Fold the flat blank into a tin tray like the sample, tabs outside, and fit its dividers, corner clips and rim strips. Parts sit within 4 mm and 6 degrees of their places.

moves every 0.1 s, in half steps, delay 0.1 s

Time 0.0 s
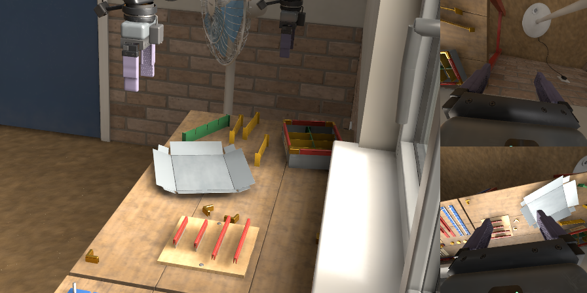C524 R464609577500600500521500598094e432518516 L558633738500600500521500598094e469581722

hold
R500494500 L500494500
R500480500e500482500 L500480500e500482500
R500464500e500464500 L500464500e500464500
R503454500e500456500 L501454499e500456500
R500454500e500456500 L500454500e500458500
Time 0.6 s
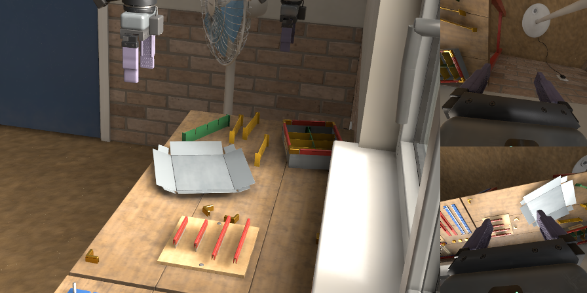C524 R464603577500600500521500598094e432514515 L558627738500600500521500598094e469577722

R500458500e500458500 L500458500e500458500
R500470500e501464501 L500470500e500458500
R500486500 L500486500
hold
hold
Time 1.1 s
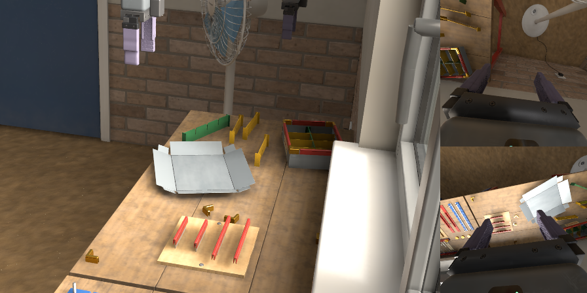C524 R464595577500600500521500598094e432504516 L558619738500600500521500598094e469567722

hold
hold
R497512503 L477506489
R493524507 L450512477
R487536509 L421520466
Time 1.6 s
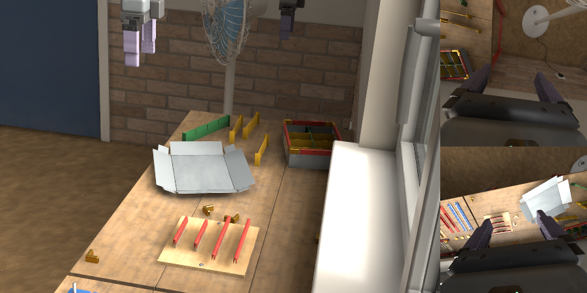C524 R464597578500600500521500598094e432505516 L555620736500600500521500598094e467568721

R487542512 L407522459
R485552516 L396524453
R485560516 L391526450
R483564517 L389526451
R482566519e510534515 L389526451
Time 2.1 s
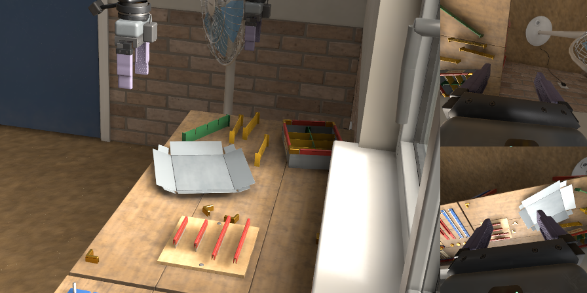C524 R460611581500600500521500598094e434512518 L527626724500600500521500598094e441576716

R483568520e510534515 L389526451
R483566520 L391526450
R483562517 L392526451
R485556516 L392526451
R488548513 L398524454
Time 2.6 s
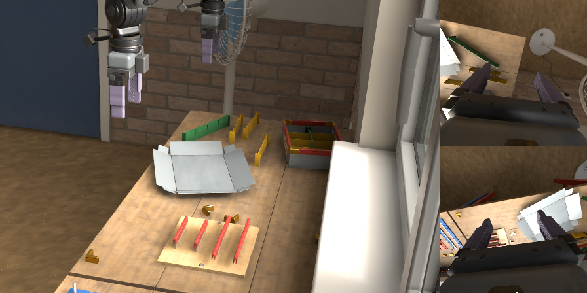C524 R455629586500600500521500598094e436523523 L497633710500600500521500598094e410574716

R489540512 L407522459
R492528509 L430516469
R495520507 L452512479
R500510503 L477506489
L493502495
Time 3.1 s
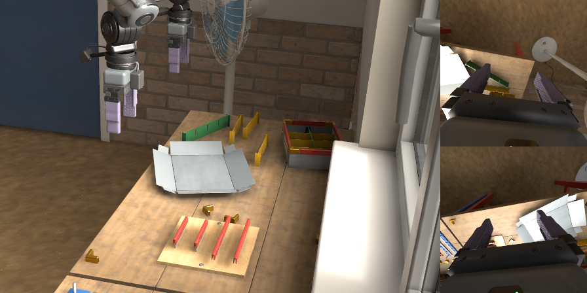C524 R453637589500600500521500598094e436529525 L477638702500600500521500598094e392566727

hold
hold
hold
B506494504
B516485510
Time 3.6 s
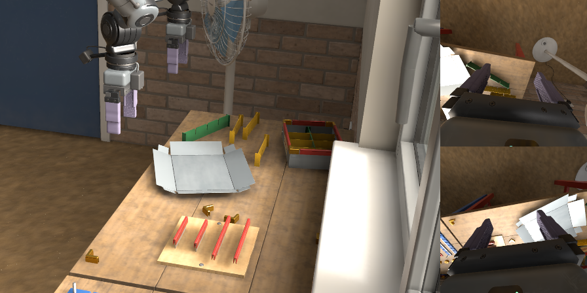C524 R453638589500600500521500598094e436529526 L477638702500600500521500598094e392566727

B527475517
B535467522
B540462526
B542461527
B541463526
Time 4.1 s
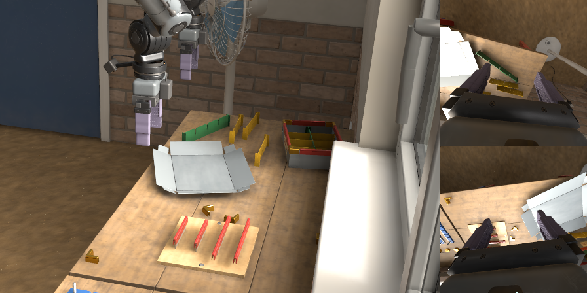C524 R472637573500600500513500599094e456529511 L487638687500600500513500599094e399566709

B535467523
B527474518
B517484511
hold
hold
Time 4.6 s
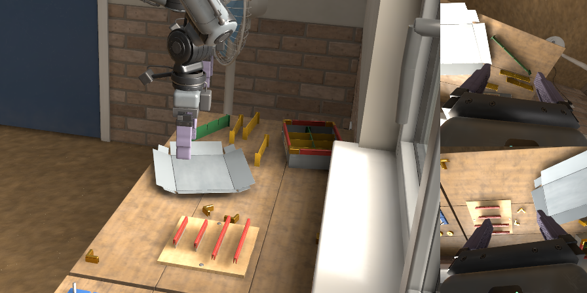C524 R490637560500600500507500600094e482529496 L498638675500600500507500600094e409566689

hold
hold
hold
hold
hold
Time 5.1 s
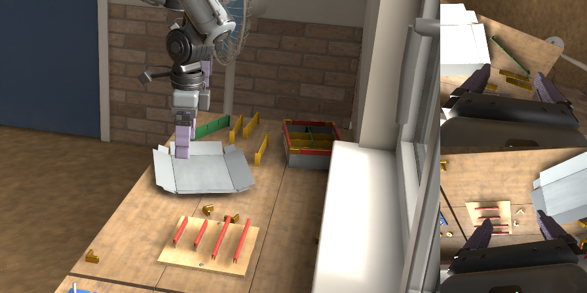C524 R489637561500600500507500600094e481529496 L497638676500600500507500600094e409566690

hold
E503500
E521500
E551500
E580500
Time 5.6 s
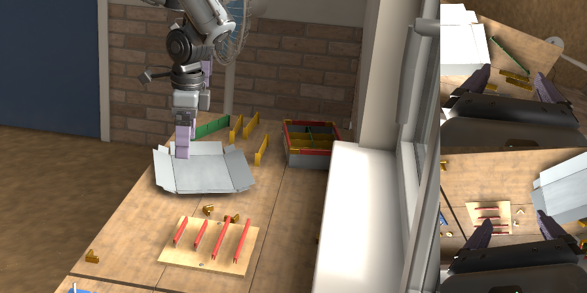C524 R489637561500600500507500600094e481529496 L497638676500600500507500600094e409566689

E596500
E591500
E567500
hold
hold
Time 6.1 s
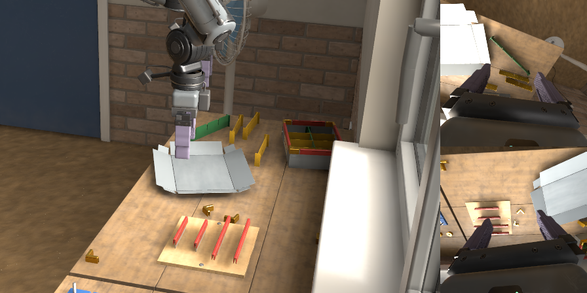C524 R489637561500600500507500600094e481529496 L497638676500600500507500600094e409566689

hold
hold
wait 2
L500502500500498500460
L502514500500484500460
L504528500500468500460
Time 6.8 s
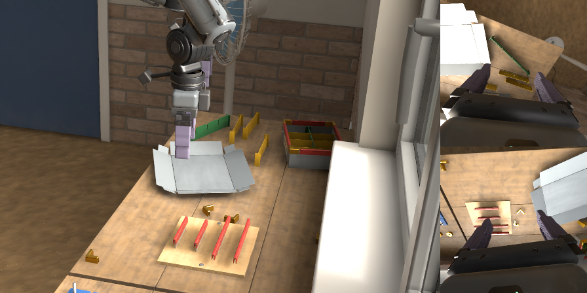C524 R489637561500600500507500600094e481529496 L497638676500600500506500600094e409566689

L504542498500454500500
L506552498500442500460
L508558497500436500460
L508560497500434500461
L506556498500436498500
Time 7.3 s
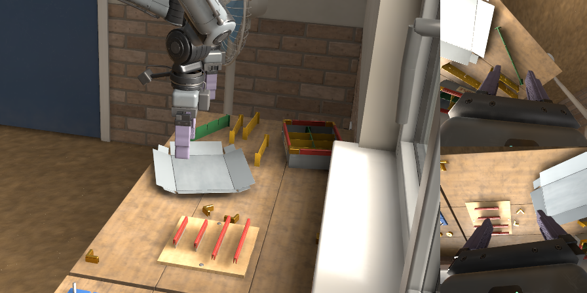C524 R489637561500600500507500600094e481529496 L498650676500600500461500592047e413568685

L504552498500442498500
L504540498502456500500
L504526500502470500500
L502512502500484500500
L498504500
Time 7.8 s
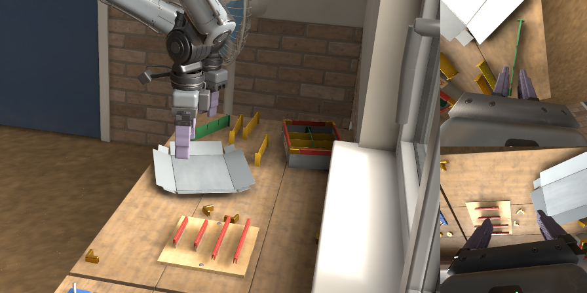C524 R489637561500600500507500600094e481529496 L500662675500600500423500564022e418570674

hold
hold
L502516500
L502532500
L502532500
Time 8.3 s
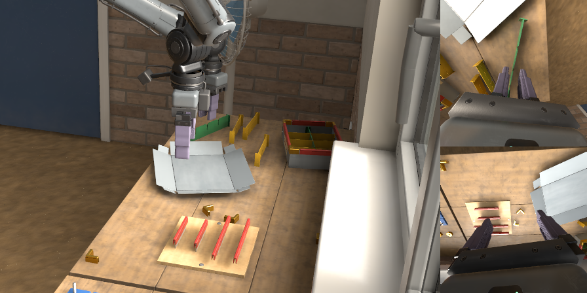C524 R489637561500600500507500600094e481529496 L500665675500600500422500562022e419570672

L500528500
L500526500
L500524500
L500514500
hold
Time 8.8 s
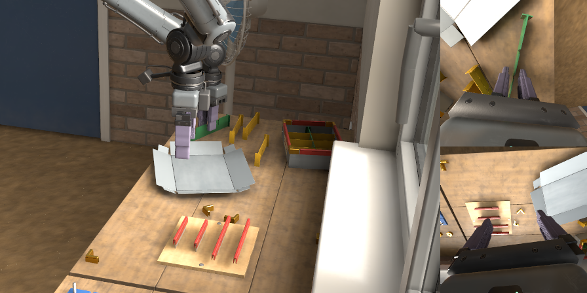C524 R489637561500600500507500600094e481529496 L500673675500600500422500562022e423571670

hold
L500500500500500500478
hold
hold
hold
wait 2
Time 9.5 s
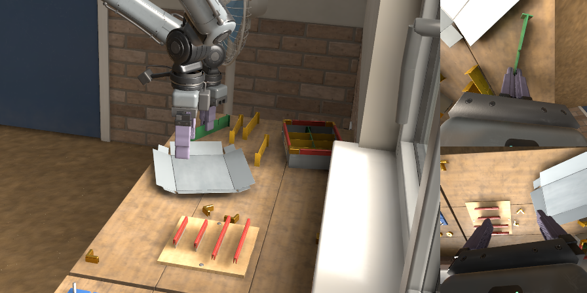C524 R489637561500600500507500600094e481529496 L500673675500600500422500562001e423571670

hold
hold
L500496500
L498476504
L499460510
L495480522
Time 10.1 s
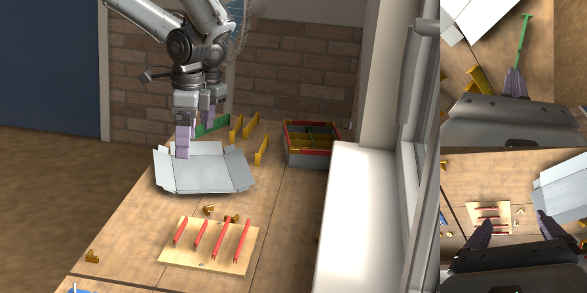C524 R489637561500600500507500600094e481529496 L500671675500600500422500562001e422571671

L496508528
L497520518
L500520506
L500518500
L502512500
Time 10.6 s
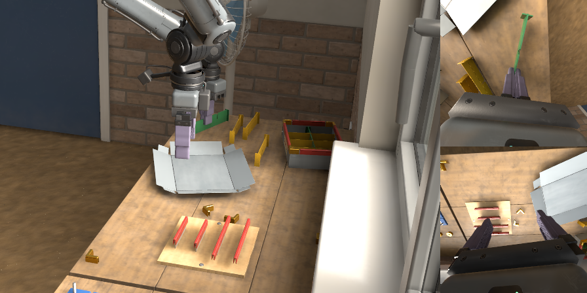C524 R489637561500600500507500600094e481529496 L499671680500600500422500562001e422571671

L500506500
hold
hold
hold
L500500500500500500521
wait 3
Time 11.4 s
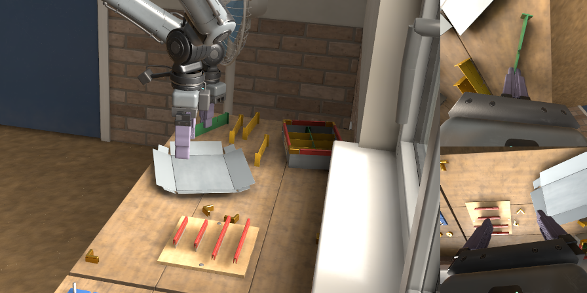C524 R489637561500600500507500600094e481529496 L499673680500600500422500562001e423571670

hold
hold
R500500500500498500500 L500496500
R502504504500490500500 L500476500
R506510506500478500500 L500454500500502500540
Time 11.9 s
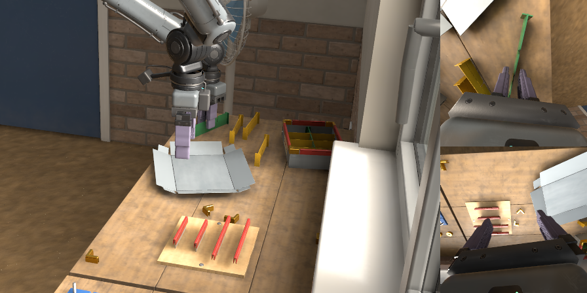C524 R489637561500600500506500600094e481529496 L499673680500600500422500562022e423571670

R511516509502466500500 L497442492500512500540
R511518513502458500500 L495442486500524500540
R513520513502452500500 L495460482500546500540
R515522515502448500500e526504522 L495482482498564500540
R517524515502448500500e530502524 L495496480498572500540
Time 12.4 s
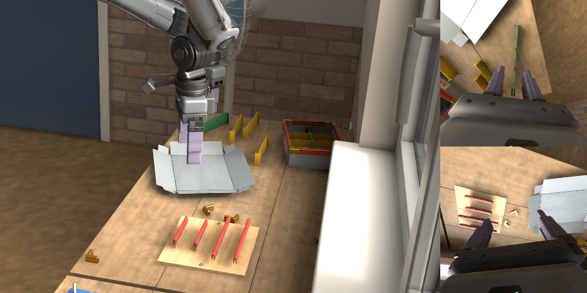C524 R492642564500600501473499596094e485531499 L498659677500600500435500576046e415569677

R515524513502448500500 L494500476498574498533
R515522513502446498500 L492500474498576498500
R513522515502446498500 L492502474498574498500
R515522515502448498500 L492502474498572498500
R515524513502448498500e528502528 L492502474498572498500
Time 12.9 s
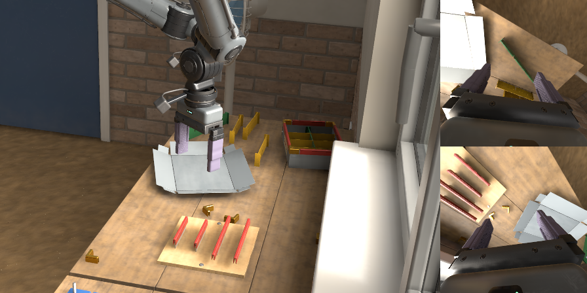C524 R496648568500600503429498571094e492532506 L496659671501600498501502600093e414569689

R515522513502446498500e530500532 L492502474498574498500
R517522515502446498500 L494502474498574498500
R515522515502448498500 L494502474498574498500
R513524513500448498500e514510527 L492502474498572498500
R513524513502448498500e507514522 L492502474498572496500
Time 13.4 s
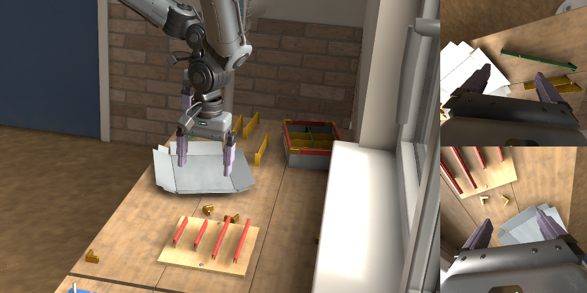C524 R500655572500600504404498527094e498533513 L494660664501600497566502575093e419569700

R511524513502450498500e507512522 L493504478500572496500
R509528509502460498500e501518518 L495508480500570496500
R509532507502476500500e491526515 L497512484498562498500
R504532504500488500500e489524513 L495524486498536500500
R502526502 L495532488500512500500
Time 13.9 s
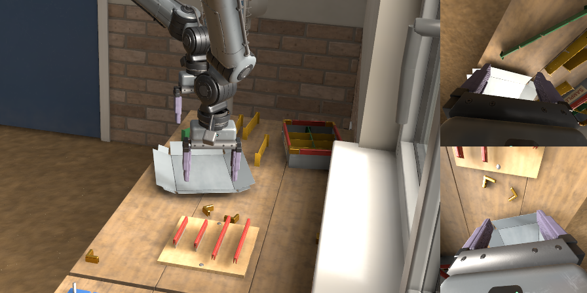C524 R503662575499600506401500488094e499538519 L493661659501600495598500518093e428569711

R500514500 L498524494
hold
hold
R500500500
R500504500 L500502500
R500522500 L500520500
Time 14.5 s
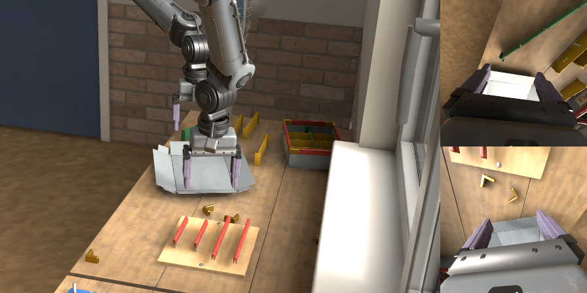C524 R503666575499600505401500486094e498540521 L492666657501600495599500513093e432570711

R498540500 L500540500
R498544500 L500546498498498500500
R500540502 L500540496
R500526506 L499526492
R499510510 L501510490
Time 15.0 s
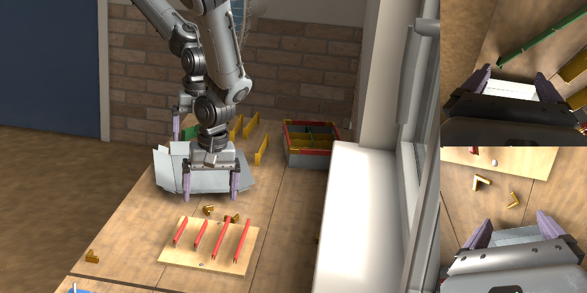C524 R503675575499600505401500486094e496545526 L492675656501600495599500514093e436571709

R499498512 L503498486
R499494514 L503492486
R497488520 L503488482
R496484526 L503484478
R496482530 L504480472
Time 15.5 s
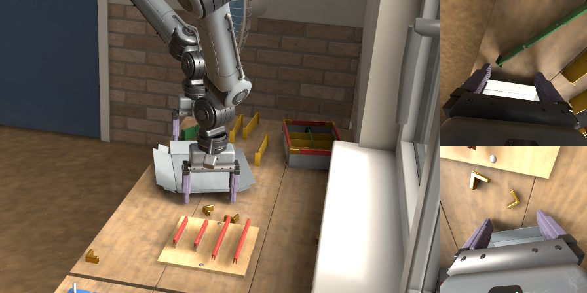C524 R503676576500600504401500486094e496546527 L492676655500600496599500514094e437572708

R496482532e510494507 L504480470
R494486536 L506486466
R495490540 L506490464
R492496539 L504494466
R494498534 L502498472
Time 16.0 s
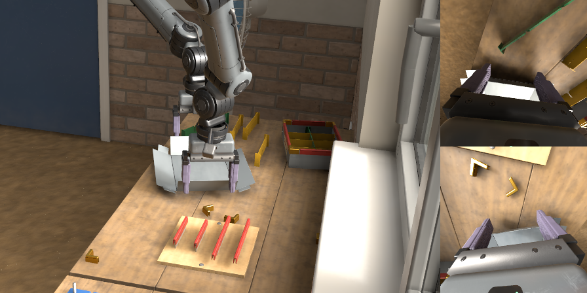C524 R503672581500600504401500486094e498545528 L493672650500600495599500514093e437572707

R495500518 L501500486
R498504502 L500502500
R498514498 L498514504
R500524500 L498524502
R500522506 L502522494
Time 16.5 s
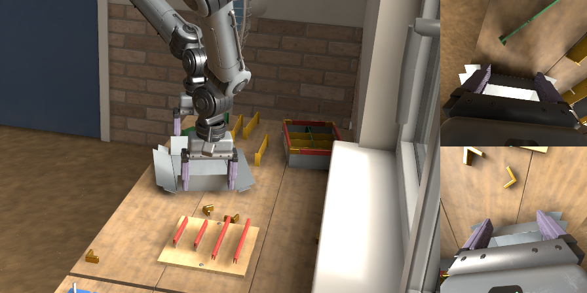C524 R502673584499600505401500486094e498547530 L493673648501600495599500514093e438573705

R499516512 L503516488
R495510520 L503508480
R494504528 L502502472
R496500528 L502502474
R495500522 L503500478
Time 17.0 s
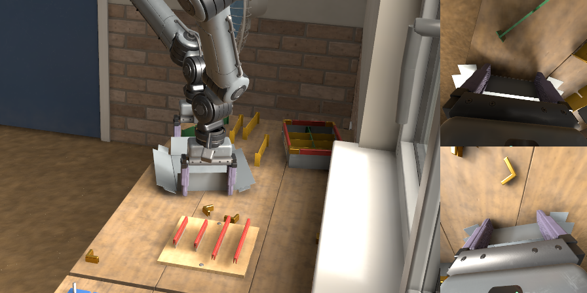C524 R502677587499600505401500486094e497549534 L494676645501600495599500514093e441574703

hold
R497500520 L503498478
hold
hold
hold
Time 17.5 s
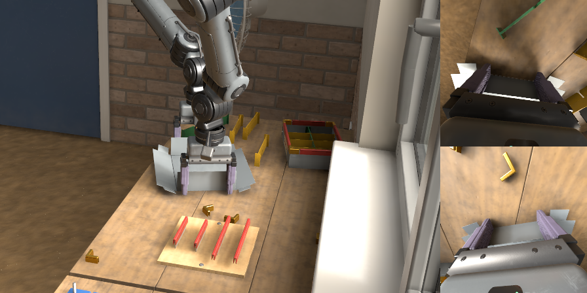C524 R502677588500600503401500486094e497550535 L494677644500600497599500514093e441574702

R498488506 L499488492
R500474494e511480477 L498472504
R501450490 L499448510
R499430488500504500500 L503430512500498500500
R479430491500518500500 L516432507500484500500
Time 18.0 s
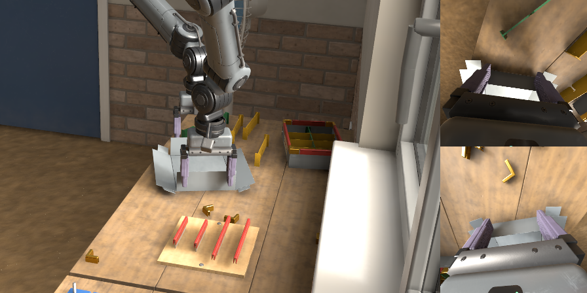C524 R502669586500600505401500487094e499546530 L494669646501600495599500514093e438573705

R456442495500534502500 L534444504500466502500
R426468499498552502500e466510464 L556468500502446504500
R408492504498568500500e450530475 L576488497502432506500
R405500516498576500500e443542484 L584498497502426506500
R414502530498576500500e442548498 L580500493502424504500
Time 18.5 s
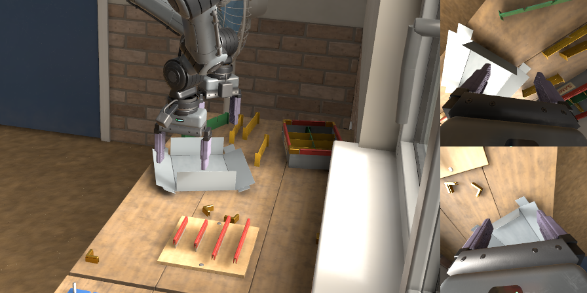C524 R484659586501600504405500532094e492545519 L508659646500600496583503556093e435574695

R431502547500576500500e443552514 L573500483504426504500
R442502566500576500500 L564502470504426504500
R455504579500574498500 L553502450504426504500
R464506591502574498500 L542504439504426502500
R470508588502572498500e442552562 L532508438504428502500
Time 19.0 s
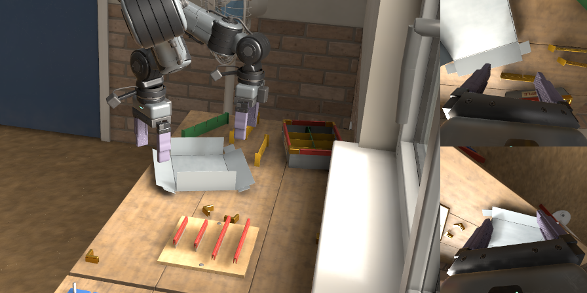C524 R468659603504600502450500587094e476560525 L526659637497600498524503597093e449576679

R475514576502566498500e452540559 L524516444504436502500
R485526549502540500500e477524546 L517526461502462502500
R495534522500512500500 L509534479500488500500
R503524508 L504524494
hold
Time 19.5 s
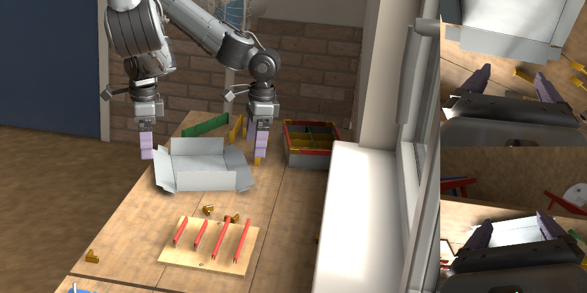C524 R464665617505600500487500599094e466570539 L531666626496600499486500599093e460574666

hold
L498500500500500500500
R500502498 L500504500
R498520498 L500520500
R498540498 L500538500
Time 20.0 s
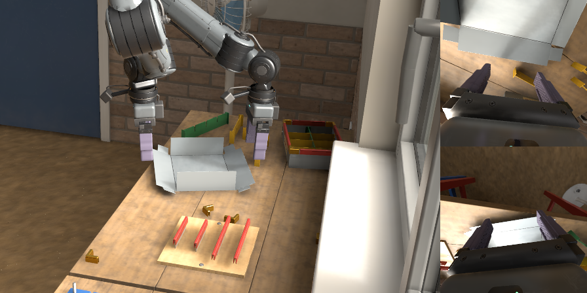C524 R463667617505600501486500599094e466570539 L531667626497600499486500599093e460574666

R500546500 L498546500e526494498
R502542500 L498542500e526496504
R508526501 L494526500e514498505
R512508501 L490510499e499502508
R514498501 L486500499
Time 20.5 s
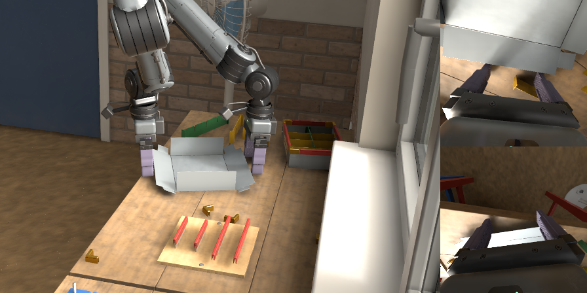C524 R464676617505600501486500599094e468570544 L530676626497600499486500599093e466573665

R512494501 L486494499
R516488503 L482490495
R522484503 L478488495
R528482504 L472488496
R536482506 L466490494
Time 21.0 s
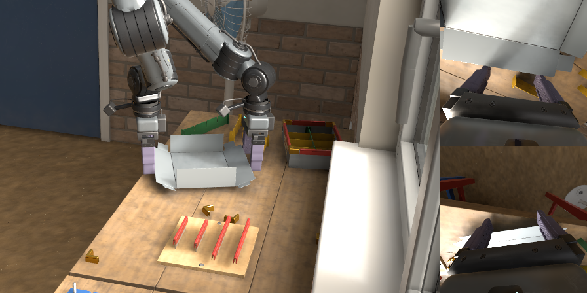C524 R465674617503600500486500599094e467570544 L529673626499600499486500599093e463574667

R545484507 L457494493
R542490505 L457496493
R542496505 L460500495
R540498505e520494507 L464504494500500504500
R522502503 L476508498
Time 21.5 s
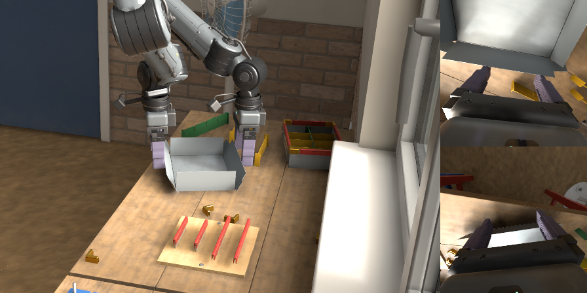C524 R471671618504600501486500599094e468570543 L523671625498600499486500599093e457575670

R504506500 L490510501
R498516498 L494520500
R500524498 L496528500
R506522500 L492524499
R514526501 L484522497
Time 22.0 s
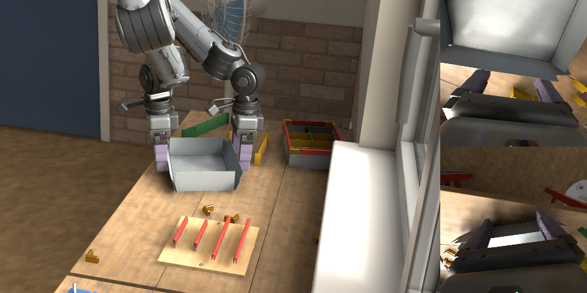C524 R472673618505600501486500599094e470569544 L522674625497600500486500599093e457575669

R522526503 L474524498
R532524504 L464520496
R526504504 L468506496
R524500504 L472506498
hold
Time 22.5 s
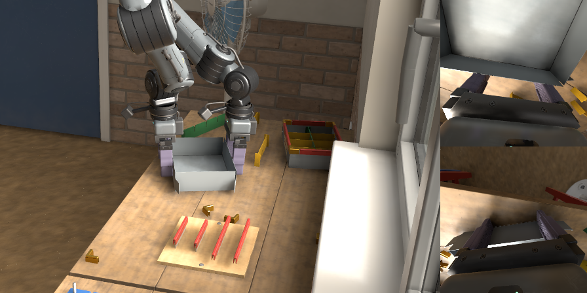C524 R475677619505600501486500599094e471570547 L517676624497600499486500599093e455575669

R522500503
hold
hold
R508494501502500498460 L500498500500500504460
R498490498502500496460 L518492503500502504460
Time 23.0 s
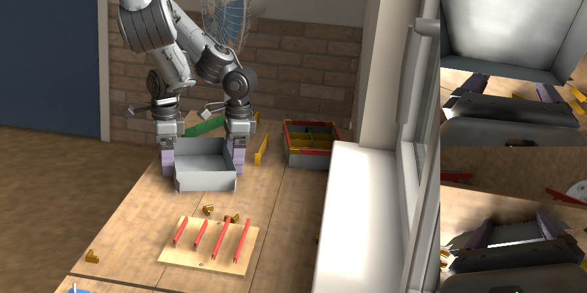C524 R476676619504600501486500599094e471570547 L518676625498600500486500599093e455575669

R486488495500500498460 L533488508500504502460
R473488492 L535486514500510500500
R479490483500490500460e507494482 L522490525498530498500
R488494469498480500460e518488475 L508496536498550498460
R499498452498472502460e524482466 L501498546500564498460
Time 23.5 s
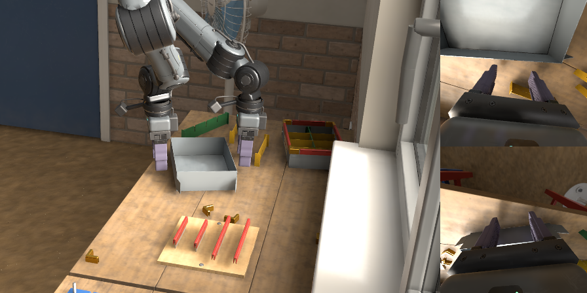C524 R472673616505600501481500598056e470569543 L524673629497600499503501600061e459575671

R502498444498464502460 L501498550498572498460
R506498435498460502466 L499498552498574500461
R506498433498458502500 L499498552498574500500
R506498431498458502500 L497498550498574498500
R506498431498458502500e534464462 L495498548498572498500
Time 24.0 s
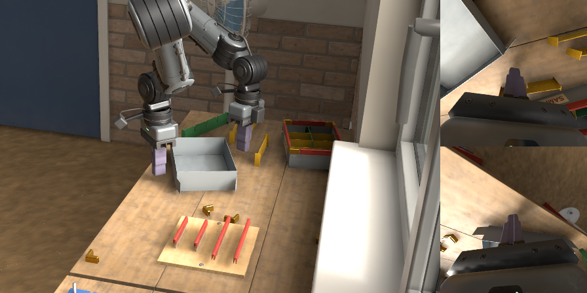C524 R473673599503600501448501585000e478563532 L524673643498600500566501575000e458576685

R506498431498456502500 L491498545500572500500
R510498433498456502500 L486500537500574500500
R516500439498456502500 L478500528500574498500
R525502452500458502500 L467502522498572498500
R534502466500462502500e532474496 L461504517500570500500
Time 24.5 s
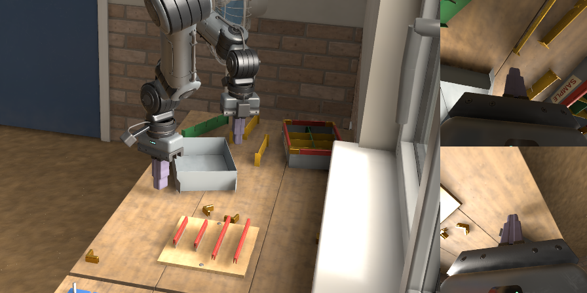C524 R476672582501600500417501556000e485553523 L519672653500600500599500514000e460574700

R539502477498468502500 L460504509500566500500
R535502488498476502500 L468502502500552500500
R524504494500482502500e506496502 L476502502500534500500
R512502497 L486502499500518500500
hold
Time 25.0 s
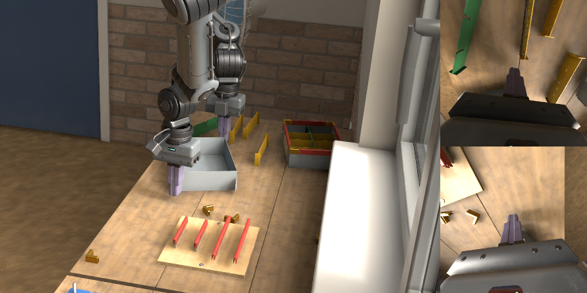C524 R484673577500600500406500534000e491549523 L511673655500600500594500466000e462571710

hold
hold
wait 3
R498500502
hold
hold
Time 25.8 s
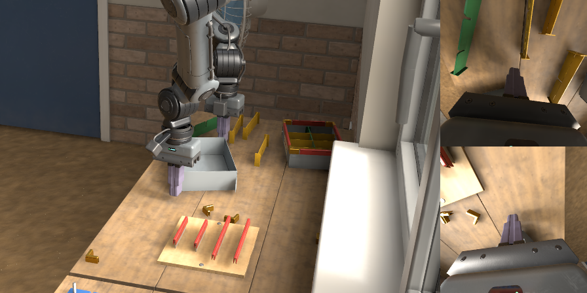C524 R484673577500600500406500535000e491549522 L511673655500600500594500466000e462571710

hold
R504504504 L500502498
R509506509500498500500 L500504494
R511502511 L497502492
R509500511 L493500490
R511500511 L489500489
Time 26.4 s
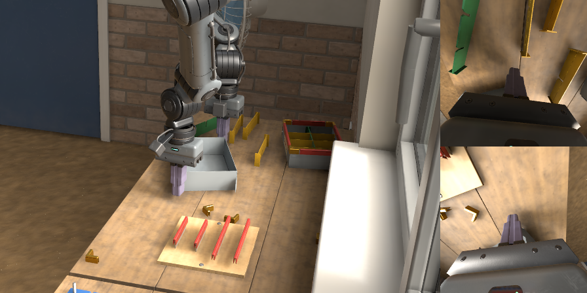C524 R486674579500600500406500534000e492549524 L510673653500600500594500466000e462571710

R511500513 L487500487
R513500515 L487500485
R511500515 L489500483
R511500515 L491500483
R509500511500498500500 L493500486498496500500
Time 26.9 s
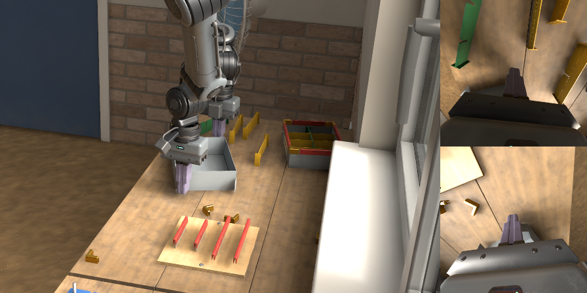C524 R488674582500600500406500534000e493550527 L508674651500600501594500466000e461572709

R506500494500484498500 L496500504498482500500
R509498477502468498500 L491500521498466500500
R539498477500450500500e518480499 L459500521500450500500
R576498491500436500500e529480518 L424500509500438500500
R594498502500432500500e532484528 L406498504500432500500
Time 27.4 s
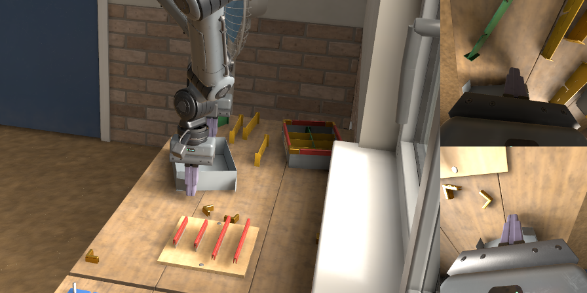C524 R493674579500600500401500511000e495548527 L503673653500600500599500489000e454572710

R592500502500432500500e534484534 L406498500500432500500
R581500507500440500500e531486540 L417500491500440500500
R569500512500448500500e518494537 L433502486500450500500
R555500514500458500500e512500533 L449502483500460500500
R541502515500470500500 L459502485500468500500
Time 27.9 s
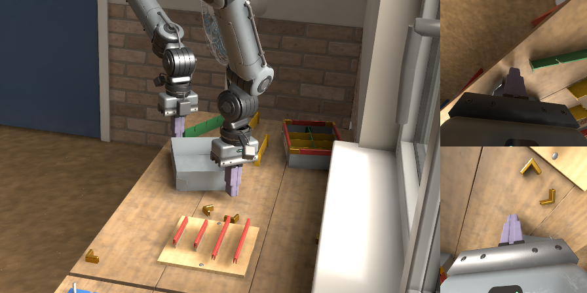C524 R517673581500600501413500450000e503544536 L479673652500600500587500550000e434570713

R523500509500484500500 L477500491500482500500
R506500504
hold
hold
R496500504 L504502496
R493500509498500500500 L507502491
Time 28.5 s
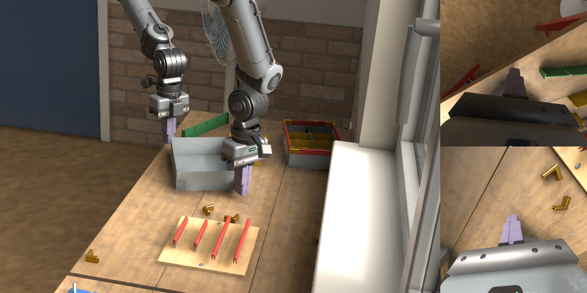C524 R521674583500600500419500441000e505544541 L475673650500600500581500559000e431569712

R489500509 L509500489
R489500509 L509500491
R486502507 L511500491
R483502511 L515500489
R483500513 L515500491
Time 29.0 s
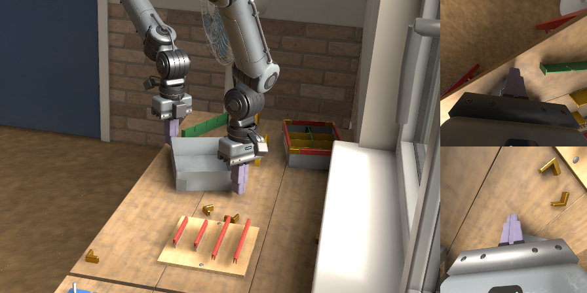C524 R519674584500600499419500441000e504544541 L477674648500600500581500559000e432570710

R487500513 L513498491
R489500513 L513498489
R491500513502502500500 L513498489500502498500
R500500500502510500500 L502500502498510498500
R507498486504520500540 L493500514498520500540
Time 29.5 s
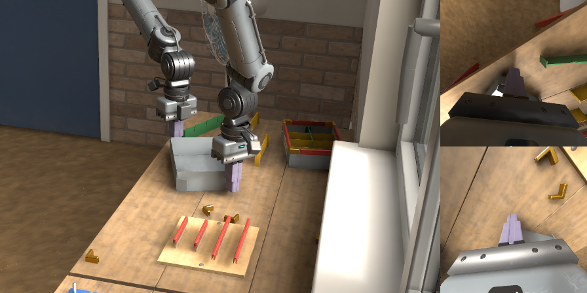C524 R516674586500600499419500442000e504545541 L480674646500600500581500558000e434571708

R497498482504526500540 L501500520498526500540
R479500485502528502540 L521498513496530498540
R469500490502528502540 L533498510496530498540
R466500494504528500540 L537500508498528500540
R461500492504528502540e482504471 L538500506498526500540
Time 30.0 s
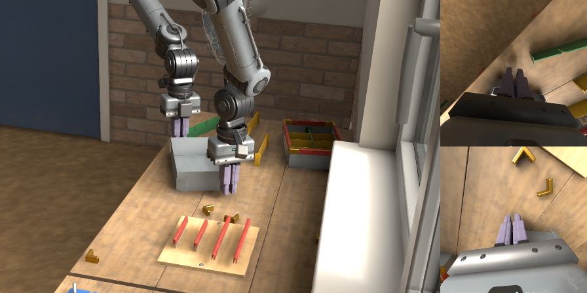C524 R513674583500600502408500462015e500546534 L483673650501600497593500537017e437570712

R461500492502526502540 L538498504496526498540
R468500496502524502540 L533500508498524498540
R474500498502520502536 L526500506498518498533
R486500497 L514500499498510500500
R496500498
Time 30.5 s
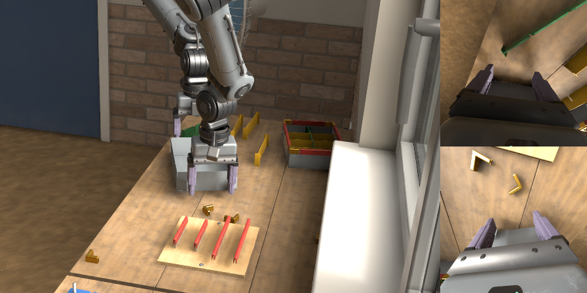C524 R503674582499600505401500485087e495548528 L492673651501600495599500515089e444571712

R500500500500500500500 L500500500
hold
hold
hold
R497500510 L499500490
R495500518 L499502480
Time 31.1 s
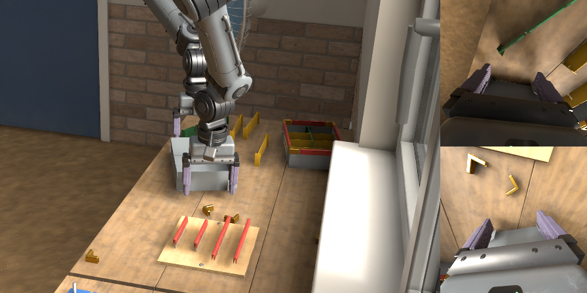C524 R503673581499600505401500486094e495548527 L493673651501600495599500514094e444571712

R495502520 L501502480
R497502514 L501500484
R497500516 L503498484
R497498520 L505498478
R497498522 L505498478
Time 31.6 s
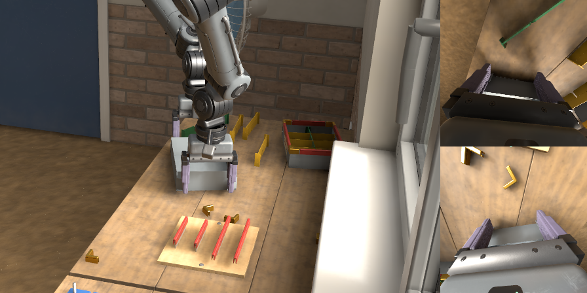C524 R502674585499600504401500486094e495549530 L493674647500600496599500514094e446572710

R497498520 L505498480
R497498520 L503498482
R497498520 L503498484
R495498522 L505498482
R494498524 L505498480
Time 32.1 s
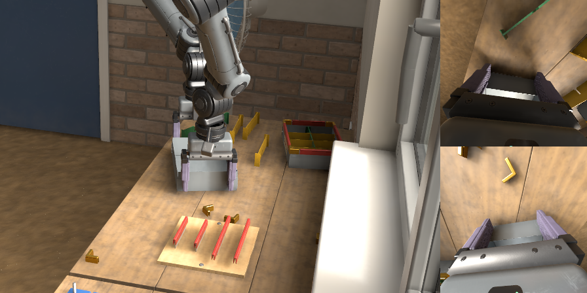C524 R502674587500600503401500487094e495550532 L493674645500600497599500513093e447573708

L505498480
hold
hold
hold
R495484508 L502486496
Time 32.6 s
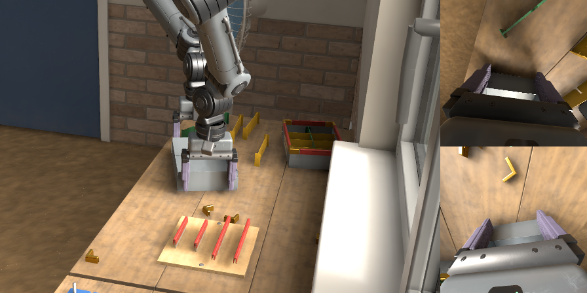C524 R502674587500600502401500487094e495550532 L493674645500600498599500512093e447573707

R498466494508498501460 L501470508
R497442486504498500460e511464453 L503446512
R497424478502504500460e511456447 L505432520498502500460
R490434467500532502500 L511450549502526498460
R483458447498562504460 L520480585504552498460
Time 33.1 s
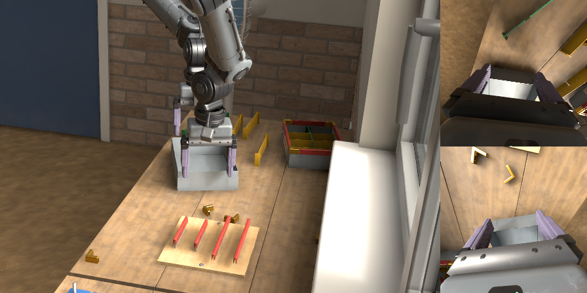C524 R501662585500600505401500487084e497543523 L494663647500600495599500512094e441571712

R476472437498574504460 L527498606504564500500
R475476431496576502467e450484433 L527506610504566500500
R475478427496578502500e450480437 L525510605504562500460
R473478430498578502500e446476439 L522510595504556500460
R473478428498576502500 L517506569504542500468
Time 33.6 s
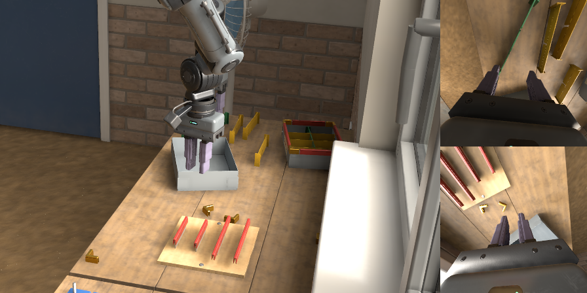C524 R495653568500600503414498552022e484539504 L500662674500600498591499458054e449563729

R475478427498576502500 L511504545502528500500
R475478429496574500500 L505504522500514500500
R476480435496568500500
R481484451498554500500 L500500500
R488488465500538500500
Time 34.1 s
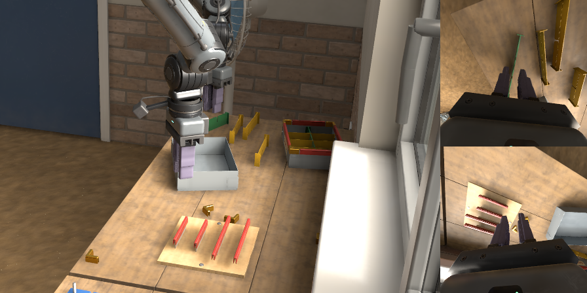C524 R488647549500600500469500595022e468531490 L503663685500600500578500437022e454558735

R495494484500518500500
hold
R500500500500500500500
hold
L500502500
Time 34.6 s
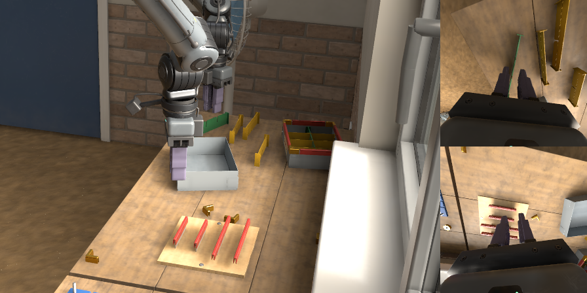C524 R486645544500600500486500599022e464528488 L503663685500600500578500438022e454559735

L500516500502500500500
L500532500
R502500500 L500534500
L500528502
L500524500
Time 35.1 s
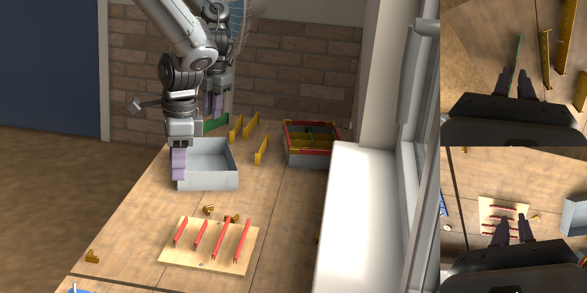C524 R486645544500600500486500599022e464528488 L503668685500600501578500438022e455560733

L500524500500500500478
L500514500
hold
hold
L500500500
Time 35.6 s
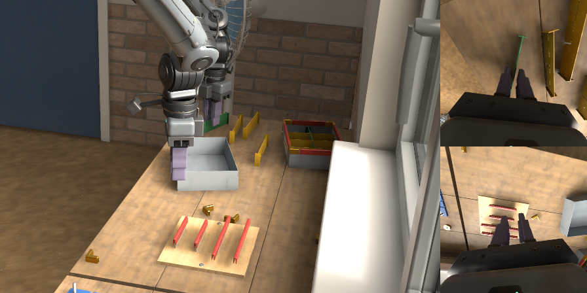C524 R487645544500600500485500599022e464528488 L503673685500600501578500438009e455561731

hold
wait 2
L500496500
L500478500
L500456498
L499432492
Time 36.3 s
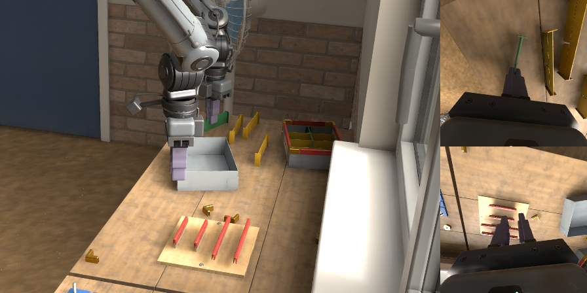C524 R487645544500600500485500599022e464528488 L503671685500600501578500438001e455561732

L499422478500496500500
L495440446498482500500
L492466410498466500500
L489486388498458502500e479552421
L489498386498458502500e478548415
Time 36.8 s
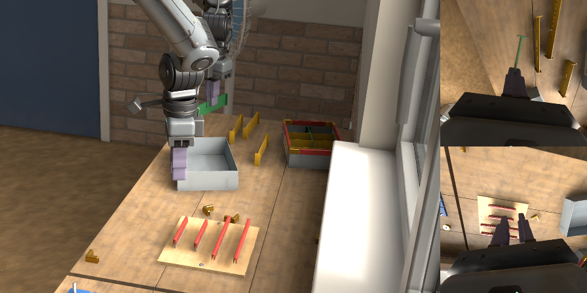C524 R487645544500600500485500599022e465528488 L502655674501600500586499449001e452562730

L489504388498460500500e485538421
L489504388498460500500e491530426
L489502387498460500500e499526430
L491502390498460500500
L491502398496462500500
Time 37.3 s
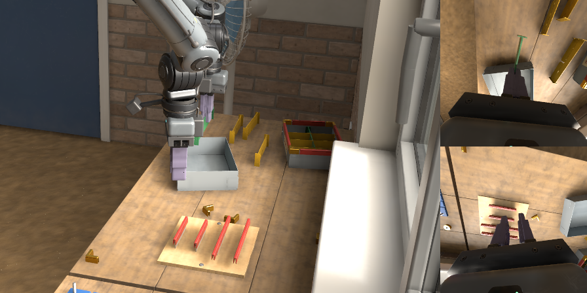C524 R487645544500600500485500599022e464528488 L499655643500600498599500486001e449573708

R500500500 L492500412496468500500
L494500434498476500500
L497500456500484500500
L497500478500492500500
hold
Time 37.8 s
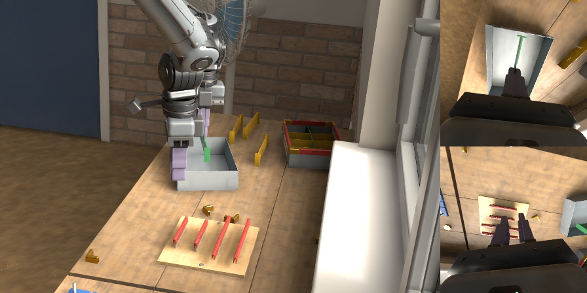C524 R487645544500600500485500599022e464528488 L497656621500600497599500513001e451576695

hold
hold
L502512506
L505522512498502500500
L505524512
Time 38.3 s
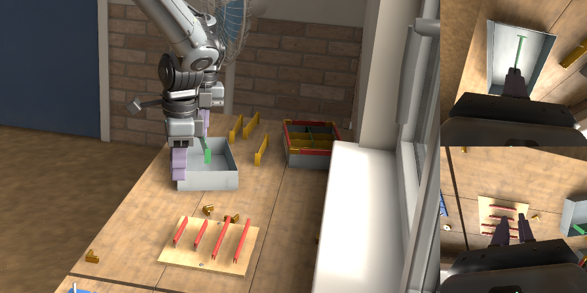C524 R487645544500600500485500599022e464528488 L497657621501600496599500514001e452576695

L502520506
L498512504
L498506506
L498512506506500500500
L500518502510500501500
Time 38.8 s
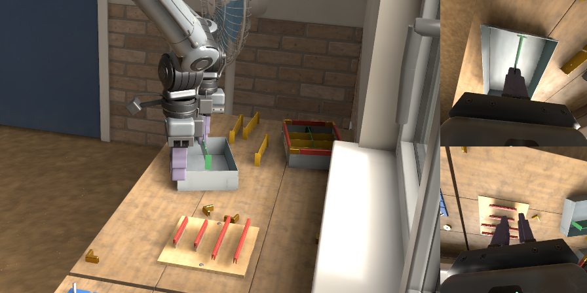C524 R487645544500600500485500599022e464528488 L497661623501600496599500513001e453575696

L502524496
L500528496
L498532500
L502532500
L502528500
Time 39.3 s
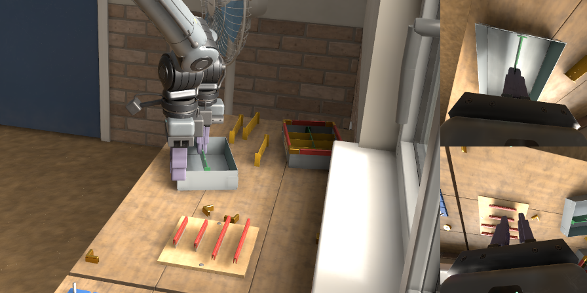C524 R486645544500600500485500599022e464528488 L497668623500600500599500513001e458575693

L500522500
L500512500
hold
hold
R500500500 L500500500
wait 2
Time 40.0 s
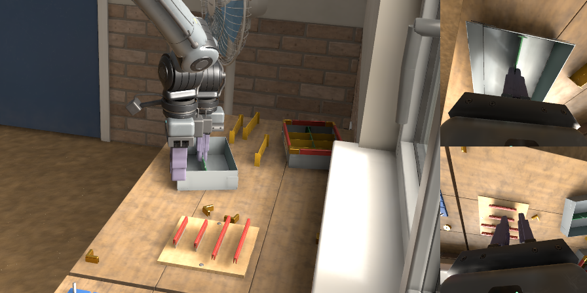C524 R487645544500600500485500599022e464528488 L498672623500600500599500513001e459575692

hold
L500500500500500500521
hold
hold
hold
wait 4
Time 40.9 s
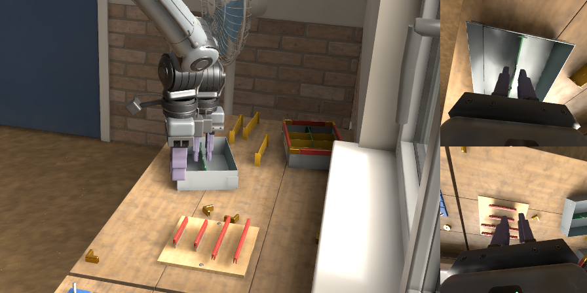C524 R487645544500600500485500599022e464528488 L498672623500600500599500513022e459575692

L500492500
L498474500
L502456502
L514436507500502500500
L537438516500510500500
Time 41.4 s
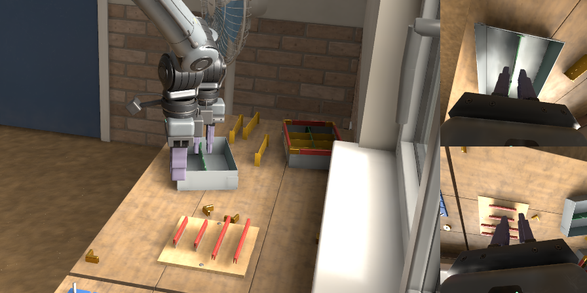C524 R486645544500600500485500599022e464528488 L498665623500600500599500513022e457575694

L570470532500520500500
L595500542500526500500
L605512545500528500500
L599514542500528500500
L589514536500526500500
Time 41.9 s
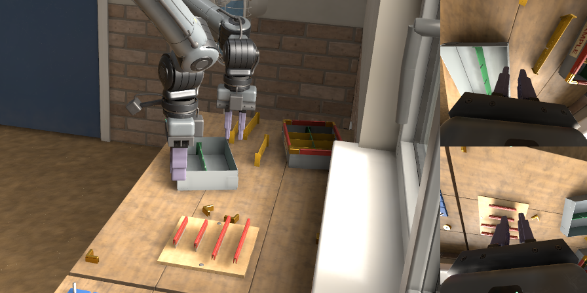C524 R487645544500600500485500599022e464528488 L520661633500600500600500492022e463575693

L574512533500522500500
L556508524500516500500
L535504516502510500500
L516502507
hold
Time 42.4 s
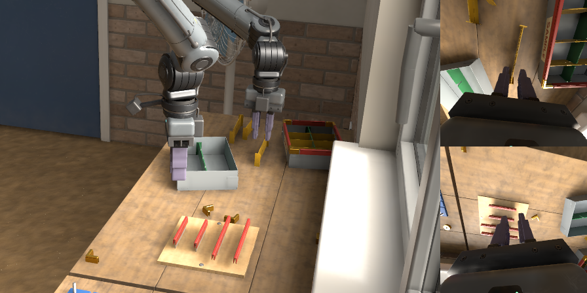C524 R487645544500600500485500599022e464528488 L536663640500600500597500476022e478571692

hold
hold
L500516500
L498532498
L498532498498500500500
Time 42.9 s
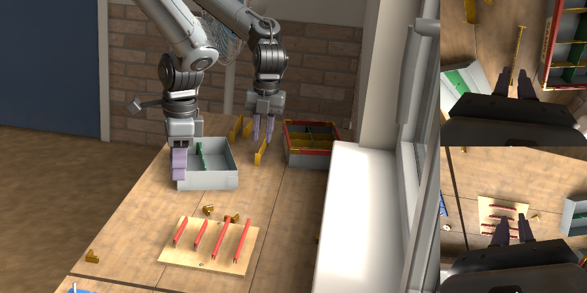C524 R487645544500600500485500599022e464528488 L536666640500600501597500476022e479571691

L498528500
L500526500
L500522500500500498478
L500514498
hold
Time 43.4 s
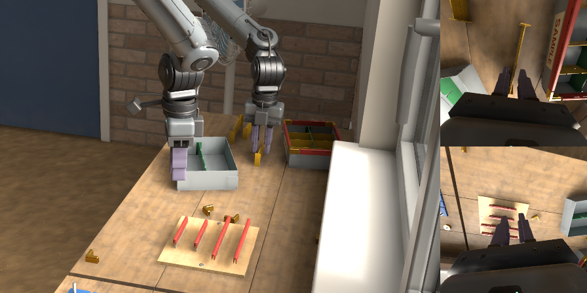C524 R487645544500600500485500599022e464528488 L536673639500600500597500476022e481570689

L500500500
hold
hold
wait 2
L500496500
L498474500
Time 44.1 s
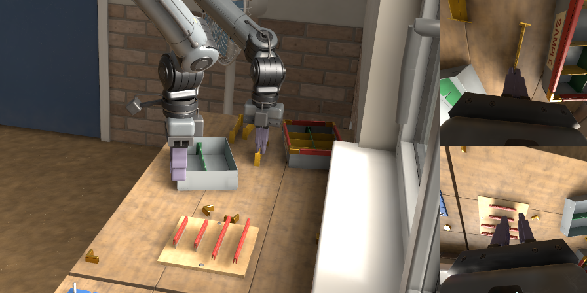C524 R487645544500600500485500599022e464528488 L536673639500600500597499476001e482570689

L494452498500498500500
L484442495500482500500
L472446494500464500500
L465460492500444500500
L465472492500430498500
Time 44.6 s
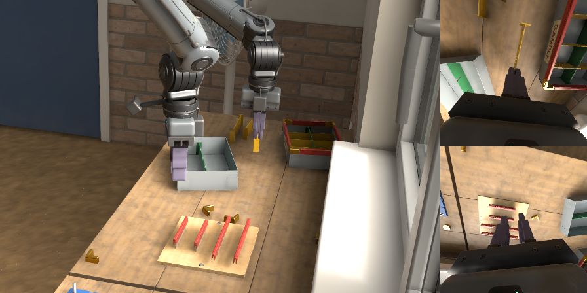C524 R487645544500600500485500599022e464528488 L532661639501600500599499490001e473572693

L463480490500422498500
L457486489500422498500
L455488489498424498500
L455488489498424496500
L455488489498424496500
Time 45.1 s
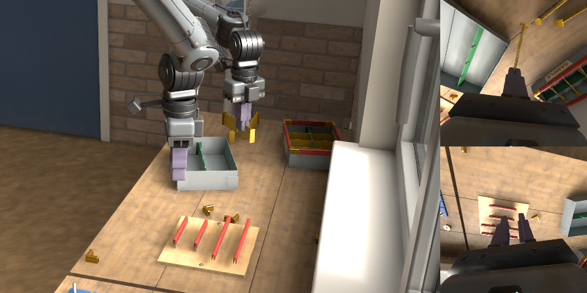C524 R487645544500600500485500599022e464528488 L521656636503600500582498557001e455576692

L455488489498424498500
L455488489498424498500
L457488489498424496500
L459492491496426496500
L465498492496432498500
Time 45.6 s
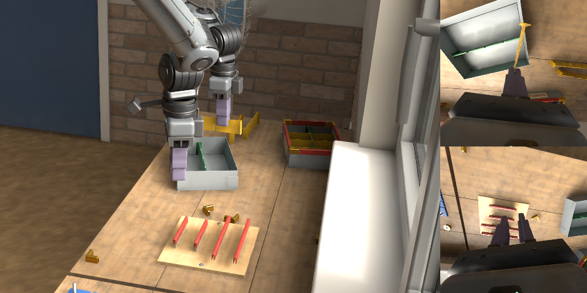C524 R487645544500600500485500599022e464528488 L509652633505600501522498597001e444576695

L474512494498456498500
L486522495500480498500
L494516500500494500500
hold
L500500500500500500500
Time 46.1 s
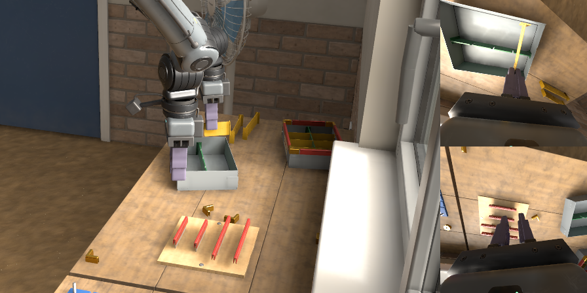C524 R487645544500600500485500599022e464528488 L503655632506600501486500599001e440575695

hold
L500502498
L497510492
L495520486
L497524490
L500520496
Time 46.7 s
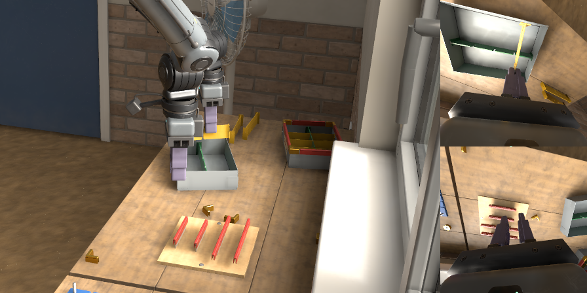C524 R487645544500600500485500599022e464528488 L502657630506600501486500599001e441575694

L496512500
L492508499500500502500
L496512500499500508500
L502518500497500512500
L502520500499500508500
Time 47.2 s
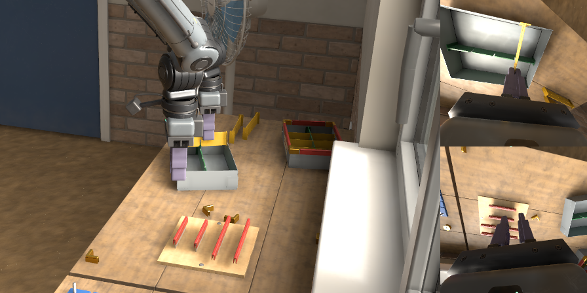C524 R486645544500600500485500599022e464528488 L501661630504600501486500599001e441576691

L500520500
L500522502
L500524500
L502524498
L502524500
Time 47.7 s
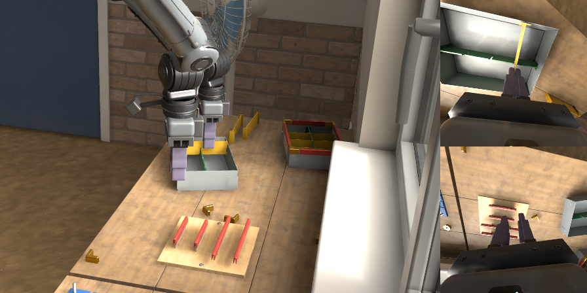C524 R487645544500600500485500599022e464528488 L501668630500600500486500599001e441576686

L502524500
L500520500
L500510500
L498504500
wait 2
L500500500
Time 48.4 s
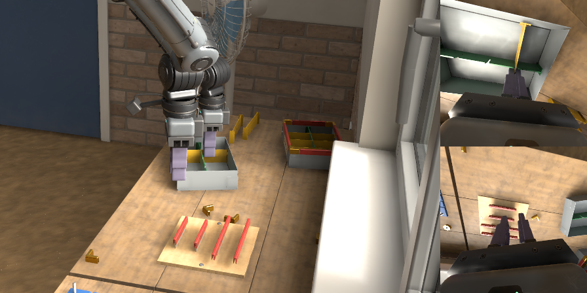C524 R487645544500600500485500599022e464528488 L502673629500600500486500599001e443576684

hold
hold
hold
L500500500500500500521
hold
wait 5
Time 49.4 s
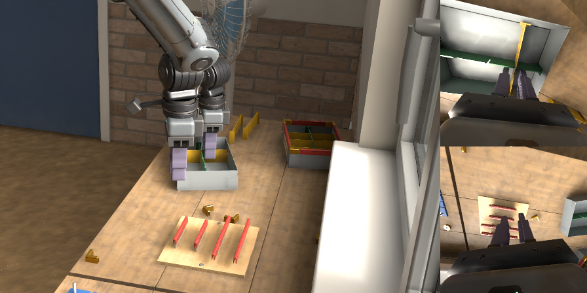C524 R487645544500600500485500599022e464528488 L502673629500600500486500599022e443576684

hold
L500492500
L498472500
L501454508500496500500
L508442526500486500500
L517448549500470500500
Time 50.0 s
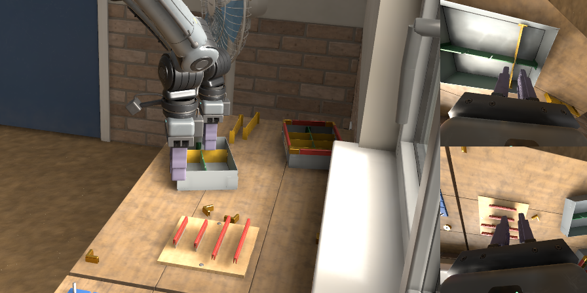C524 R486645544500600500485500599022e464528488 L502665631500600500484500599022e441576687

L529474578500450500500
L537500602500436500500
L541508610500430500500
L541508610500430500500
L541508610500430500500
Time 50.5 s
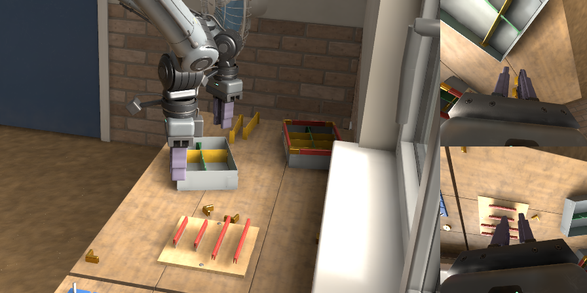C524 R486645544500600500485500599022e464528488 L511661655500600499435501576022e432575686

L539508606502432500500
L536508596502436500500
L531506582500446500500
L522504561500462500500
L515502539502476500500
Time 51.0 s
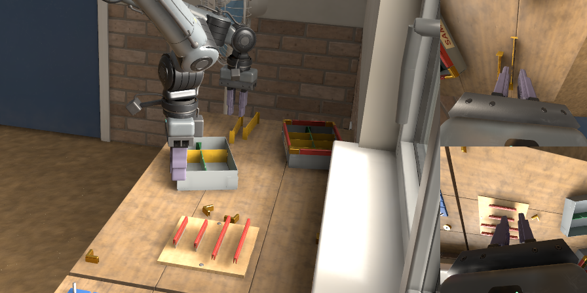C524 R487645544500600500485500599022e464528488 L520663681500600499404500529022e436575676

L507502518502488500500
hold
hold
hold
L500514500
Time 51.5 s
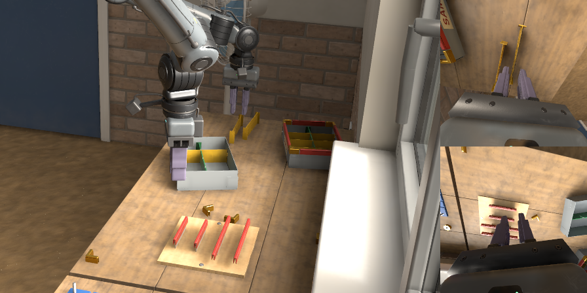C524 R487645544500600500485500599022e464528488 L522663684500600500402500521022e438575676

L500530498
L500534498
L500528498
L500524500
L500522500500500500478
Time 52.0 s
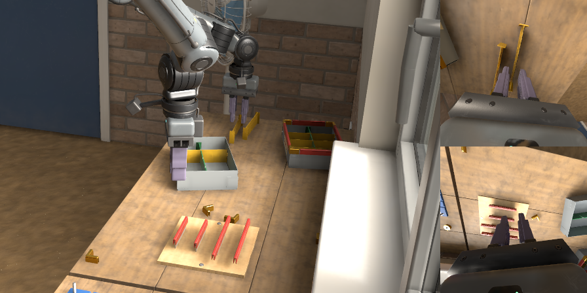C524 R487645544500600500485500599022e464528488 L522670684500600500402500521022e441576675

L500514500
hold
hold
hold
hold
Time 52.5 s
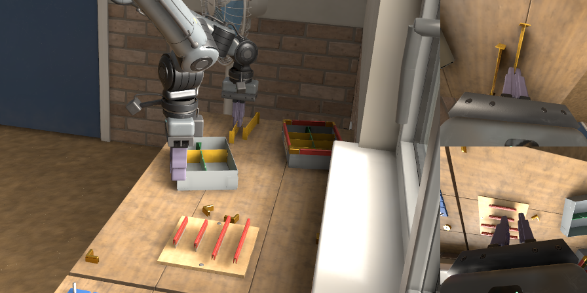C524 R487645544500600500485500599022e464528488 L522673684500600500402500521001e443576674

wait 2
L502496500
L502476500
L500452498
L495430490
L492422476500506500500
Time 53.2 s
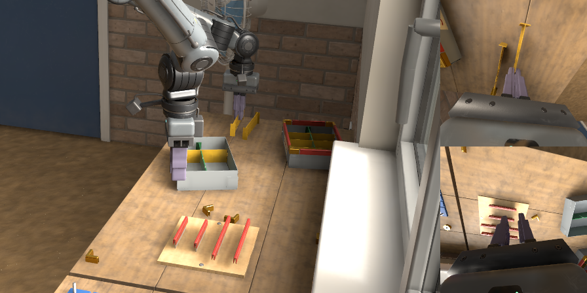C524 R487645544500600500485500599022e464528488 L522665684500600500402500521001e440576675

L486440445502530500500
L476468413502554498500
L469490394500562498500e479496543
L469498388500562498500e495498542
L473500390502560498500e512502535
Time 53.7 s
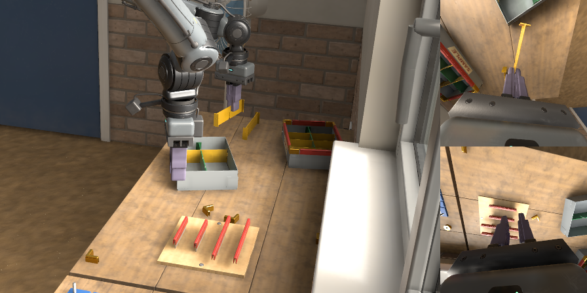C524 R486645544500600500485500599022e464528488 L516654663502600501418501557001e431575684

L473502388502560498500
L471502386502560498500
L471502390502558498500
L473502398502556498500
L478502409502550498500
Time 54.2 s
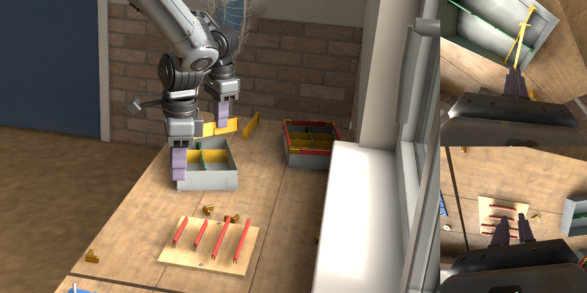C524 R487645544500600500485500599022e464528488 L508655633505600502461500592001e440576691

L483500431500536500500
L489500453500524500500
L494500476500514500500
L498500494
hold
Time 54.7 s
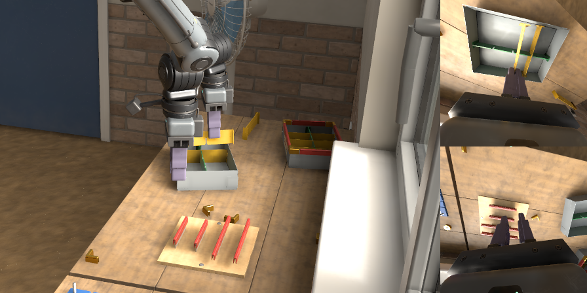C524 R487645544500600500485500599022e464528488 L504655619506600501487499599001e448576687

hold
L497510492
L495520486
L497522488
L498520496
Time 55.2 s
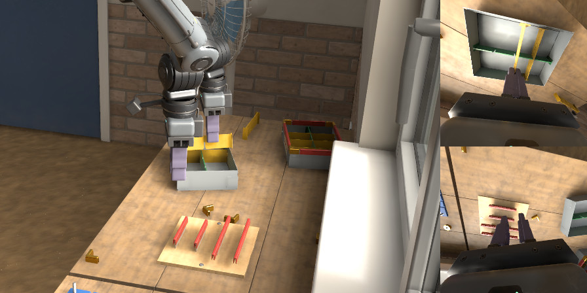C524 R487645544500600500485500599022e464528488 L504657618506600501486500599001e448576686

L496514500
L492508501
L496510500498500506500
L500518500497500512500
L502520500
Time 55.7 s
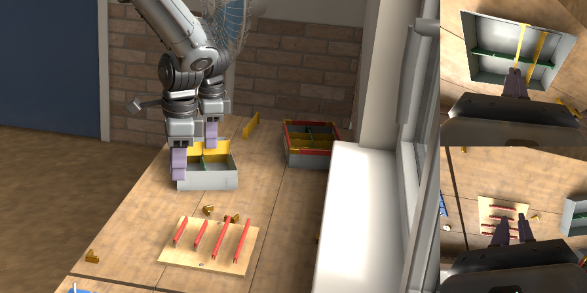C524 R486645544500600500485500599022e464528488 L503662617503600500486500599001e447576683

L500520500
L502522502
L502524500
L502524500
L500526500
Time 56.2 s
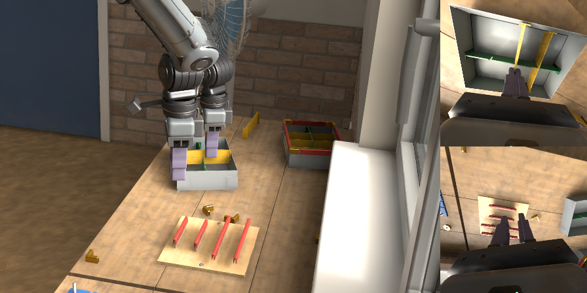C524 R487645544500600500485500599022e464528488 L503668617501600500486500599001e447576679

L500524500
L500518500
L500510500
hold
hold
L500500500
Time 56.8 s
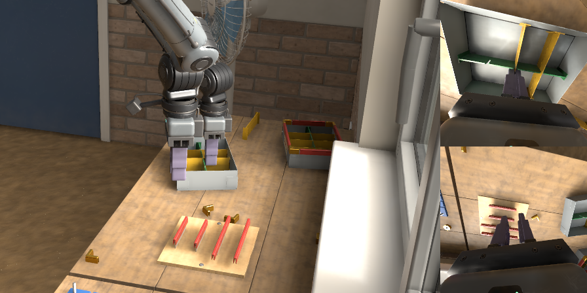C524 R487645544500600500485500599022e464528488 L503672617500600500486500599001e449576677

hold
hold
hold
L500500500500500500521
hold
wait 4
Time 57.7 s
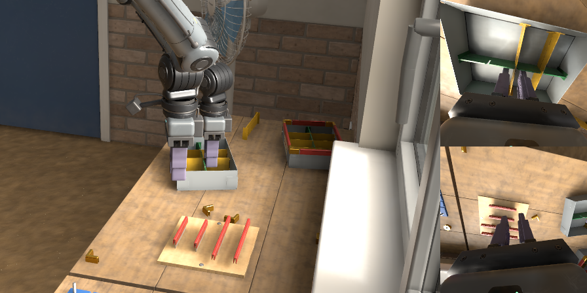C524 R487645544500600500485500599022e464528488 L503672617500600500486500599022e449576677

L500492500
L500470502
L503450508500504500500
L509440521500518500500
L517450543500538500500
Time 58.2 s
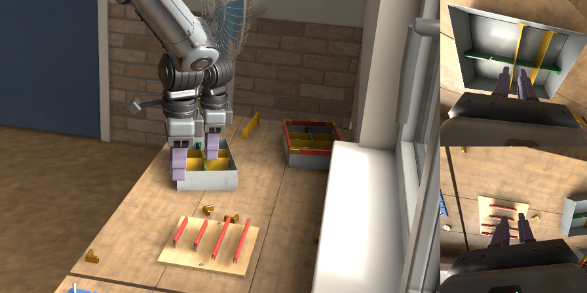C524 R486645544500600500485500599022e464528488 L503666618500600500487500599022e447576680

L526476566500558500500
L533498582502572500500
L538506586502578502500
L538506586500578502500
L536506586500576500500
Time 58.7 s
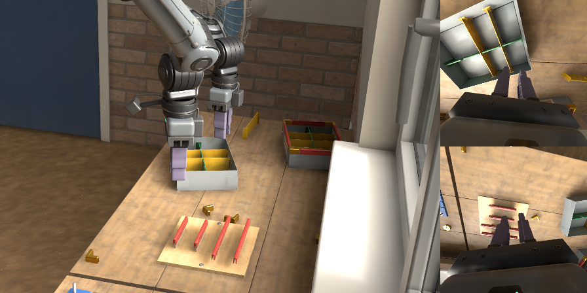C524 R486645544500600500485500599022e464528488 L511660636500600500542500591022e446576692

L534506586500576500500
L536506586500578500500
L538504586500578500500
L536504586500576500500
L536506586500576500500
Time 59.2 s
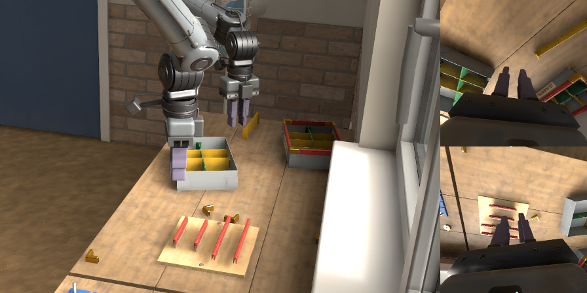C524 R487645544500600500485500599022e464528488 L521662659500600500592500538022e453574703

L533506582500574500500
L531504572500564500500
L524502555500550500500
L514502535500532500500
L505502516500514500500
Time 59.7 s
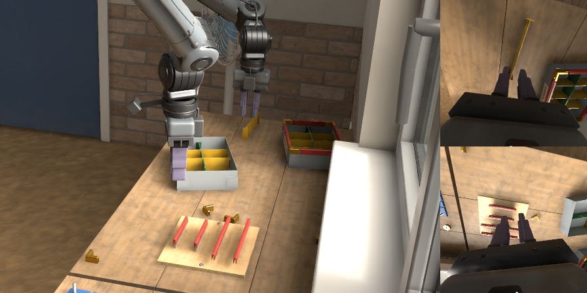C524 R487645544500600500485500599022e464528488 L529663680500600500597499476022e466567718

L500500504
hold
hold
L500518498
L500532496502500502500
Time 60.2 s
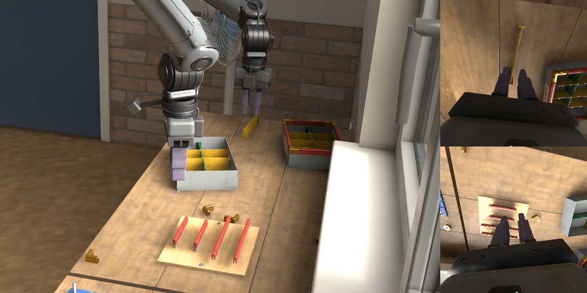C524 R487645544500600500485500599022e464528488 L530663682500600500595500470022e467566719

L500534496
L502528498
L500526502
L500522502500500498478
L500514500
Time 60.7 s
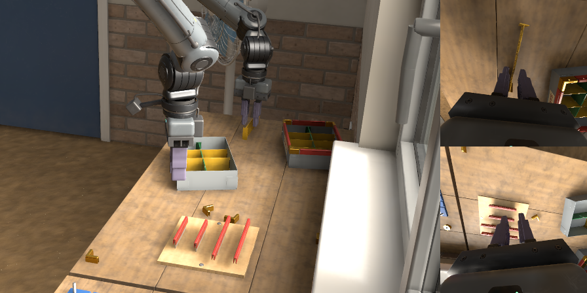C524 R487645544500600500485500599022e464528488 L530671682499600501595501470022e470567716

hold
hold
hold
hold
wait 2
L500496500
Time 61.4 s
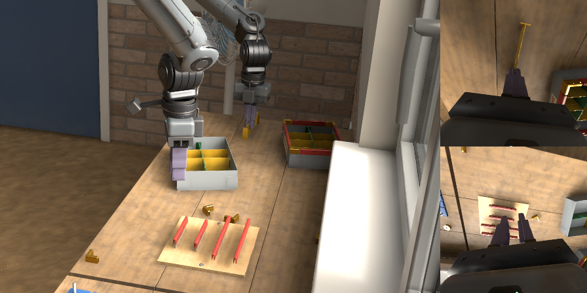C524 R487645544500600500485500599022e464528488 L530673682500600501595500470001e470567716

L500474496
L497454488500494500500
L490452463500472500500
L478460435500448500500
L472472412500432498500
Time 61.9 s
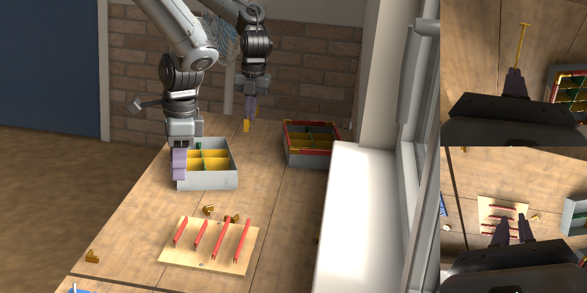C524 R487645544500600500485500599022e464528488 L529665678501600501598500479001e466568716

L470480404500426498500
L470482402498424498500
L470482402498424496500
L468484402500424496500
L468484402498424498500
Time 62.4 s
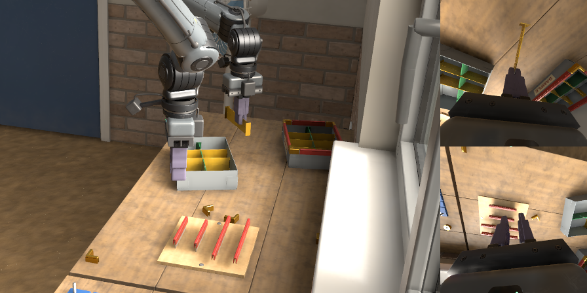C524 R487645544500600500485500599022e464528488 L521659652502600500589498546001e453575701

L469482400498424498500
L469482400498424496500
L470482402498424496500
L470482404498424496500
L472486408496428496500
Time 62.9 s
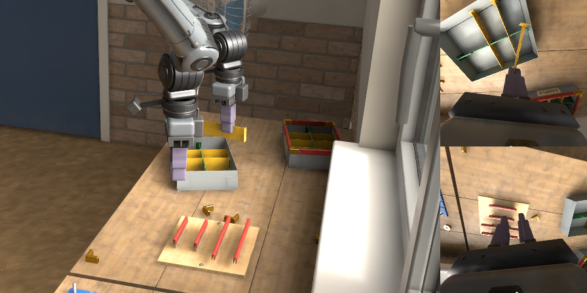C524 R487645544500600500485500599022e464528488 L513654628504600501542498591001e450576689

L475490417496434496500
L482508445498456498500
L492522472498480500500
L497518492500494500500
hold
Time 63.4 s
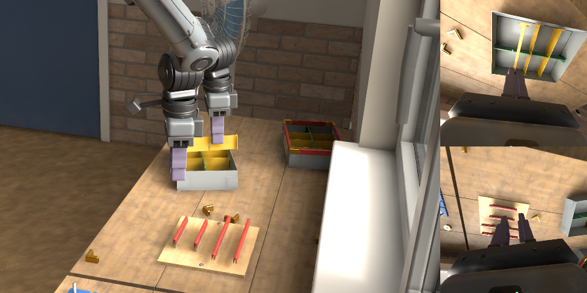C524 R487645544500600500485500599022e464528488 L507654607506600501487500599001e453576678

hold
hold
L497510492498500500500
L495520486
L495524488
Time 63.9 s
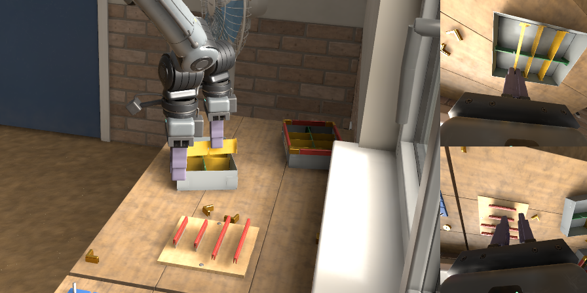C524 R487645544500600500485500599022e464528488 L506657606506600501486500599001e453576677

L498520496
L496514500
L492508501
L494510498498500506500
L500518500499500512500
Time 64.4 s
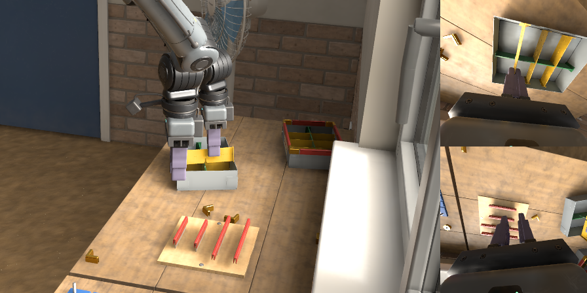C524 R487645544500600500485500599022e464528488 L504661605505600501486500599001e453576674

L504520500
L502520500
L500522502
L500524502
L502524500
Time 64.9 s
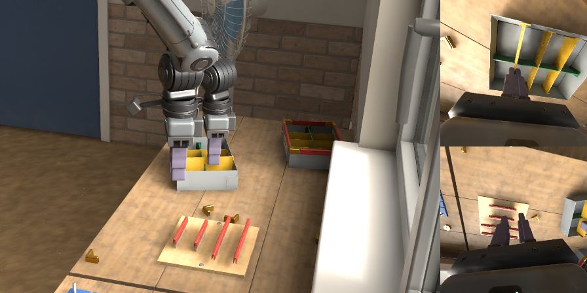C524 R486645544500600500485500599022e464528488 L505667605500600500486500599001e454575670

L502524500
L500524500
L500520500
L500510500
hold
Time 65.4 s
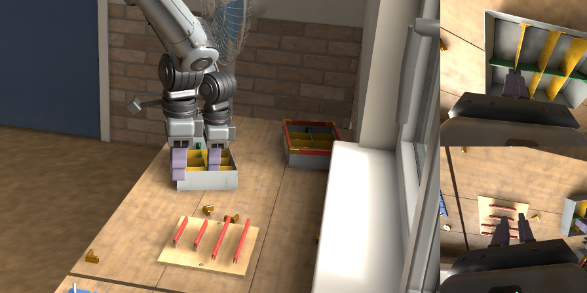C524 R487645544500600500485500599022e464528488 L505673605500600500486500599001e455575667

hold
L500500500500500500500
hold
hold
hold
L500500500500500500521
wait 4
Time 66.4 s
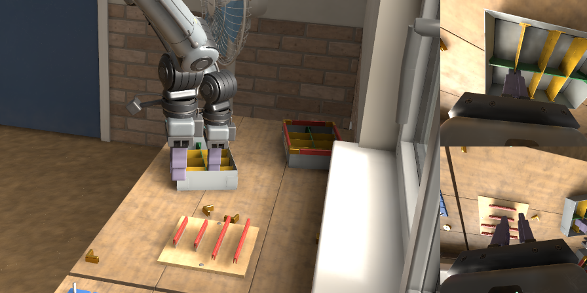C524 R487645544500600500485500599022e464528488 L505673605500600500486500599002e455575667

hold
hold
hold
R494504496500502500500 L500490500
R481512485500504500500 L500470500
R464522470500508500500 L499450510
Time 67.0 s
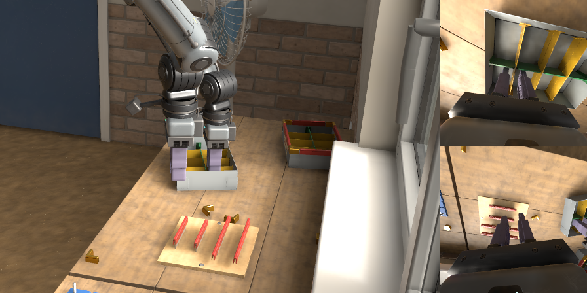C524 R486646544500600500486500599022e464528487 L505672605500600500486500599022e455575667

R449532455500510500500 L496436532500504500500
R436540448500512500500 L492438561500508500500
R430544442500514500500 L490458593500512500500
R428546439500516500500 L488476617500516500500
R428546437500516500500 L488484623500516500500
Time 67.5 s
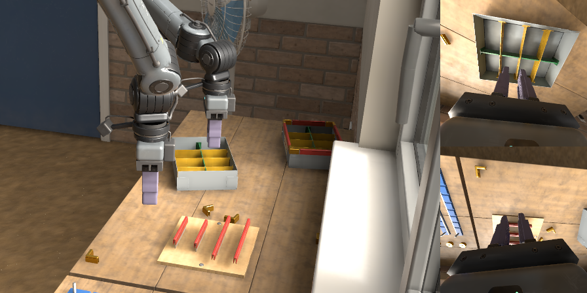C524 R472655531500600500496500600022e455526484 L504657617500600500492500600022e446576682

R430544438500514498500 L488484623502516500500
R436538444500512498500 L488482621502516500500
R447532455500512500500 L488482621500516500500
R462524466500510500500 L490482621500516500500
R475516480e500504502 L490482619502516500500
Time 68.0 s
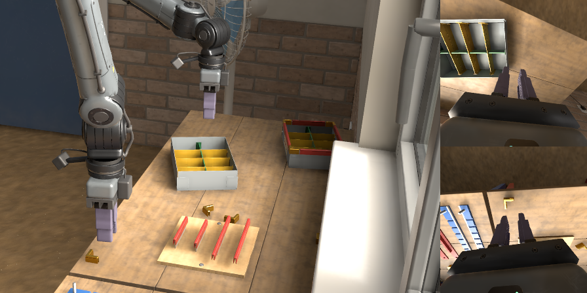C524 R455665517500600500508500600022e447527483 L501653647500600500506500600022e427572698

R489508491500502500500 L490482619502516500500
R500502498 L490484619500516500500
L491484611500514500500
L492486595502512502500
L495490571502508500500
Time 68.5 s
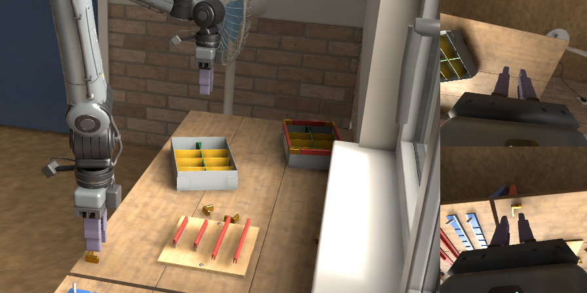C524 R451668513500600500512500599022e447528484 L498647683500600499523501597022e412568689

L497494544502506500500
L497496520
hold
L502500500
hold
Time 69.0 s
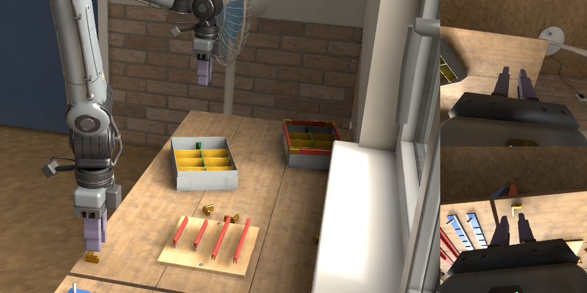C524 R451668513500600500512500599022e447528484 L496645693500600500528500596022e412568684

hold
hold
R502500500
hold
hold
hold
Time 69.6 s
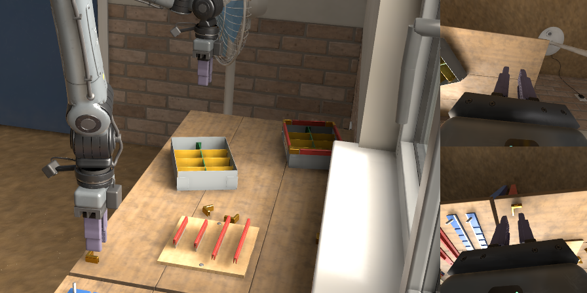C524 R451668513500600500512500599022e447528484 L497646693500600500527500596022e412568684

R500514500500508500500
R500528500500516500500
R500530500500514500500
R500526500500508500500
R500524498
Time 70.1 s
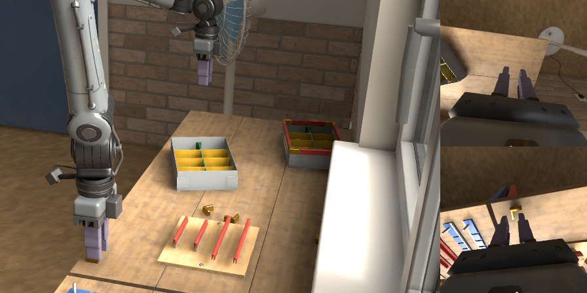C524 R451674513500600500521500598022e448532486 L497646693500600500527500596022e412568684

R500520500500500500478
R500512500500500500500
hold
hold
hold
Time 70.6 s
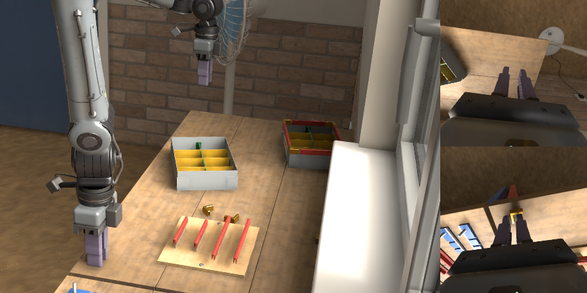C524 R451677513500600500522500598008e448535488 L497646693500600500527500596022e412568684

hold
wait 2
R500496500
R502478504
R507460512
R521456539498494498500
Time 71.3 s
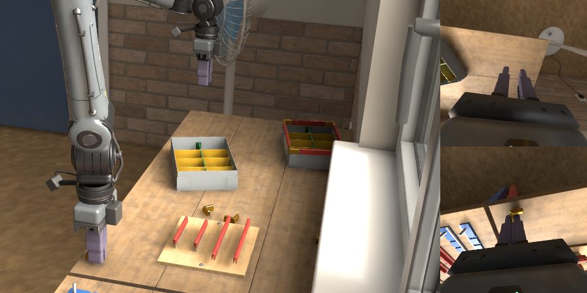C524 R451675514500600500522500598005e448534487 L497646693500600500527500596022e412568684

R537464570496490496500
R546476591494488496500e527518512
R549484599494486496500e536532524
R553486601494486496500e536540530
R551486601492488497500e536544536
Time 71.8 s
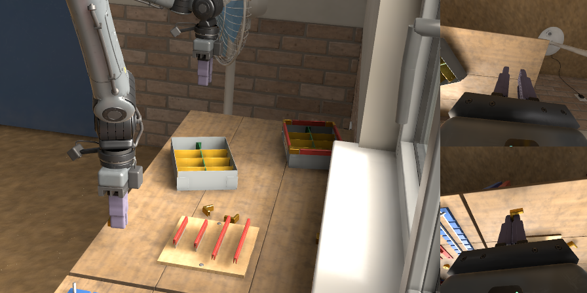C524 R461666532503600496513504599005e452534488 L497646693500600500527500596022e412568684

R549486601492486497500e539548544
R553486601492486497500e539550550
R551486599494486496500e538552556
R551484599494488496500e536554564
R551484601492488497500e531556574
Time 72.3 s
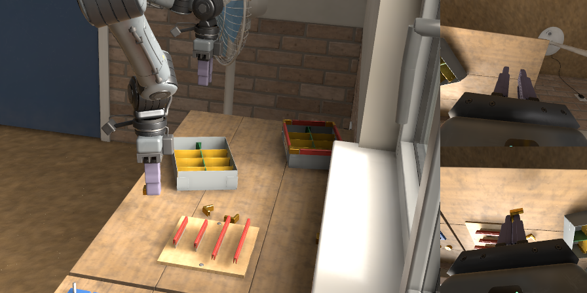C524 R475662560508599490500510599005e463547500 L497646693500600500527500596022e412568684

R551486601492486497500e525556583
R546488591492488497500e519552583
R539488580494490498500e513544577
R530490560494492498500
R521494541496494498500
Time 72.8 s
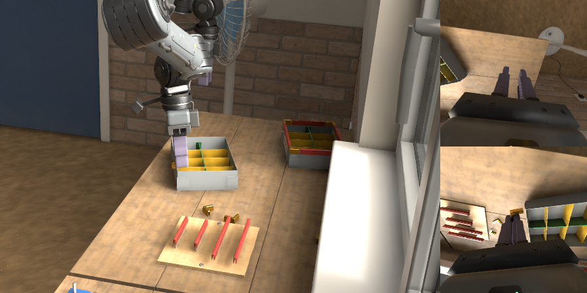C524 R488658586512598484489517598005e469562522 L497646693500600500527500596022e412568684

R509498519
hold
hold
R500500500
R500502500
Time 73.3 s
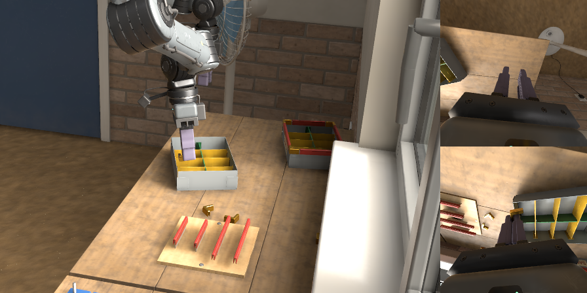C524 R491658591513598483486519597005e470564527 L497646693500600500527500596022e412568684

R492514499
R486526497
R490522499
R496512500
R498510500
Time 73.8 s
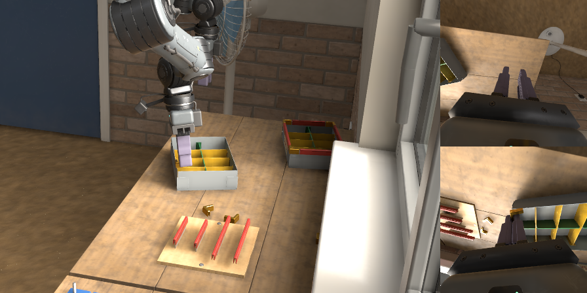C524 R489662591513598483486519597005e471564528 L497646693500600500527500596022e412568684

R500508500
R502504500
R504502500
R506502500
R506500502
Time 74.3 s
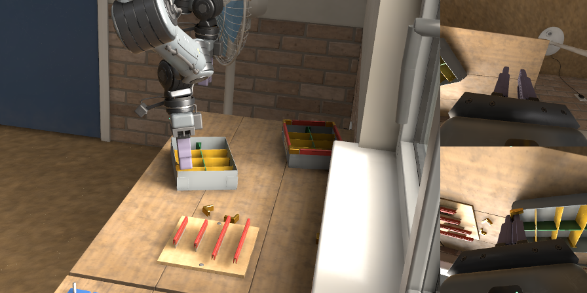C524 R489663591513598483486519597005e471564528 L497646693500600500527500596022e412568684

R504502502
R502506500
R500506496
R500502494
R499502492
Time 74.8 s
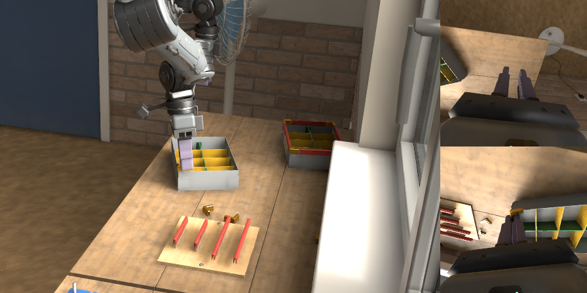C524 R490664591513598483486519597005e472564528 L497646693500600500527500596022e412568684

R501502492502500502500
R502506494509500507500
R502512496517502513500
R500514498521502517500e507486480
R500512500521502517500
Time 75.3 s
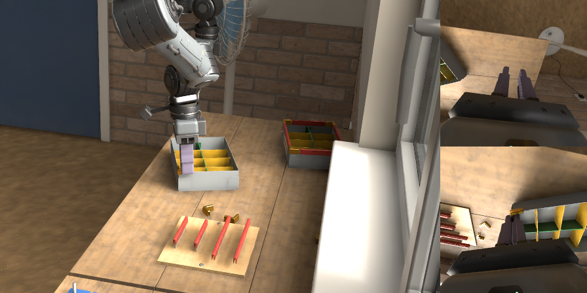C524 R490666589506599492486509599005e472562525 L497646693500600500527500596022e412568684

R500508500513500509500
R500504500504500504500
R500502500
hold
R500502500500500498517
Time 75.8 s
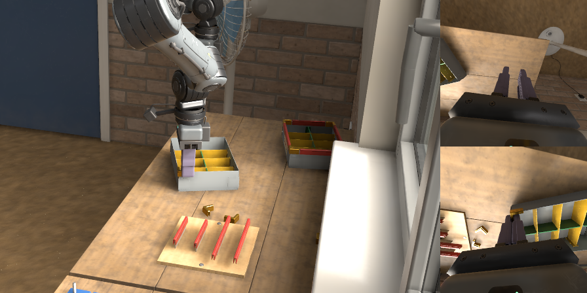C524 R490667589500600500486500599005e473560523 L497646693500600500527500596022e412568684

hold
R500502500500500500500
hold
hold
hold
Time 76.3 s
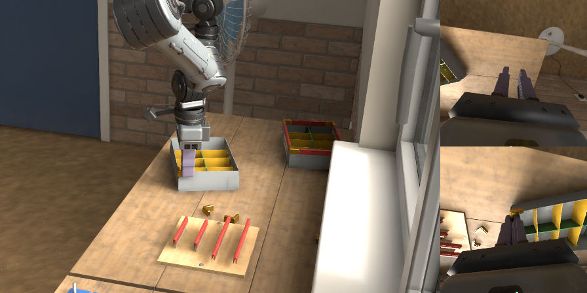C524 R490667589500600500486500599013e473560522 L497646693500600500527500596022e412568684

hold
hold
R500496500
R500476498
R503458492500496500500
R524470466500480500500
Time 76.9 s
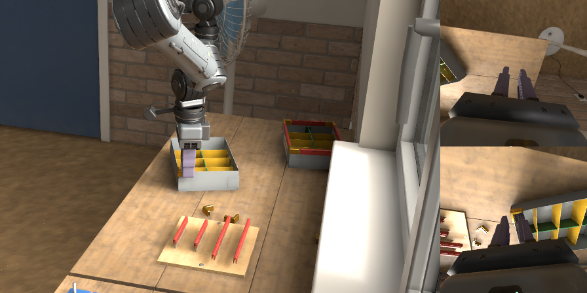C524 R490665589500600500486500599022e473560522 L497646693500600500527500596022e412568684

R546496439500462500500
R555520424500454500500
R553532428500454500500e531470484
R540532443500464500500
R530522462500476500500
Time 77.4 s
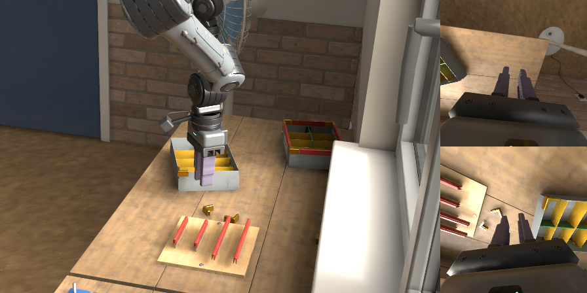C524 R500664576500600500459500591022e478552515 L497646693500600500527500596022e412568684

R513512481500488500500
hold
hold
hold
R500514498500506500500
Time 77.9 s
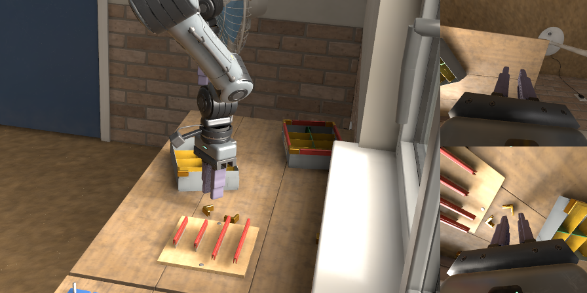C524 R505668569500600500445500584022e480551514 L497646693500600500527500596022e412568684

R500528496500512500500
R500530498500510500500
R500526498
R500524500500502500500
R500520500500502500478
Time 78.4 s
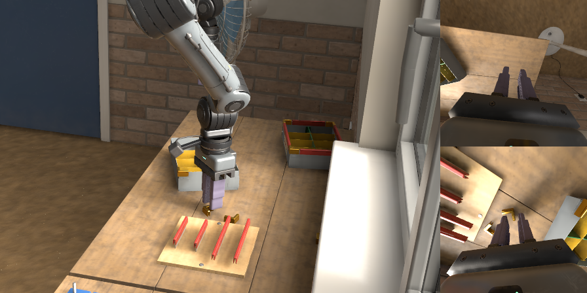C524 R505675568500600500450500587022e479554517 L497646693500600500527500596022e412568684

R500512500
hold
hold
R500500500
hold
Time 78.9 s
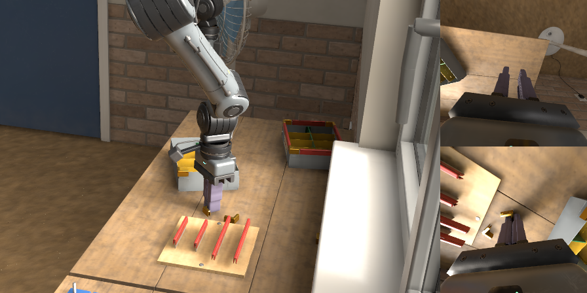C524 R505677568500600500451500587005e479555519 L497646693500600500527500596022e412568684

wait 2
R500496500
R500476500
R500450502
R497426510e506472468
R492416529500502500500e508476475
R480440565504508500500e504500502
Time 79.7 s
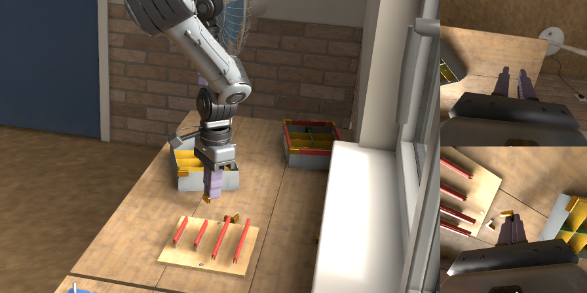C524 R504667569500600500451500587005e479551514 L497646693500600500527500596022e412568684

R470470600510516499500e498524528
R464490621512518497500e495538546
R464498621510518497500e494540557
R464500619510518497500e492540561
R466500618512518497500e488538563
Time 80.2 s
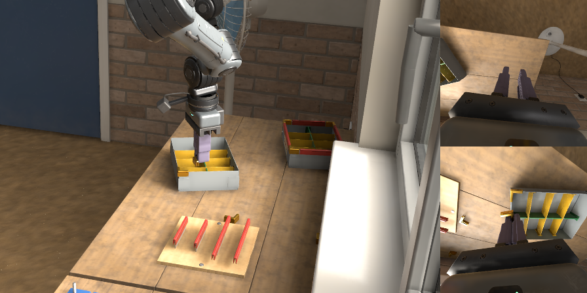C524 R497658595502600507463494593005e479557521 L497646693500600500527500596022e412568684

R464498619512516499500e486538565
R465498614512516499500e486534567
R469498608510516499500e486528567
R470498596508514499500e488522563
R477500574508510499500
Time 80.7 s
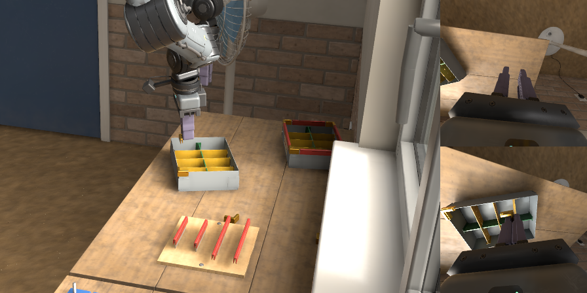C524 R488658627505598517478485596005e475566540 L497646693500600500527500596022e412568684

R485500549506508500500
R492498525
hold
R500500500
hold
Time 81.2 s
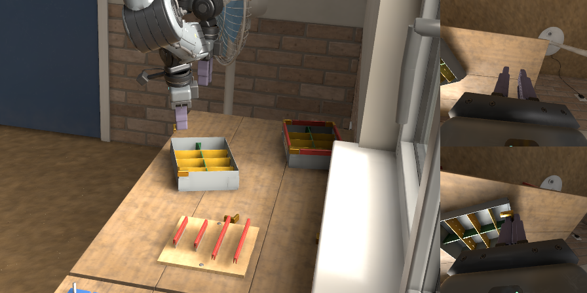C524 R484658639507598520484481597005e473569548 L497646693500600500527500596022e412568684

R500502498
R492514497
R484526495
R488522497
R496514498
R502508500
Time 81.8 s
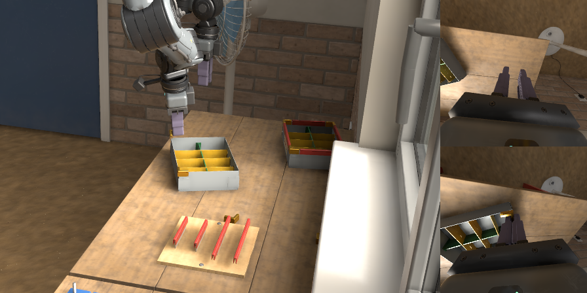C524 R481662638507598520484481597005e472569548 L496646693500600500527500596022e412568684

R500508500
R500504500
R504502500
R506500502
R506500502
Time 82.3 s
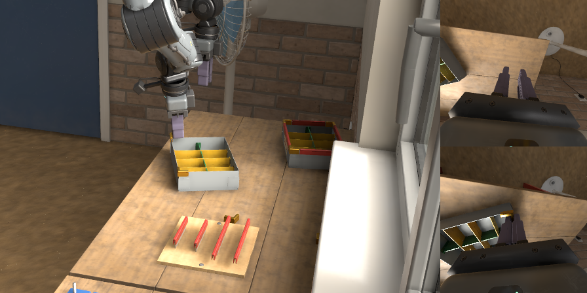C524 R482663638507598520484481597005e473569548 L497646693500600500527500596022e412568684

R504504500
R502508500500500498500
R498506502
R498504506
R499504508
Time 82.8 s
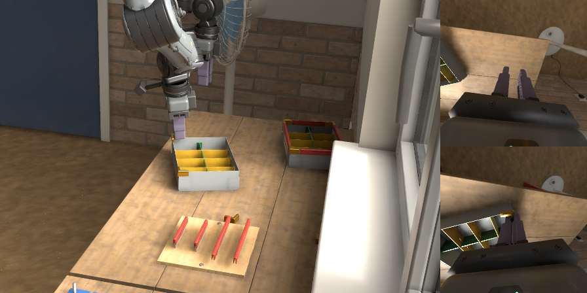C524 R483664638507598520484481597005e473569549 L497646693500600500527500596022e412568684

R497506508498500500500
R498510506488500503500e502502532
R498516504478500507500e498506556
R498520504474500508500e492506569
R498524502474500508500
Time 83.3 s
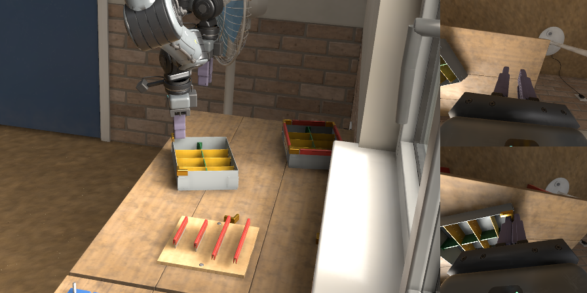C524 R483664639504599512484489598005e472570556 L497646693500600500527500596022e412568684

R498522500484500505500
hold
hold
hold
hold
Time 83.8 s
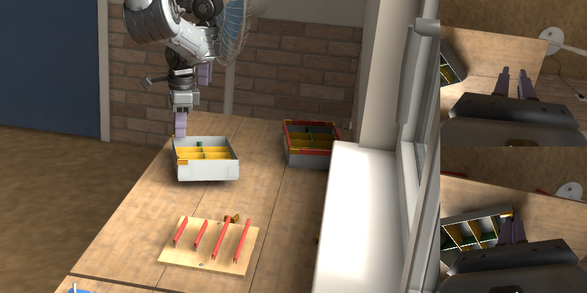C524 R483665641500600501484499599005e471571565 L497646693500600500527500596022e412568684

R500508494504500496500
R500492494512500493500
R502476498520500493500
R504466500522502493500
R508472493520502493500
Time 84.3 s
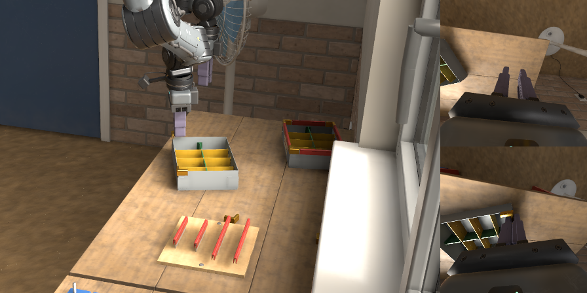C524 R483662640503600509484491598005e472571557 L497646693500600500527500596022e412568684

R505482488516500495500
R503490490
hold
hold
hold
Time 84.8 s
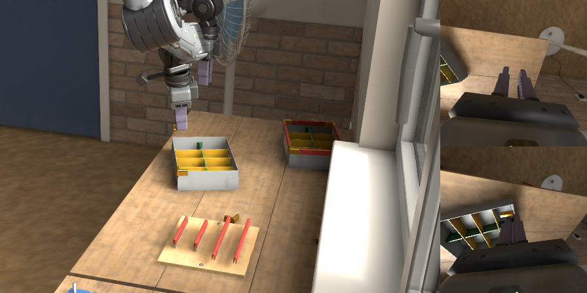C524 R484658638507598520484481597005e473569547 L497646693500600500527500596022e412568684

R494516502500504500500
R488528507502506500500e501502512
R491522509502504500500
R498512502
R500510498
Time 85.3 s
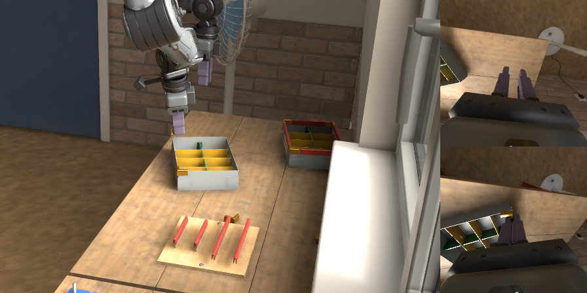C524 R482662640508598520487481597005e473569549 L496646693500600500527500596022e412568684

R500510498
R502506502
R504502502
R504500502
R504500500
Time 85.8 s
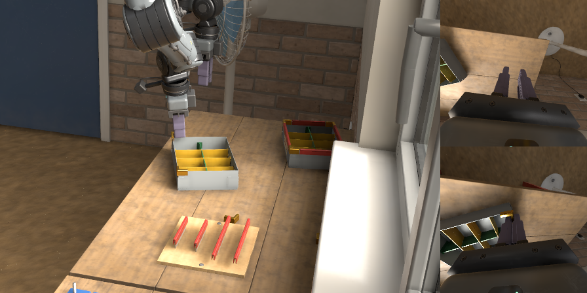C524 R483664640508598520487481597005e473569550 L497646693500600500527500596022e412568684

R504504500
R502508500
R500506504
R498502506
R499502508
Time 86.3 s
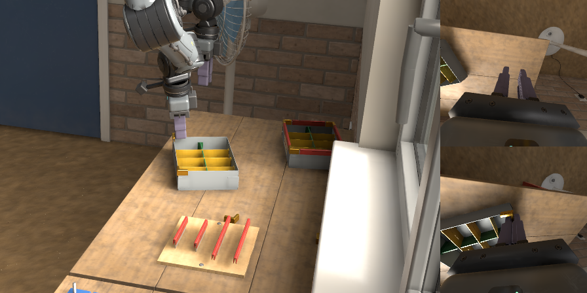C524 R483664640508598520487481597005e473569550 L497646693500600500527500596022e412568684

R499502508498500500500
R500506504488500505500
R500512502478500507500
R500512504475498510500
R500514502475498510500
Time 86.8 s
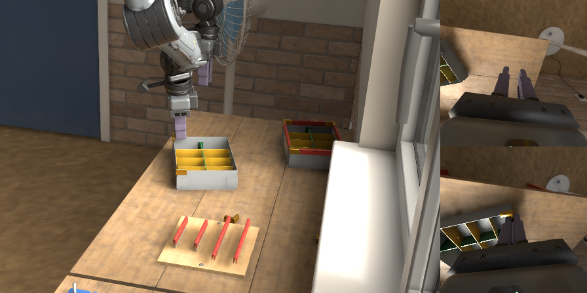C524 R483666641505599512487489599005e472570557 L497646693500600500527500596022e412568684

R500508500484498507500
R500504500
hold
hold
R500500500
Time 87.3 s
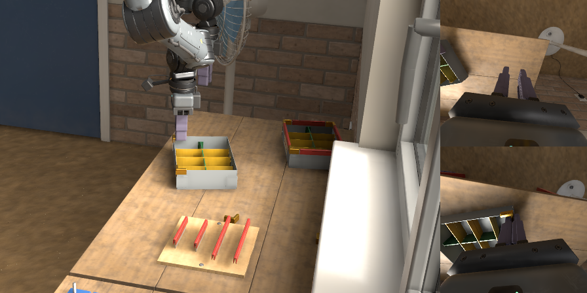C524 R483667641500600500487500599005e471571566 L497646693500600500527500596022e412568684

hold
hold
hold
R500500500500500500517
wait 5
R500498500
R500482498
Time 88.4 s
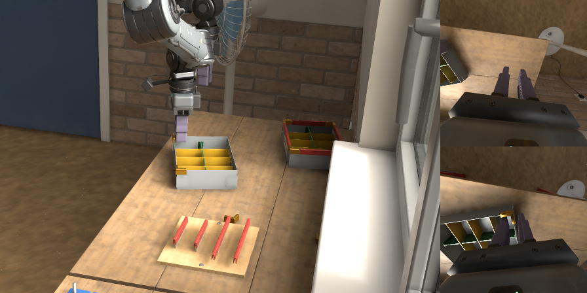C524 R483667641500600500487500599022e471571567 L497646693500600500527500596022e412568684

R501462492
R516462463500488500500
R533476424500472500500
R545488397498462500500e533482420
R549496391498458500500e541474415
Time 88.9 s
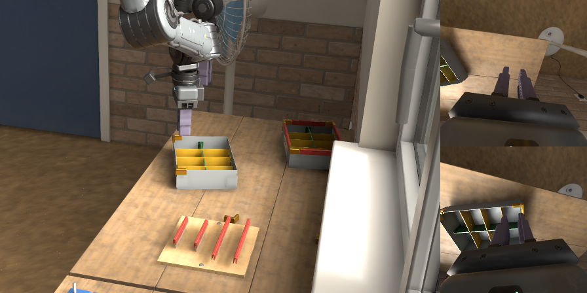C524 R486660633500600501477499597022e471571557 L496646694500600500527500596022e412568684

R549500391500458500500e538468413
R547502389500458500500e534462412
R547500387500458500500
R547500389500458500500
R547500391500458500500
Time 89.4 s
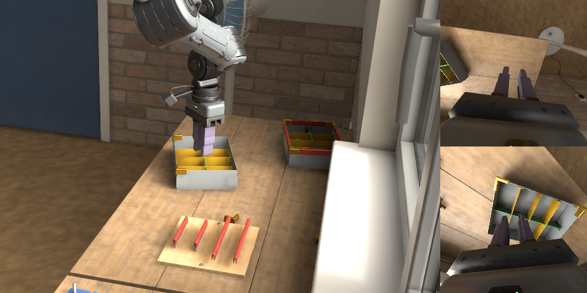C524 R500659603500600500440500580022e480561533 L497646693500600500527500596022e412568684

R549500391500460500500
R549500389500458500500
R547502391500458500500e514452445
R542514401500462500500
R537528417500468500500
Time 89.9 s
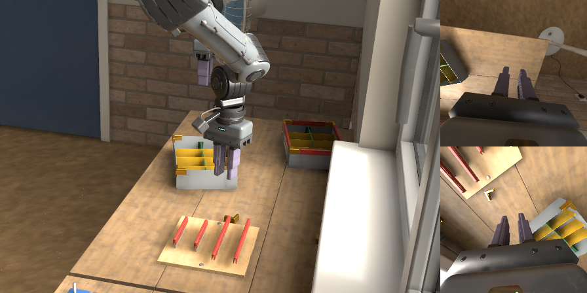C524 R513659572500600500414500551022e484548515 L497646693500600500527500596022e412568684

R521540449500480500500
R511542477498492500500
R502530496
hold
hold
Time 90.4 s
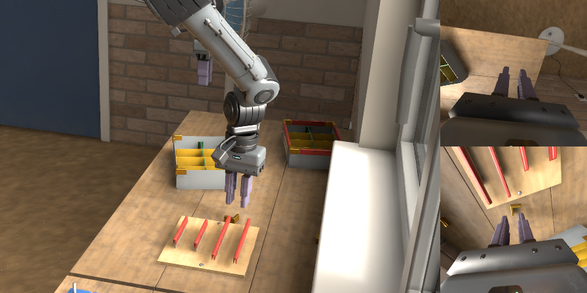C524 R518668560500600500407500536022e485548515 L497646694500600500527500596022e412568684

hold
hold
R500514500500506500500
R502528498502512500500
R500532500502510500500
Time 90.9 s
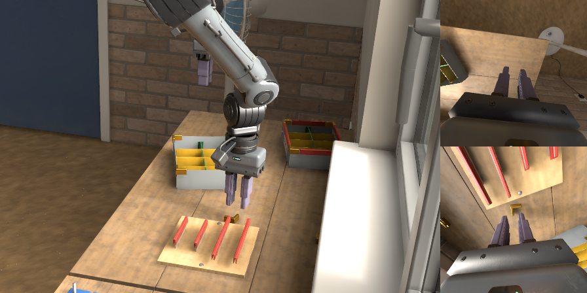C524 R518670559500600500407500538022e485548515 L497646693500600500527500596022e412568684

R500526502500506500500
R502522502
R502520500500500500478
R500512498500500500500
R498504498
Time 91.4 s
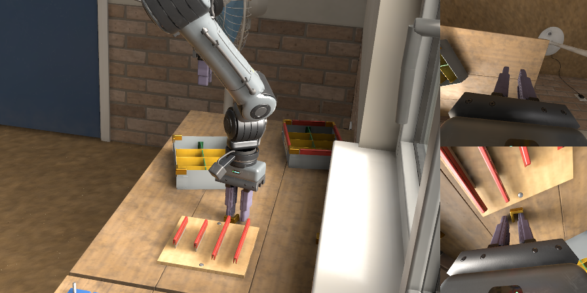C524 R519677560500600500410500543022e485552520 L497646693500600500527500596022e412568684

hold
hold
hold
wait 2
R500496502
R500476506
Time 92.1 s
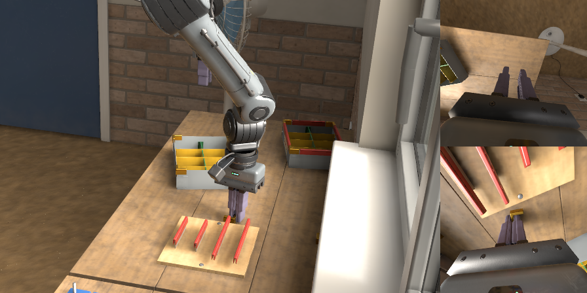C524 R518677559500600500410500543005e484552520 L497646693500600500527500596022e412568684

R501454516500498498500
R499448548504482494500e509480483
R498452586507464490500e516486499
R497460612507456486500e521496517
R498466618507456484500e524502529
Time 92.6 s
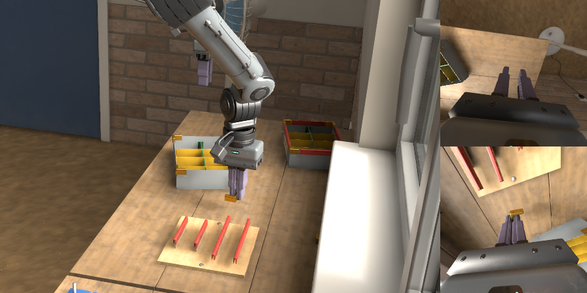C524 R518668567503600502406502534005e486549517 L497646693500600500527500596022e412568684

R497470610507458482500e524504534
R498472598505462484500
R499478576503470488500
R498486554501480492500
R500492526
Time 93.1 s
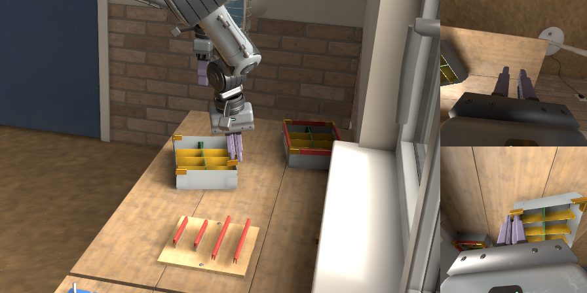C524 R518659598516598512402517494005e492549525 L497646693500600500527500596022e412568684

R499498508500498498500
hold
hold
R501514490
R503528482500498500500
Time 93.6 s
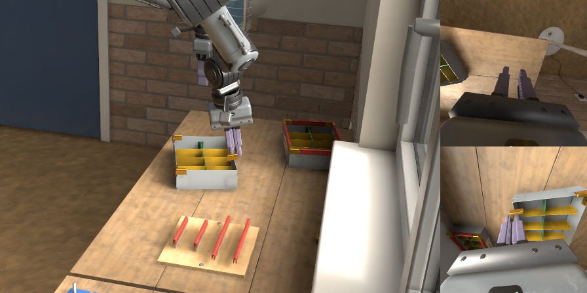C524 R517658602518598512402519490005e493550527 L497646693500600500527500596022e412568684

R501524486
R500514496
R500508500
R500508500
R498504502
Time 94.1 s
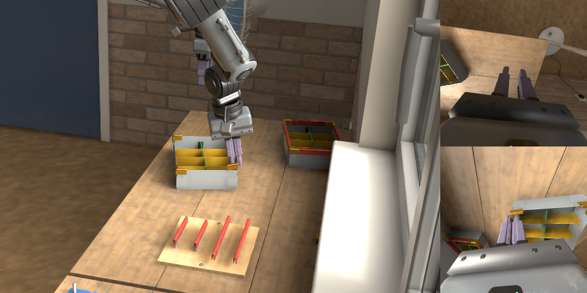C524 R518663599518598513403519489005e492551527 L497646693500600500527500596022e412568684

R498502506
R499502508
R499502508
R500504502
R500506500
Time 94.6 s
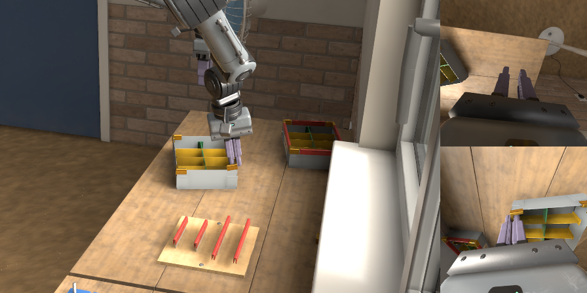C524 R518664600518598513403519489005e492551529 L497646693500600500527500596022e412568684

R502506500
R506502500
R508502501
R510504501500500502500
R506506502493502510500
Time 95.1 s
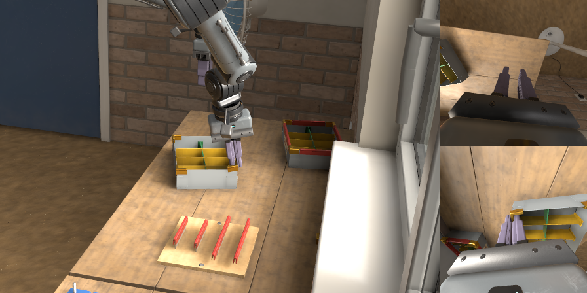C524 R518665600518598513402519489005e492552529 L497646693500600500527500596022e412568684

R504510500487502519500
R502512502483500523500
R500512500483500521500
R500506500491502513500
R500504500
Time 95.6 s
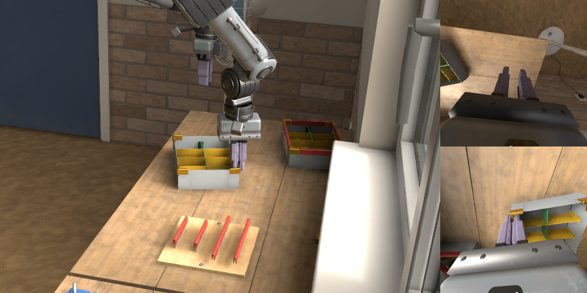C524 R519667600502600502401502489005e495554541 L497646693500600500527500596022e412568684

hold
R498502498500500500500
hold
R498502498500500500517
hold
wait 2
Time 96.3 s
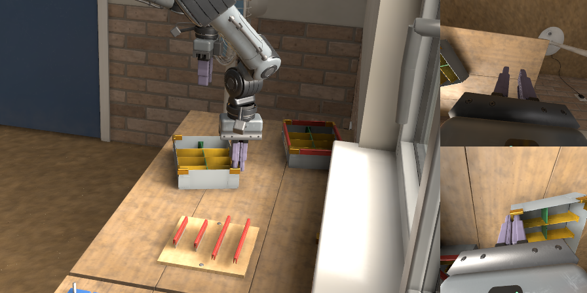C524 R519667600500600500401500489005e496554543 L497646693500600500527500596022e412568684

hold
hold
R502496502
R502476500
R507458490500496498522e514478475
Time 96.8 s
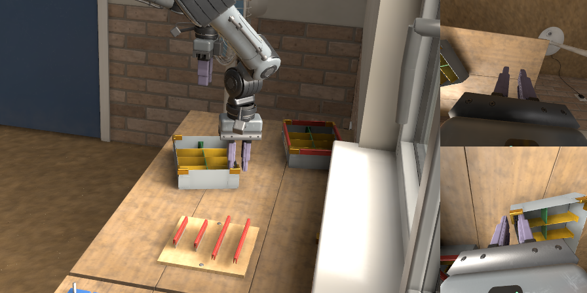C524 R519666600500600500401500489022e496554543 L497646693500600500527500596022e412568684

R527468456495474488500
R547488427492452476500
R558504406488440473500
R563512398484436471500
R567516397480436469500
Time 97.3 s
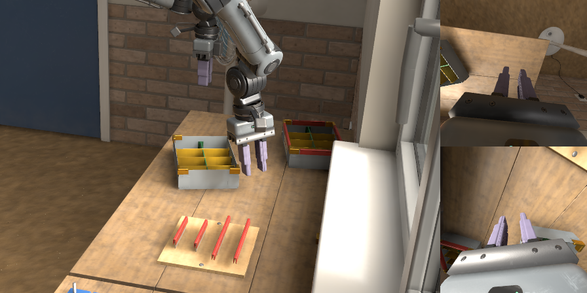C524 R530662583518598497413514454036e499545531 L497646693500600500527500596022e412568684

R565516396476436469500
R565514396472436470500e498480470
R565512398468438470500e480500467
R560512404466444472500e472512472
R553512414468452476500e473518482
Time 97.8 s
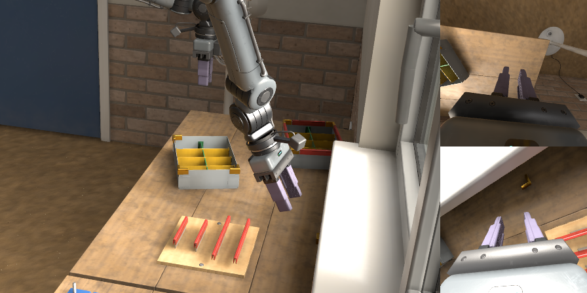C524 R548666555548587492460514410044e499539521 L497646693500600500527500596022e412568684

R542508435475464482500e477518491
R527506456481476487500e482516497
R513504479490488493500
hold
hold
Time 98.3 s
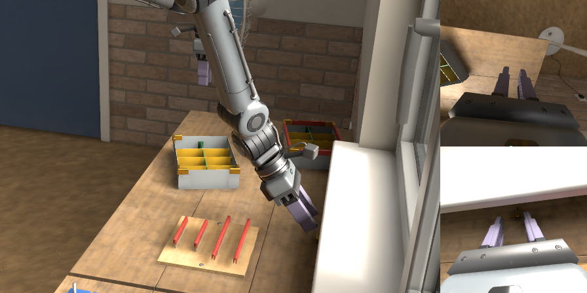C524 R556667542561579490484500401044e494543519 L497646693500600500527500596022e412568684

hold
R508514499500504500500e493516512
R518526497e485530523
R520528499500504502500e488530529
R518524497e496524528
R516520497e498520528
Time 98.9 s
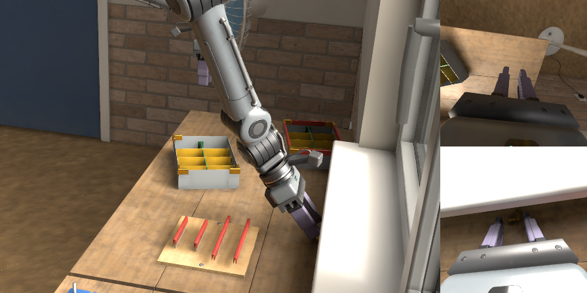C524 R559672541560579489482500402044e492548523 L497646693500600500527500596022e412568684

R514516497e498516526
R508510497e499510516
Re500504506
hold
R500498500500500500460
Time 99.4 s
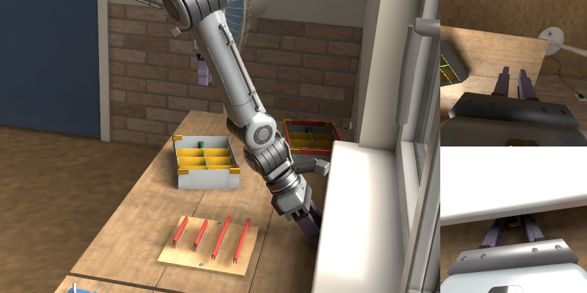C524 R562675541560579489481500402044e492551529 L497646693500600500527500596022e412568684

R500500500500500500460
R500500500500500500460
R500500500500500500460
R500500500500500500473
hold
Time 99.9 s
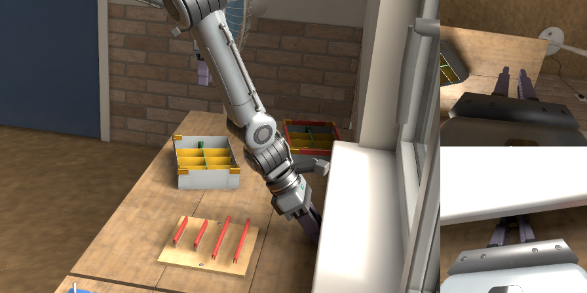C524 R562675541560579489481500402025e492551529 L497646693500600500527500596022e412568684

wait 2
R498498502
R487490509500502500500
R473480518500506500500
R458484535500514500500
R449494551500520500500
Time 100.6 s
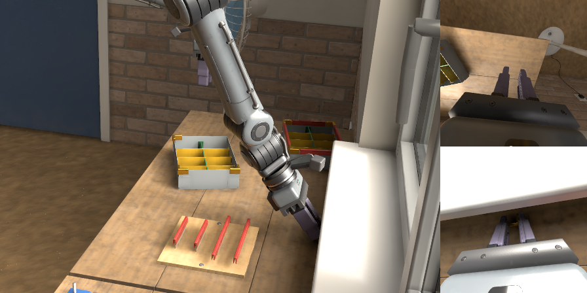C524 R559673543560579487479500402024e492549525 L497646693500600500527500596022e412568684

R444500564500522500500
R446500562500522500500
R451500553500520500500
R457500545500518500500
R468506532500512500500
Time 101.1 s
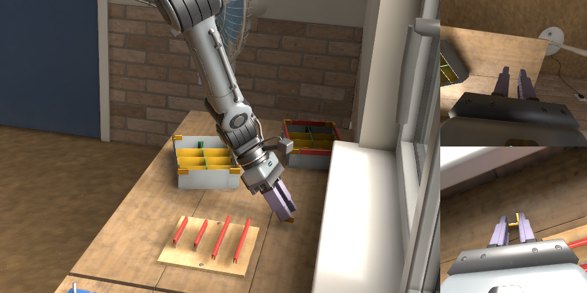C524 R545672558556579476461500408024e489553527 L497646693500600500527500596022e412568684

R481514519
R493516509
R498512504
hold
hold
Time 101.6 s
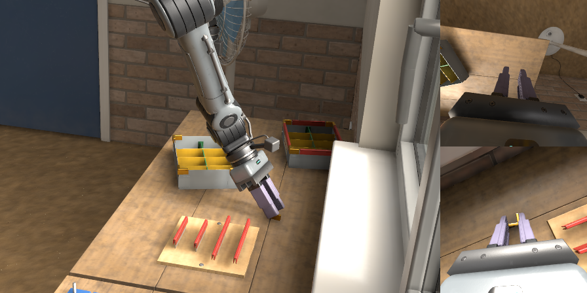C524 R540675563555579473456500410024e487557532 L497646693500600500527500596022e412568684

hold
R500502500500500500516
hold
hold
hold
hold
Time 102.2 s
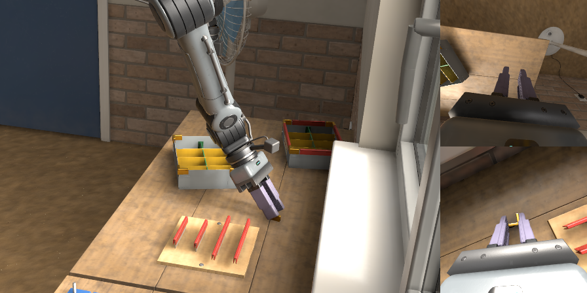C524 R540675563555579473456500410027e487557532 L497646693500600500527500596022e412568684

hold
R500486498
R500462498
R502454500506508502482
R504462504520524503500
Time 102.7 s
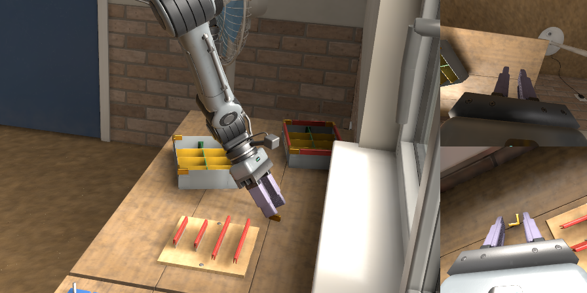C524 R540672563555579473456500410040e487555529 L497646694500600500527500596022e412568684

R502478506532540506500
R498494504539550508500
R496502504541558509500e461518488
R496504504541562511500
R498504504537562514500
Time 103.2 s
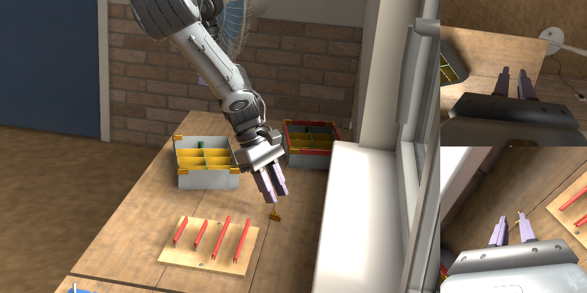C524 R540666564540589480425520437022e479556521 L497646693500600500527500596022e412568684

R498504504533564516500
R498504506531566518500
R498504506527566518500
R498504504523566519500
R498504504519562519500
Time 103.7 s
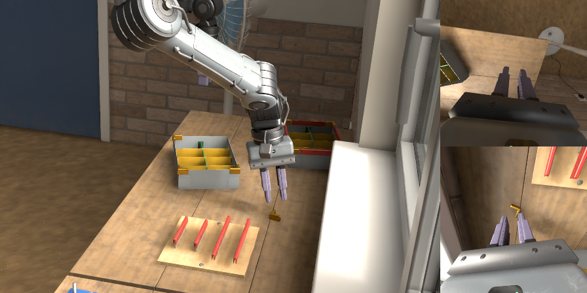C524 R539668565517598492401517499022e472563527 L497646693500600500527500596022e412568684

R498504504515552519500
R500502504509540515500
R502500502505526510500
R500500500502512504500
hold
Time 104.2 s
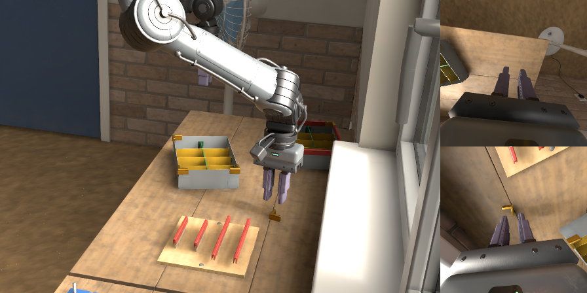C524 R539668566501600500409501542022e474566537 L497646693500600500527500596022e412568684

hold
hold
R504514502498502500500
R504528500498504500500
R504530502
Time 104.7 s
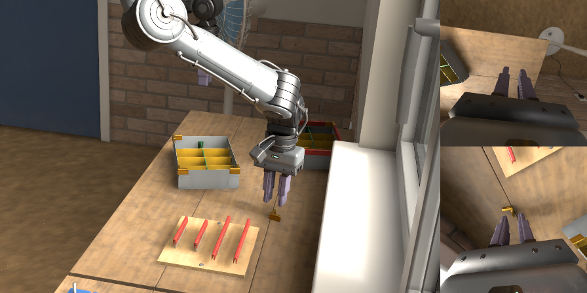C524 R539671566499600500411500545022e475566538 L497646693500600500527500596022e412568684

R502526500
R500524500
R500520500500500498478
R500512500
R500504500500500500500
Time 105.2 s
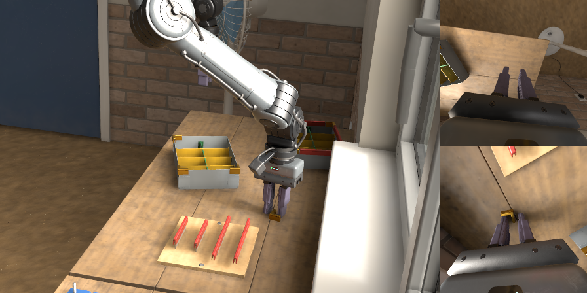C524 R540677566500600500411500546022e478566542 L497646693500600500527500596022e412568684

hold
hold
hold
hold
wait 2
Re508494497
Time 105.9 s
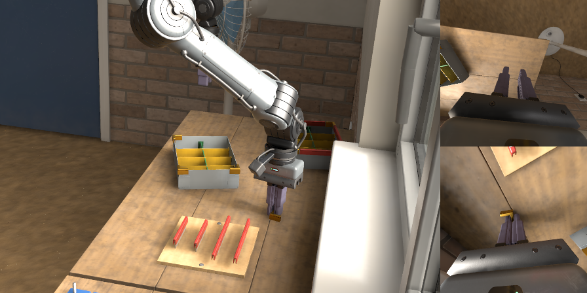C524 R540677566500600500411500546005e478566542 L497646693500600500527500596022e412568684

Re516490495
hold
R500482500e503494482
R496458504
R493444516500514500500
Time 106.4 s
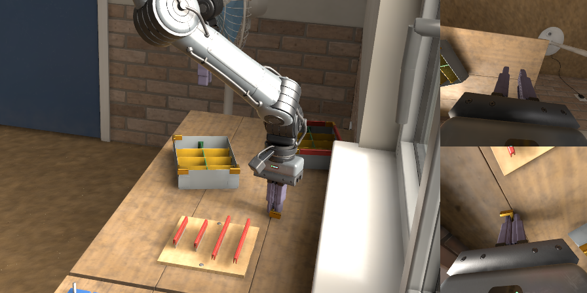C524 R540674567500600500411500546005e480564540 L497646694500600500527500596022e412568684

R486444537500536498500
R482458555500556496500
R476474566500568494500
R475484572499574492500
R473488574499576492500
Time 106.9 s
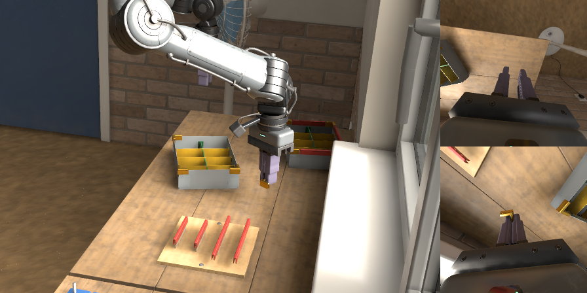C524 R535663579504600499441503580005e469569539 L497646693500600500527500596022e412568684

R473488576501578492500
R473488578503576492500
R473488576503576492500
R473488576505576490500
R473488576505574490500
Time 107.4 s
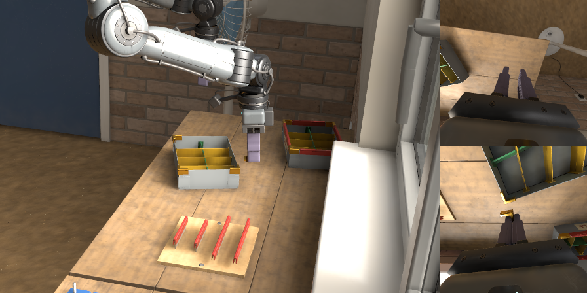C524 R528659600509600496511503599005e456574550 L497646693500600500527500596022e412568684

R473488576505574490500
R473488576507576490500
R473488576509576489500
R473488574509574489500
R475488574509574489500e509498546
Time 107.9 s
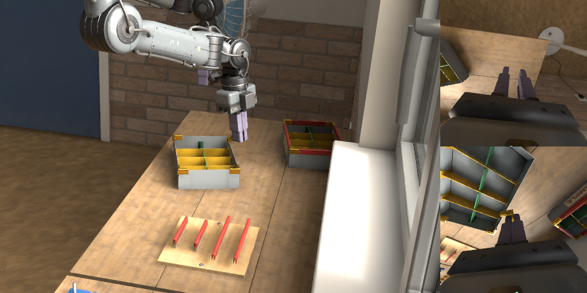C524 R520656621515599494573493567005e452576561 L497646693500600500527500596022e412568684

R477490572509574489500
R478492566509570489500
R481506549507550491500
R488522527504526496500
R495522508
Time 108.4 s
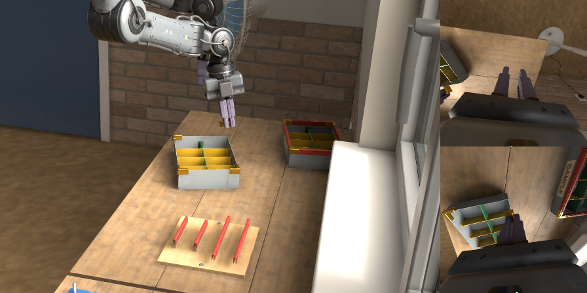C524 R514656638520598492597482515005e453574575 L497646694500600500527500596022e412568684

R498510502
hold
R500500500500500500500
hold
R502500500e509500487
Re520502475
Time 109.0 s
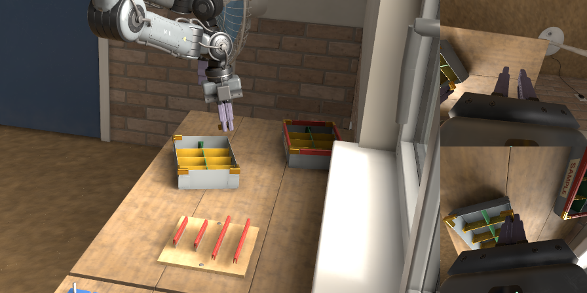C524 R513658639520598492597481513005e453574578 L497646693500600500527500596022e412568684

Re524500468
Re524500470
R500500500502500500500e524498474
Re525496478
R500500500e527494482
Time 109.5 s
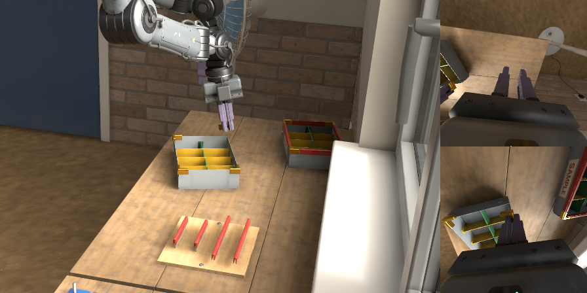C524 R514658639520598492597481513005e459574570 L497646693500600500527500596022e412568684

Re529494486
R500504502
R501516508
R497524516
R499520512
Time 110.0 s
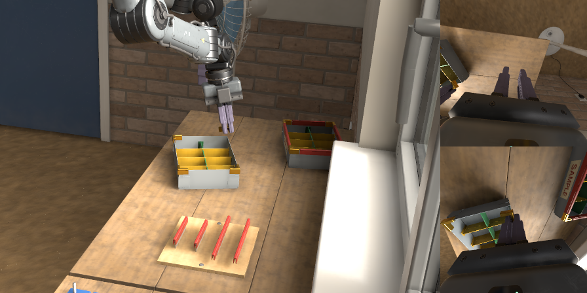C524 R514660640520598492597481513005e465572569 L497646693500600500527500596022e412568684

R500512504
R500508498
R500506498
R500504498
R500502496
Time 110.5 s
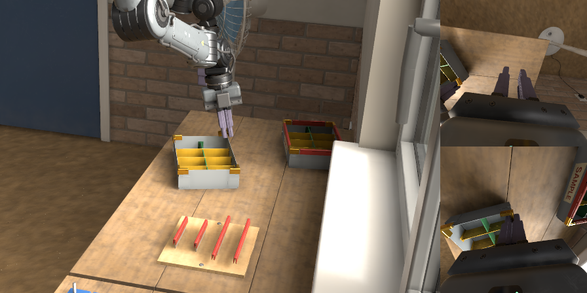C524 R514663641520598492597481513005e465572572 L497646693500600500527500596022e412568684

R502500494
R502502494e508500493
R500506496
R502508498
R504504500
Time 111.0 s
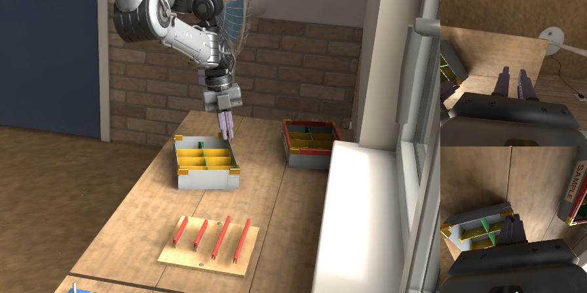C524 R514664640520598492597481513005e466572570 L497646693500600500527500596022e412568684

R506502502
R506500502
R508500501502500502500
R506506502505500514500
R502512500508500524500
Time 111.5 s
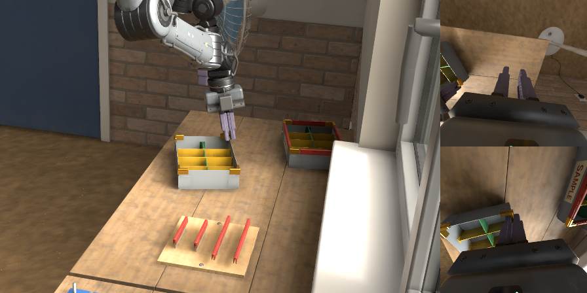C524 R515665640518598493598483513005e466572572 L497646693500600500527500596022e412568684

R500514500510500525500
R498512500509498521500
R498506500505498514500
hold
hold
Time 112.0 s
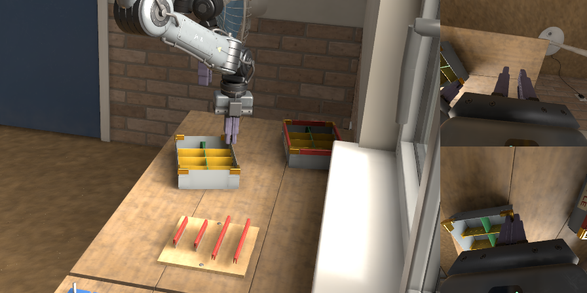C524 R515667640499600500599501513005e466571577 L497646693500600500527500596022e412568684

R500504500500500498517
hold
hold
hold
R500498500
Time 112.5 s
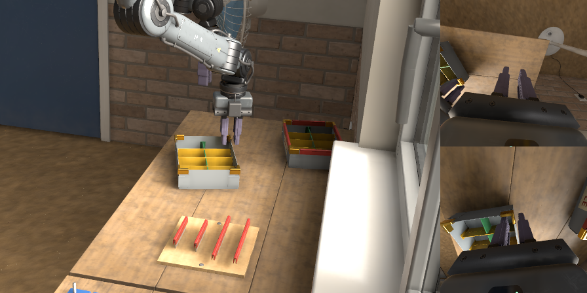C524 R515668640500600500599500513022e466571577 L497646693500600500527500596022e412568684

R500482498
R500462496
R502460472500482500500
R502472440500456500500
R504488412500440500500e495508428
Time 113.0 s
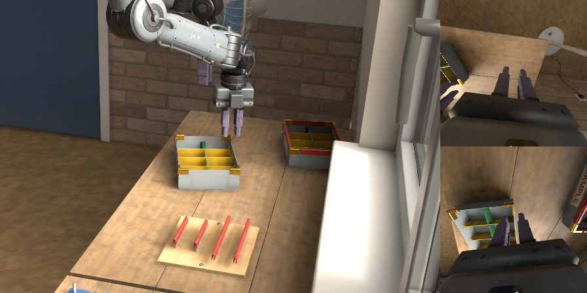C524 R516660636501600500597499523022e463572573 L497645694500600500527500596022e412568684

R504500402500432502500e503502426
R505504399498428500500e507498425
R503504400500428500500e509494425
R503504400500428502500
R505504397500428502500
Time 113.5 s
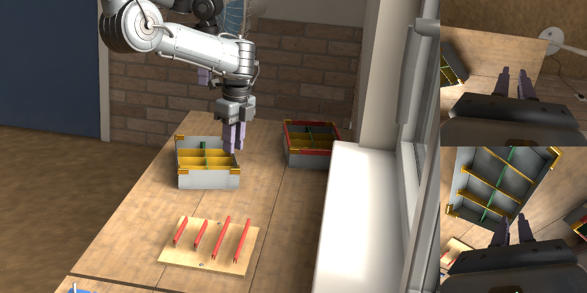C524 R516660609500600500563499578022e463573552 L497646693500600500527500596022e412568684

R505504399500428500500
R503504400500428500500
R503504400498428500500e525464420
R505504399498430500500e525460422
R505504399500430502500
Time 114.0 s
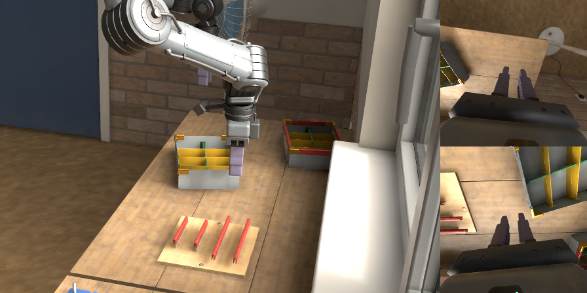C524 R518661581501600500498500600022e468566530 L497646693500600500527500596022e412568684

R503504400500428502500
R503504400500428500500
R503504400500428500500
R505504399500428500500
R505504399500428500500
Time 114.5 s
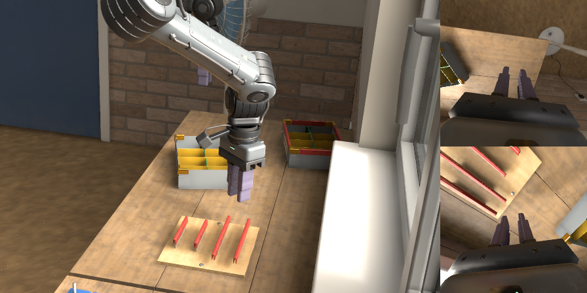C524 R519662553500600500435500576022e471554511 L497646693500600500527500596022e412568684

R504502404500430500500
R504502410500434500500
R503502426500446500500
R502502446500462500500
R500502470500478500500
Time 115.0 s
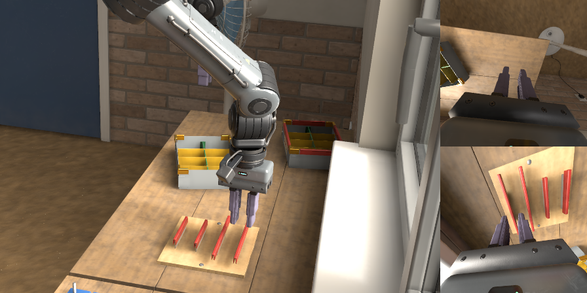C524 R520663530500600500404500528022e471544501 L497646693500600500527500596022e412568684

hold
R500500500500498500500
hold
hold
R502510504
R503526508
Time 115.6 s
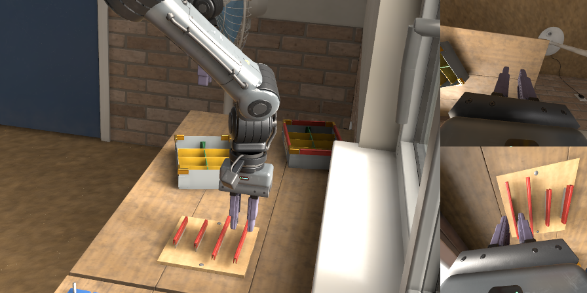C524 R520663527500600500402500521022e471543500 L497646693500600500527500596022e412568684

R501532508500502500500
R500528504
R502524500
R500522500498500500478
R500514500
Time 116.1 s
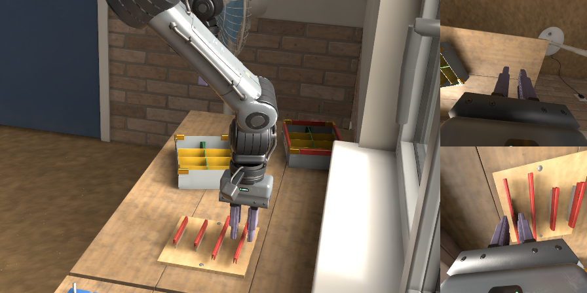C524 R520670528500600500402500522022e473547505 L497646693500600500527500596022e412568684

R500506500
hold
hold
hold
hold
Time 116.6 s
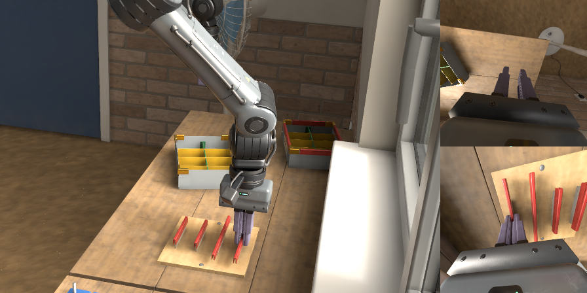C524 R520672528500600499402500522005e473548506 L497646693500600500527500596022e412568684

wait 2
R500484500e501486488
R500464502
R501452522502498500500
R500450554502494502500
R502464588502492504500
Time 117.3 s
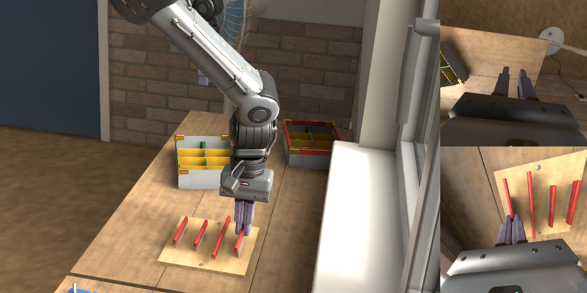C524 R520666530500600500402500521005e473544502 L497646693500600500527500596022e412568684

R503484612502490506500
R502496622503488508500
R502498624502486506500
R502498624502486506500
R500500622502488506500e543524577
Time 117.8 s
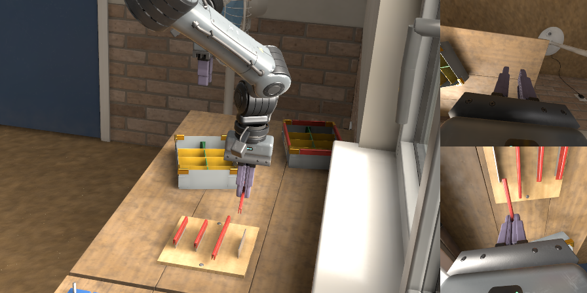C524 R521661560495600502401495511005e480550513 L497646693500600500527500596022e412568684

R502498624502488506500
R504496622502488506500
R502498622504488506500
R502498624504488504500
R502498618504488504500
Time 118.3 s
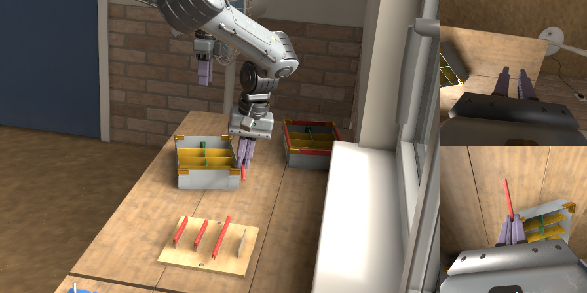C524 R521660594489599504401489499005e491556537 L497646693500600500527500596022e412568684

R501498608504490504500
R501498584502492504500
R500498562502494502500
R500498534
R501500510500498500500
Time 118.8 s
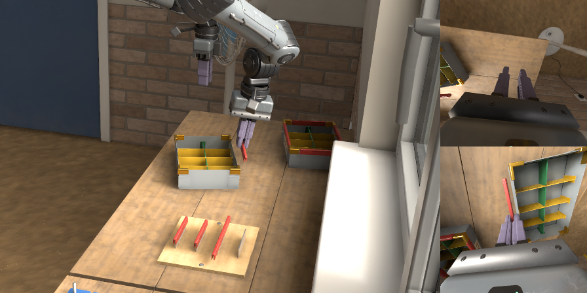C524 R522660620486599506401486490005e496556561 L497646694500600500527500596022e412568684

hold
hold
R486506499
R476512498
R480514497
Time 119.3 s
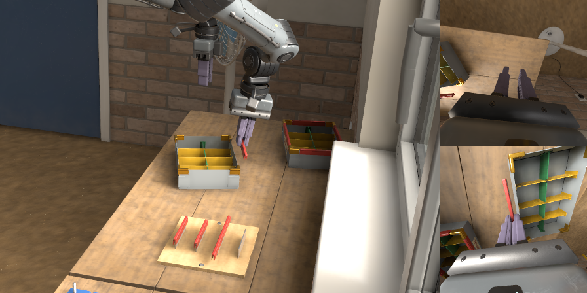C524 R522660621486599506402486489005e495556562 L497646693500600500527500596022e412568684

R492512499
R498512498
R498510500
R498504498
R496502496
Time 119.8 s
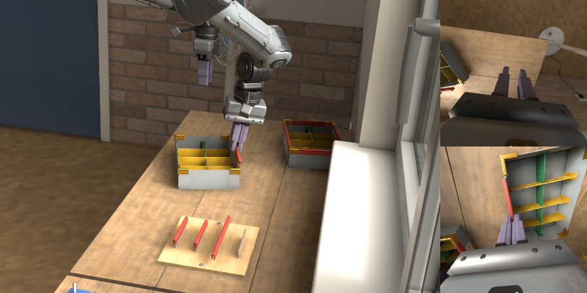C524 R518663621486599505402486489005e494558562 L497646693500600500527500596022e412568684

R494502494
R494504494
R498504496501502492500
R498506500501502486500
R498506500503502482500
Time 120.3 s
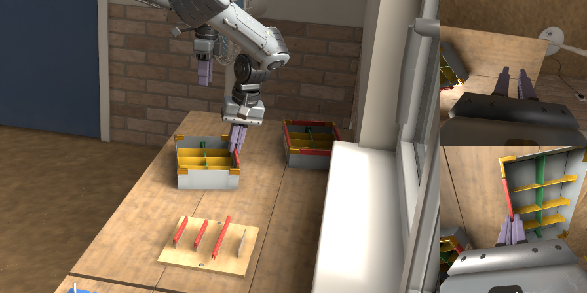C524 R517664620488599506401489489005e493559559 L497646694500600500527500596022e412568684

R498508500503502484500
R498508500497500490500
R500508502492500497500
R502510504490500499500
R502508502492500499500
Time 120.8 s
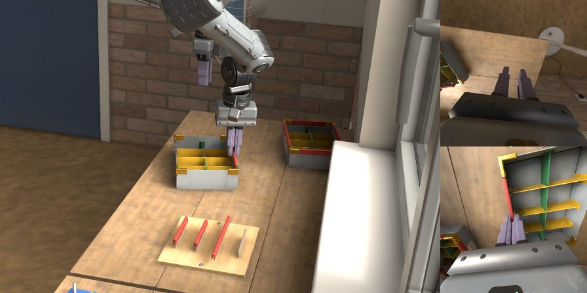C524 R517666620499600504400500490005e490560555 L497646693500600500527500596022e412568684

R500506500
R500504500500498500500
hold
hold
R500500500500500500500
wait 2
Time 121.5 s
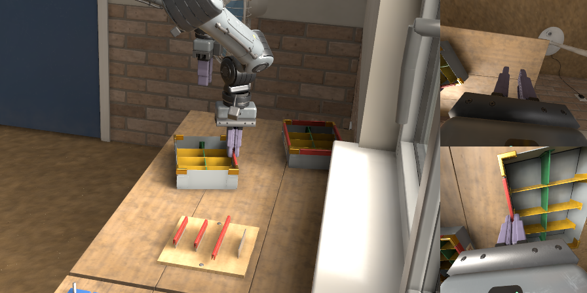C524 R517667620500600499400500490005e490560559 L497646693500600500527500596022e412568684

hold
R500500500500500500517
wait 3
R500498500
R500482498
R502462494
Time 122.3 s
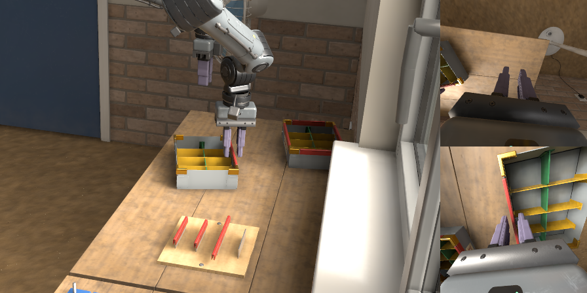C524 R517667620500600499400500490022e490560559 L497646693500600500527500596022e412568684

R500464462500504500500
R495478426500508500500
R489492396500510500500
R491500386500512500500
R490506384500512502500
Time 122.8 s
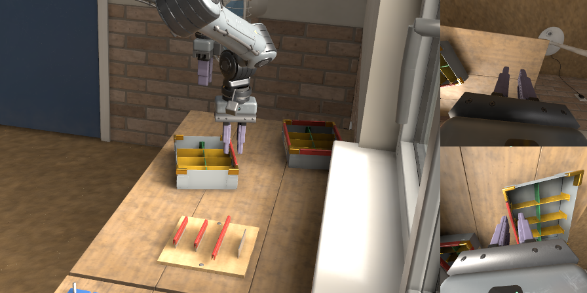C524 R516660606500600500400500495022e488559542 L497646693500600500527500596022e412568684

R488506385500512502500
R490506382500512500500e470472412
R490506384500512500500e470468416
R490506384500512500500e467468424
R490506384500512500500
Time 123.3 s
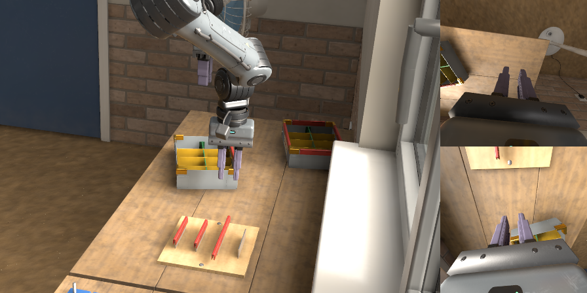C524 R513661574500600500400500507022e480553517 L497646693500600500527500596022e412568684

R490504384500512500500
R491504386500512500500
R491506392500510500500
R492506402500510500500
R495504424500508500500
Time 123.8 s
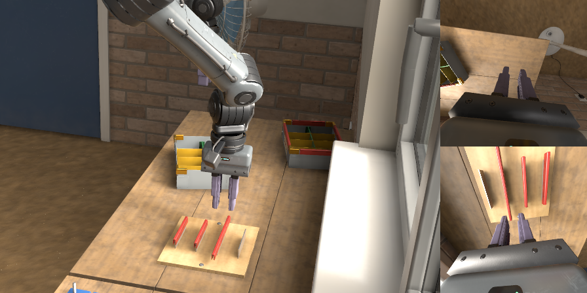C524 R510663543500600500402500518022e470544501 L497646693500600500527500596022e412568684

R497502448500506500500
R498500472
hold
hold
hold
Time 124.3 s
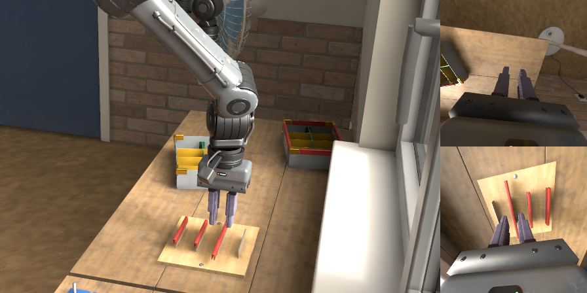C524 R509663530500600500403500522022e467541496 L497646693500600500527500596022e412568684

hold
R500516502
R502530504500498498500
R502532506
R500526502
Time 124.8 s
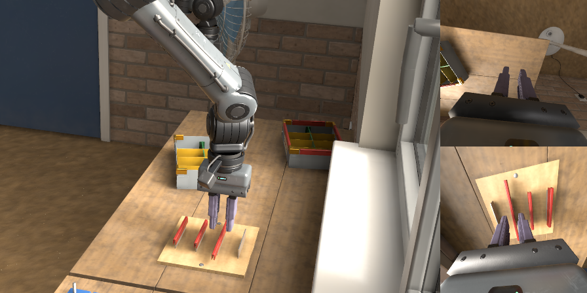C524 R510666530500600500402500522022e467543498 L497646693500600500527500596022e412568684

R500524500
R500522500500500500478
hold
R500504498
R500500498
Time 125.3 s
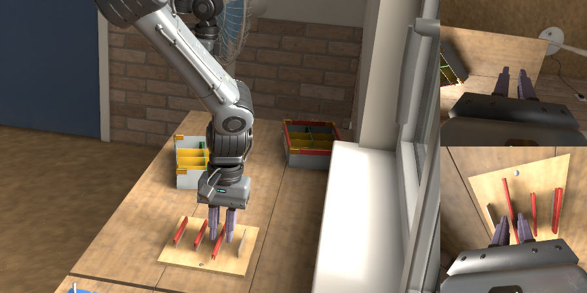C524 R510672531500600500402500521015e468546502 L497646693500600500527500596022e412568684

hold
hold
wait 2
R500496500
R500478500
R498460504e499474478
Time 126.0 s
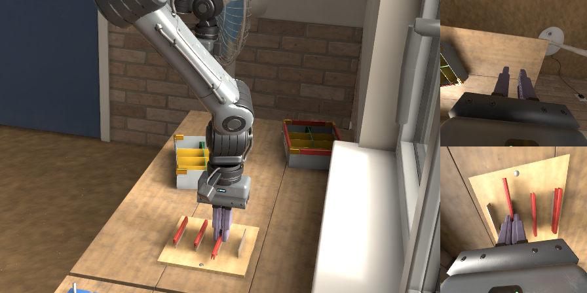C524 R510671531500600500402500521005e468546501 L497646693500600500527500596022e412568684

R488452527502498500500
R478454558502494498500
R468470590502490496500
R459490609504490496500
R456498617504488496500
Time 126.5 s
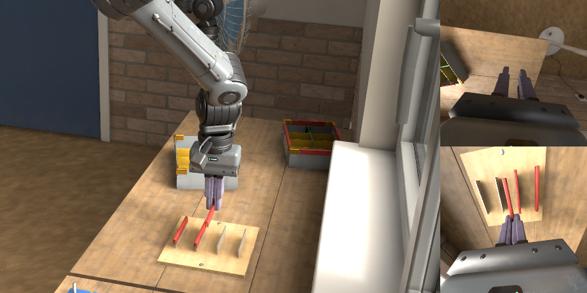C524 R504661545503600501401502516005e466542497 L497646693500600500527500596022e412568684

R457498615504488494500
R457498613502488494500e506536536
R455498613502488494500e509538544
R457498615504488494500e507540550
R455498615504488496500
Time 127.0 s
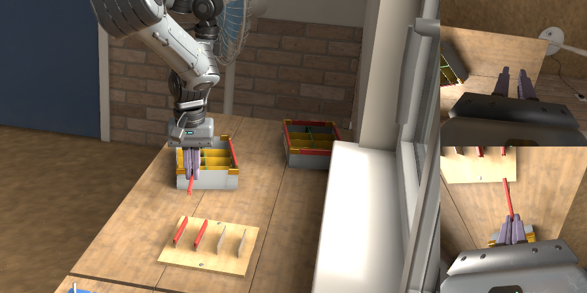C524 R492660577508600504400508505005e467552507 L497645693500600500527500596022e412568684

R457498615504488496500
R459498613502490494500
R459498607502490494500
R462498595502490494500
R473498572502492496500e511520553
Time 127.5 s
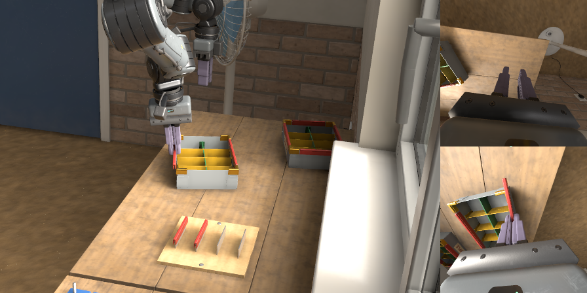C524 R481660608512599507401512495005e468563523 L497646694500600500527500596022e412568684

R483498549502494498500
R494498524
hold
hold
hold
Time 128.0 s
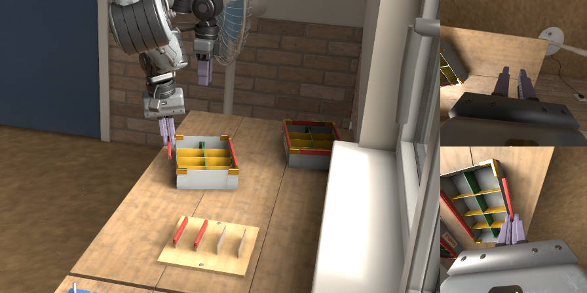C524 R477660617513599509401514492005e469566532 L497646693500600500527500596022e412568684

R514506503
R524514504498502500500
R520514503
R508512501
R502510498
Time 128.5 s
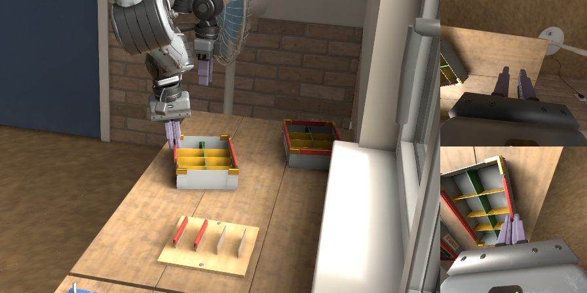C524 R481662617513599508401514492005e470567534 L497646694500600500527500596022e412568684

R500510498
R502506498
R504502498
R508502495
R508502495
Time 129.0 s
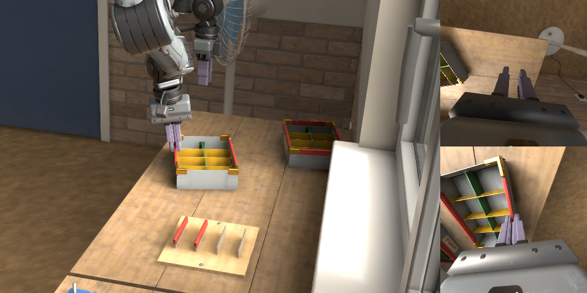C524 R481664617513599507401514492005e470567535 L497646693500600500527500596022e412568684

R504502500501498508500
R502506500499498514500
R502508502499498518500
R500506502499500516500
R500506500495500510500
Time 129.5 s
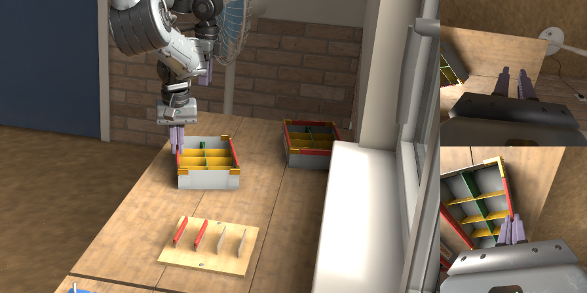C524 R483665617503600507400503491005e469568537 L497646693500600500527500596022e412568684

R498510500492500503500
R498512500490500499500
R500510500490500499500
hold
hold
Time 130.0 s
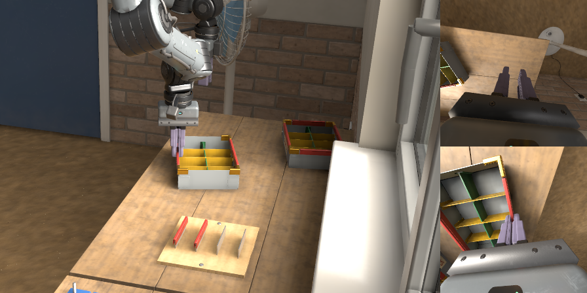C524 R482667617500600500400500491005e468570543 L497646693500600500527500596022e412568684

hold
R500500500
hold
hold
hold
R500500500500500500517
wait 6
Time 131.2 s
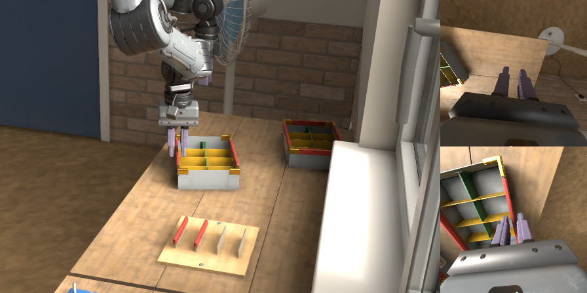C524 R482667617500600500400500491022e468570543 L497646693500600500527500596022e412568684

hold
R500492498
R500470496
R501460478500502500500
R504472438500508500500
R506488401498510500500
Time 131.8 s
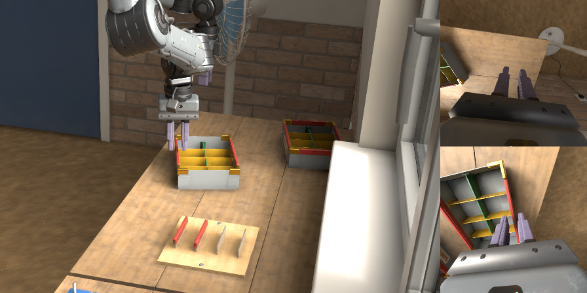C524 R483662615501600500400501491022e466570540 L497646694500600500527500596022e412568684

R508498381498512500500
R510504379500512500500
R508506379500512500500
R508506379500512500500
R508506379500512500500
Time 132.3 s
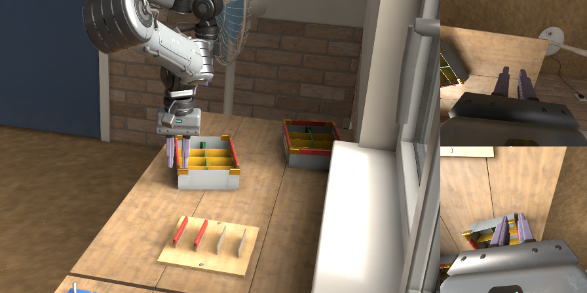C524 R485661584501600499400501502022e461561516 L497646693500600500527500596022e412568684

R508506379500512500500e483446431
R508506379500512500500e484444437
R510506381500512500500
R507506389500512500500
R506504407500510500500
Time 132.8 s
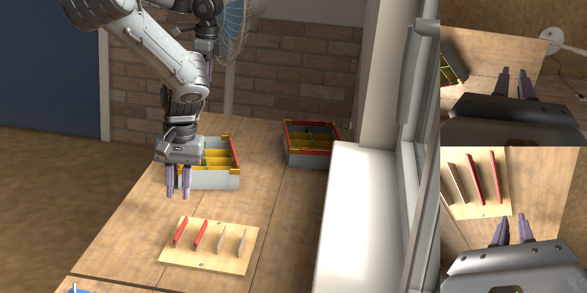C524 R487662551500600499401500514022e456546497 L497646693500600500527500596022e412568684

R506504431500508500500
R503502456
R501502480500502500500
hold
hold
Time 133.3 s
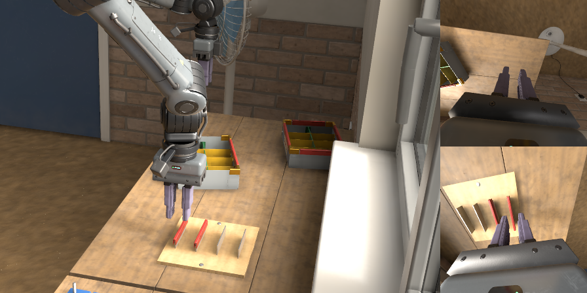C524 R488663534500600500402500520022e453540492 L497646693500600500527500596022e412568684

hold
R504514504
R508528505
R508530505
R504526500500502500500
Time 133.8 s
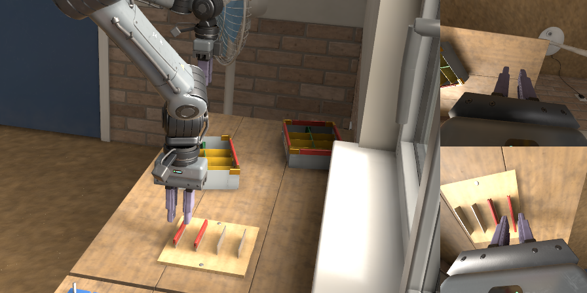C524 R489666535500600500402500520022e454542494 L497646693500600500527500596022e412568684

R500524498
R498522500500500500478
R500512502
R500504500
hold
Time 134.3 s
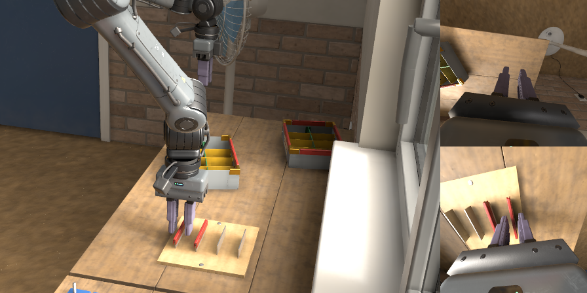C524 R489672535500600500402500521022e455546497 L497646693500600500527500596022e412568684

hold
hold
hold
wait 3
R500496500
R500480500
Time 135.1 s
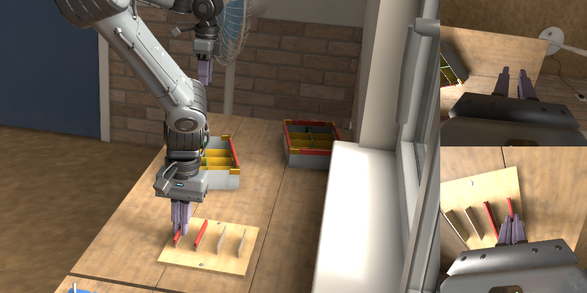C524 R489672535500600500402500521005e455546497 L497646693500600500527500596022e412568684

R502462502502502500500
R505452518502512500500
R511450541504528498500
R519468573506546498500
R524488595508562497500e508536530
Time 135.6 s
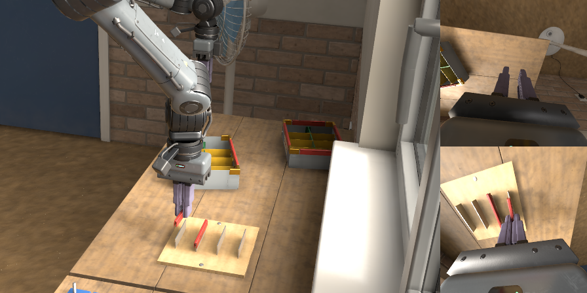C524 R491662540501600501405501531005e453542493 L497646693500600500527500596022e412568684

R527496606510570497500
R527496604512570497500
R527496602514570499500
R527496602514570501500
R526498598512566501500
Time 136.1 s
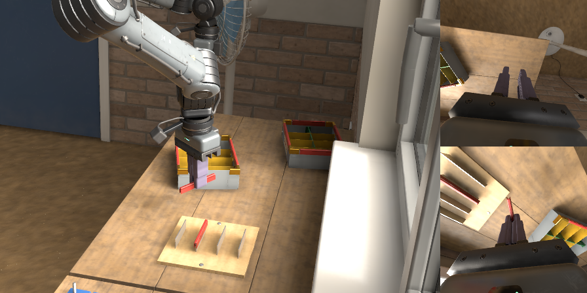C524 R498660567506599509442496581005e453554505 L497646693500600500527500596022e412568684

R522498589512558501500
R517496569510546501500
R513498545506532502500
R507500522504516502500
Re506500502
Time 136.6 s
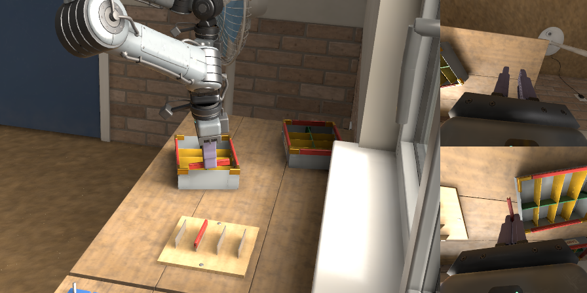C524 R503659588510598515487487598005e451565518 L497646693500600500527500596022e412568684

hold
hold
R497506514
R496512524
R495514520
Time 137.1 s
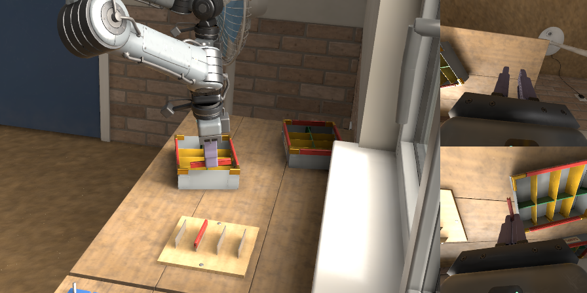C524 R503660590510598515489486598005e452565519 L497646693500600500527500596022e412568684

R499514508
R500512500
R500508500
R496504504
R494502504
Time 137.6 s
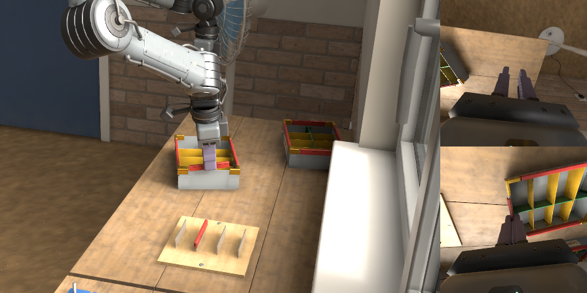C524 R503663593510598515489486598005e452566522 L497646693500600500527500596022e412568684

R492502507
R494502506498500498500
R498504504492500499500
R500506504486502499500
R500506502484502499500
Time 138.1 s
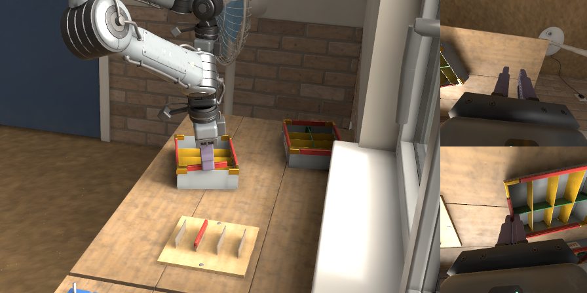C524 R502664593511599512489489599005e452567523 L497646693500600500527500596022e412568684

R500508500484502499500
R502508500488502505500
R502510500495500512500
R502510500499500514500
R498510500499500514500
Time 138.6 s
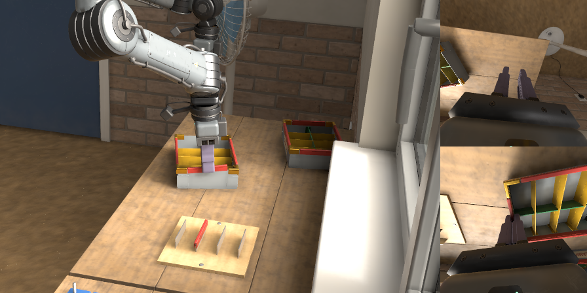C524 R502666594507600501490500600005e454570530 L497646693500600500527500596022e412568684

R498506500499500508500
hold
R500502500500500500500
hold
hold
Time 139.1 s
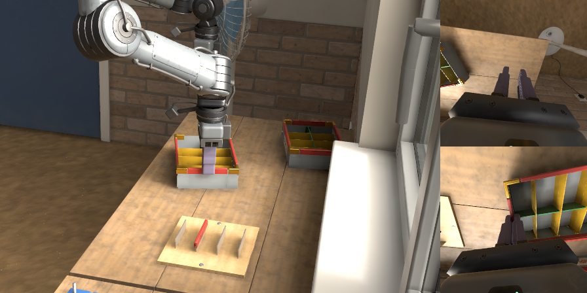C524 R502667594500600500490500600005e454571534 L497646693500600500527500596022e412568684

R498502500500500500517
hold
hold
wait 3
R502496500
R502478498
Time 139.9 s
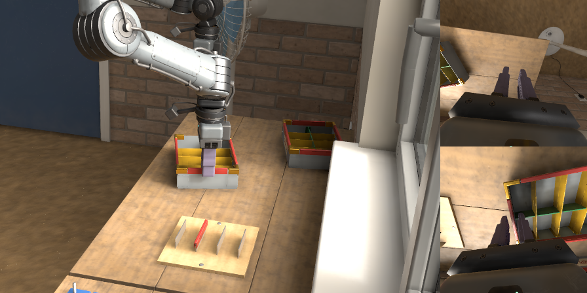C524 R502667594500600500491500600022e454571534 L497646693500600500527500596022e412568684

R499460492500496500500
R497464460500478500500
R497478424500456500500e508470433
R497494398500442500500
R499504388500436500500
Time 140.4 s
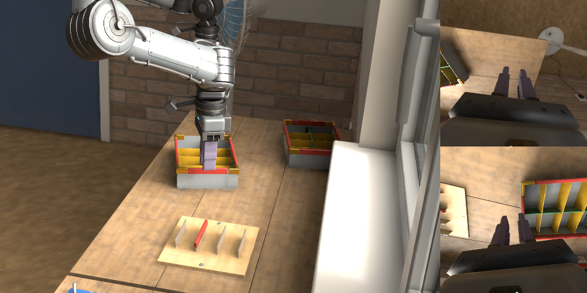C524 R501660586500600500474500596022e453568526 L497646694500600500527500596022e412568684

R495508388500434500500
R495508388500436500500
R497508386500436500500
R497508388500436500500
R495506398500440500500
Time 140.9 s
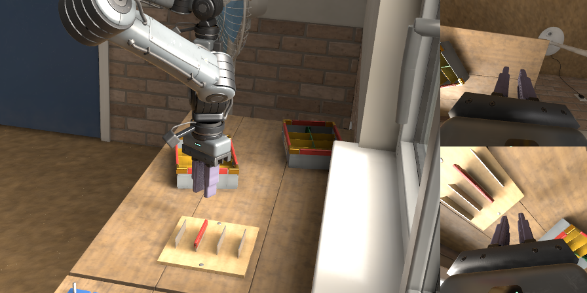C524 R500662555500600500423500563022e455554505 L497646693500600500527500596022e412568684

R496506412500446500500
R498504434500460500500
R499502454500472500500
R501502478500486500500
hold
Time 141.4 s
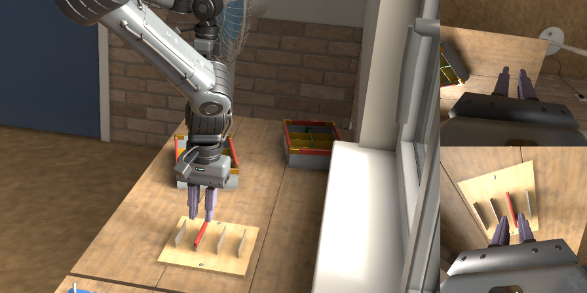C524 R499663533500600500403500524022e455544495 L497646693500600500527500596022e412568684

hold
hold
R498514502
R498528504500498500500
R498532504
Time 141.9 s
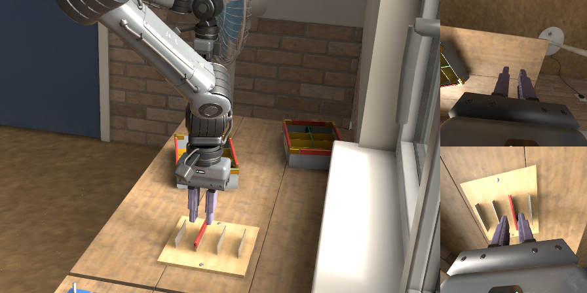C524 R500664532500600500403500523022e455544496 L497646693500600500527500596022e412568684

R500528500
R500524500498500500500
R500520500498500500478
R502512502
hold
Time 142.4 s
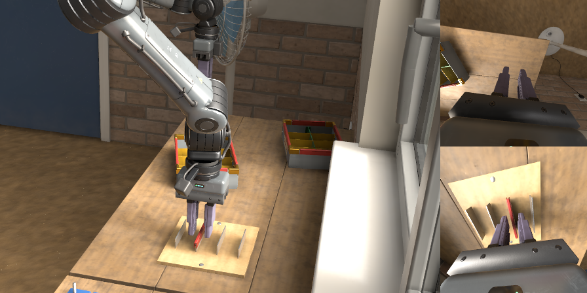C524 R499672533500600500402500522022e456549500 L497646693500600500527500596022e412568684

hold
hold
R498500500
hold
hold
R498496500
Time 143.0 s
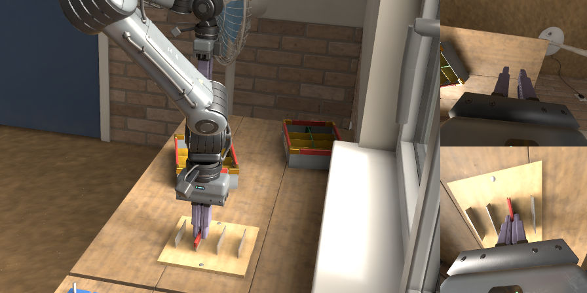C524 R500672533500600499402500522005e457549500 L497646693500600500527500596022e412568684

R498478500
R498456504500502500500
R498442526502510500500
R500438554504518500500e499486488
R502460590504528498500e505512512
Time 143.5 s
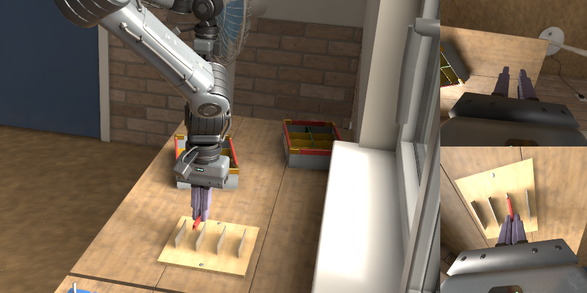C524 R499662537500600500404500527005e455545496 L497646693500600500527500596022e412568684

R501488614504538498500e506540536
R496502629506542498500
R498502628506542498500
R500502624508542497500
R500502624508542499500
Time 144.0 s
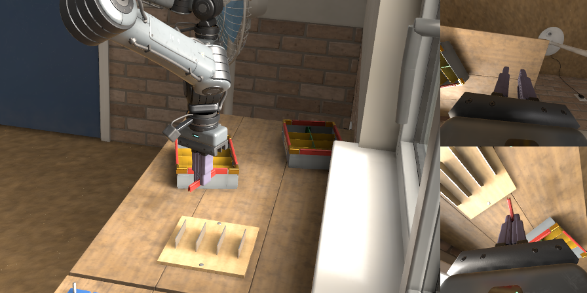C524 R499659569504600505420500559005e456555506 L497646693500600500527500596022e412568684

R496502625508542499500
R498500626506542500500
R498500626506542500500
R498502626508542499500e497534582
R498502624510542499500e501528582
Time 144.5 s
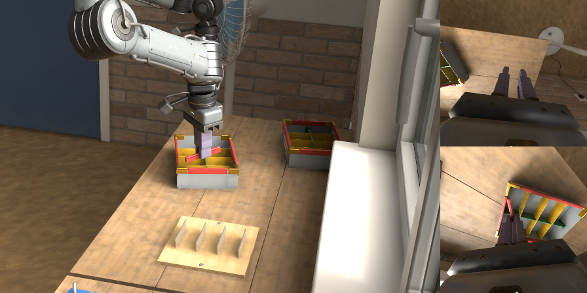C524 R499659603506599509450495586005e454569528 L497646693500600500527500596022e412568684

R500500622508542499500e501524584
R498500616508540501500e503518582
R499500604508534501500
R499500578506526500500
R500500554504518500500
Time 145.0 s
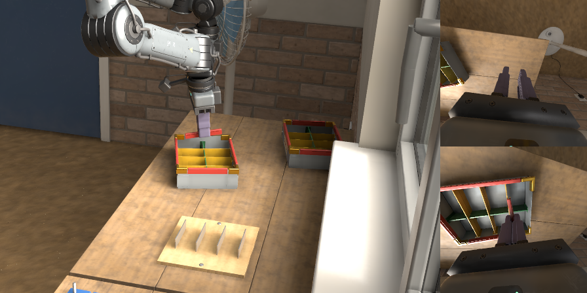C524 R498660635510599514484488598005e455575550 L497646694500600500527500596022e412568684

R500500526
R501500508502502500500
hold
hold
R499506512
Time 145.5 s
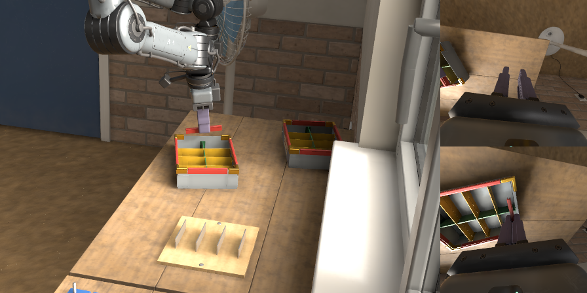C524 R498660640511598515490486599005e455575556 L497646693500600500527500596022e412568684

R497512520
R497512518
R500512506
R500510500
R498510500
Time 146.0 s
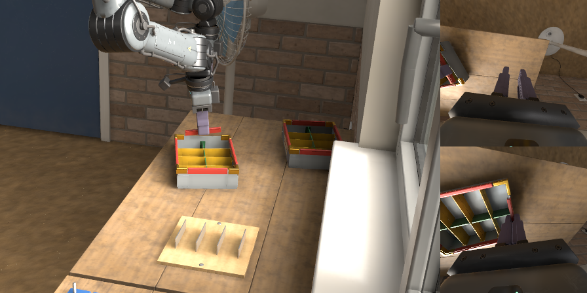C524 R498663643511598515490486599005e456575559 L497646693500600500527500596022e412568684

R496506504
R494504506
R492504507
R494502506498502500500
R498502502492502501500
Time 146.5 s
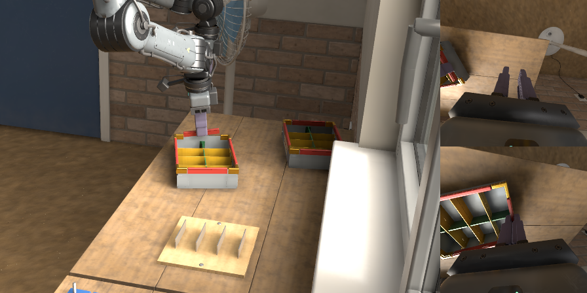C524 R497664644510598515490487599005e456575560 L497646693500600500527500596022e412568684

R500506502486502499500
R500508502484502497500
R500506500484502499500
R502506500488502507500
R500510500495502512500
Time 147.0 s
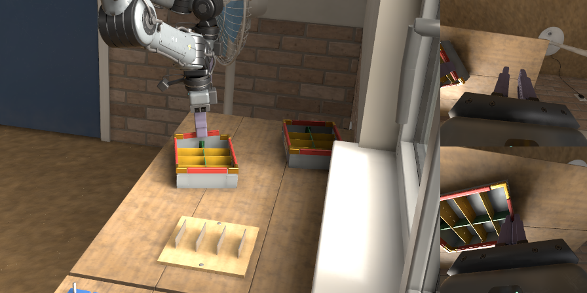C524 R497665644511599501491499600005e459574566 L497646693500600500527500596022e412568684

R500510500499500514500
R498510500499500514500
hold
R500504500500500502500
hold
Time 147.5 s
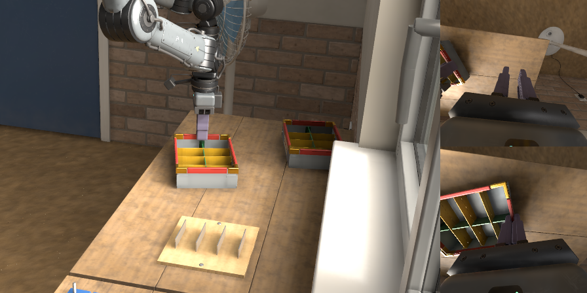C524 R497667644499600500491500600005e459573573 L497646693500600500527500596022e412568684

hold
R500500500500500500500
hold
hold
hold
R500500500500500500517
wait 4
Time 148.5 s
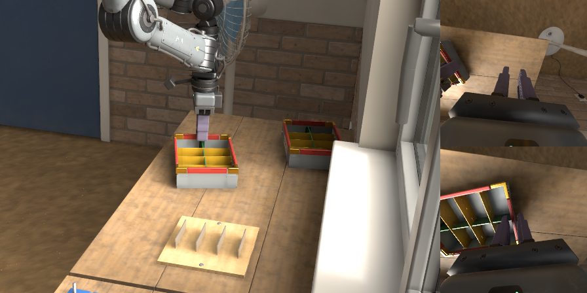C524 R497667644499600500491500600022e459573573 L497646693500600500527500596022e412568684

hold
R500498500
R500482498
R500464494
R496460466
R491464430
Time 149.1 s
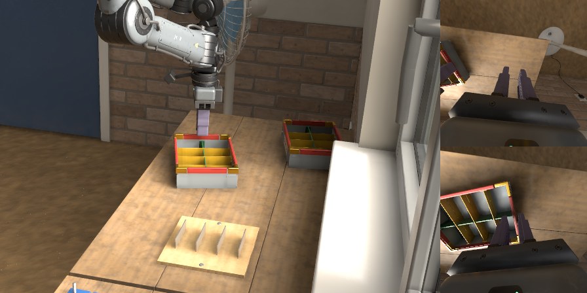C524 R497662643499600500491500600022e457574571 L497646693500600500527500596022e412568684

R490474400500498500500
R489480388
R488484385
R488486385500498500500
R488486385
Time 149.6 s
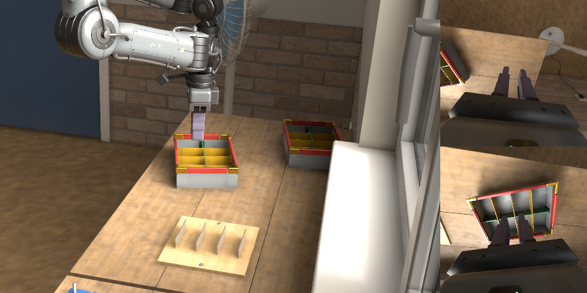C524 R494655615500600500490500600022e443576551 L497646693500600500527500596022e412568684

R489486386498498500500e444484440
R487486387498498500500e446482447
R489484387500498500500
R489486386500498500500
R489486388
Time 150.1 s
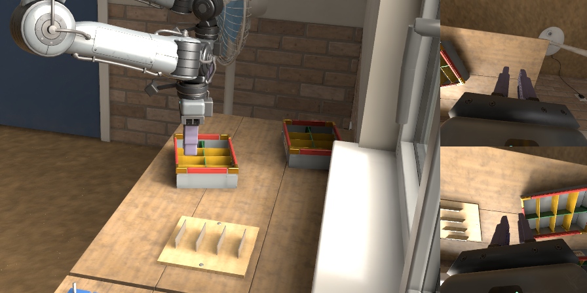C524 R491651584500600500488500599022e426571536 L497646693500600500527500596022e412568684

R489484386498498500500
R489484386e467482478
R489486394500498500500e478482475
R492488404e486484475
R493490426
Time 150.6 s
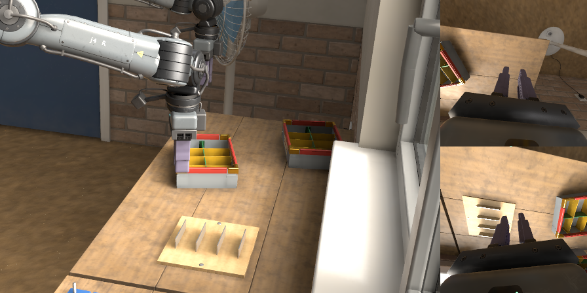C524 R487646553500600500486500599022e414566529 L497646693500600500527500596022e412568684

R495494448
R496496472
hold
hold
hold
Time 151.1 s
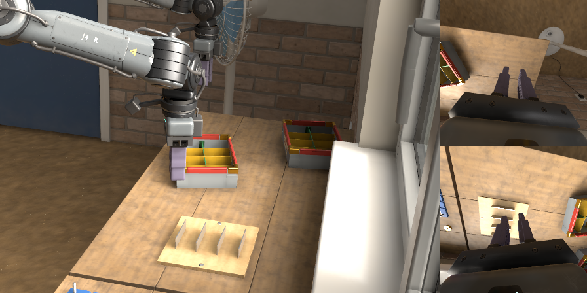C524 R486645544500600500486500599022e412563525 L497646693500600500527500596022e412568684

hold
hold
hold
hold
hold
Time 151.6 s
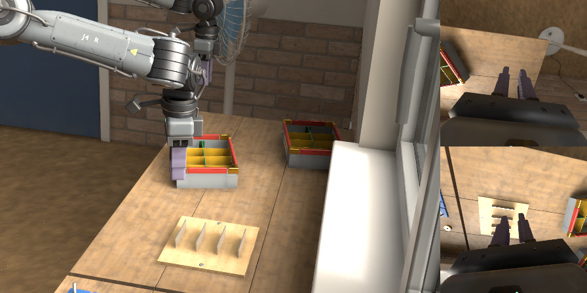C524 R486645544500600500486500599022e413564525 L497646693500600500527500596022e412568684

hold
hold
hold
hold
hold
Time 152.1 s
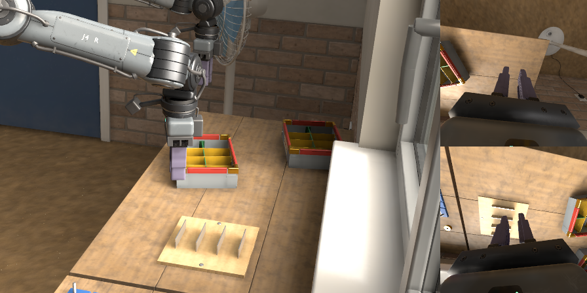C524 R486645544500600500486500599022e413564525 L497646693500600500527500596022e412568684

done
